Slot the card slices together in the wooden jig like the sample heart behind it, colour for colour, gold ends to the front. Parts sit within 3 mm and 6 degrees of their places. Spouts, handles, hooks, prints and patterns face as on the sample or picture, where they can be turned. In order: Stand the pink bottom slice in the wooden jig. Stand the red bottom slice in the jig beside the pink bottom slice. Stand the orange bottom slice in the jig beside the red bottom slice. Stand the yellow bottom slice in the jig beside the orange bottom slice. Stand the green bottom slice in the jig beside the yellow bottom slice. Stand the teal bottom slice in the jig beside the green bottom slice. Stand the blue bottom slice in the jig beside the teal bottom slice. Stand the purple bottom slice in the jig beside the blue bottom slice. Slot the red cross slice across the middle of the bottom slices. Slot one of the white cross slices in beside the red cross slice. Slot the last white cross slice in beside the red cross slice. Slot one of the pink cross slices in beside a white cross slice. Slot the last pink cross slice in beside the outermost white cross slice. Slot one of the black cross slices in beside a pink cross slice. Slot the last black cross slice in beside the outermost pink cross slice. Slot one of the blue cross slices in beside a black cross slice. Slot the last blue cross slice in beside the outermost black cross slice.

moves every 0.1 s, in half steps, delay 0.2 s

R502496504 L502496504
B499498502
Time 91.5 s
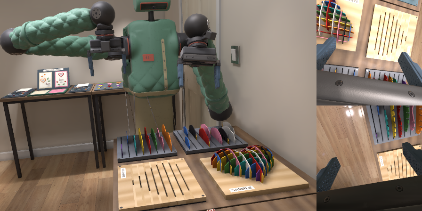C514 R449527501500600500599500513110e339489560 L528537459494588453401488490110e570582559

B498493506
B495487513
R499498503 B493480520
B491472526
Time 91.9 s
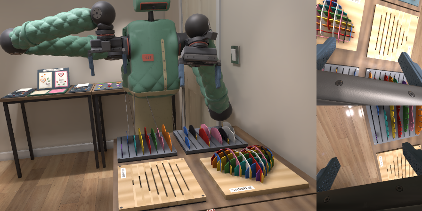C514 R449527500500600500599500514110e338489558 L529537460495588453401488488110e569582561

B489465532
B487461537
B486456542
L504498503 B485452545
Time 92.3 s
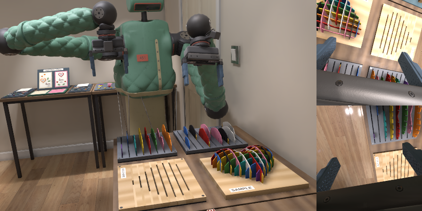C514 R451527500500600500597500523110e335489547 L534537467500588452403489480110e565582571

B484448549
B483445552
B482442555
B482442555
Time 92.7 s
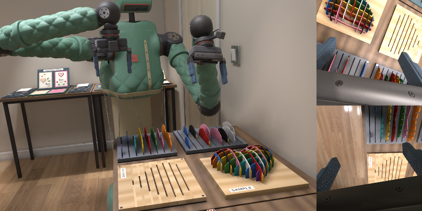C514 R455527499500600500593500536110e334489530 L542537478506588453407488466110e558582585

B483442554
B483443553
B483446550
B484449549
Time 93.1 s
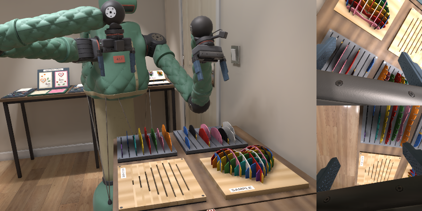C514 R459527499500600500586500550110e335489510 L548537492513588454413489452110e547582600

B485452545
B487457541
B488462536
B490468531
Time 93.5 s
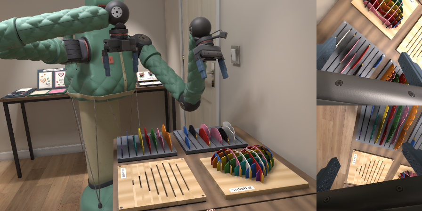C514 R462527499500600500579500561110e338489494 L552537504519588456420488441110e537582611

B491475524
B494481517
B496488510
hold
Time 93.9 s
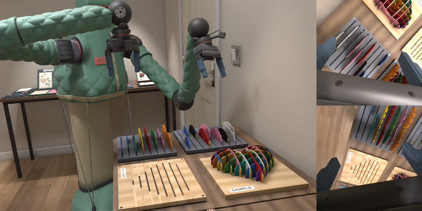C514 R464527500500600500574500567110e341489486 L553537511522588458424488436110e530582617

hold
hold
hold
hold
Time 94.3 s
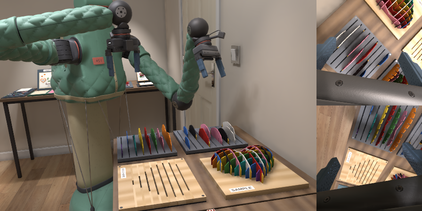C514 R464527500500600500574500568110e341489485 L553537511523588458425488435110e529582618

R497498504500500500460 L497498504
R503502505500502500460 L497504508
R509506509500504500460 L497510513497500499500
R514512511500506500460 L497516515496500500500
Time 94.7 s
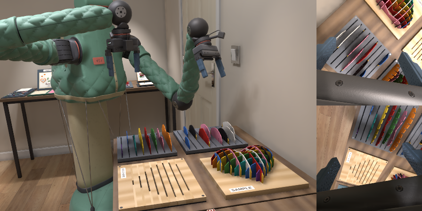C514 R464528500500600500574500567102e340489485 L553537512523588458425489435110e529583618

R517514511500508500460 L494520519494500501500
R518518513500510500460 L491526522494500501500
R522522516498510501471 L490532525493500499500
R529530521498514501500 L488540533493502499500
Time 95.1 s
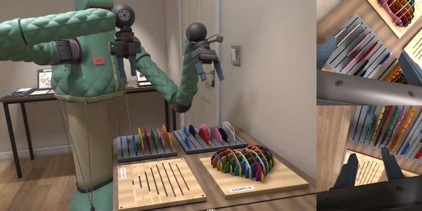C514 R468532502500600501578500562013e344491484 L551543515523586454425486436110e527589622

R538540526500518500500 L485550541490502498500
R546550528500522500500 L482560552487502500500
R552558532499524498500e557520493 L479568560484502499500
R556560534499526498500 L479572569484500499500
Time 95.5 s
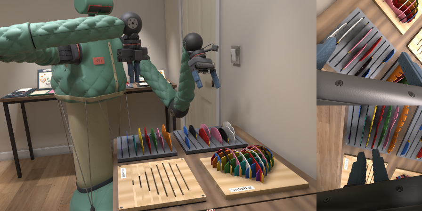C514 R475540506499600500585500553012e352493483 L548552522523583449424482437110e523601633

R556560534500528500500 L480568571484500499500
R554562535500528500500 L480564571484502499500
R557566536499528498500 L480566575482502500500
R556562534499526498500 L483560576482502500500
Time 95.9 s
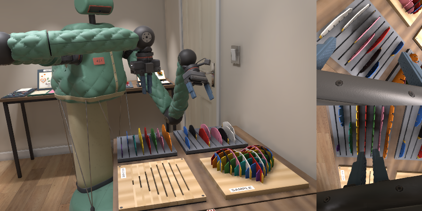C514 R486553513499600500594500535012e365497482 L544567537523576439423476441110e515618654

R556562534500526500500 L483556576484502499500
R547550530500522500500 L486544565486502498500
R535538520499518498500e545518504 L491532552490500498500
R518520513 L492516529496500500500e482512539
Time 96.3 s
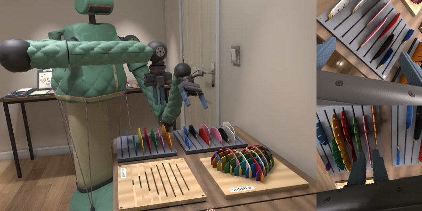C514 R498566519499600500598501518012e377504483 L540579551523568430422469445110e505629677

hold
R501496502500500500500
L501500502
hold
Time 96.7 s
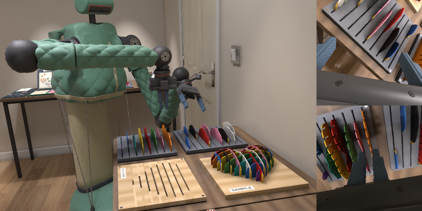C514 R500569520500600500599500513012e380504483 L539581555523566429422468446110e503631682

hold
R499494503 L500496504
R498492505
L500496504
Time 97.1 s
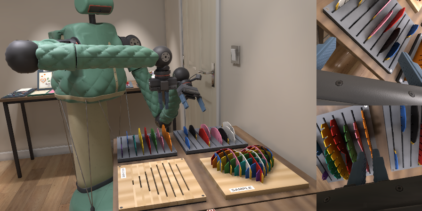C514 R500569520500600500599500514012e380504483 L540581555523567429422468445110e503631682

hold
hold
R492512488
R484528472
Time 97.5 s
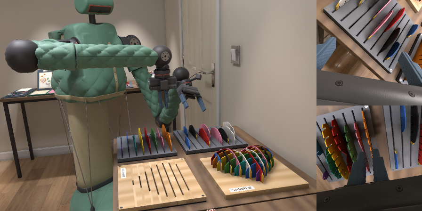C514 R500569521500600500599500514012e380503483 L540581555523567429422468445110e503631682

R476548458
R474562455
R477576460
R484582474
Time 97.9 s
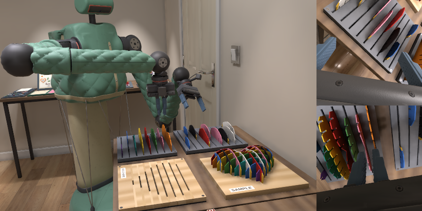C514 R496578513500600500599500513012e374508482 L540581555523567429422468445110e503631682

R492576488500502500500
R496568497
R499554503
R500544504
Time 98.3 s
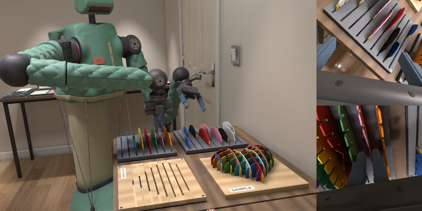C514 R494594509500600501599500513012e372516483 L540581555523567429422468445110e503631682

R500524504
hold
hold
hold
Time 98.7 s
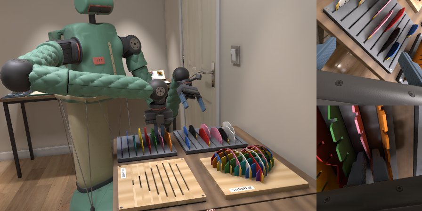C514 R494601509500600500599500513012e373519483 L540581555523567429422468445110e503631682

R501496502500500500487
hold
hold
hold
hold
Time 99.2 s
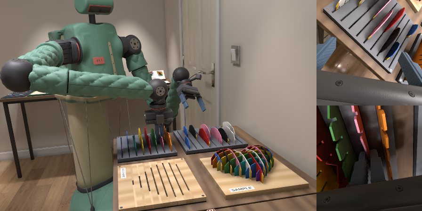C514 R494601509500600501599500513002e373519483 L540581555523567429422468445110e503631682

hold
R499488503
R499476503
R499454503
R500434500e504472498
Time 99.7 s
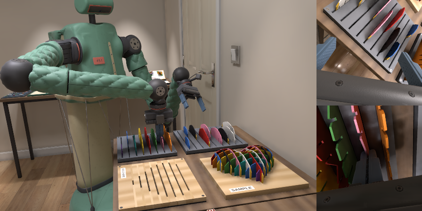C514 R494599509500600500599500513001e373519483 L540581555523567429422468445110e503631682

R503420487e501462497
R508418462
R514432435
R518456412
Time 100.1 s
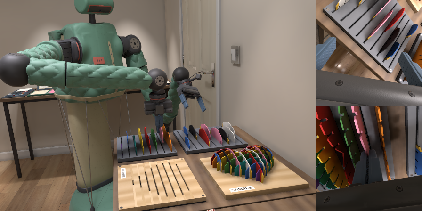C514 R494586507500600500599500513001e371511482 L540581555523567429422468445110e503631683

R519480402
R519492398
R521494397
R519496398e533504503
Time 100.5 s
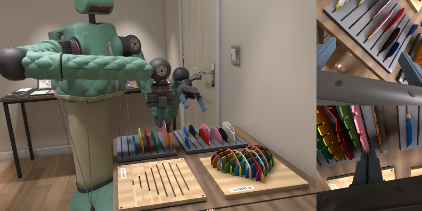C514 R498579488500600501599500513001e373509482 L540581555523567429422468445110e503631683

R519496401e540502504 Le501500497
R519496398e543504505
R519498398
R521496397
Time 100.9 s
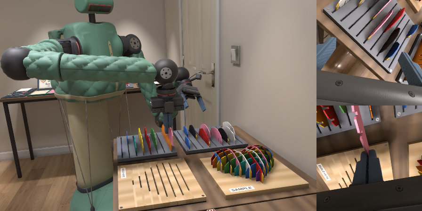C514 R502579467500600501599500513001e378509483 L540581555523567429422468445110e503631683

R519506402
R519522405
R514544423
R509566452
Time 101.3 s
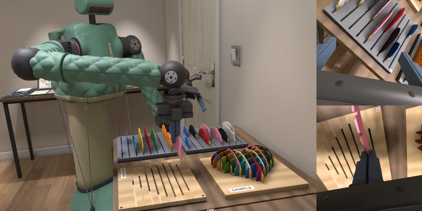C514 R507581442500600501599500513001e388511484 L540581555523567429422468445110e503631682

R504568478
R502556495
R501532502
hold
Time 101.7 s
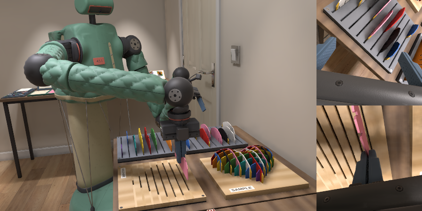C514 R508593435500600501599500513001e393518486 L540581555523567429422468445110e503631682

hold
hold
hold
R502502504500498500500
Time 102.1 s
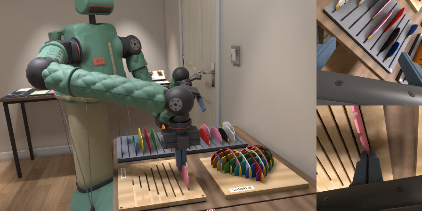C514 R508596435500600500599500513001e393519486 L540581555523567429422468445110e503631682

R502504504
R502506504
R499506503
R499508503
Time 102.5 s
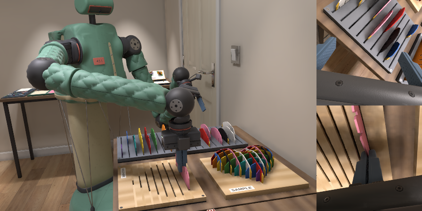C514 R509598435500600501599500514001e394520486 L540581555523567429422468445110e503631682

R499510503
R501510502
R499506503
R499502503
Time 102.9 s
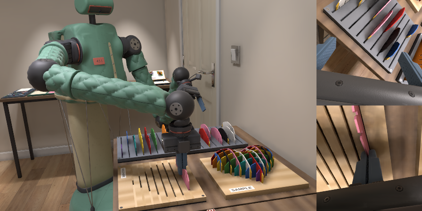C514 R509601435500600501599500514001e394521486 L540581555523567429422468445110e503631682

hold
R499500503498500501500
hold
hold
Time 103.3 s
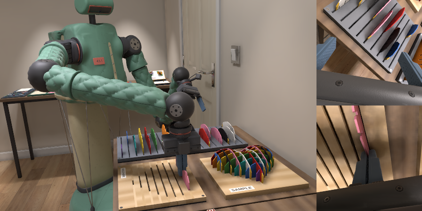C514 R509601435500600500599500513001e394521486 L540581555523567429422468445110e503631682

R500500504500500500512
hold
hold
hold
R499492503
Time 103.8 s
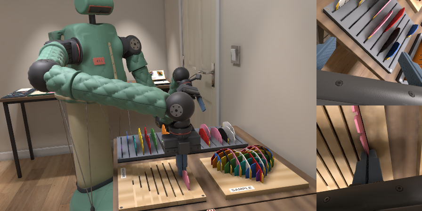C514 R509601435500600501599500513013e395521486 L540581555523567429422468445110e503631682

R499468503
R499442503
R498414510
R493406522e496458497
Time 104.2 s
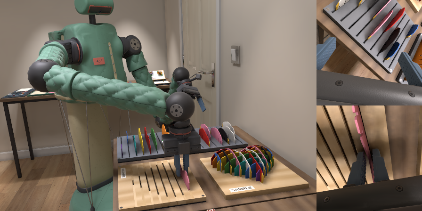C514 R509598435500600501599500513013e394519486 L540581555523567429422468445110e503631682

R481422550
R470448578
R462474596
R463490602500500500500
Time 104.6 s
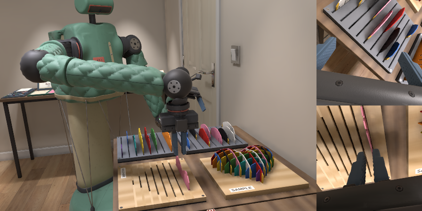C514 R506582442500600500599500513013e385510484 L540581555523567429422468446110e503631683

R464498604
R463498607
R461498603
R461500603e468500499
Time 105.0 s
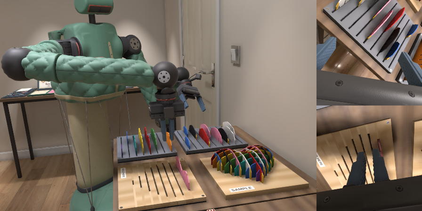C514 R497580465500600500599500513013e372509482 L540581555523567429422468445110e503631683

R464498604
R462498605
R462500605
R461506603
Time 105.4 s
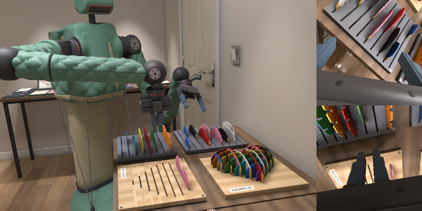C514 R490580483500600500599500514013e363509482 L540581555523567429422468445110e503631683

R466524596
R471548583
R480568553e503532501
R493574522e514532502
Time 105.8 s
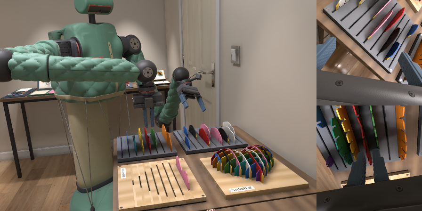C514 R482584503500600500599500513013e359512482 L540581555523567429422468445110e503631683

R499568507
R499550503
R499526503
R499508503
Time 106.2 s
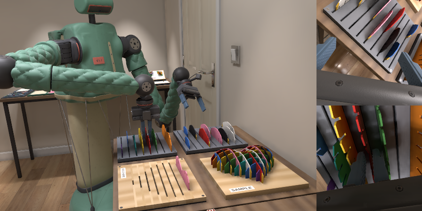C514 R481598508500600500599500513013e360517482 L540581555523567429422468445110e503631683

hold
hold
R501496502500500500487
hold
hold
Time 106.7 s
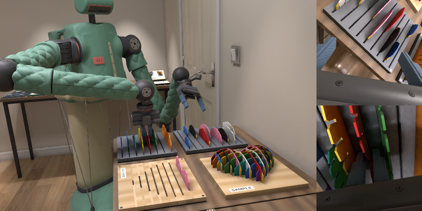C514 R480601508500600500599500513013e360518482 L540581555523567429422468445110e503631683

hold
R499494503
R499482503
R499466503
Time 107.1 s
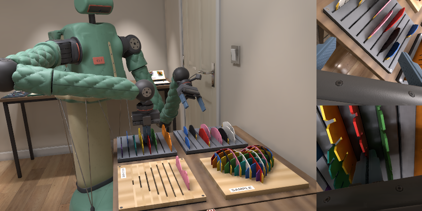C514 R481601507500600500599500513002e360518482 L540581555523567429422468445110e503631683

R501442502
R503426496
R510416475
R515420450e508466498
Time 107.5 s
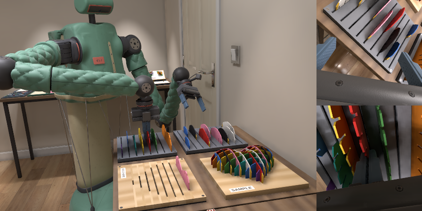C514 R481593507500600500599500513001e359514482 L540581555523567429422468445110e503631683

R522444426e520478499
R529468408e524488499
R531490403e533498499
R533494398 Le502500495
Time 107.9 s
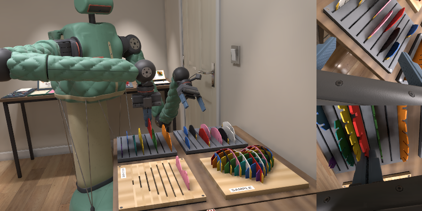C514 R484579495500600501599500513001e360509482 L540581555523567429422468445110e503631683

R533494398497500499500e543508500
R532494400e546512501
R528500402e550514501 Le501502497
R531496399
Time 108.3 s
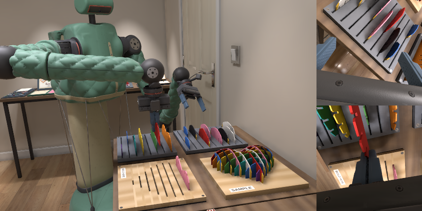C514 R491578474500600501599500513001e367508482 L540581555523567429422468445110e502630683

R531498399
R534500399
R531514403
R528532414
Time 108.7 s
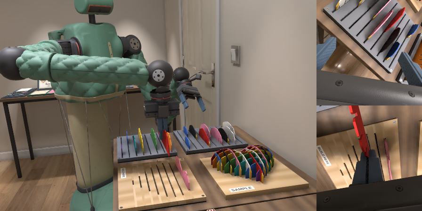C514 R499579449500600501599500513001e377509483 L540581555523567429422468445110e503631683

R520556438
R511572465
R503564487
R500546500
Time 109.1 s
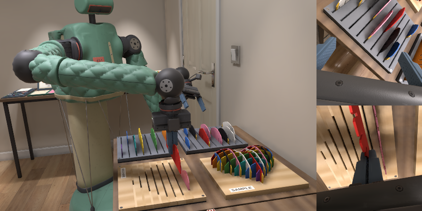C514 R503587436500600501599500513001e387515484 L540581555523567429422468445110e503631683

R502520504
hold
hold
hold
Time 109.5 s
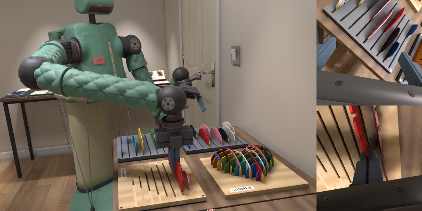C514 R503596435500600500599500513001e388518485 L540581555523567429422468445110e503631683

R499502503
R499506503
R499508503
R501506502
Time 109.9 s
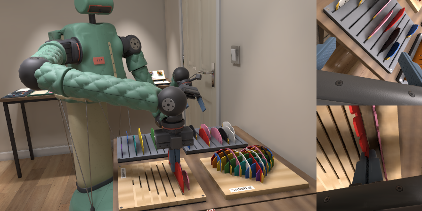C514 R503597435500600500599500513001e388519485 L540581555523567429422468445110e503631683

R499506503
R499508503
R499508503
R499508503
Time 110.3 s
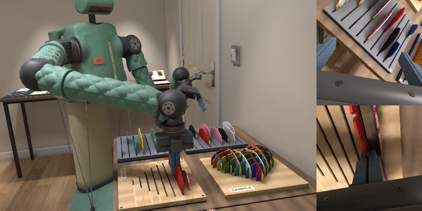C514 R503600435500600500599500513001e388520485 L540581555523567429422468445110e503631683

hold
hold
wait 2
R500500504498500501511
hold
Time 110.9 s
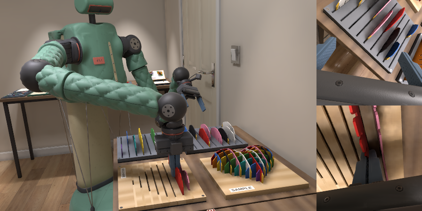C514 R503601435500600500599500513001e389521485 L540581555523567429422468445110e503631683

hold
R499494503500500500500
R499478503
R499452503
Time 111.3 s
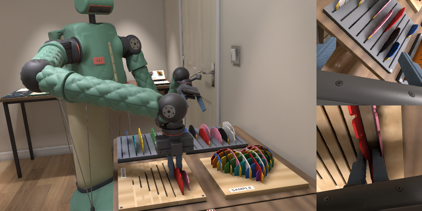C514 R503601435500600500599500513012e389521485 L540581555523567429422468445110e503631683

R499424507
R500404518e504460498
R501412545e496462497
R500436579e483474498
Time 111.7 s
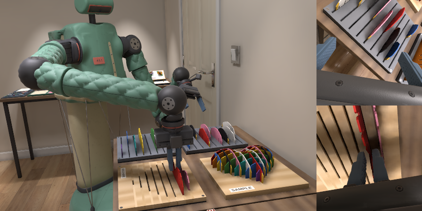C514 R503591436500600500599500513012e386514484 L540581555523567429422468445110e503631683

R497470603e479492498
R497488612
R498496618
R497498616
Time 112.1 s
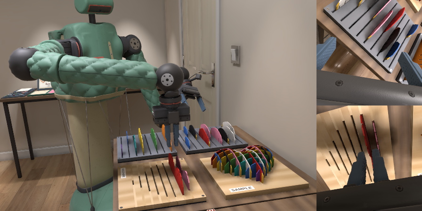C514 R503580452500600500599500513012e379509483 L540581555523567429422468445110e503631682

R498498618
R497498616
R497498616
R497498616e514502502
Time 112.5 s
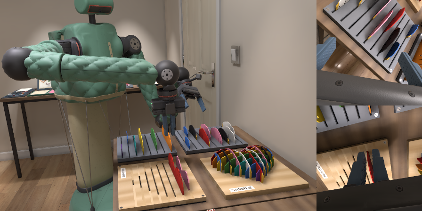C514 R502580475500600500599500513012e376509482 L540581555523567429422468445110e503631682

R497504616
R498512614500500500500
R497536594
R500558565
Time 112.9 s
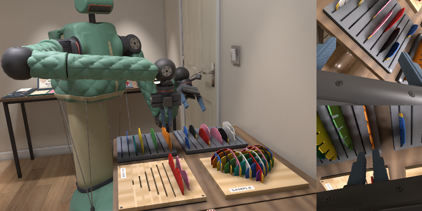C514 R501581499500600500599500513012e377510483 L540581555523567429422468445110e502630683

R499568532
R499560512
R500540504
R499518503
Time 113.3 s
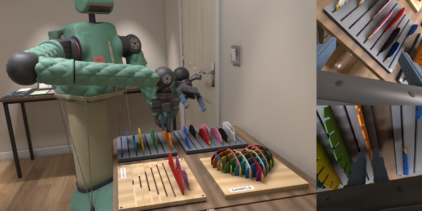C514 R500593510500600500599500513012e379516483 L540581555523567429422468445110e502630683

hold
hold
hold
R501496502500500500487
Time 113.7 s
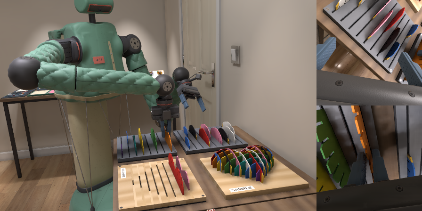C514 R500597510500600500599500513012e379518483 L540581555523567429422468445110e502630683

hold
hold
hold
R499490503
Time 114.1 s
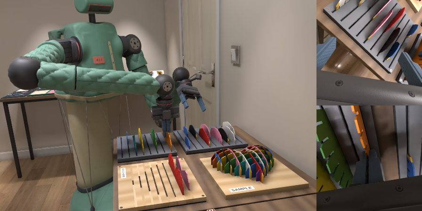C514 R501597510500600500599500513001e380518483 L540581555523567429422468445110e502630683

R499476503
R501454502e504478498
R501432502
R500418487
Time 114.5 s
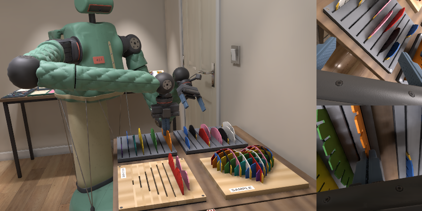C514 R501593510500600500599500513001e379515483 L540581555523567429422468445110e502630683

R499414462
R497432432
R496456410
R494480397
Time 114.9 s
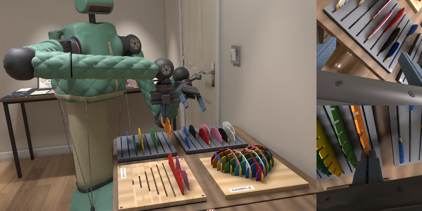C514 R500577502500600500599500513001e376508483 L540581555523567429422468445110e503630683

R495490395
R494494393
R495496395e507502501
R495498395e516498501
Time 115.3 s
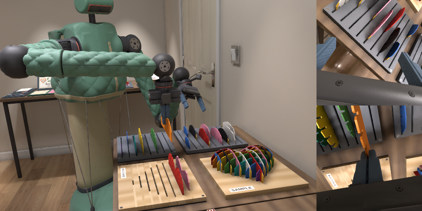C514 R500575480500600501599500513001e374508482 L540581555523567429422468445110e503630683

R495496395e521504501 Le506504490
R495496395e526508502
R495498395
R495508399
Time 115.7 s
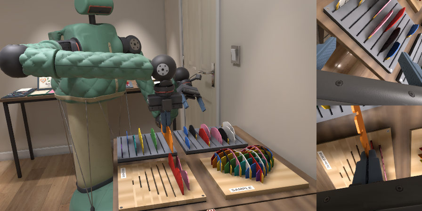C514 R499575458500600501599500513001e375507482 L540581555523567429422468445110e503631682

R495522403
R496542419
R498564447
R498568479
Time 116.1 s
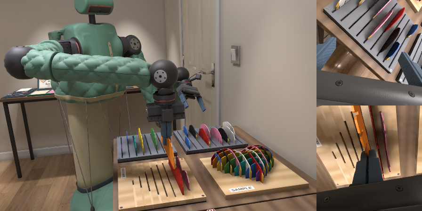C514 R498580437500600501599500513001e380510483 L540581555523567429422468445110e503631682

R497556495
R499532503
R500512504
hold
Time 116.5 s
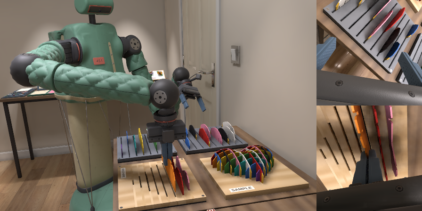C514 R498592434500600500599500513001e382516484 L540581555523567429422468445110e503631682

hold
R502500504
R502504504
R501506502
R499506503
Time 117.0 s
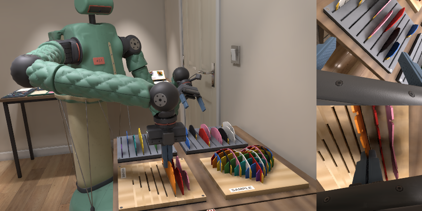C514 R498593434500600500599500513001e382516484 L540581555523567429422468445110e503631682

R500508504
R500510504
R499510503
R499508503
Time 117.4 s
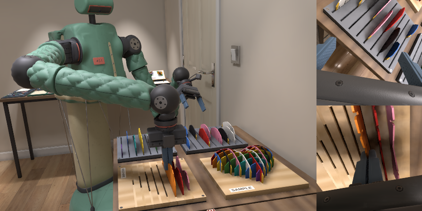C514 R498595434500600500599500513001e383517484 L540581555523567429422468445110e503631682

hold
hold
R502498504500500500512
hold
hold
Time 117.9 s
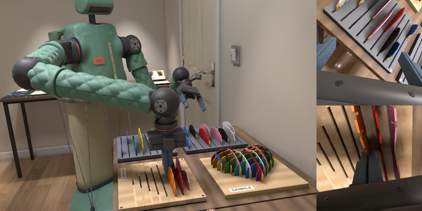C514 R498597434500600500599500513001e383518484 L540581555523567429422468445110e503631682

R499498503
R499492503
R499470503
R499444507
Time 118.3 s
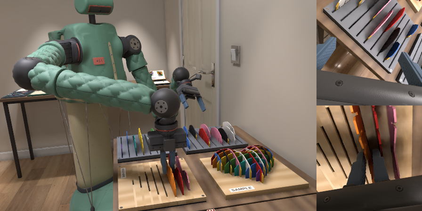C514 R498597434500600500599500513013e383518484 L540581555523567429422468445110e503631682

R493422522
R486418543
R478438570e464474496
R472468591500500500500e460484496
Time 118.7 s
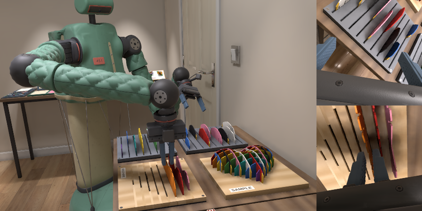C514 R497586437500600500599500513013e378512483 L540581555523567429422468445110e503631682

R469486601 Le501498497
R466496605
R466496605
R465500606
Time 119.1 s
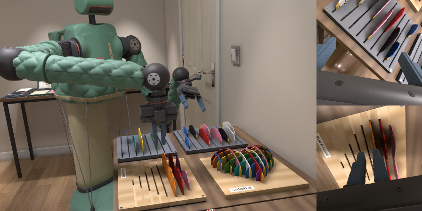C514 R491580455500600499599500513013e366508482 L540581555523567429422468445110e503631683

R466498605
R468498609
R467498607
R468498609
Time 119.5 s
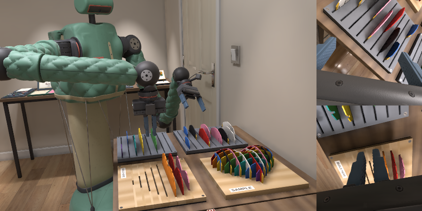C514 R483580478500600499599500513013e357509482 L540581555523567429422468445110e503631683

R466504605
R470514599e494510501
R476536580e503516501
R484554556
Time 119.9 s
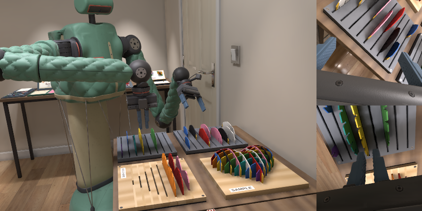C514 R477581497500600499599500513013e352510482 L540581555523567429422468445110e503631683

R490560530
R497548511
R499526503
R501506502
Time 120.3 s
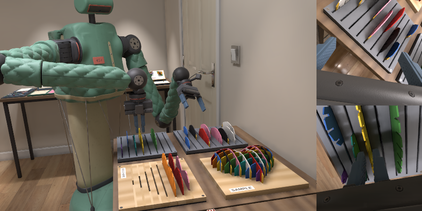C514 R474593507500600500599500513013e352514483 L540581555523567429422468445110e503631683

hold
hold
R501496502500500500487
hold
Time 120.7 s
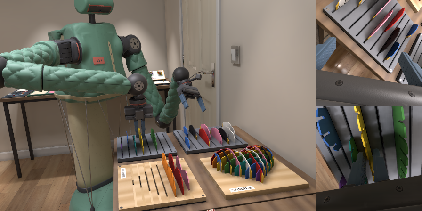C514 R474594507500600500599500513013e352515483 L540581555523567429422468445110e503631683

hold
hold
R499494503
R499484503
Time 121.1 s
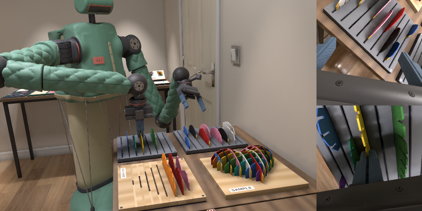C514 R474594506500600500599500513001e352515483 L540581555523567429422468445110e503631683

R499468503
R501442502
R501424497
R508416476e504466498
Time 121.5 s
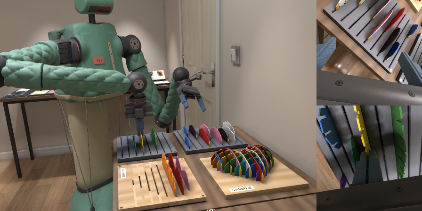C514 R474590507500600500599500513001e352513482 L540581555523567429422468445110e503631683

R513420451e508466498
R520442425e517478498
R522470408e524492499
R525488400
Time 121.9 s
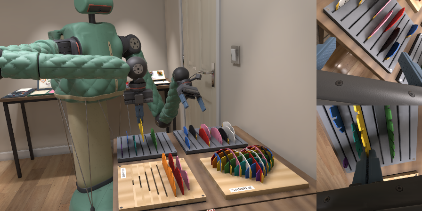C514 R476574499500600500599500513001e352506482 L540581555523567429422468445110e503631683

R527494399
R527496399
R526494397
R525496400
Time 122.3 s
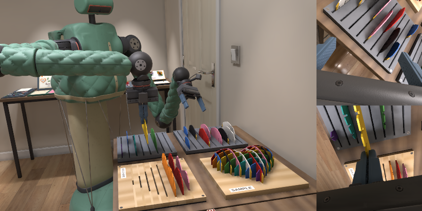C514 R481572478500600501599500513001e356506482 L540581555523567429422468445110e503631683

R526498401e551502499
R526500401
R525500400
R524514402
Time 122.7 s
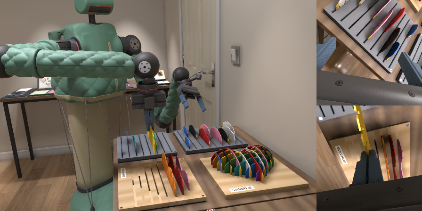C514 R487572456500600501599500513001e364506482 L540581555523567429422468445110e503631683

R523532409
R517556437
R509570466
R503564487
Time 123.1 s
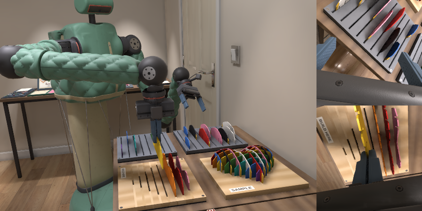C514 R492577437500600501599500513001e375510482 L540581555523567429422468445110e503631683

R500544500
R500520504
hold
R501496502
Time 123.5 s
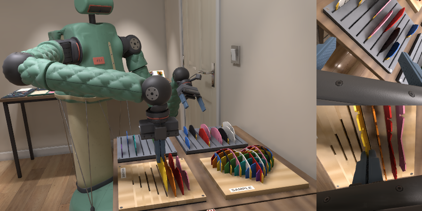C514 R492589433500600500599500513001e376515483 L540581555523567429422468445110e503631683

hold
hold
R499500503
R499504503
R499506503
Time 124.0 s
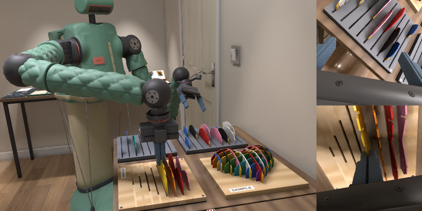C514 R492590433500600500599500513001e377515483 L540581555523567429422468445110e503631683

R501506502
R500508504
R500510504
R499510503
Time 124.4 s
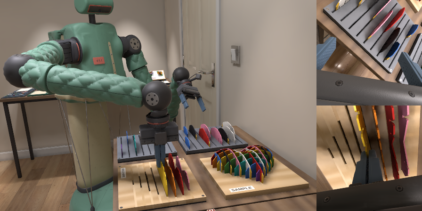C514 R492592433500600500599500513001e377516483 L540581555523567429422468445110e503631683

R499506503
R499502503
hold
hold
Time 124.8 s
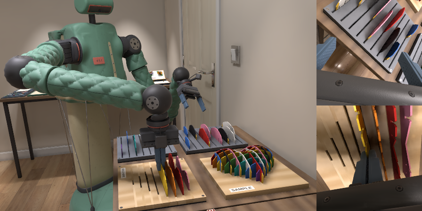C514 R492594433500600500599500513001e377517483 L540581555523567429422468445110e503631683

R499500503500500500512
hold
hold
hold
R502480504
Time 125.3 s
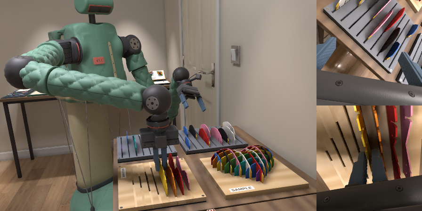C514 R492595433500600500599500513013e377517483 L540581555523567429422468445110e503631683

R500450504
R498430523
R497428555e486468498
R495446586
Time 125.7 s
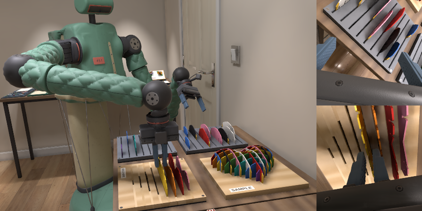C514 R492586436500600500599500513013e375514483 L540581555523567429422468445110e503631683

R494466607
R493490614
R496496619
R494498615
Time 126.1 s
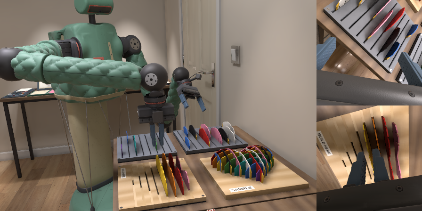C514 R491580455500600499599500513013e368509482 L540581555523567429422468445110e503631683

R494498615
R492498619
R493496618e504500500
R494498615
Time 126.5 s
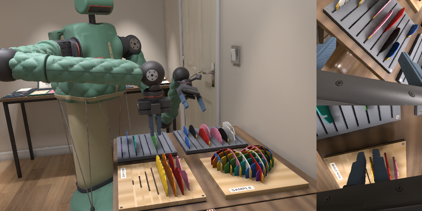C514 R489580478500600499599500513013e363509482 L540581555523567429422468445110e503631682

R493502618
R493516605
R496538588
R497552560
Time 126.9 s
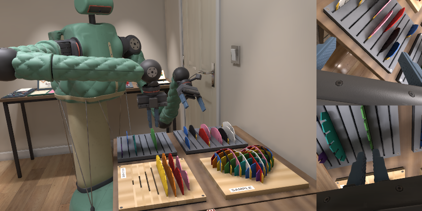C514 R488582501500600499599500513013e364510482 L540581555523567429422468445110e503631682

R499552528
R498538510
R499518503
hold
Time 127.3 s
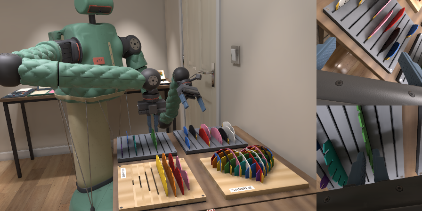C514 R487592508500600500599500513013e366515482 L540581555523567429422468445110e503631682

hold
hold
hold
hold
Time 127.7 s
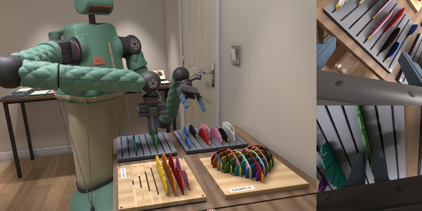C514 R487593508500600500599500513013e366515482 L540581555523567429422468445110e503631682

hold
hold
hold
hold
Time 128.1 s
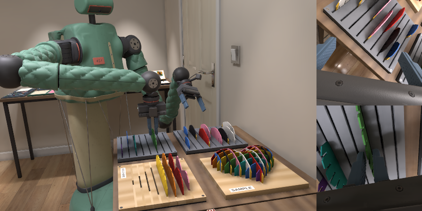C514 R487593508500600500599500513013e366515482 L540581555523567429422468445110e503631682

hold
R500498504500500500487
hold
hold
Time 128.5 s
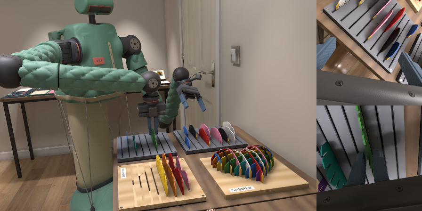C514 R487593508500600500599500513013e366516482 L540581555523567429422468445110e503631682

R501496502
R501490502
R501478502e509492500
R499460503e506478499
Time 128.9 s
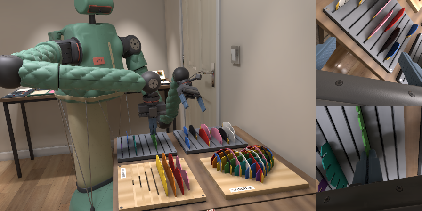C514 R487592508500600500599500513001e366515482 L540581555523567429422468445110e503631682

R501436502e506472499
R500422491
R499416467
R498426440
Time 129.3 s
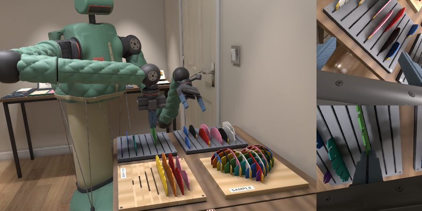C514 R487581508500600500599500513001e365509482 L540581555523567429422468445110e503631682

R500450417
R499474402
R498490395
R499496393e504502500
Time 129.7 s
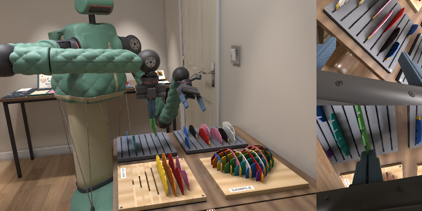C514 R487571491500600500599500513001e362506482 L540581555523567429422468445110e503631682

R500496394e513500500
R498496395e518502500
R498496395e522506500
R500496394497500499500
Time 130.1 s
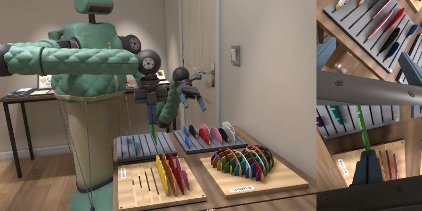C514 R487571469500600501599500513001e362505482 L540581555523567429422468445110e503631683

R501496396
R500504399
R498518400
R498538413
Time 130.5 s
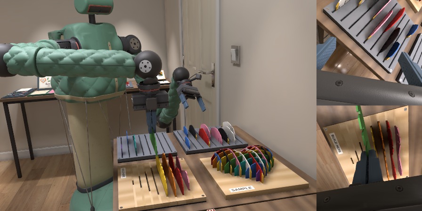C514 R487571446500600500599500513001e365506482 L540581555523567429422468445110e503631683

R499562442
R500570473
R498562492
R500538500
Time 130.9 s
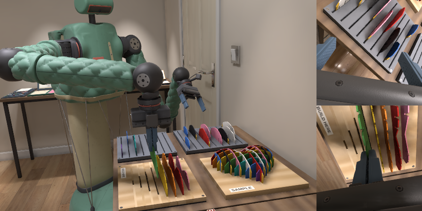C514 R487583433500600500599500513001e370511482 L540581555523567429422468445110e503631683

R500516504
hold
hold
hold
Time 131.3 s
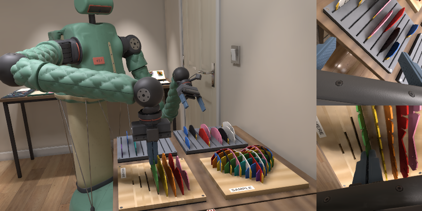C514 R487588433500600500599500513001e371514482 L540581555523567429422468445110e503631683

hold
hold
hold
hold
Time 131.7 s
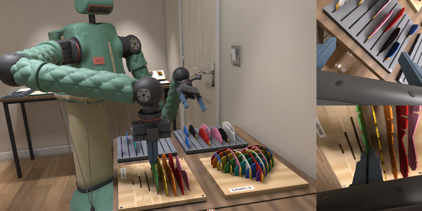C514 R487588433500600500599500513001e371514482 L540581555523567429422468445110e503631683

hold
R500500504
R500504504
R500508504
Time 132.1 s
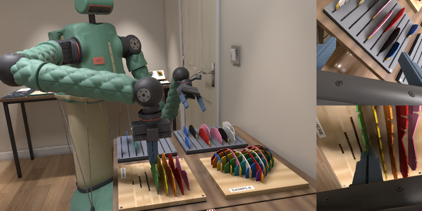C514 R487588433500600500599500513001e371514482 L540581555523567429422468445110e503631683

R500508504
R500508504
R499510503
R501514502
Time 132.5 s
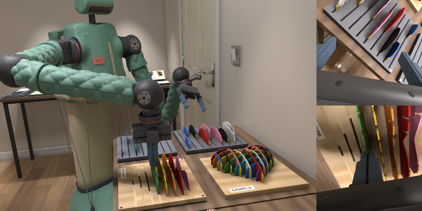C514 R487590433500600500599500513001e371515482 L540581555523567429422468445110e503631683

R501508502
R500502504
R500498504
hold
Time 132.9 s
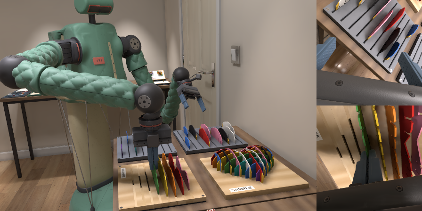C514 R487593433500600500599500513001e371516482 L540581555523567429422468445110e503631683

hold
hold
hold
R499498503500500500512
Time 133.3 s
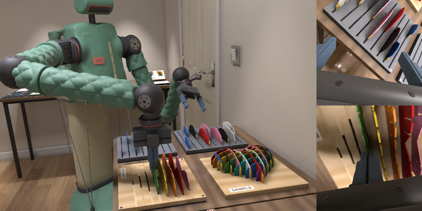C514 R487593433500600500599500513001e372516482 L540581555523567429422468445110e503631683

hold
hold
hold
R499490503
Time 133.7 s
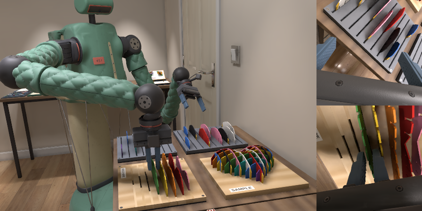C514 R487593433500600500599500513013e372516482 L540581555523567429422468445110e503631683

R500470504e516488501
R498446510
R491434536
R481442568
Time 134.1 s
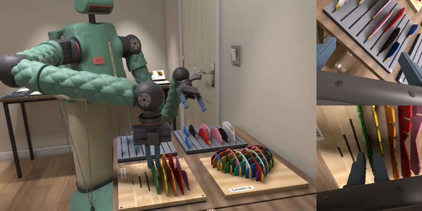C514 R487588433500600500599500513013e371513482 L540581555523567429422468445110e503630683

R475460592
R473480600
R471494605
R472498607
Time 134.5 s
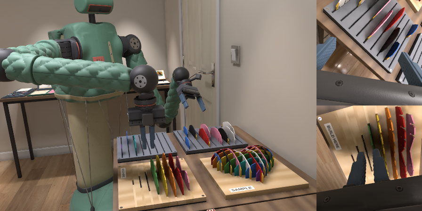C514 R482580449500600499599500513013e360509482 L540581555523567429422468445110e503630683

R473498609e470500502 Le502500495
R472498607
R472496607
R471500605
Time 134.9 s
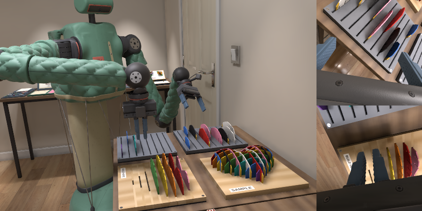C514 R475580474500600499599500513013e351509482 L540581555523567429422468445110e503630683

R473506604
R473516600e492510502
R479536581e498518501
R487552554e504526500
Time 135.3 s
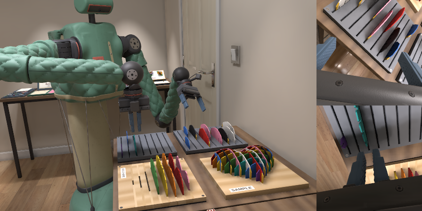C514 R469583494500600500599500513013e345510483 L540581555523567429422468445110e503630683

R494558528e513528500
R498548510
R499528503
hold
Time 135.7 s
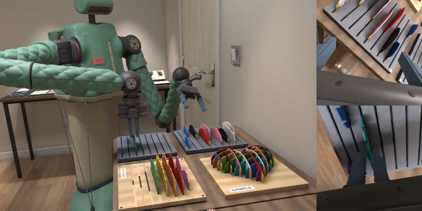C514 R468593498500600500599500513013e345514483 L540581555523567429422468445110e503630683

hold
R499494503500500500487
hold
R501496502
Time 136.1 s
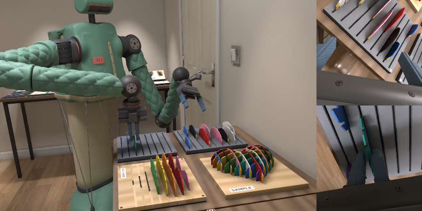C514 R468594498500600500599500513013e345514483 L540581555523567429422468445110e503630683

hold
hold
R499484503
R499466503
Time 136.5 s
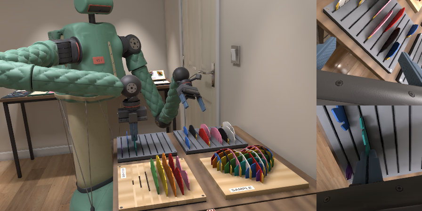C514 R468594498500600500599500513001e345514483 L540581555523567429422468445110e503630683

R501438502
R503422496
R508416471
R511422443
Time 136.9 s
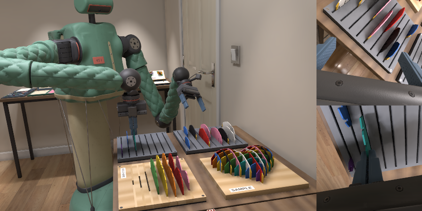C514 R468584498500600500599500513001e344511483 L540581555523567429422468445110e503630683

R516448418e518478495
R519470401
R522488394
R521494392
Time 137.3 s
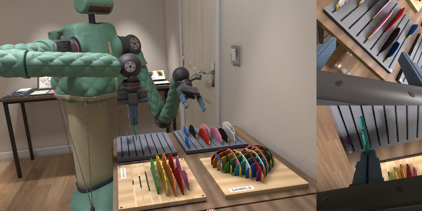C514 R471573482500600501599500513001e346506483 L540581555523567429422468445110e503631683

R521496392497500499500
R520496395
R520498395e554502495
R520502395
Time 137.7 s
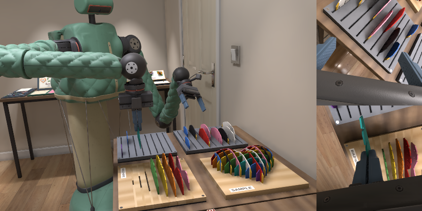C514 R477572456500600500599500513001e352506482 L540581555523567429422468445110e503631683

R520512400
R518528403
R514554430
R507572461
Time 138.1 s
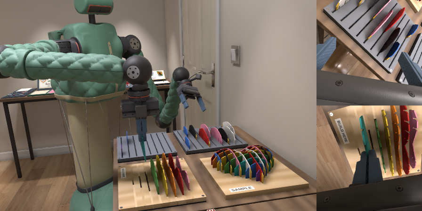C514 R481577435500600501599500513001e362508482 L540581555523567429422468445110e503631683

R503568485
R501546497
R500522504
hold
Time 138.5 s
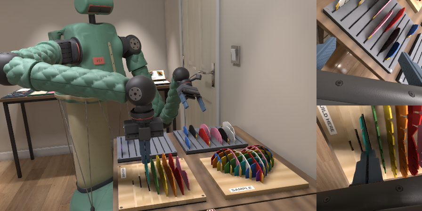C514 R481589432500600500599500513001e366514482 L540581555523567429422468445110e503631683

hold
hold
R501500502
R502504504
R500506504
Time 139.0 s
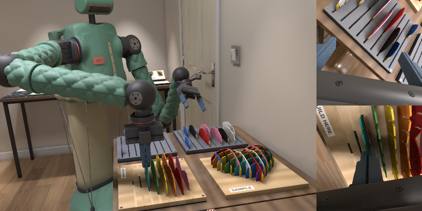C514 R481590432500600500599500513001e366514482 L540581555523567429422468445110e503631683

R499506503
R499508503
R499510503
R499508503
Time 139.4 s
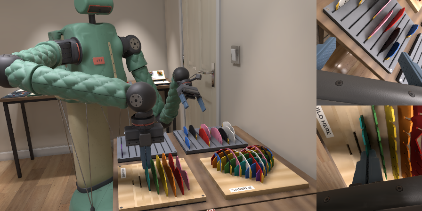C514 R481592432500600500599500513001e366515482 L540581555523567429422468445110e503631683

R499508503
hold
hold
R502500504500500500512
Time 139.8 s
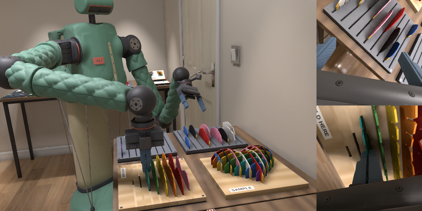C514 R481594432500600500599500513001e366516482 L540581555523567429422468445110e503631683

hold
hold
hold
R499482503
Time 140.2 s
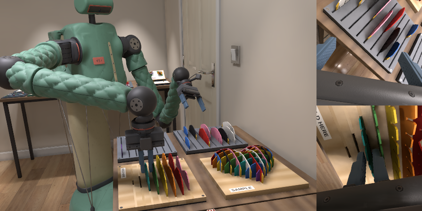C514 R482595432500600500599500513013e367516482 L540581555523567429422468445110e503631683

R499458503
R496436518e504474498
R489428544
R481438573
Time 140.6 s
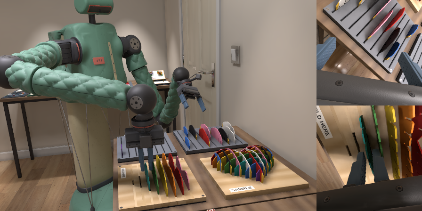C514 R481588433500600500599500513013e365513482 L540581555523567429422468445110e503631683

R475466592
R474486603
R474496608
R473498609
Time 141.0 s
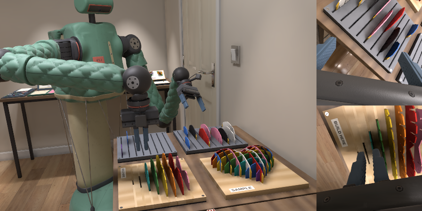C514 R477580447500600499599500513013e355509482 L540581555523567429422468445110e503630683

R474498608e472500503 Le502500495
R473498609
R473496609
R471498609
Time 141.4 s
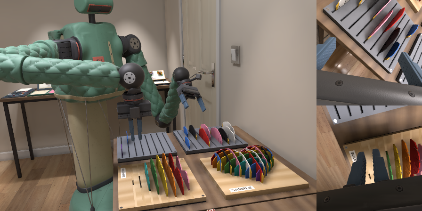C514 R472580469500600499599500513013e346509483 L540581555523567429422468445110e503630683

R474498610
R473498609e487502502
R474498608e494500501
R475504605e498508501
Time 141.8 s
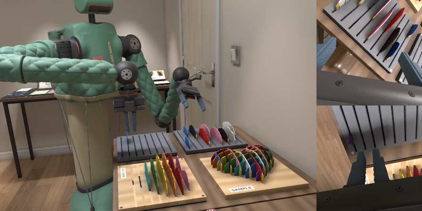C514 R466580491500600499599500513013e340509484 L540581555523567429422468445110e503631683

R475514605e500514500
R480530587e506516499
R485554557
R491562531
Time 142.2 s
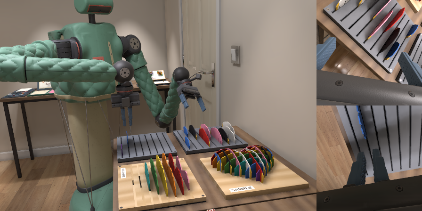C514 R460582512500600499599500513013e339510484 L540581555523567429422468445110e503631683

R497560513
R500540504
R499516503
hold
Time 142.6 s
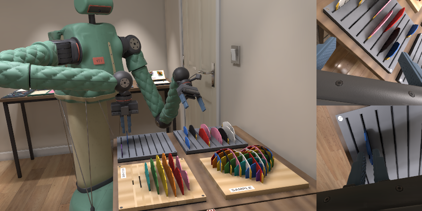C514 R459595517500600500599500513013e340516484 L540581555523567429422468445110e503631682

hold
hold
R501496502500500500487
hold
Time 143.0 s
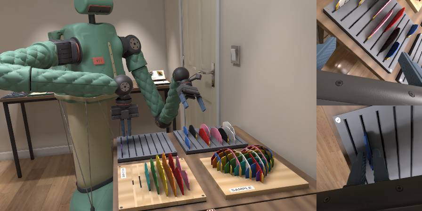C514 R459596517500600500599500513013e340516484 L540581555523567429422468445110e503631682

hold
hold
hold
hold
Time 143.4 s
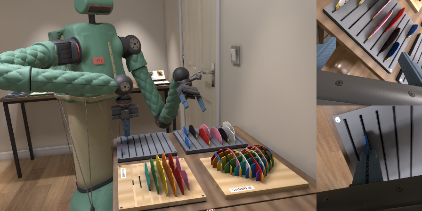C514 R459596517500600500599500513001e340516484 L540581555523567429422468445110e503631682

R501490502
R501476502
R501456502
R501432502
R503418487e497468499
R508416462e497464499
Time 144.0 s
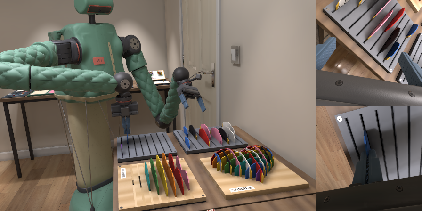C514 R459590517500600500599500513001e339513484 L540581555523567429422468445110e503631682

R513434433e502470499
R517456410
R520478400
R521492397
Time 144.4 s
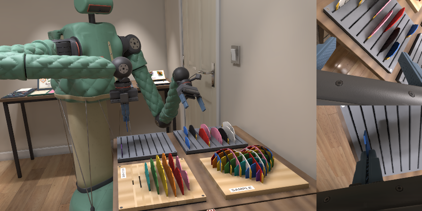C514 R461575507500600500599500513001e338507484 L540581555523567429422468445110e503631683

R519498398
R519496398
R521496397e535496493
R521496397
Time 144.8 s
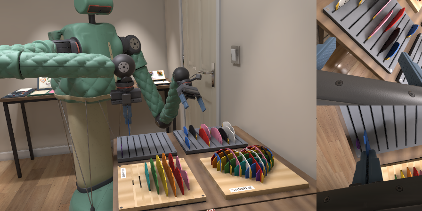C514 R465574485500600501599500513001e340507484 L540581555523567429422468445110e503631683

R521496397
R520498395
R519498398
R521498397
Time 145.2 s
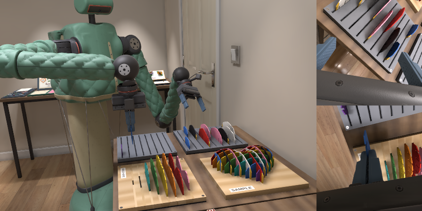C514 R470574460500600501599500513001e346506483 L540581555523567429422468445110e503631683

R520506400
R520520404
R514542423
R510564450e549528499
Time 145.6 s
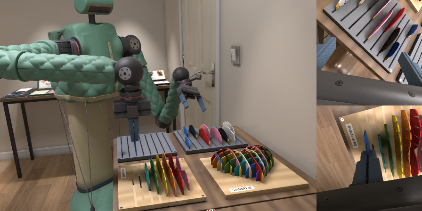C514 R474575441500600501599500513001e356508482 L540581555523567429422468445110e503631683

R504570478
R502556495
R501534502
hold
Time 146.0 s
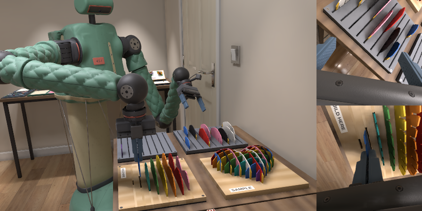C514 R476588431500600501599500513001e361513482 L540581555523567429422468445110e503631682

R500500504498500501500
hold
hold
hold
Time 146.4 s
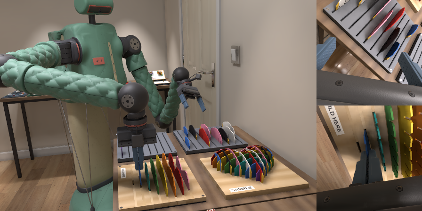C514 R476591431500600500599500513001e361514482 L540581555523567429422468445110e503631682

R501500502
R499504503
R499508503
R499508503
R502508504
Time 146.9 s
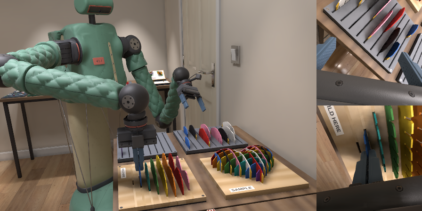C514 R476593431500600500599500513001e361515482 L540581555523567429422468445110e503631682

R501510502
R499508503
R499506503
hold
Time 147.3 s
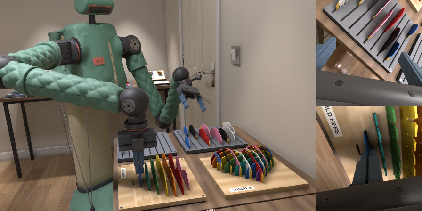C514 R476596431500600500599500513001e362516482 L540581555523567429422468445110e503631682

hold
hold
R499500503500500500512
hold
hold
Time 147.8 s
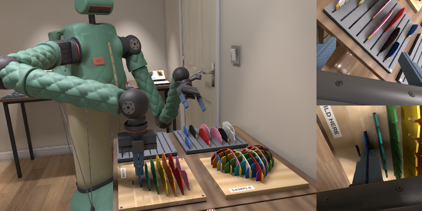C514 R476596431500600500599500513001e362516482 L540581555523567429422468445110e503631682

hold
R502482504
R502456504
R497434515
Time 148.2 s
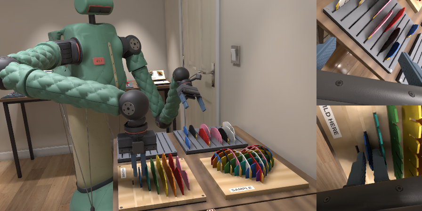C514 R476596431500600500599500513013e362516482 L540581555523567429422468445110e503631682

R488422533
R478434558
R472456582
R468480595500500500500e453490504
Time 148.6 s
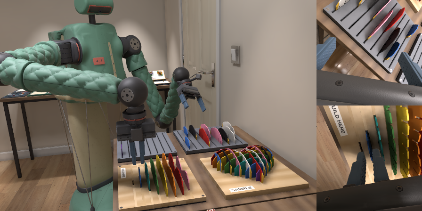C514 R474584435500600500599500513013e356510482 L540581555523567429422468445110e503631682

R466492601
R465496603
R465498603
R464500604
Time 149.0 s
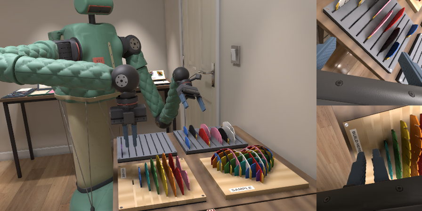C514 R468580454500600499599500513013e344508483 L540581555523567429422468445110e503631683

R464500604
R467512598e471504506
R470530594
R478550570
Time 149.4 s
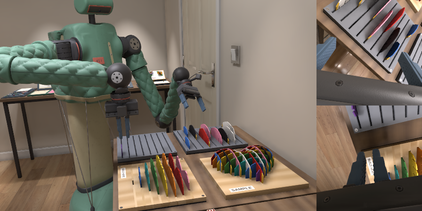C514 R460580475500600499599500513013e334509485 L540581555523567429422468445110e503631683

R487568540
R496570513
R499560503
R502536504
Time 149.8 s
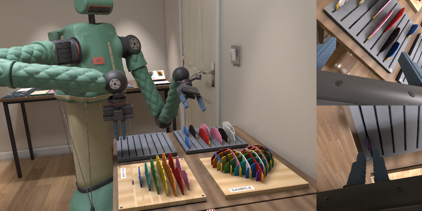C514 R456592487500600499599500513013e332514486 L540581555523567429422468445110e503631683

R500514504
hold
hold
hold
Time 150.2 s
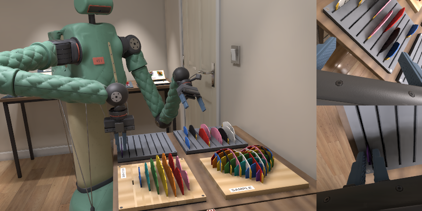C514 R456599487500600500599500513013e333516486 L540581555523567429422468445110e503631683

R501498502500500500487
hold
hold
hold
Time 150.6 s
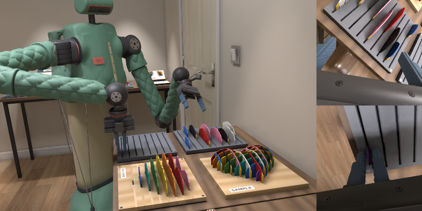C514 R456599487500600500599500513005e333516486 L540581555523567429422468445110e503631683

R499488503
R499474503
R500450500
R502428499e505470497
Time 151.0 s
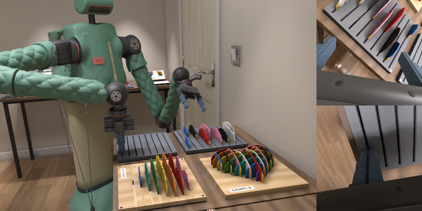C514 R456597487500600500599500513002e332515486 L540581555523567429422468445110e503631683

R505414484
R512416458
R519434427
R525460404
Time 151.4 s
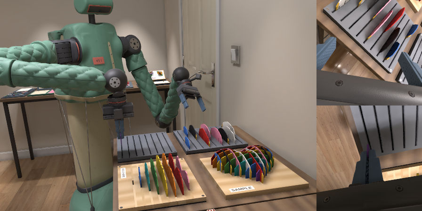C514 R457582482500600500599500513002e332509485 L540581555523567429422468445110e503631683

R527484396
R526492392
R526496397e554500490
R527496394
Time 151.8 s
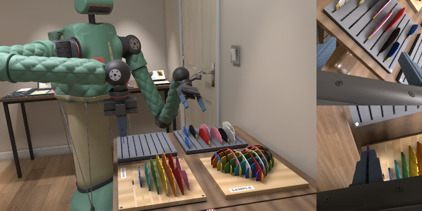C514 R463577461500600501599500513002e339508484 L540581555523567429422468445110e503631683

R527504396
R527518394
R522540412
R515566443
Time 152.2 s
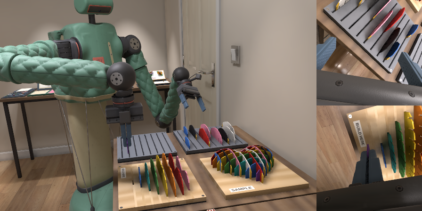C514 R468579439500600501599500513002e350509482 L540581555523567429422468445110e503631683

R507572474
R501560493
R498534501497500499500
R499514503
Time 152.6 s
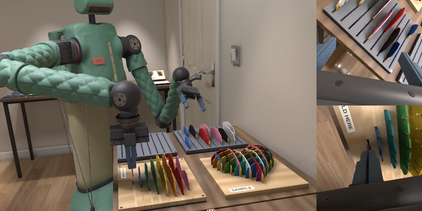C514 R471592431500600500599500513002e356515482 L540581555523567429422468445110e503631683

hold
hold
hold
hold
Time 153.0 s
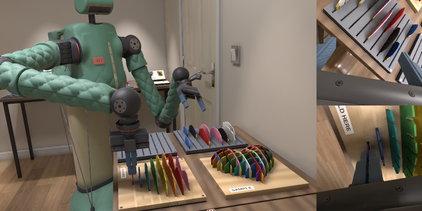C514 R471595431500600499599500513002e356516482 L540581555523567429422468445110e503631683

R499502503
R499506503
R499508503e518504500
R500506504
R500506504
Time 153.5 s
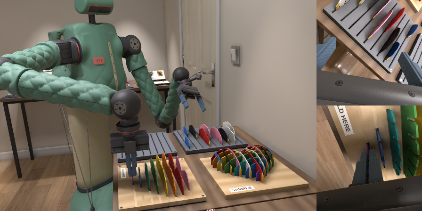C514 R470596430500600499599500513002e357516482 L540581555523567429422468445110e503631683

R499508503
R501510502
R501508502
hold
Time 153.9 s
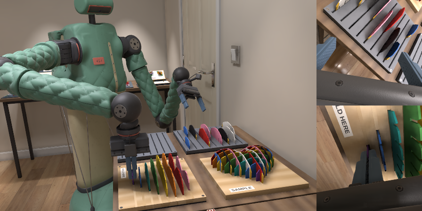C514 R471599431500600500599500513002e357517482 L540581555523567429422468445110e503631682

hold
R499498503500500500511
hold
hold
hold
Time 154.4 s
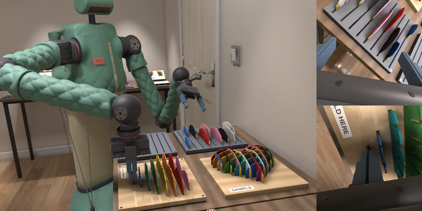C514 R470600431500600500599500513013e357517482 L540581555523567429422468445110e503631682

R500490504
R500462504
R503432505 L500498504
R512410514 L500498509
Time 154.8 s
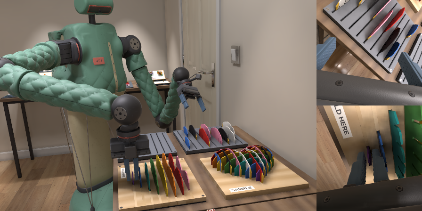C514 R470597431500600500599500513013e357516482 L540581555523567429422468445110e503631682

R524410528503500501500 L500502518
R545436553510500502500 L501504529
R565468574514500502500 L501508538
R578490586515500503500e579506500 L503510546
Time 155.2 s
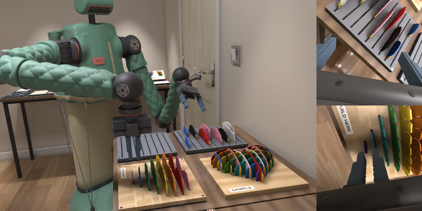C514 R475581436500600503599500513013e358510482 L540582558523567429422468445110e503632686

R579494588517500502500e580508502 L502514553
R577494589517500502500e581512504 L502510557
R573498586517500502500e580520506 L501512554
R576496587517500502500e583518509 L502508548
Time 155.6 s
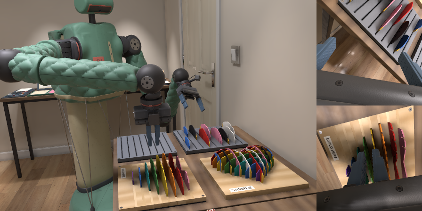C514 R491580454498599514599500513013e371511482 L540585568523567429422468446110e500633696

R577496589519500502500e582522512 L502510544
R575496585516500501500e579520513 L501508533
R576496587516500501500 L500504522
R577496589517500502500 L500502513
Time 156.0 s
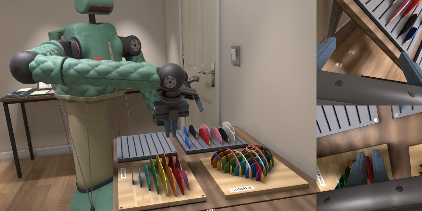C514 R507580471496596526599500513013e385514484 L540587577523566429422468446110e498633706

R577496589517500502500
R576494587517500502500
R577496589519500502500 L498496501
R576500587516500501500e591526532
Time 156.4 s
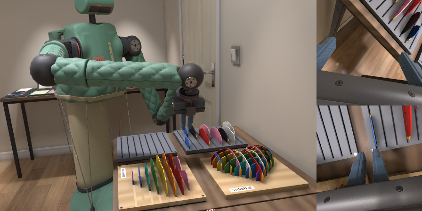C514 R523580489494592538599501513013e401517488 L541588578523567429422468445110e498634707

R574508583516500501500e588528536
R558530565512500501500e574536534
R536556544509500500500e558544529
R516560523
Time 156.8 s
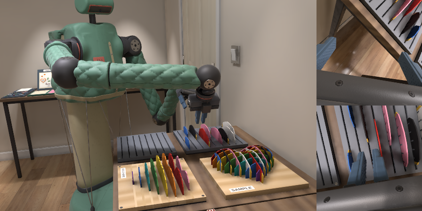C514 R538583505493588548599500513013e415522493 L541588578523567429422468445110e498634707

R505546509
R497524499
hold
hold
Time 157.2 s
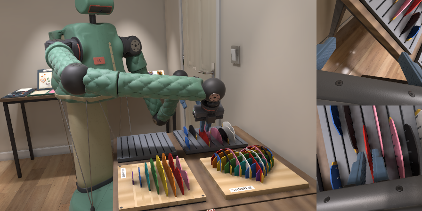C514 R540593508493587549599500513013e418528496 L541588578523567429422468445110e498634707

hold
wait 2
R496498502 L497498499
R496498500
L496496500
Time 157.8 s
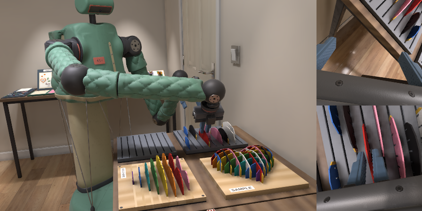C514 R540593508493587549599500513013e418528496 L541588578523567429422468445110e498634707

hold
hold
hold
R498496501500500500487
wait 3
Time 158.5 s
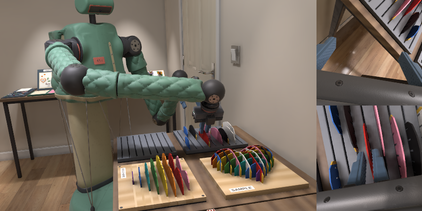C514 R540593508493587549599500513013e418528495 L540587578523567429422468445110e498634707

hold
hold
R499490503
R499478503
R498458501
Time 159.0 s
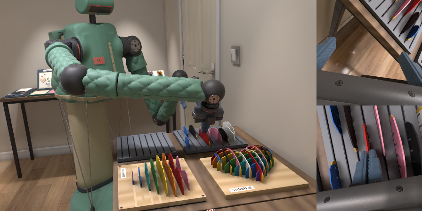C514 R540593508493587549599500513002e418528495 L540587578523567429422468445110e498634707

R498436501
R493418495500504500500
R483410484500508500500 L498498501
R473422469500516500500
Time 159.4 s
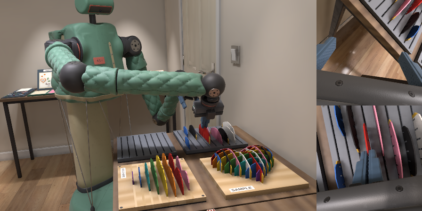C514 R540581508494587549599500512002e417522494 L540588578523567429422468445110e498634707

R464448456500528500500
R456470446500536500500e444492479
R455486442502538499500e438496480
R456492444502538499500
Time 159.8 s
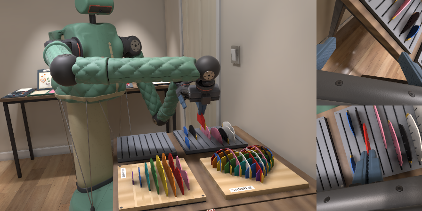C514 R534570501501587549600500498002e406517489 L540588578523567429422468446110e498634707

R456496444500538500500
R456496444500538500500
R456498444500538500500
R456498446500538500500
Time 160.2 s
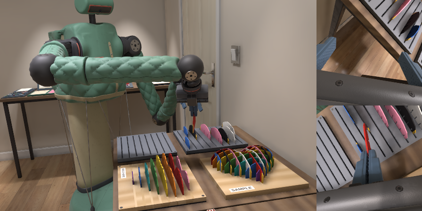C514 R524569487516587547595500468002e391516485 L540588578523567429422468445110e498634707

R456496441500538500500
R457496443500538500500
R457496443500538500500
R456496444498538501500e455496496
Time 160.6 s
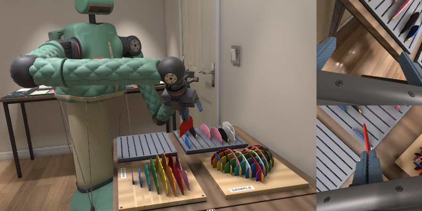C514 R516569476527587542584500446002e376516483 L540588578523567429422468445110e498634707

R455496442498538501500e452492498
R456496444500538500500e454494499
R456498441500538500500
R456496441500538500500
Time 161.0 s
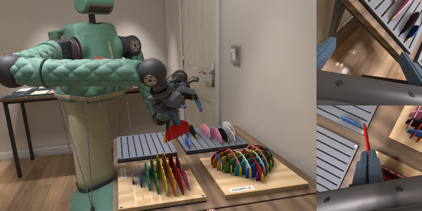C514 R507569463537587533566500425002e364514482 L540588578523567429422468445110e498634707

R456494441498538501500
R455496442498538501500
R455496442497538499500
R452498442499536498500
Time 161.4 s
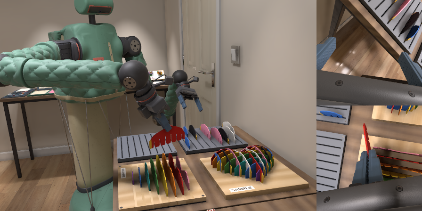C514 R498569451544587521543500410002e353513482 L540588578523567429422468445110e498634707

R451502440500536500500
R456510444500530500500e483500502
R464520456500518500500
R475520473
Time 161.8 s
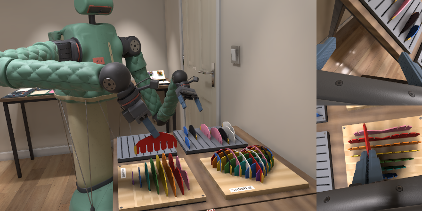C514 R487571436549587508516500401002e345512483 L540588578523567429422468445110e498634707

R488512490
hold
hold
hold
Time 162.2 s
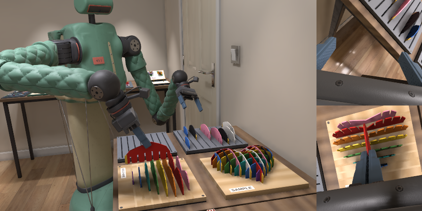C514 R484574432549587507513500401002e343513483 L540588578523567429422468445110e498634707

hold
hold
R502496504
hold
hold
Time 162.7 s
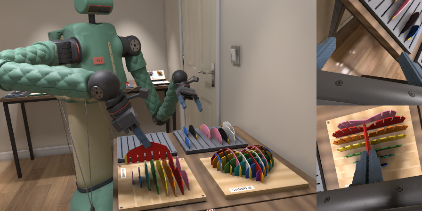C514 R484574432549587507513500401002e343513483 L540588578523567429422468445110e498634707

R500494504
hold
R500498504
R499512503
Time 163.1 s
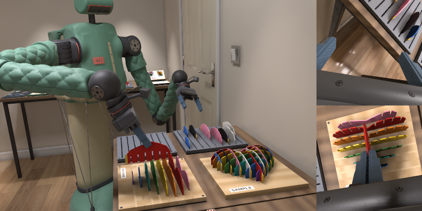C514 R484574433549587507513500401002e343513483 L540588578523567429422468445110e498634707

R499528503
R499536503
R500536504
R500530504
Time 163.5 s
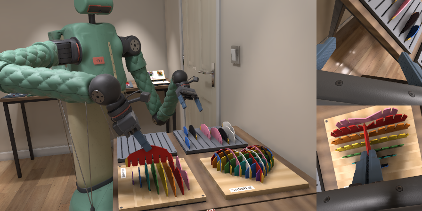C514 R484580433549587507513500401002e343515484 L540588578523567429422468445110e498634707

R500522504
R500518504
R501518502
R501518502
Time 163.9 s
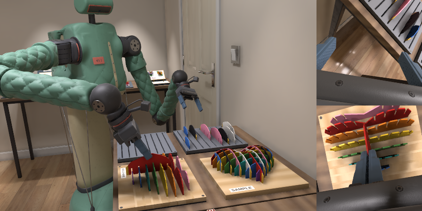C514 R484585433549587507513500401002e344518484 L540588578523567429422468445110e498634707

R499516503
hold
R499502503
hold
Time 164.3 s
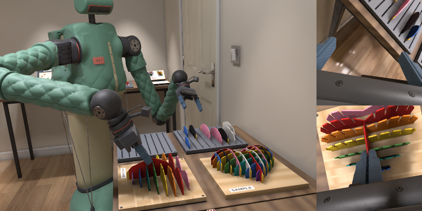C514 R484588433550587507513500401002e344519484 L540588578523567429422468445110e498634707

hold
R502496504500500500511
hold
hold
R499496503
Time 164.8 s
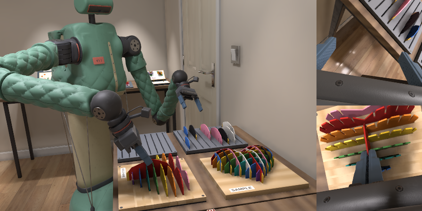C514 R484588433550587507513500401010e344519484 L540588578523567429422468445110e498634707

R499494503
R499486503
R499478503
R500474504
R499476507
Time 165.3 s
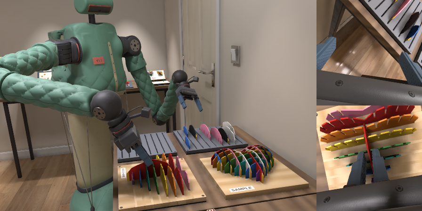C514 R484587433549587507513500401013e344519484 L540588578523567429422468445110e498634707

R500482513
R500490518
R499502516e513500498
R498508510 Le501500493
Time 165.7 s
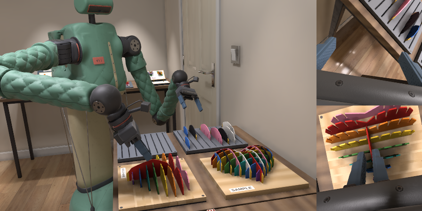C514 R484583434549587507513500401013e343518484 L540588578523567429422468445110e498634707

R500510504
R499514503
R501510502
R502512504
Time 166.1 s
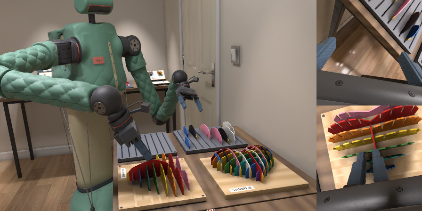C514 R484586436549587507513500401013e343518484 L540588578523567429422468445110e498634707

R502508504
hold
hold
hold
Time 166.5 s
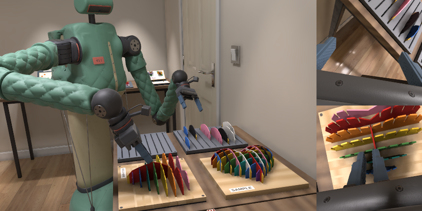C514 R484587436550587507513500401013e343519484 L540587578523567429422468445110e498634707

hold
hold
R508476512
R521452523501504502500
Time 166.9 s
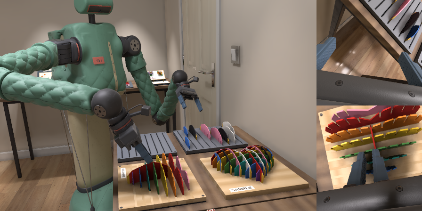C514 R484587435550586507513500401013e343519484 L540588578523567429422468445110e498634707

R546448542500514500500e530474493
R564464559498524501500
R572482566498532501500
R571490564500536500500
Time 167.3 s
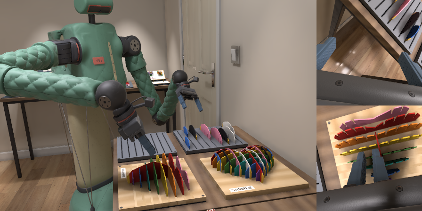C514 R491580441550587504507500400013e347514483 L540588578523567429422468445110e498634707

R570498563500540500500
R568498562500540500500
R570496563500540500500
R569496564500540500500
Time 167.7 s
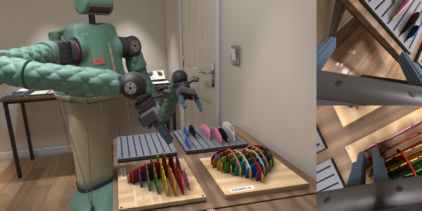C514 R505579454548587490481500402013e357511482 L540588578523567429422468445110e498634706

R568496562500538500500e584496502
R566496563500538500500e592496504 Le501496497
R567496565500540500500e598500508
R567500565500540500500e603508512 Le506508490
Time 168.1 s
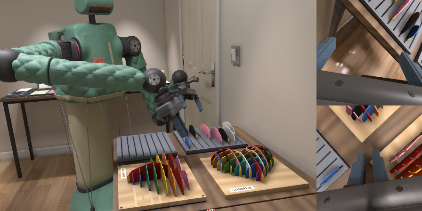C514 R519579466544587478455500411013e372509482 L540587578523567429422468445110e497633707

R570492563499540498500e609502516
R566498563500538500500 Le505506493
R566494563500538500500
R564496564498540501500
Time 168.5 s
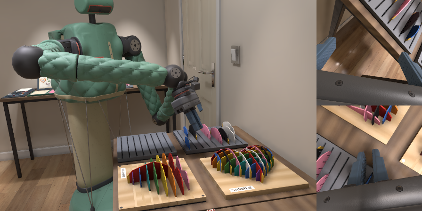C514 R533580479536587466431500427013e392509485 L540588578523567429422468445110e498634706

R563500566498540501500
R564496564500538500500
R563496562500538500500
R563498562500538500500
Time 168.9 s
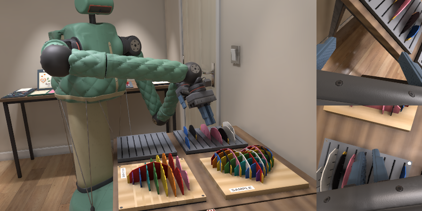C514 R547579492525587457414499449013e414510492 L540588578523567429422468445110e498634707

R562502563499538498500
R560510564499538498500e606520562
R546534550500528500500e590528557
R533554535500518500500
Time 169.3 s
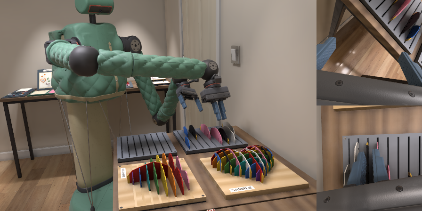C514 R562581507511587451402500478013e435512503 L540588578523567429423468445110e498634707

R513558516500508500500
R503546505
R497524499
hold
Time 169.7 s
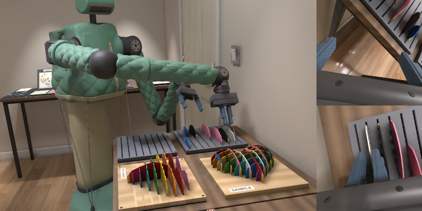C514 R567591511506587451401499487013e443519509 L540588578523567429422468445110e498634707

R496498502
hold
hold
hold
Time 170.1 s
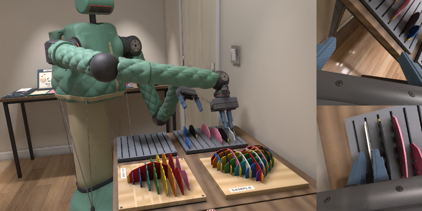C514 R567593511506587451401500486013e443519509 L540588578523567429423468445110e498634707

R495496498
R494496496
hold
hold
R498498501500500500487
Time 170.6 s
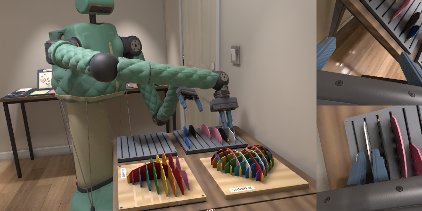C514 R566593511506587451401500486013e442519508 L540588578523567429422468445110e498634707

hold
hold
hold
hold
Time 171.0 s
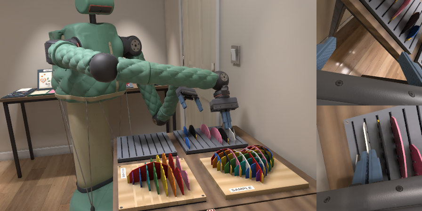C514 R567593511506587451401499486002e442519508 L540588578523567429423468445110e498634707

R496488500
R496474500
R497452499
R498432501
R492414493500498500500
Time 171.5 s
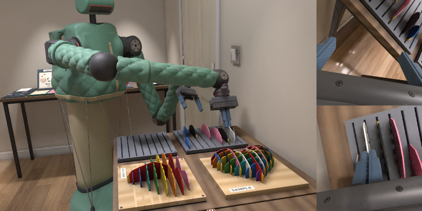C514 R566589511506587451401499486002e442517508 L540588578523567429423468445110e498634707

R478406480500494500500
R462422461500484500500
R448450443500472500500
R440474432500464500500
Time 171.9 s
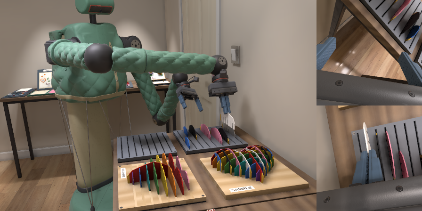C514 R563572507509587451402499481002e436508503 L540588578523566429422468446110e498634707

R439490430502462499500e411496454
R441496434500462500500
R439496435500460500500
R438498435500460500500
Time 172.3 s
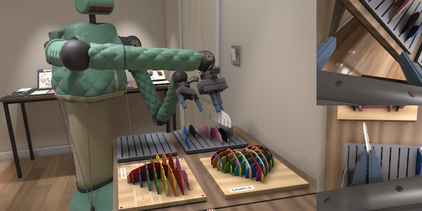C514 R551569493521587455410499456002e416505493 L540588578523567429422468445110e498634707

R436498432502462499500
R437496434502462499500e413508475
R437496434500460500500e413508480
R437496434500460500500e419506483
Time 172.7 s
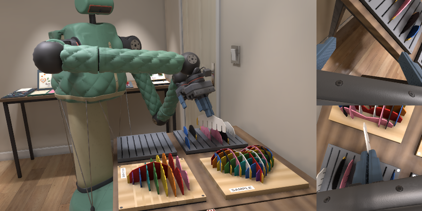C514 R539569479533587463426500433002e396506486 L540588578523567429422468446110e498634707

R439498435500462500500
R440498436500462500500
R439496439500462500500
R437496438500462500500
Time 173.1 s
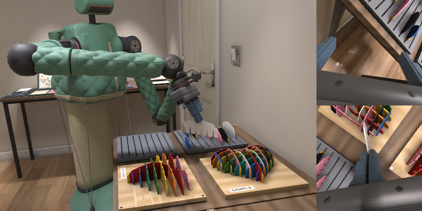C514 R526569465542587474447500415002e377507483 L540588578523567429422468445110e498634707

R437498438500462500500
R438498437500460500500
R438496437500460500500e464516500
R439496439500462500500e470514502 Le500498496
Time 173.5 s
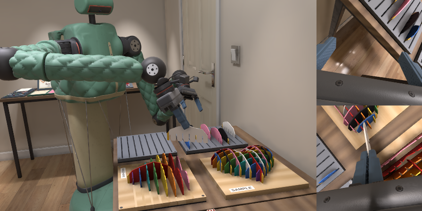C514 R513569451547587487473500404002e363510482 L540588578523567429422468445110e498634707

R439496439500462500500
R436502436500462500500
R435502435500464500500
R443516446498474501500
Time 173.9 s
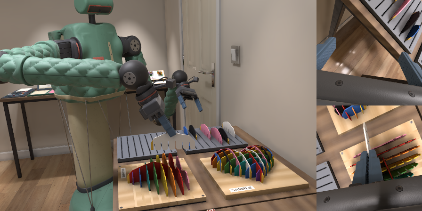C514 R499570436549587502503501400002e355512482 L540587578523567429422468445110e498634707

R457526459498486501500
R477526481498494501500
R492510493
hold
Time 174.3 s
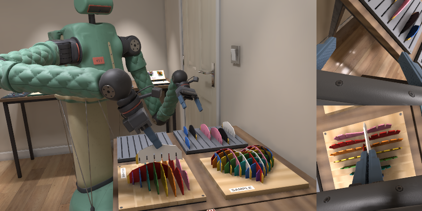C514 R491575428549587507513500401002e352516483 L540588578523567429422468445110e498634707

hold
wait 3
R503496505
R504494507
hold
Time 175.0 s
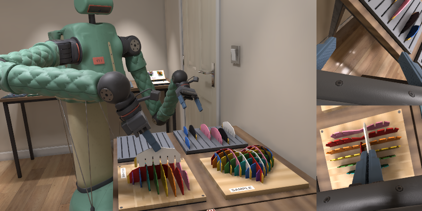C514 R491575427549587506513500401002e352516483 L540588578523567429422468445110e498634707

hold
hold
R499512503
R499526503
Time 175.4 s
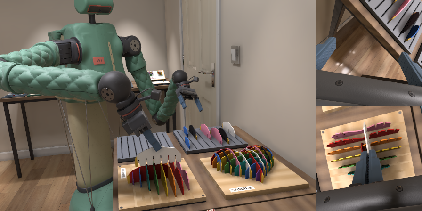C514 R491575428549587506513500401002e352516483 L540588578523567429422468445110e498634707

R501536502
R501532502
R501528502
R501522502
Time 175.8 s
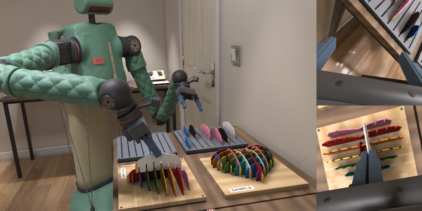C514 R491581428549587507513500401002e353519483 L540588578523567429422468445110e498634707

R499518503
R499516503e520510499
R499516503e520508499
R501514502e516506501
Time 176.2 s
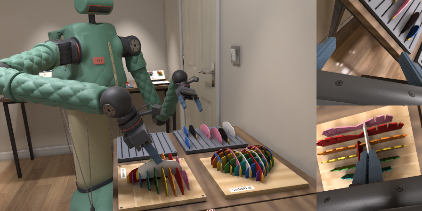C514 R491587428549587507513500401002e353521483 L540588578523567429422468445110e498634707

Re518510500
hold
hold
hold
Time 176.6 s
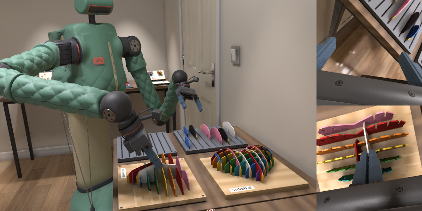C514 R491588428549587506513500401002e353521483 L540588578523567429422468445110e498634707

R500496504500500500511
hold
hold
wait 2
R499488503
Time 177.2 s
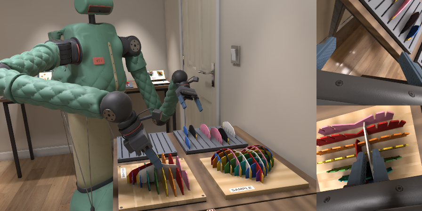C514 R491588428549587507513500401013e353521483 L540588578523567429422468445110e498634707

R499478503
R500474500
R502476499
R501484493
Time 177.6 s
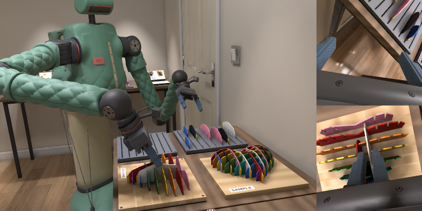C514 R491586428549587507513500401013e353520483 L540588578523567429422468445110e498634707

R503492487
R501502488
R500508496
R498510501
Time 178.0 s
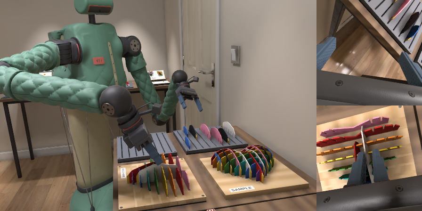C514 R492585425549587507513500401013e355520483 L540588578523567429422468445110e498634707

R499510503
R501510502
R502510504
R502506504
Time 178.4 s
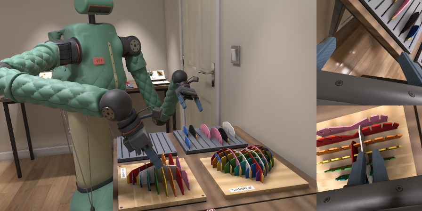C514 R492587425549587507513500401013e355521483 L540587578523567429422468445110e498634707

hold
hold
R508476512
R520452526500502500500
R542446551498512501500
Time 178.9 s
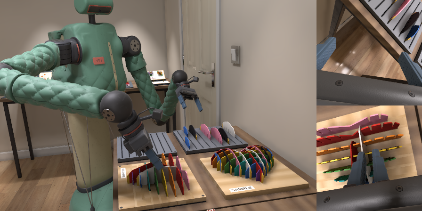C514 R492587425549587507513500401013e355521483 L540588578523567429422468445110e498634707

R555464573498524501500
R566480585499532498500e532482497
R569492586500536500500e546480497
R568496584500538500500
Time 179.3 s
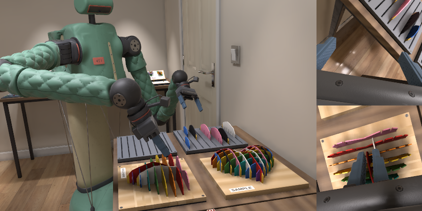C514 R501579436549587501502500400013e357516482 L540588578523567429422468445110e498634707

R569498586500540500500
R565496583500540500500
R567496587500540500500
R566496585500540500500
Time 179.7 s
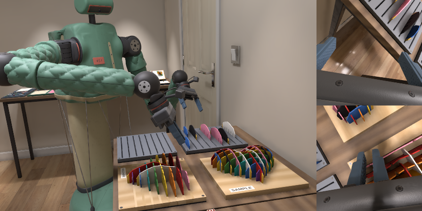C514 R517579455547587485471500404013e367512482 L540588578523567429422468445110e498634707

R565496583500540500500e590496508
R565494583500538500500e596496511
R564494586499540498500e605500516
R564498586500540500500e605504520
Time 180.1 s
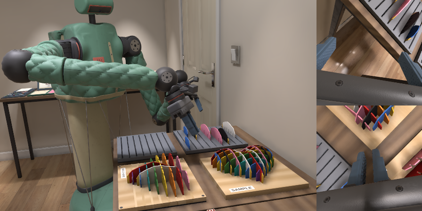C514 R529579470542587474448500414013e383510483 L540588578523567429422468445110e498634707

R564498586500540500500
R564498584500540500500
R564496584500540500500
R563496587500538500500
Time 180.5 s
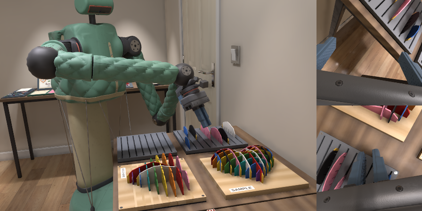C514 R542579488533587463426500432013e403511488 L540588578523567429422468445110e498634706

R562496585500538500500e618506550
R559498584500538500500
R563498587499540498500
R560502586498540501500
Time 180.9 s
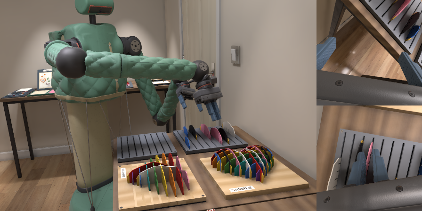C514 R555579505522587456410500455013e426511497 L540588578523567429423468445110e498634706

R557508581498538501500
R545532567500528500500
R531554547499518498500
R515558524
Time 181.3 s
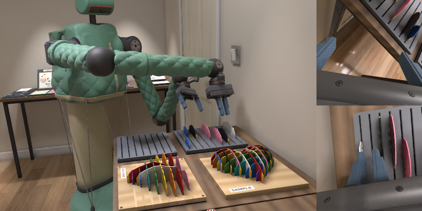C514 R568581523508587451402499482013e446516511 L541588578523567429423468445110e498634706

R505548509
R497526499
hold
hold
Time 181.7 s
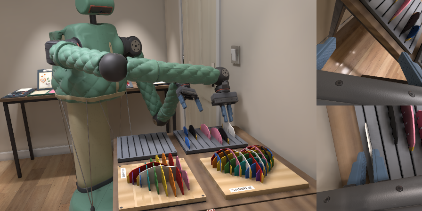C514 R572593527506586450401499487013e450522515 L540588578523567429422468445110e498634706

hold
hold
hold
R495496498
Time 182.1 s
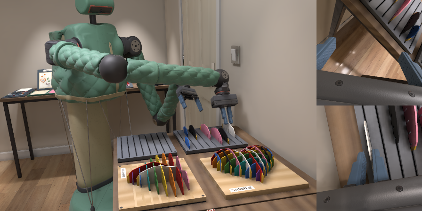C514 R572593527506586450401500487013e450522515 L540588578523567429423468445110e498634706

R494496496
hold
hold
hold
R497496499500500500487
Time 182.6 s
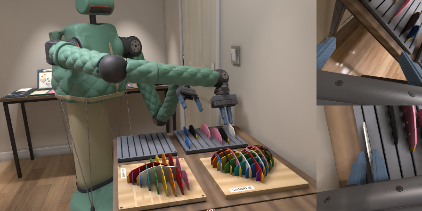C514 R571593527506586450401500487013e450522514 L540588578523567429423468445110e498634706

hold
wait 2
R496492502
R496480502
R497464499
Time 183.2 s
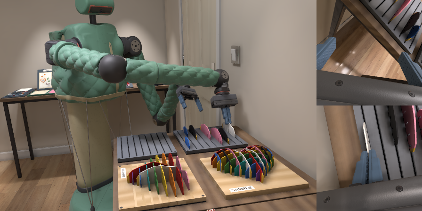C514 R571593527506586450401499487002e450521514 L540588578523567429423468445110e498634706

R497442499
R494424496
R484408486500496500500
R468412469500488500500
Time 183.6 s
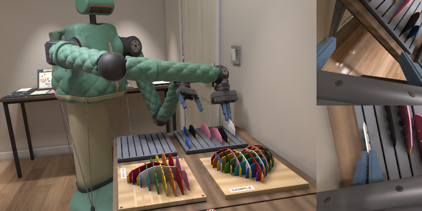C514 R571583526506586450401500487002e449516513 L540588578523567429422468446110e498634706

R451436449502476499500e438464453
R438466433502468499500 Le500496500
R432484425500462500500e406486440
R431498427501460502500 Le509510491
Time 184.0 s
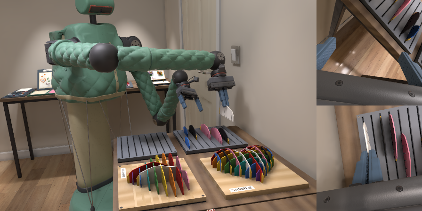C514 R563569517514586452404500472002e435507503 L540587578523566429422468446110e497632707

R437492429500460500500
R433494431500462500500
R430500430500462500500
R432496429502462499500
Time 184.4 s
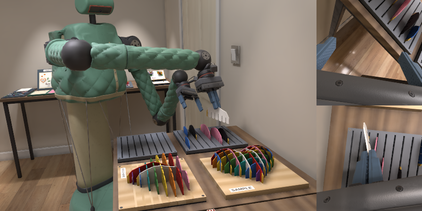C514 R549569502526587458416499446002e413506492 L540588578523567429423468445110e498634707

R431498427502460499500
R433498431500462500500
R433498431500462500500
R434498433500462500500e414504486
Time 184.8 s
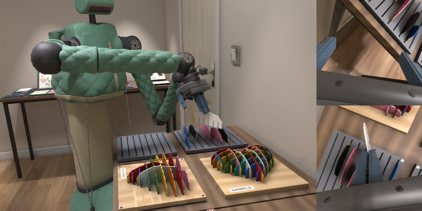C514 R537569488536587466431500427002e391507485 L540588578523567429422468446110e498634707

R433498431500460500500
R434496433500462500500
R430496430500460500500
R432498434500462500500
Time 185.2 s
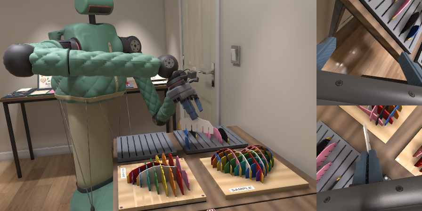C514 R523569474544587477454500411002e371507482 L540588578523567429422468445110e498634706

R431496432500460500500e442514501
R435494435500462500500e452514502
R432496434500460500500e454512503
R433502435500462500500
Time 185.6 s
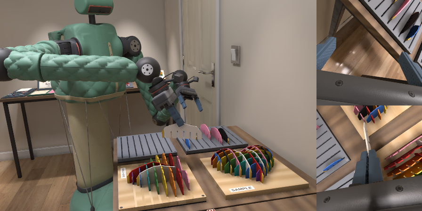C514 R509569459549587491481500402002e356509482 L540587578523567429422468445110e498633707

R431502432499464498500
R436508436498470501500
R448524451498480501500
R469528471
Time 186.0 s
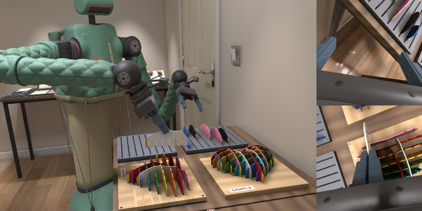C514 R495570444550586504507500400002e347513483 L540587578523567429422468445110e498634706

R485518488
hold
hold
hold
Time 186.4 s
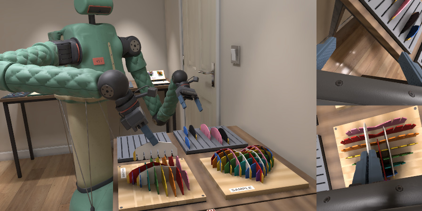C514 R489575438549587506513500401002e345515483 L540588578523567429422468445110e498634707

hold
hold
R502496504
R504496507
hold
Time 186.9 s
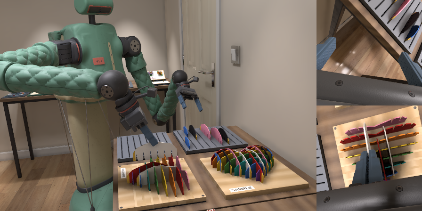C514 R489575438549587506513500401002e345515483 L540588578523567429422468445110e498634707

hold
hold
R499510503
R499524503
R501534502
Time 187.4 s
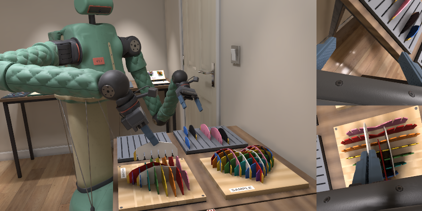C514 R490575439549587506513500401002e345515483 L540588578523567429422468445110e498634707

R501532502
R499528503
R499522503
R499516503
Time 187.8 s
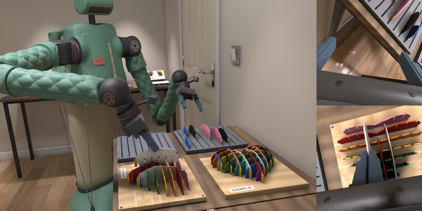C514 R490583439550587506513500401002e346519483 L540588578523567429422468445110e498634707

R499516503
R499514503
R499514503e515504499
R499510503
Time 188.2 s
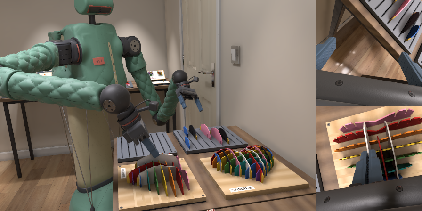C514 R490586439550587506513500401002e346520484 L540588578523567429422468445110e498634707

hold
hold
hold
R499496503500498500511
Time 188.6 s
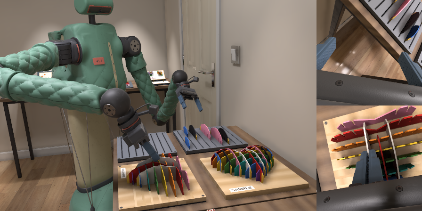C514 R490588439550587506513500401002e347520483 L540588578523567429422468445110e498634707

hold
hold
hold
R501490502
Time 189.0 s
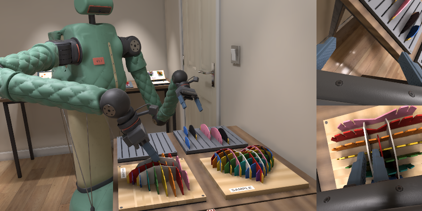C514 R490588439550586507513500401013e346520483 L540588578523567429422468445110e498634707

R499482503
R500476504
R500476504
R501480511
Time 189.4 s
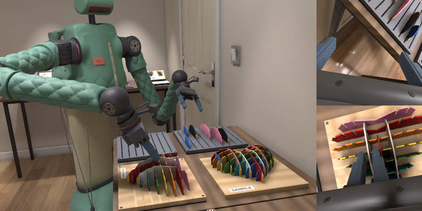C514 R490586439550586507513500401013e346519483 L540588578523567429422468445110e498634707

R500488518
R500498518
R499506512
R499512507
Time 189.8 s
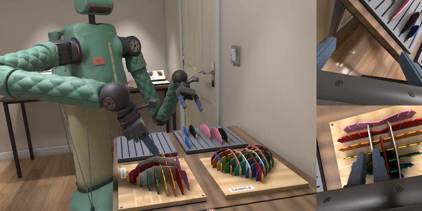C514 R490584441550586507513500401013e345518483 L540588578523567429422468445110e498634707

R500512504
R502512504
R502512504
R502510504
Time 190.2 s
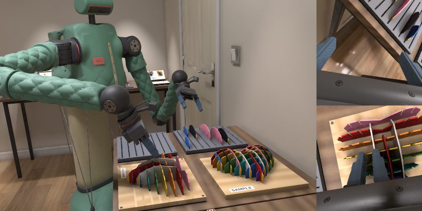C514 R490587442550586507513500401013e345519484 L540588578523567429422468445110e498634707

hold
hold
hold
R506478512
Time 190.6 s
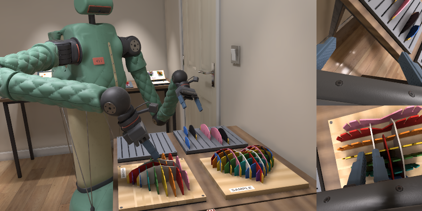C514 R490587442550586507513500401013e346520484 L540588578523567429422468445110e498634707

R515454524501504502500
R532448544500514500500
R545462565500526500500
R549482574500534500500
R550490571500538500500e540484495
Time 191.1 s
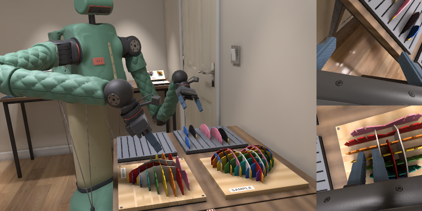C514 R494581448550587504507500400013e347516483 L540588578523567429422468445110e498634707

R547498566500538500500e545484495
R546496564500538500500
R545496567500540500500
R546496568500540500500
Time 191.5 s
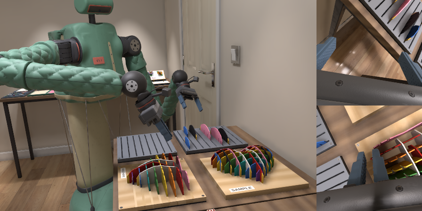C514 R504579461549587490480500402013e354512482 L540588578523567429422468445110e498634707

R545496567500538500500
R546496568500538500500
R545496567500540500500
R544496567500540500500e586506505
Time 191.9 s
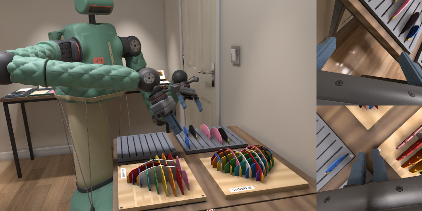C514 R515579477544587476451500413013e366512482 L540588578523567429422468445110e498634707

R544496567500538500500e590504508
R545496569498538501500e596506511
R541500567498538501500e598510515
R544496567500538500500e599508519
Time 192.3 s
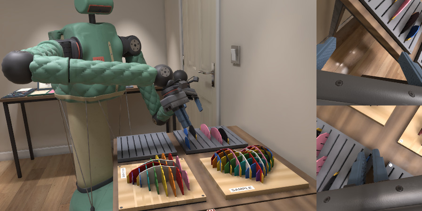C514 R523579488536587466431500427013e382513483 L540588578523567429422468445110e498634707

R543496566500538500500
R542496568500538500500
R540498569500538500500
R540498569500540500500
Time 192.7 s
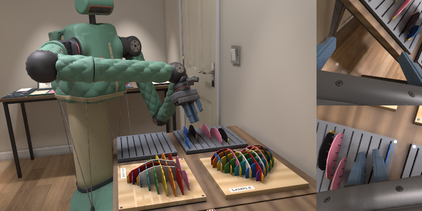C514 R533579504524587456412500452013e401514488 L540588578523567429423468445110e498634706

R541502567500538500500e599514539
R539512568500536500500
R533534555500530500500
R522556538500520500500
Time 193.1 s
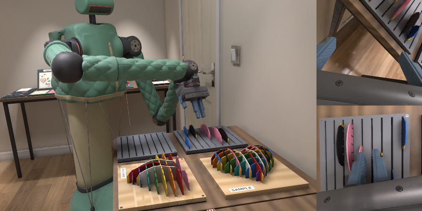C514 R541580516513587452403500475013e421516495 L540588578523567429423468445110e498634707

R510558520500510500500
R500544504
R496524500
hold
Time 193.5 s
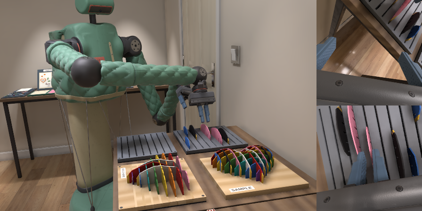C514 R545590523506587450401499487013e427524500 L540588578523567429423468445110e498634707

hold
R498496501
hold
hold
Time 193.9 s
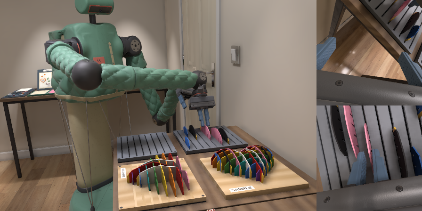C514 R545593523506587450401500487013e428524500 L540588578523567429423468445110e498634707

R495498498
R494498496
hold
hold
hold
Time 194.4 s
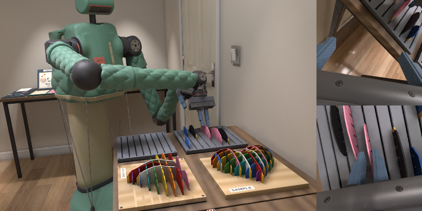C514 R544593523506587450401500487013e427525499 L540588578523567429422468445110e498634707

R498496501500500500487
hold
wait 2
R496492502
R496480502
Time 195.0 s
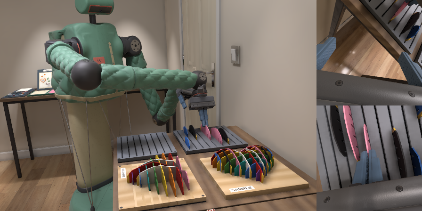C514 R545593523506587450401499487002e427524499 L540588578523567429423468445110e498634707

R497460499
R497438499
R495422496
R488408481500494500500e487452489
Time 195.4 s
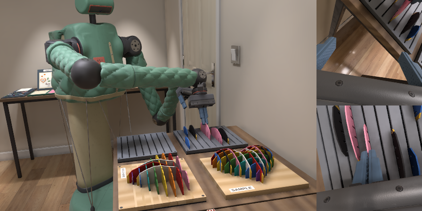C514 R544588522506587450401500487002e427521499 L540588578523567429423468445110e498634707

R479414459500486500500
R468440438500474500500
R462470425500466500500
R461486416500462500500
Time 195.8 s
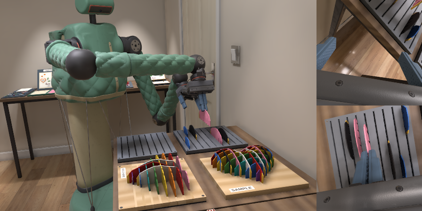C514 R542571517510587451402499480002e419512494 L540588578523566429422468446110e498634707

R461494419500462500500
R462498421500462500500
R462498421501462497500e414502477
R462498421501462497500e416500480
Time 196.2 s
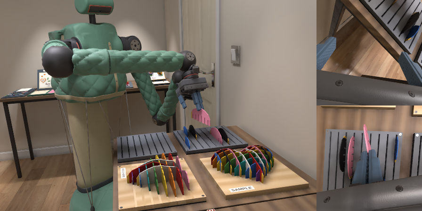C514 R535569500522587455411499455002e400510487 L540588578523567429422468445110e498634707

R460496422500462500500
R460498422500462500500
R462496421500460500500
R462498425500460500500
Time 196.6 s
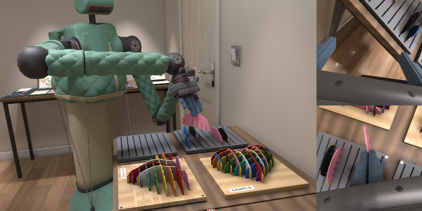C514 R527569484534587463427500432002e382510483 L540588578523567429422468445110e498634707

R462496423500462500500e446504496
R461496424499462498500
R462494425499462498500
R461498424500460500500
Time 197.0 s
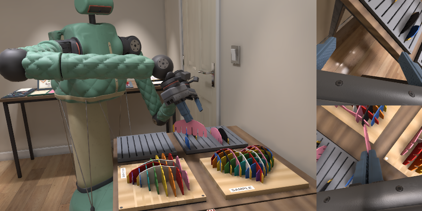C514 R518569465544587476451500413002e368510482 L540587578523567429422468445110e498633707

R461496424500460500500
R461496424498462501500
R460496426498462501500
R460496426498462501500
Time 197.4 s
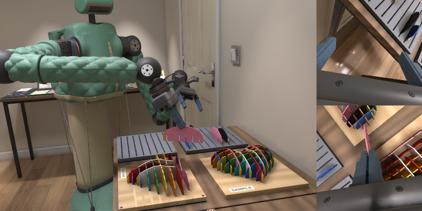C514 R511569450548587488474500403002e360512482 L540588578523567429422468445110e498634707

R460498426500462500500
R458502423500464500500
R462512430500470500500
R470522446497482499500
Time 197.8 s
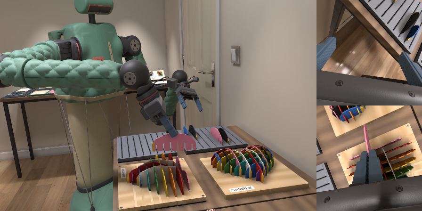C514 R502569434550587501501501400002e358516482 L540588578523567429422468445110e498634707

R480526465e522518500
R490514485498498501500e521510501
Re522504500
hold
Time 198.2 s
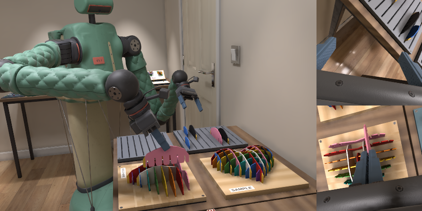C514 R497574423550587506513500401002e359519482 L540588578523567429422468445110e498634707

hold
hold
hold
R502496504
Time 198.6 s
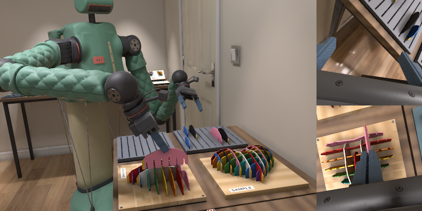C514 R497574423549587506513500401002e360518482 L540588578523567429422468445110e497633707

R503494505
R503494505
hold
hold
R499498503
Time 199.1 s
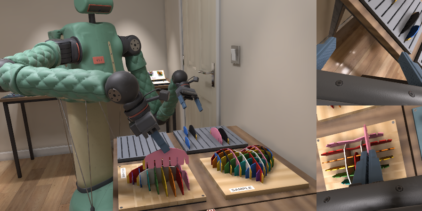C514 R497574423549587506513500401002e360518482 L540588578523567429422468445110e497633707

R499508503
R499520503
R499530503
R499534503
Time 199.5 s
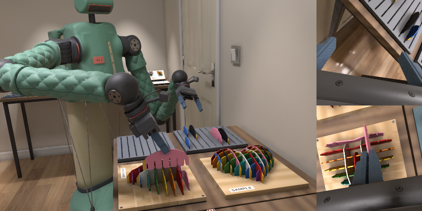C514 R497577423549587506513500401002e360519483 L540588578523567429422468445110e497633707

R499530503
R499522503
R501516502
R499514503
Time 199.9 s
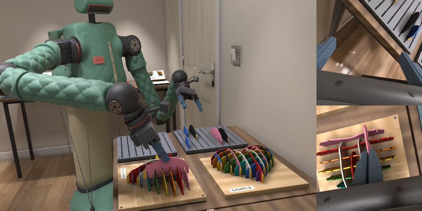C514 R497583423549587507513500401002e360522483 L540588578523567429422468445110e497633707

R499514503
R499514503
R502514504
R502514504
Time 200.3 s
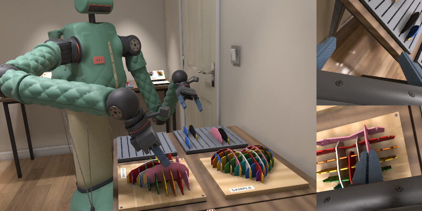C514 R497586423549587507513500401002e361524483 L540588578523567429422468445110e497633707

hold
R499500503
hold
hold
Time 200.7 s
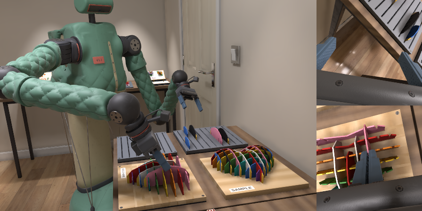C514 R497588423549587507513500401002e361525483 L540588578523567429422468445110e497633707

hold
R499496503500500500511
hold
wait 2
R502490504
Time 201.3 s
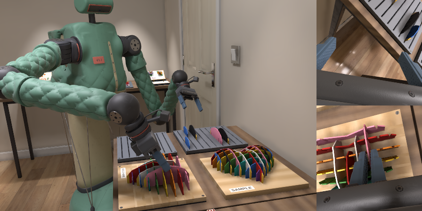C514 R497589423550587507513500401013e361525483 L540588578523567429422468445110e497633707

R500482504
R499476503
R500474500
R502480495
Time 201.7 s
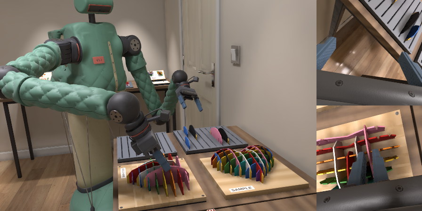C514 R497587423549587507513500401013e360524483 L540588578523567429422468445110e497633707

R503488489
R503500487
R501506493
R499512498
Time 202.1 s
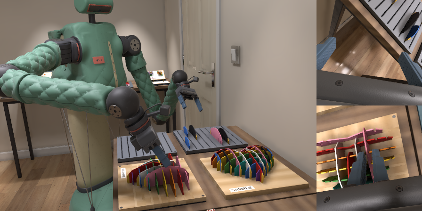C514 R498584421549587507513500401013e362523483 L540588578523567429422468445110e497633707

R501514502
R502512504
hold
hold
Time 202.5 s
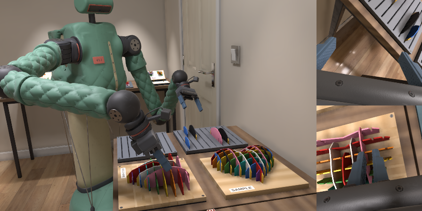C514 R498587420550587507513500401013e363525483 L540587578523567429422468445110e497633707

hold
R506476512
R516452528498502501500
R533448551498514501500e507470496
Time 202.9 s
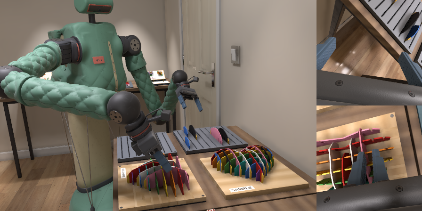C514 R498587420550587507513500401012e363524483 L540588578523567429422468445110e497633707

R543466570500526500500
R549482578500534500500
R550490575500538500500
R548496572500538500500
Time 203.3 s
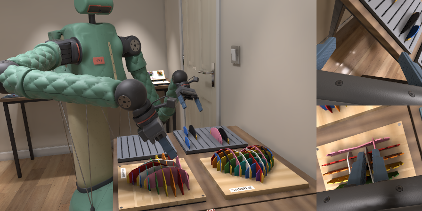C514 R505580431550587500501500400013e362518482 L540588578523567429422468445110e498634707

R548498572500538500500
R546496571500538500500
R546496573500538500500
R546496573500540500500
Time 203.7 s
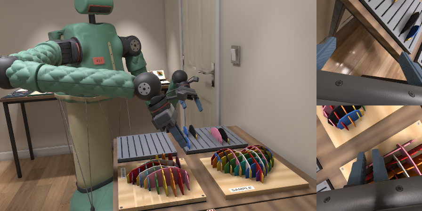C514 R515579445548587487474500404013e367515482 L540588578523567429422468445110e498634707

R546496571500540500500e563490504
R545496574500540500500
R545496574500538500500
R545496574500538500500
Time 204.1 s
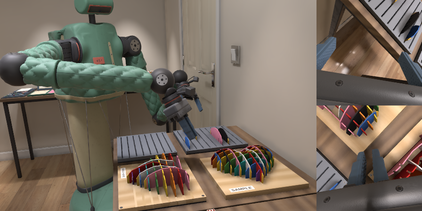C514 R525579462541587472445500416013e377512483 L540588578523567429422468445110e498634707

R544496572500538500500
R545496574500540500500
R544498576500540500500e594504521
R542498573500538500500
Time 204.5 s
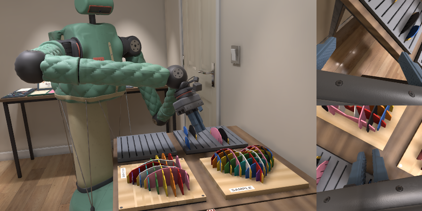C514 R533579475534587463426500432013e392513485 L540588578523567429422468445110e498634707

R543496575500538500500
R542496573500538500500
R543498575500540500500
R542502573500540500500
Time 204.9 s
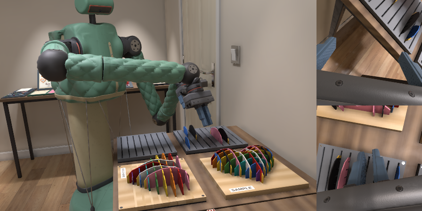C514 R543579492521587455409500458013e409514490 L540588578523567429422468445110e498634707

R538510570500536500500
R532534562500528500500e580530542
R523554544500520500500e561536536
R509558522
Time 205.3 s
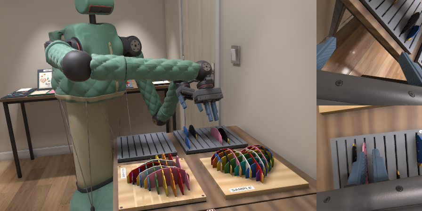C514 R551581505510587451402500480013e427517498 L540588578523567429423468445110e498634707

R501548506500504500500
R496526500
hold
hold
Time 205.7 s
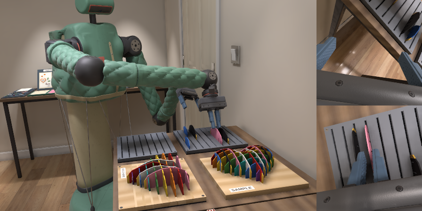C514 R553593509506587451401499487013e430522501 L540588578523567429422468445110e498634707

R498496501
hold
hold
R496498497
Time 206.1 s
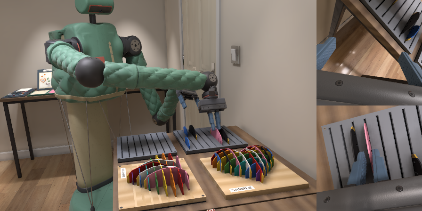C514 R554593509506587451401500487013e431522501 L540588578523567429423468445110e498634707

R494498496
hold
hold
R498496501
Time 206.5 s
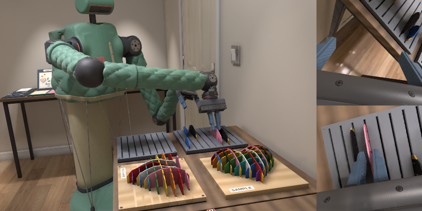C514 R553593508506587451401500487013e430522501 L540588578523567429422468445110e498634707

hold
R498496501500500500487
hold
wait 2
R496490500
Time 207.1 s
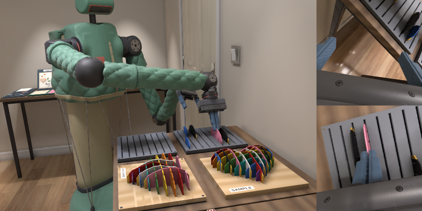C514 R553593509506587451401499487002e430522501 L540588578523567429423468445110e498634707

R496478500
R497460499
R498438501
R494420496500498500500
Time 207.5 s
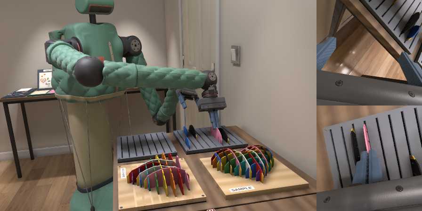C514 R553589508506587451401500487002e430521500 L540588578523567429423468445110e498634707

R484410486500492500500
R472420472500484500500
R461442459500474500500
R455470451500466500500e426482466
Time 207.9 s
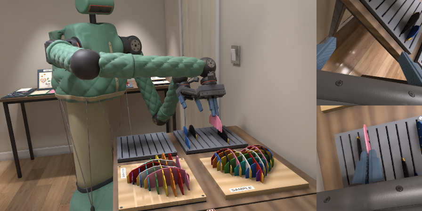C514 R551573506509587451402500481002e425512497 L540588578523567429422468446110e498634707

R453484448500462500500e423492468
R454492450500462500500e422498470 Le502500495
R454496450500462500500e421502473
R452500450500462500500e420506476
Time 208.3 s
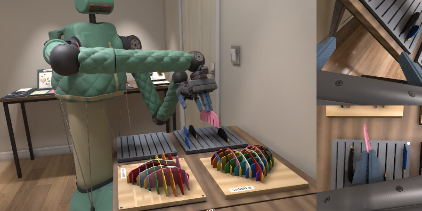C514 R542569495521587455410499457002e408508490 L540587578523567429422468446110e497633707

R454494450502462499500
R452496450502462499500
R452496450500462500500
R452496450499462498500
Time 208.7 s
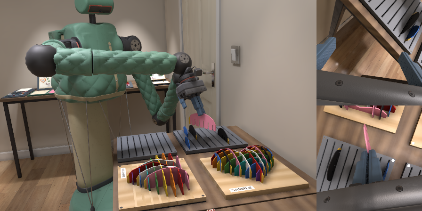C514 R532569485533587463425500434002e390509485 L540588578523567429422468446110e498634707

R453498452500462500500
R451498453500462500500e438504494
R454496454500462500500e442504496
R454496454500462500500e445506497 Le503498496
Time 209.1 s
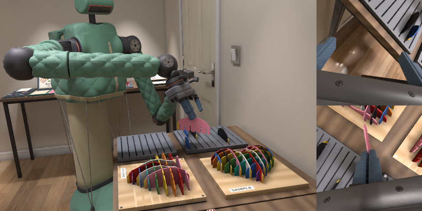C514 R521569473543587474449500414002e374509482 L540588578523567429422468445110e498634707

R452496455500462500500
R451500453500462500500
R453496452500462500500
R452496455500462500500
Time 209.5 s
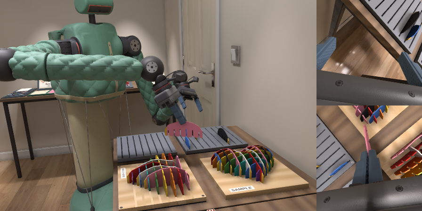C514 R511569462548587487474500403002e361510482 L540587578523567429422468445110e498634707

R451496453500462500500
R451498453500462500500
R449504454500462500500
R453514457498470501500
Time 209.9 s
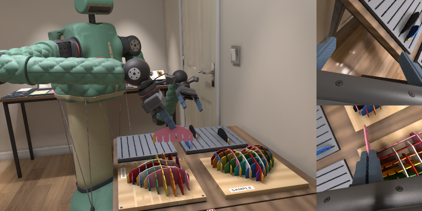C514 R503569453550587499498500400002e352513482 L540588578523567429422468445110e498634707

R460524462498482501500e492514502
R475526477500492500500
R488512490
hold
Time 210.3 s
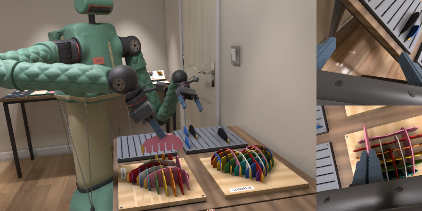C514 R494574445549587507513500401002e348515483 L540588578523567429422468445110e498634707

R499494503498500501500
hold
R499502503
R500514504
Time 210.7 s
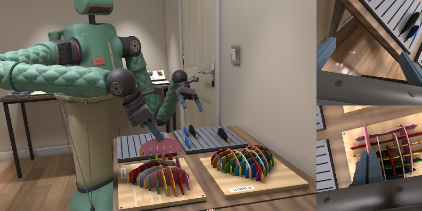C514 R494574445549587507513500401002e348515483 L540588578523567429422468445110e498634707

R500526504
R500532504
R499530503
R499526503
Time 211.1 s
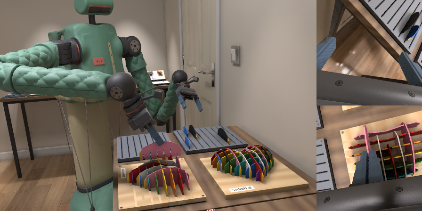C514 R494579445549587507513500401002e348517483 L540588578523567429422468445110e498634706

R501520502
R501516502
R501514502
R500514504
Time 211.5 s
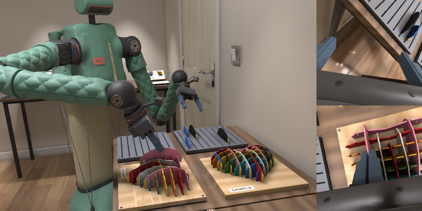C514 R494584445549587507513500401002e348520483 L540588578523567429422468445110e498634706

R499516503
R499516503
R499512503
R499506503
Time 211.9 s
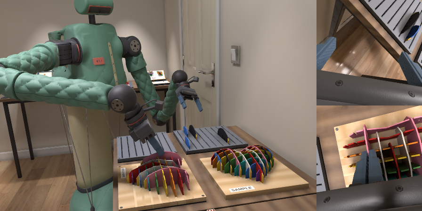C514 R494587445549587507513500401002e349521483 L540588578523567429422468445110e498634706

hold
hold
R499498503500500500511
hold
hold
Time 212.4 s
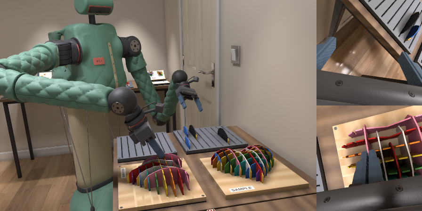C514 R494588445550587507513500401002e349522483 L540588578523567429422468445110e498634706

hold
hold
R500486504
R500478504
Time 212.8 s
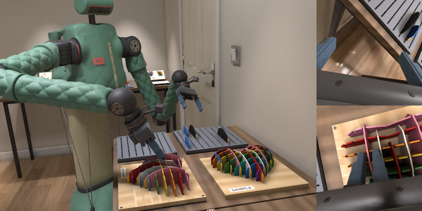C514 R494589445550587507513500401013e349522483 L540588578523567429422468445110e498634706

R500474504
R499476507
R499482512
R498490517
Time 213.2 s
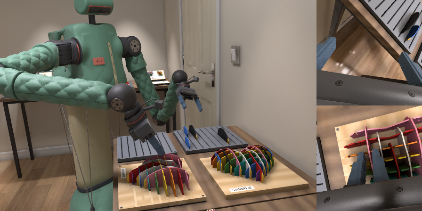C514 R494585445550587507513500401013e348520483 L540588578523567429422468445110e498634707

R498502514
R498508510
R501516506
R503518505
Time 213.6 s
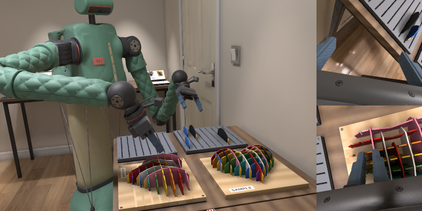C514 R494585448549587507513500401013e347520483 L540588578523567429422468445110e498634707

R502512504
hold
hold
R506478512e513488498
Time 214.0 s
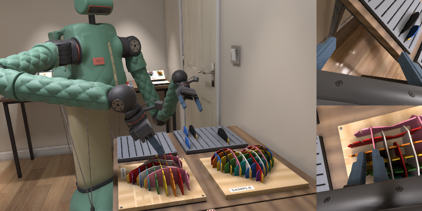C514 R494587448550586507513500401013e347521483 L540587578523567429422468445110e498634706

R514454527500498500500e514482497
R526450550498486501500e525484496
R529468569498472501500
R535482577500464500500
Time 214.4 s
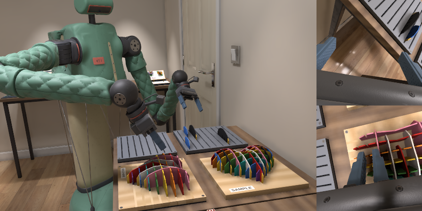C514 R497581454549587509519499402013e348518483 L540588578523567429422468445110e498634707

R533492573500462500500
R530496568500462500500
R531496569500462500500
R531496569500462500500
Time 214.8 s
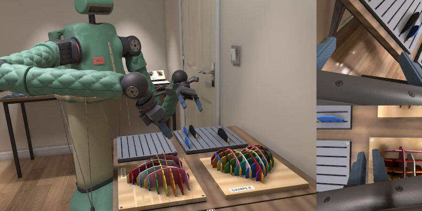C514 R503579467545587520542499409013e355519483 L540588578523567429422468445110e498634707

R530496572501462502500
R529496570501462502500
R529496569500462500500
R528498567500462500500e560510503
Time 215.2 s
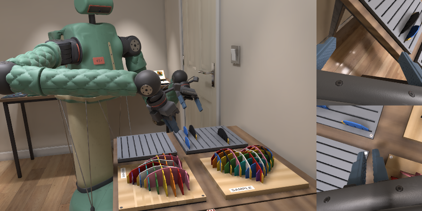C514 R509579481538587532565500424013e364521483 L540588578523567429422468445110e498634707

R529498569500462500500e567510504
R529496566500462500500e568510505
R529498569500462500500e569512507
R529496569500462500500e570512509
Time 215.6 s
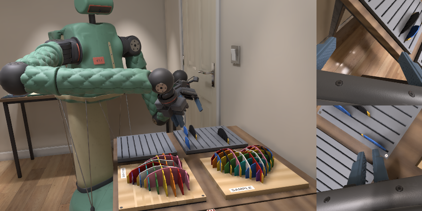C514 R515579495527587541583500445013e374522483 L540588578523567429422468445110e498634707

R529498569500462500500e571512511
R528496567500462500500e573506512
R527496565500462500500
R527498565500462500500
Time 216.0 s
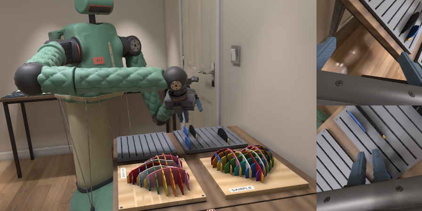C514 R521579508515587547595500469013e386523485 L540588578523567429422468445110e498634707

R528500567500462500500
R528504567500462500500
R525514561500464500500
R518538549500470500500
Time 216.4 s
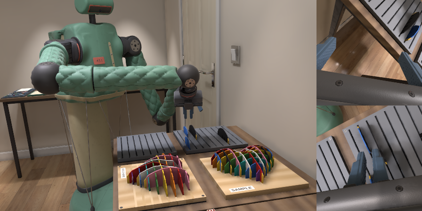C514 R528580523500587550600500500013e399524488 L540588578523567429422468445110e498634707

R512556532500478500500
R504558516
R500544504500496500500
R496526502
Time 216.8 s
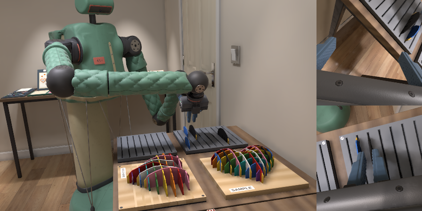C514 R530590529494587550599500513013e408530492 L540588578523567429422468445110e498634707

hold
hold
hold
hold
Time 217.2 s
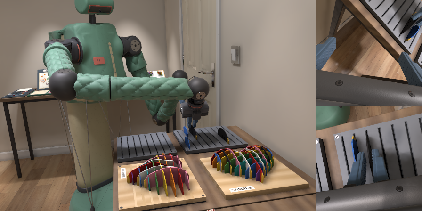C514 R530594529493587550599500513013e408532492 L540588578523567429422468445110e498634707

R499496498500500500487
hold
R498496501
hold
hold
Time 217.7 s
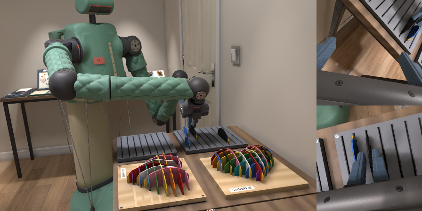C514 R530594529493587550599500513003e408531492 L540588578523567429422468445110e498634707

R498484501
R498468501
R498442501e508472498
R497424499500502500500
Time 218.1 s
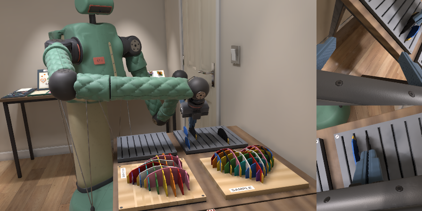C514 R530592529493587550599500513002e408530492 L540588578523567429422468445110e498634707

R494410485500506500500
R489412465500510500500
R483432441500522500500
R480460422500532500500
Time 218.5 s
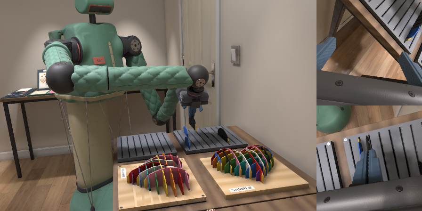C514 R529577527494587550599500511002e405522490 L540588578523567429422468446110e498634707

R477484415500538500500
R478492414500540500500
R478496414500540500500e459498490
R478498414499538498500e461496491
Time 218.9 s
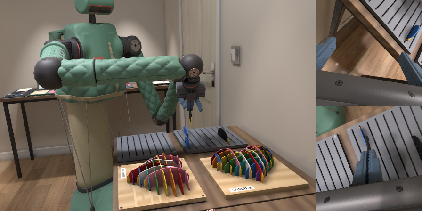C514 R525570509507587549599500485002e395520486 L540588578523567429422468445110e498634707

R478498417499538498500
R479496416500538500500
R479496412500540500500
R478496413499538498500
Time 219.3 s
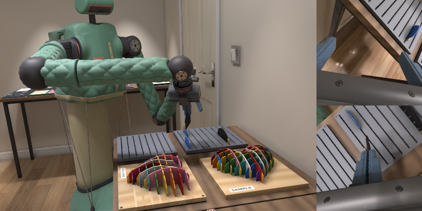C514 R522570493519587546592500461002e384518484 L540588578523567429422468445110e498634707

R478498414497538499500
R478498414498538501500
R478496414500540500500
R478496414500538500500
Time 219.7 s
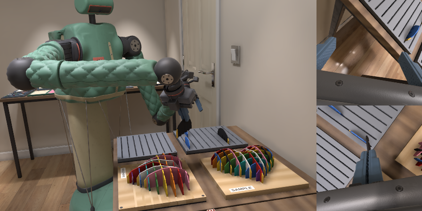C514 R517570474531587539578500437002e376518483 L540588578523567429422468445110e498634707

R478496413500538500500e488494499
R478498413498538501500
R478496413497540499500
R478496414499538498500
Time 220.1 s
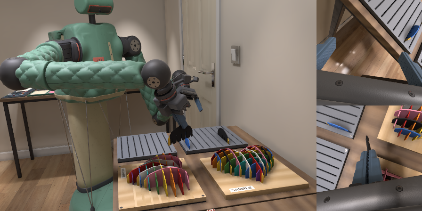C514 R513570455541586529558501418002e370516482 L540588578523567429422468445110e498634707

R478496414500538500500
R477498411500538500500
R475502412498538501500
R474510414498534501500
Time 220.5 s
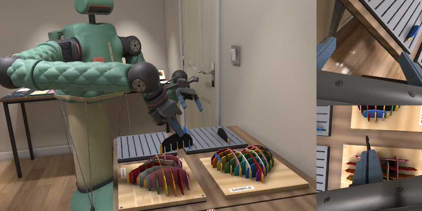C514 R508570434548586516530501405002e368516482 L540588578523567429422468445110e498634707

R480520431498522501500
R488530455497510499500
R493522479
hold
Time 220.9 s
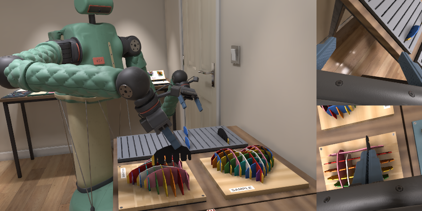C514 R504574420549587507514500401002e369517482 L540588578523567429422468445110e498634707

R499494503500500500500
hold
R500498504
R500510504
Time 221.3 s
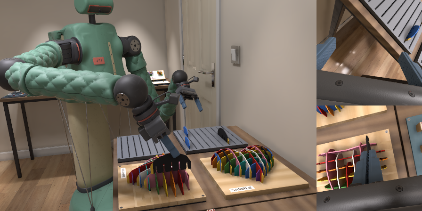C514 R503576418550586506513500401002e369518482 L540588578523567429422468445110e498634707

R498524505
R498532505
R500532504
R500526504e525510501
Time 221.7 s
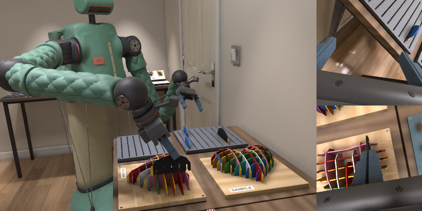C514 R503579418550586507513500401002e369520483 L540588578523567429422468445110e498634707

R500522504e525510501
R501516502e524516503
R499514503
R499516503
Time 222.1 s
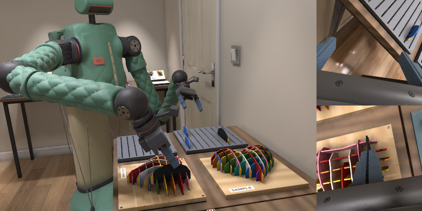C514 R503585418550586507513500401002e369521483 L540588578523567429422468445110e498633707

R499516503
R502508504499500503500
hold
hold
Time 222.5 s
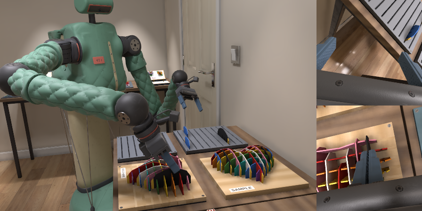C514 R503589418549587506513500401002e370523483 L540588578523567429422468445110e497633707

hold
hold
hold
R500494504
R501492506
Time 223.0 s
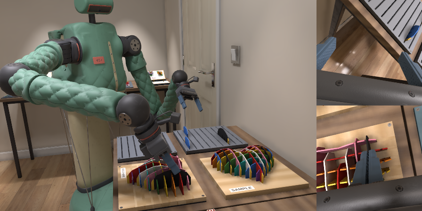C514 R503589419549587506513500401002e370523483 L540588578523567429422468445110e497633707

hold
hold
hold
R500496504500500500511
hold
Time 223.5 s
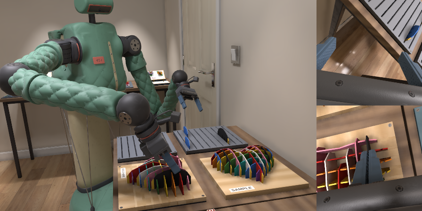C514 R504589419549587506513499401002e370523483 L540588578523567429422468445110e497633707

hold
hold
R501494502
R501486502
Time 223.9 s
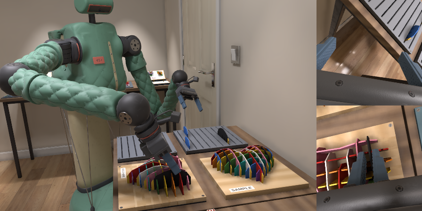C514 R504589419549587506513500401013e370523483 L540588578523567429422468445110e497633707

R501478502
R499474503
R500476500
R503486492
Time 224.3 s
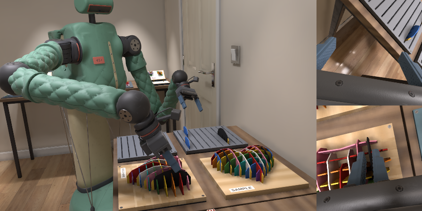C514 R504586419549587506513500401013e370521483 L540588578523567429422468445110e497633707

R504496487
R502504490
R501510497
R501516502
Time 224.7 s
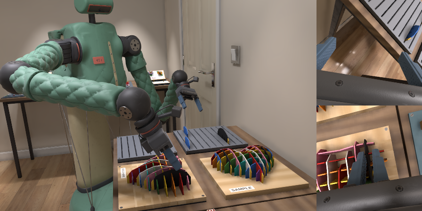C514 R504585416549587506513500401013e372521483 L540588578523567429422468445110e497633707

R502516504
R501510502
hold
hold
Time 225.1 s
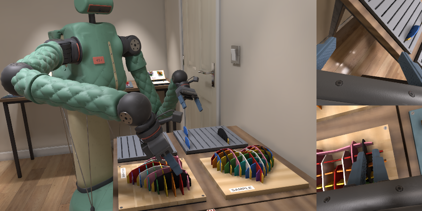C514 R505588416549587506513500401013e373523483 L540587578523567429422468445110e497633707

R506472512500500500500
R513448525500498500500
R530442550500486500500
R541464576500474500500
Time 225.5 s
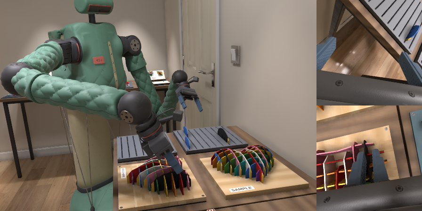C514 R506583418549587507514500401013e372521483 L540588577523567429422468445110e497633707

R550480589500466500500
R549492587500462500500
R549496583500462500500e556506507
R547496584500462500500
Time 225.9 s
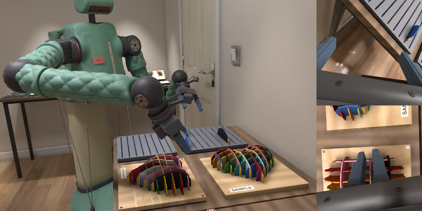C514 R515579434546587517535500406013e377520483 L540588578523567429422468445110e497633707

R545494583500462500500
R547496586500460500500
R546498584500460500500
R544496581500462500500
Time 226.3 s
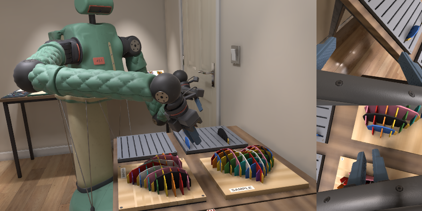C514 R526579453539587531562500422013e386521485 L540588578523567429422468445110e498634707

R544496581500462500500
R547496582500462500500
R547496582500462500500
R544496581500462500500
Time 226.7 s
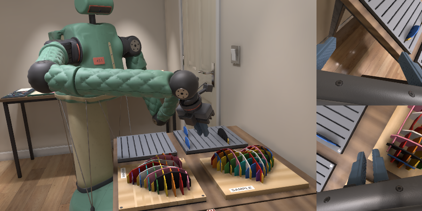C514 R534579467530587539579500439013e397523487 L540588578523567429422468445110e498634707

R542496582500460500500
R543496579501462502500
R544498581501462502500e588502536
R544498581500460500500e587500538
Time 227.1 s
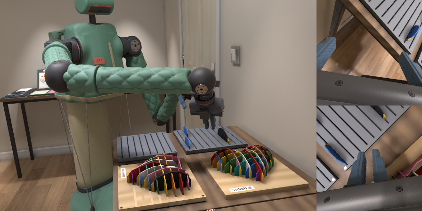C514 R543579483518587546593500463013e410523492 L540588578523567429422468445110e498634707

R543496579500460500500
R543496579500462500500
R539502576500464500500
R538512573500464500500
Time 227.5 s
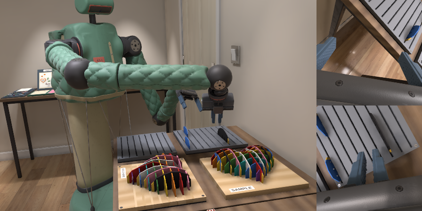C514 R553579500504587550600500491013e426523498 L540588578523567429423468445110e498634707

R531538560500470500500
R522560543500480500500
R507562519500490500500
R499546507
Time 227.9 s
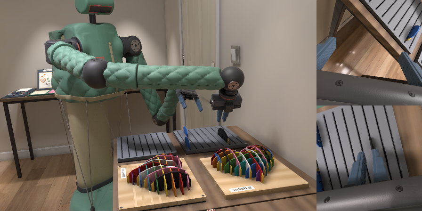C514 R560588513493587550599501513013e438526506 L540588578523567429423468446110e498634707

R496524500
hold
hold
hold
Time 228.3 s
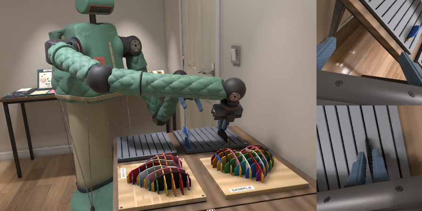C514 R560593513493587550599501514013e439530508 L540588578523567429423468445110e498634707

hold
R495498498
R494498496
hold
hold
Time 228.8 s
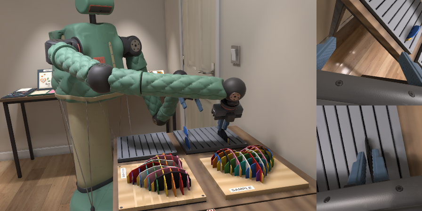C514 R560593513493587549599501513013e439530508 L540588578523567429423468445110e498634707

hold
R496498502499500498487
hold
hold
hold
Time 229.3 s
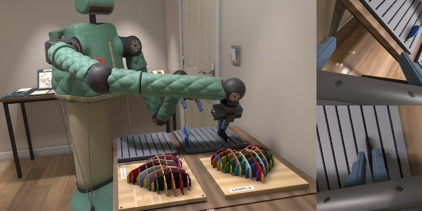C514 R559594513493587549599500513011e438530507 L540588578523567429423468446110e498634707

R498490501
R498478501
R497462499
R496442500
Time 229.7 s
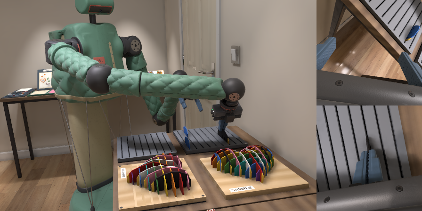C514 R560593513493587549599500513002e438529507 L540588578523567429423468445110e498634707

R492424497500502500500
R486410491501506502500
R477416481501514502500
R463438467500526500500e456476471
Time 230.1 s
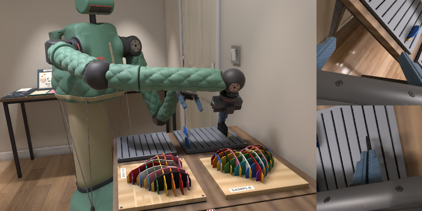C514 R559581512494587549599500512002e436523504 L540588578523567429422468446110e498634707

R454466458502534499500e437490465
R451480453502538499500
R452490455502538499500
R451494453500540500500
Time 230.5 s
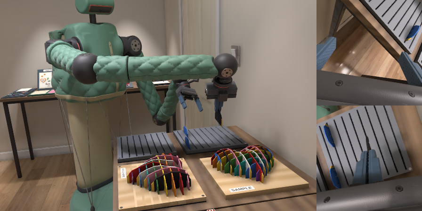C514 R552570505503587550600500493002e422518496 L540588578523567429422468446110e498634707

R449496454500538500500
R451496453500538500500
R451496453499538498500
R451498453499538498500
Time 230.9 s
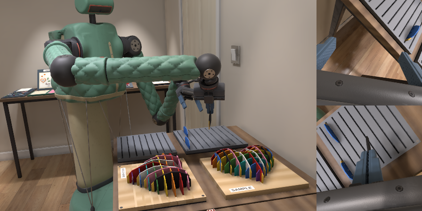C514 R542569495517587547594500466002e405519489 L540588578523567429422468445110e498634707

R451498453500536500500
R451498453500538500500
R451496453500538500500e440496488
R451496453500538500500e439496491
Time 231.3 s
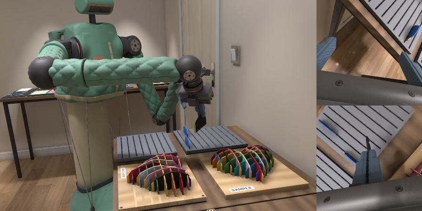C514 R532569485529587541581500442002e389519485 L540588578523567429422468446110e498634707

R451494453500538500500e444496493
R450496451500538500500e445500494
R450496451500538500500e448496495
R450498451500538500500e449496497
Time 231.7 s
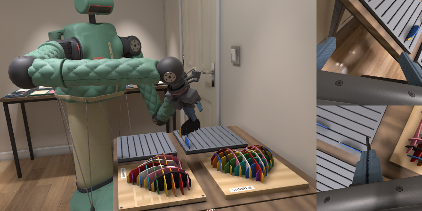C514 R522569474539587531562500422002e374516483 L540587578523567429422468446110e498634707

R451496453500538500500
R450498451500538500500
R450500451500538500500
R448506451498536501500
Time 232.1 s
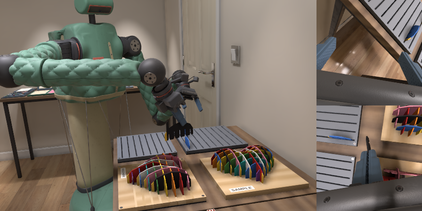C514 R512569464546587519538500408002e361514482 L540587578523567429422468445110e498634707

R449514454498532501500
R458524463500520500500
R474528475500510500500
R488518490
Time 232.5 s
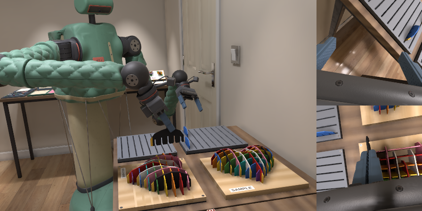C514 R501572453549587507515500401002e352515483 L540588578523567429422468445110e498634707

hold
hold
hold
hold
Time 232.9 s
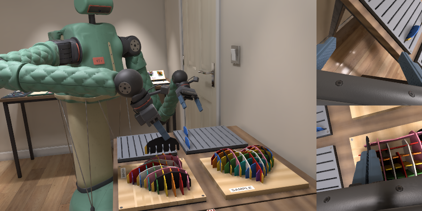C514 R499576451549587506513500401002e351516483 L540588578523567429422468445110e498634707

hold
R503496505
hold
hold
hold
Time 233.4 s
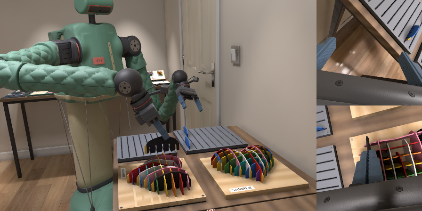C514 R499576451549587506513500401002e351516483 L540588578523567429422468445110e498634707

R499510503
R499526503e513510500
R499536503
R501532502
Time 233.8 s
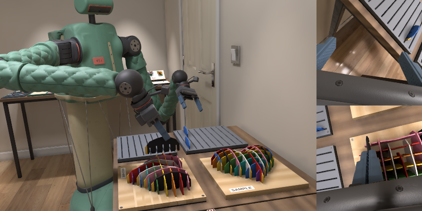C514 R499579451549587506513500401002e351516483 L540588578523567429422468445110e498634707

R499528503
R499522503
R499518503
R502516504
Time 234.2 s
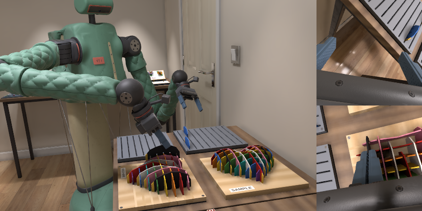C514 R499585451549587506513500401002e351518483 L540588578523567429422468445110e498634707

R502518504
R499516503
R499510503
hold
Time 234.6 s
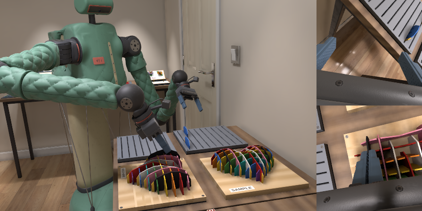C514 R499588451550587507513500401002e352520483 L540588578523567429422468445110e498634707

hold
hold
R499496503500500500511
hold
hold
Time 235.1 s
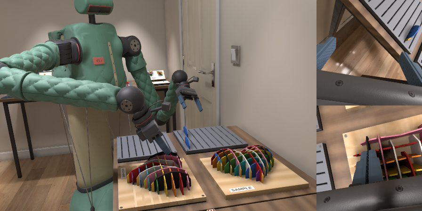C514 R499589451550587507513500401002e352521483 L540588578523567429422468445110e498634707

hold
R502490504
R502482504
R500476504
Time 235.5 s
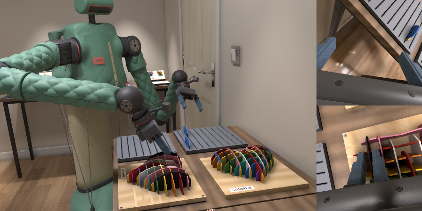C514 R499589451550587507513500401013e352520483 L540588578523567429422468445110e498634707

R498476505
R498482510
R499488516
R499498516
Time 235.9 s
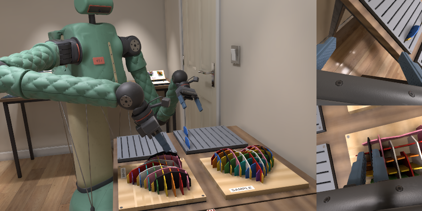C514 R499585452550587507513500401013e351519483 L540588578523567429422468445110e498634707

R499506512
R499512507
R503516505
R502514504
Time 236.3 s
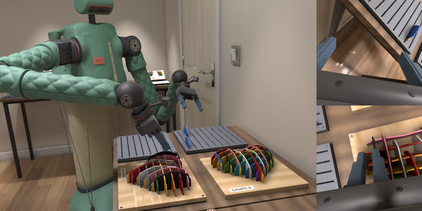C514 R499586454550587507513500401013e351520483 L540588578523567429422468445110e498634707

R502506504
hold
hold
R505478509500500500500
R508454516500502500500
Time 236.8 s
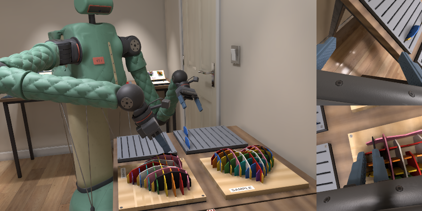C514 R499588454550586506513500401013e351520483 L540588578523567429422468445110e498634707

R516448528500514500500e516476496
R520464535500528500500e514476497
R522478538500536500500
R520488535500538500500
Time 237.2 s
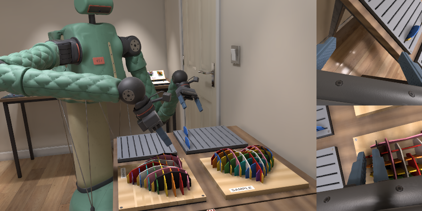C514 R502581458550586503506500400013e352516483 L540588578523567429422468445110e498634707

R522494534500538500500
R522496534500536500500
R523496536500536500500
R520496535500538500500
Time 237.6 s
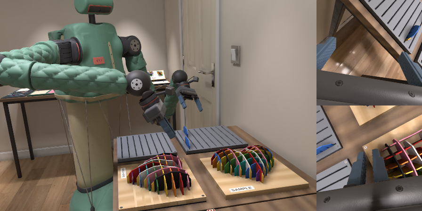C514 R506579464549586490479500402013e355513482 L540588578523567429422468445110e498634707

R519496537500540500500e542498499
R519496537500538500500e546496499
R520496535498536501500
R518500536498538501500
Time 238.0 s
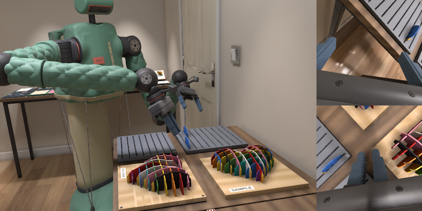C514 R510579471545586477454500411013e362512482 L540587578523567429422468445110e498633707

R520494535500538500500
R518496536500538500500
R518496536500538500500
R517498538500538500500
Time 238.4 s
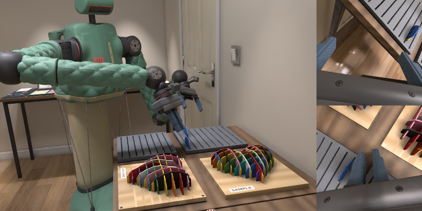C514 R515579479535586464429500429013e371513482 L540588578523567429422468445110e498634707

R517500538501538502500e569502507
R517502538501538502500
R518504536500538500500
R516508535500538500500
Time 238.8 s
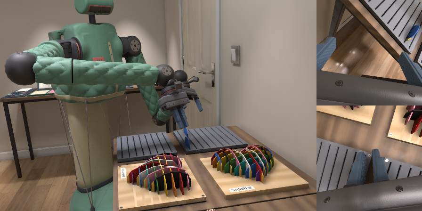C514 R518579485526587457415500448013e383513483 L540588578523567429422468445110e498634707

R511516530498536501500
R509526527498536501500
R504542516500532500500
R499552507500524500500
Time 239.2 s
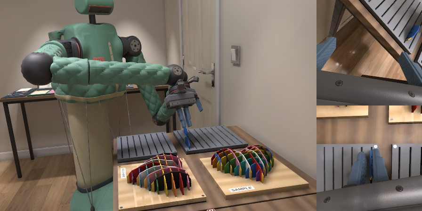C514 R521583492513587452404500472013e394517486 L540588578523567429422468445110e498634707

R496552502500512500500
R498540501500504500500
R498524501
hold
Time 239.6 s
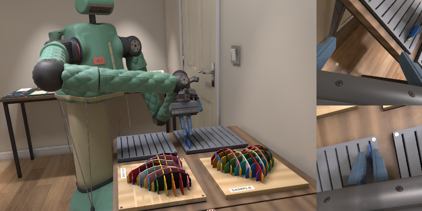C514 R521594493506587451401500487013e398523488 L540588578523567429422468445110e498634707

hold
hold
hold
hold
R497496499
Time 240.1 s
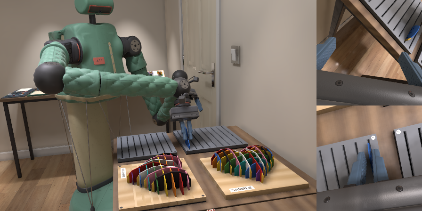C514 R521595493506587451401500487013e398524488 L540588578523567429422468445110e498634707

Re508500503
hold
hold
hold
R498500501
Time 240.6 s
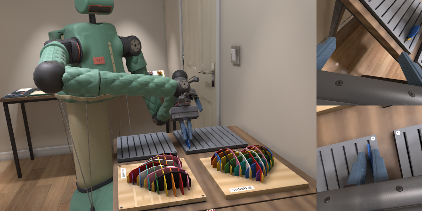C514 R521595493506587450401499487013e398523488 L540588578523567429422468445110e498634707

hold
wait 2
R499496503500500500487
hold
hold
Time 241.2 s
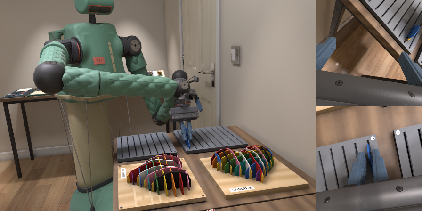C514 R521596493506587451401500487013e398523488 L540588578523567429422468445110e498634707

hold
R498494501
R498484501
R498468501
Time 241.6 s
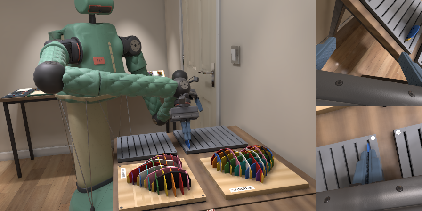C514 R521596493506587451401499487002e398523488 L540588578523567429422468445110e498634707

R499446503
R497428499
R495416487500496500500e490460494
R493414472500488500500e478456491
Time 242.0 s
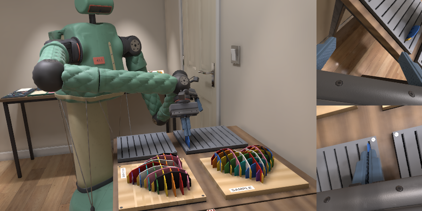C514 R521588493506587451401500487002e397519487 L540588578523567429422468445110e498634707

R491432455500476500500e463468490
R488460446500468500500e452482489
R487482435500464500500
R488488432499462498500
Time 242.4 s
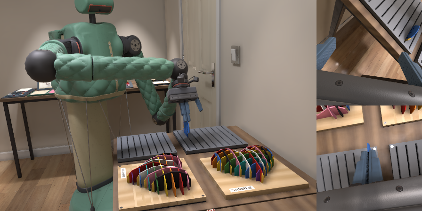C514 R520573486512587452403499475001e389511485 L540588578523567429422468446110e498633707

R487494435499462498500
R486496438500462500500
R487496439500462500500
R488496437500460500500
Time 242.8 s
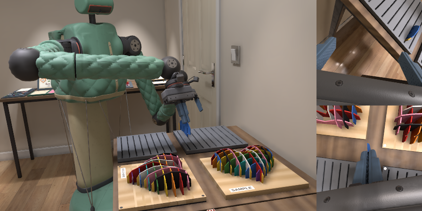C514 R518572472525587457413500450001e378511483 L540588578523567429422468445110e498634707

R485496436499462498500
R486496438499462498500e472502499
R486496438499462498500
R488494441500462500500
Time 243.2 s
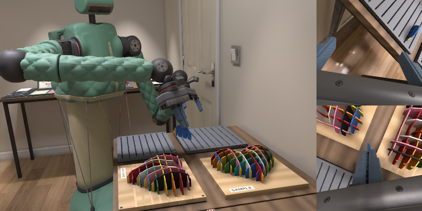C514 R515572458536587465430500428001e368511482 L540588578523567429422468445110e498634707

R487496439500462500500
R486496438500462500500
R484496438499462498500
R485496440497462499500
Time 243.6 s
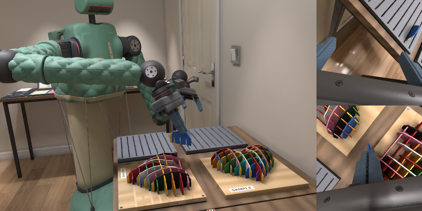C514 R512572445544587476452500412001e364512482 L540588578523567429422468445110e498634707

R485496440498462501500
R486496442498462501500
R485498440500462500500
R482500439500462500500
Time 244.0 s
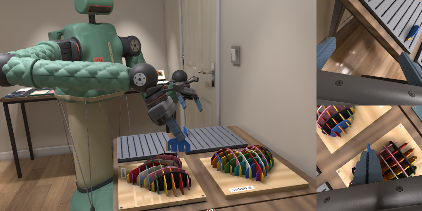C514 R509572432548587489478500403001e364515482 L540588578523567429422468445110e498634707

R482508439500462500500
R484516443497464499500
R487532457498476501500
R493540472498488501500
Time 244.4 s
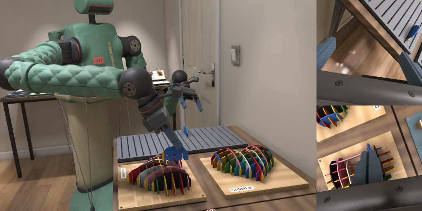C514 R506573419550587503505501400001e370519483 L540588578523567429422468445110e498634707

R496526488
hold
hold
hold
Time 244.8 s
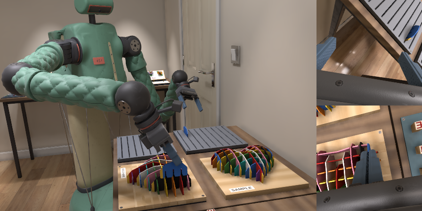C514 R504580413550587507513500401001e374523483 L540588578523567429422468445110e498634707

hold
hold
R502496504
R503496505
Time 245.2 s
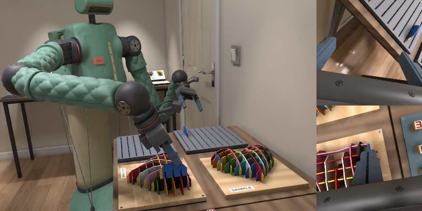C514 R504580413549587506513500401001e374523483 L540588578523567429422468445110e498634707

hold
hold
hold
R499502503
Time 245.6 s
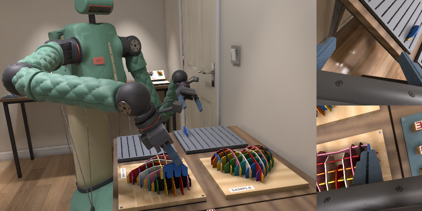C514 R505580413549587506513500401001e374523483 L540588578523567429422468445110e498634707

R496512502
R496524502
R499530503
R500528504
R500524504
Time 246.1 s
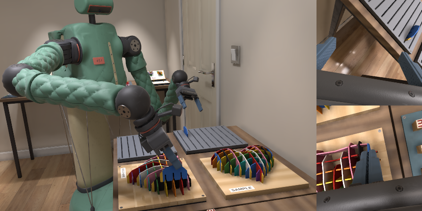C514 R504584413549587506513500401001e374525484 L540588578523567429422468445110e498634707

R499520503
R501516502
hold
R499502503
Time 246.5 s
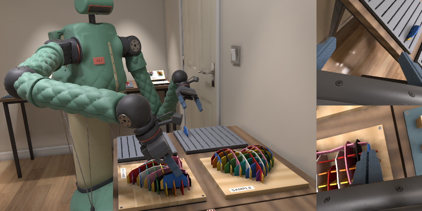C514 R505589413549587506513500401001e375527484 L540588578523567429422468445110e498634707

hold
hold
R499496503500500500511
hold
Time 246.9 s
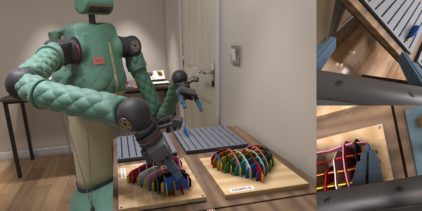C514 R505590413550587506513500401001e375527484 L540588578523567429422468445110e498634707

hold
hold
R500494504
R500486504
R499478503
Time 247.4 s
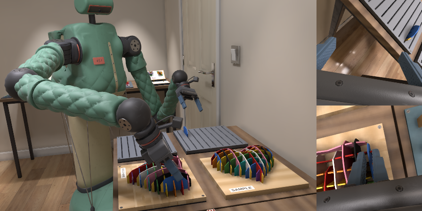C514 R504590413550587506513500401012e375527484 L540588578523567429422468445110e498634707

R501476502
R500480500
R501486493
R503494487
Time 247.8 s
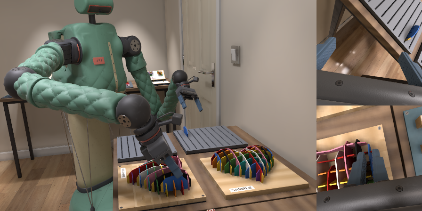C514 R505587413550587506513500401012e375526484 L540588578523567429422468445110e498634707

R502502490
R501508497
R500510500
R501510502
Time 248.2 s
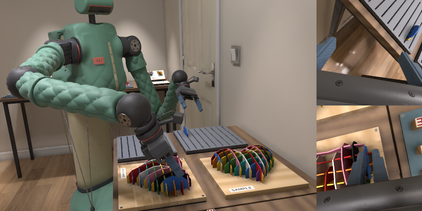C514 R505587410550587506513500401012e377526484 L540588578523567429422468445110e498634707

R499512503
R502512504
hold
hold
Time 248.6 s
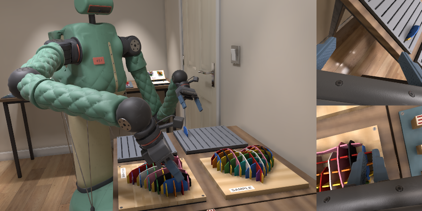C514 R505590410550586506513500401013e378528484 L540588578523567429422468445110e498634707

hold
R502470508e518488500
R504442516500502500500e505474497
R510432546498512501500
R513452581498524501500
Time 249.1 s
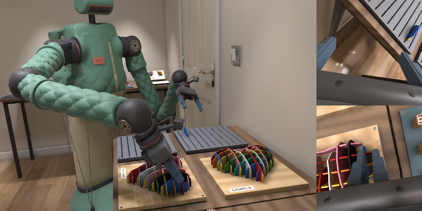C514 R506585411550586506513500401012e376524484 L540588577523567429422468445110e498633707

R516470597500532500500
R518486601502538499500
R520496600500538500500
R522498599500538500500
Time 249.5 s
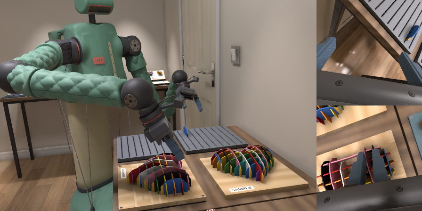C514 R508579426550587497495500400012e365519482 L540587578523567429422468445110e498634707

R520498600502538499500
R517496599502540499500
R516496602500540500500e524486499
R518496601500540500500
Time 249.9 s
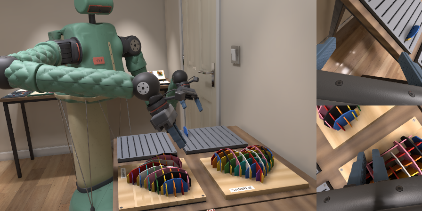C514 R512579446547587484468500405012e363515482 L540588578523567429422468445110e498634707

R518496601500540500500
R516498602503540501500
R516498602503538501500
R516498602500540500500
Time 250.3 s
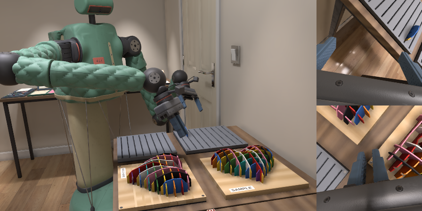C514 R515579467541586470442499418012e369513482 L540588578523567429422468445110e498634707

R516498602500540500500e571506506
R516498602500540500500e579502509
R516496602500538500500e582506512
R515498603501538502500
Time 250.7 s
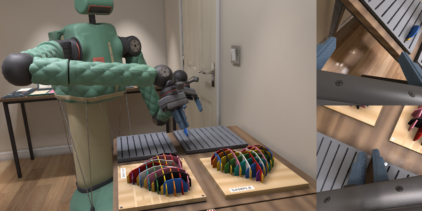C514 R519579490530586460419500441012e381514483 L540588578523567429422468445110e498634707

R516498604501540502500
R515498603500540500500
R512506602500538500500
R511516596500538500500
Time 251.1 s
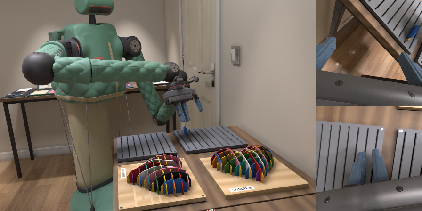C514 R522579508519587454407500462012e398516487 L540588578523567429422468445110e498634706

R509544570500528500500e571540529
R505568540500518500500e545544522
R498568514
R496554506500504500500
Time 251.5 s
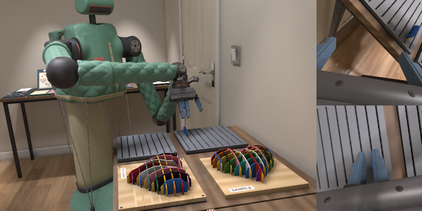C514 R524586525508587450401500484012e411523492 L540588578523567429422468446110e498634707

R498524501
R498508501
hold
hold
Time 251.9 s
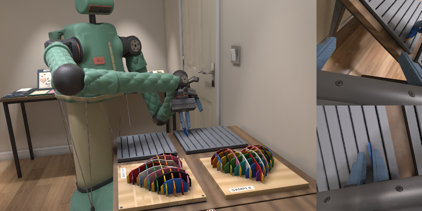C514 R524595526506586450401500487012e412527493 L540588578523567429423468445110e498634707

hold
hold
R496498500
R495498498
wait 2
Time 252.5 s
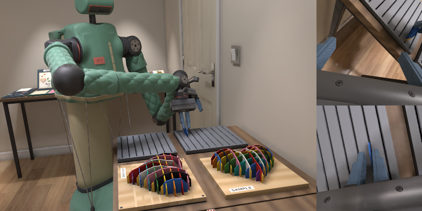C514 R524595526506587450401500487012e412527493 L540588578523567429422468445110e498634707

hold
R498496501500500500487
hold
hold
hold
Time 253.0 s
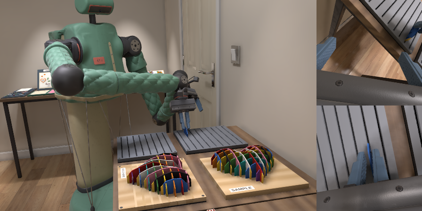C514 R524595526506587450401500487002e412527493 L540588578523567429422468445110e498634707

R498492501
R498480501
R498462501
R496442502
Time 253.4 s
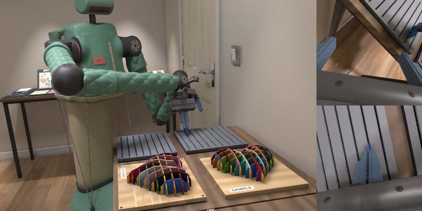C514 R524594526506587450401500487001e412527493 L540588578523567429422468445110e498634707

R495426496500498500500
R493412486500492500500e488452490
R488418472500484500500
R484438456500474500500
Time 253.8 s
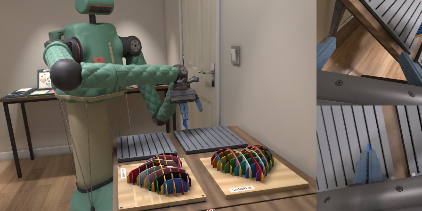C514 R523581525507587451401500485001e410520491 L540588578523567429422468446110e498634707

R481468449500466500500
R480482443500464500500
R478490444500462500500
R478494444500462500500
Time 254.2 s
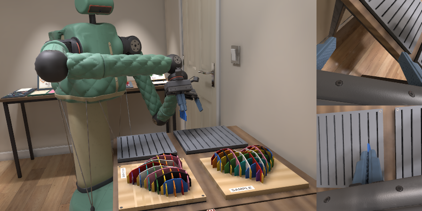C514 R520572513519587454408499461001e397513486 L540588578523567429422468445110e498634707

R478496444499462498500
R480496443499462498500e429498489
R481498445500462500500e437492492
R479496446500462500500
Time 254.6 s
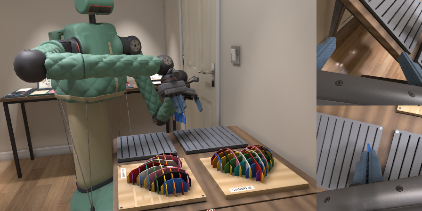C514 R516571503530586460420500440001e381512483 L540588578523567429422468445110e498634707

R479498446500462500500
R480496447502462499500
R479498446500462500500
R479496446499462498500
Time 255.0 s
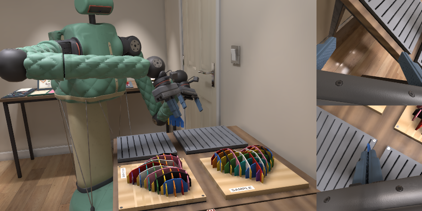C514 R512572491540587470440500420001e367511482 L540587578523567429422468445110e498634707

R480496447499462498500
R478496448500462500500
R478496448500464500500e471496501
R477496447500462500500e474502502
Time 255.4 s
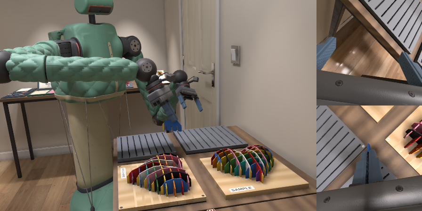C514 R508572479547586482463500407001e356511482 L540588578523567429422468445110e498634707

R477496447500462500500e483510502
R478500448498462501500e487514502
R478504448497462499500e494514501
R478512448500462500500
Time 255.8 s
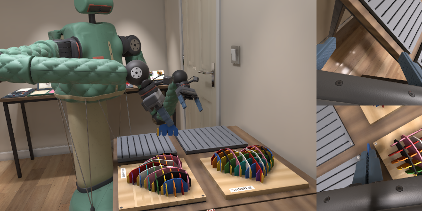C514 R503572468550587495490500401001e350511483 L540588578523567429422468445110e497633707

R479522455500468500500
R485534467500480500500
R490536480498490501500
R496522493
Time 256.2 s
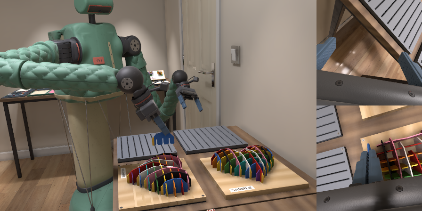C514 R499577458550586506511500401001e349515483 L540588578523567429422468445110e498634707

hold
hold
hold
hold
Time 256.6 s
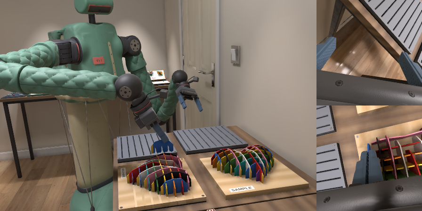C514 R498580456550587506513500401001e349516483 L540588578523567429422468445110e498634707

R500496504
R501496506
hold
R502494504
hold
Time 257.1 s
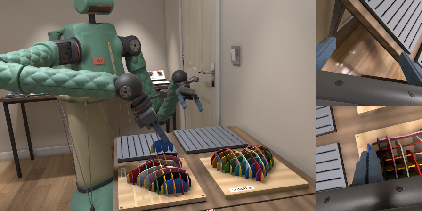C514 R498580457550587506513500401001e349516483 L540588578523567429422468445110e498634707

hold
R499510503
R499524503
R499532503
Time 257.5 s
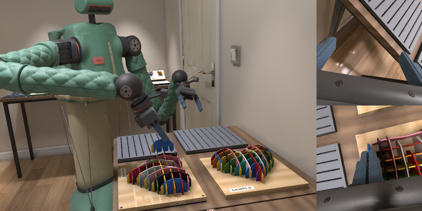C514 R499580457550587506513500401001e349517483 L540588578523567429422468445110e498634707

R499528503
R500522504
R499520503
R499516503
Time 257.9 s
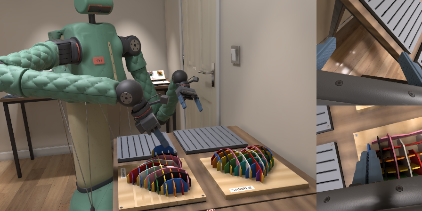C514 R498586457549587506513500401001e350519483 L540588578523567429422468445110e498634707

R499516503
hold
R499502503500500500500
hold
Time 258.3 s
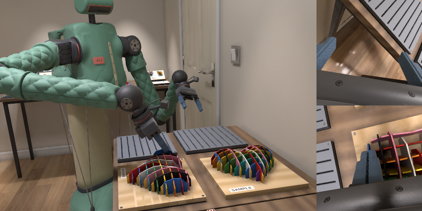C514 R499590457550587506513500401001e350521483 L540588578523567429422468445110e498634707

hold
R499498503500500500511
hold
R501496502
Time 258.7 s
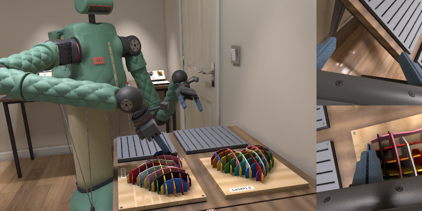C514 R498590457550586507513500401001e350521483 L540588578523567429422468445110e498634707

hold
R501490502
R499482503
R500478504
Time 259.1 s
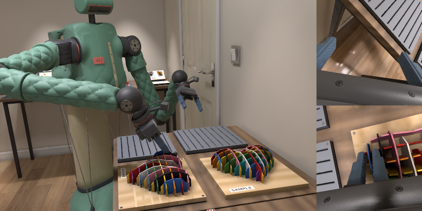C514 R499590457550586507513500401012e350521483 L540588578523567429422468445110e498634707

R500478504
R500486509
R499490516
R499498521e506496499
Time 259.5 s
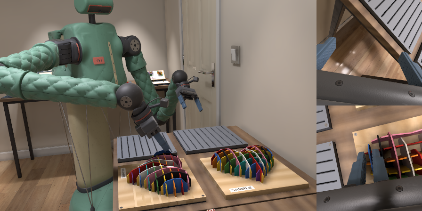C514 R498587457550586507513500401012e349520483 L540588578523567429422468445110e498634707

R498506514e511502499
R499510507
R500512504
R502514504
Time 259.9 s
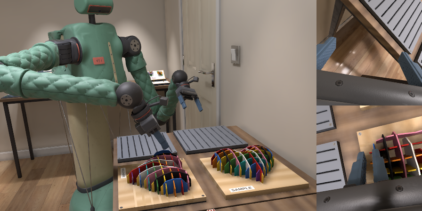C514 R498587459550586507513500401013e349519483 L540587578523567429422468445110e498634707

R502516504
R502512504
hold
hold
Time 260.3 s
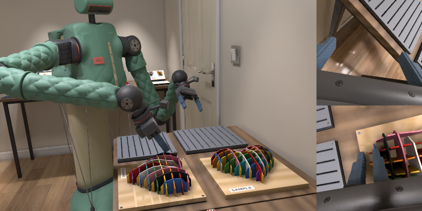C514 R499590459550586506513500401012e349520483 L540588578523567429422468445110e498634707

R502476504
R500442504
R493408508
R482396518
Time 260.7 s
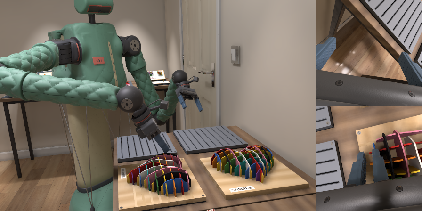C514 R499588460550586507513500401012e349519483 L540588578523567429422468445110e498634707

R468396530e471460501
R458406537
R460426536
R468444530
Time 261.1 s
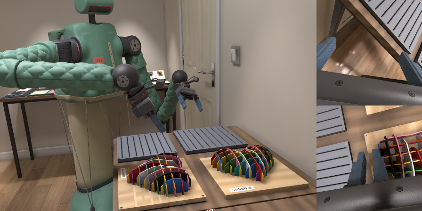C514 R494568463550586506513500401012e341510484 L540588578523567429422468445110e498634707

R482470518
hold
hold
hold
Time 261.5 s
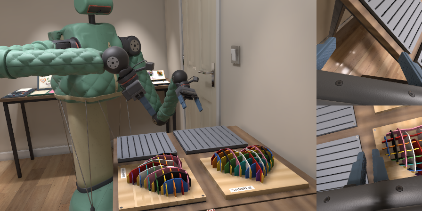C514 R488559468550586506513500401012e336508484 L540587578523567429422468445110e498634707

hold
hold
hold
hold
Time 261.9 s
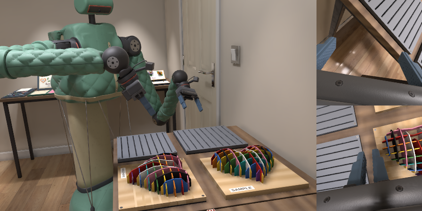C514 R489559468550586507513500401012e336508485 L540588578523567429422468445110e498634707

hold
hold
hold
hold
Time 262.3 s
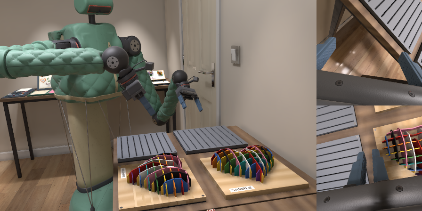C514 R489559468550586507513500401012e336508484 L540588578523567429422468445110e498634707

hold
hold
hold
hold
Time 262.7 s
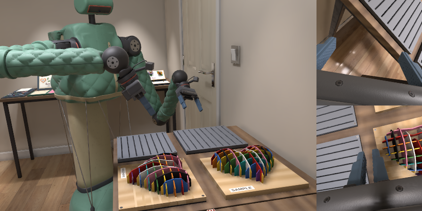C514 R489559468550586507513500401012e336508484 L540588578523567429422468445110e498634707

done
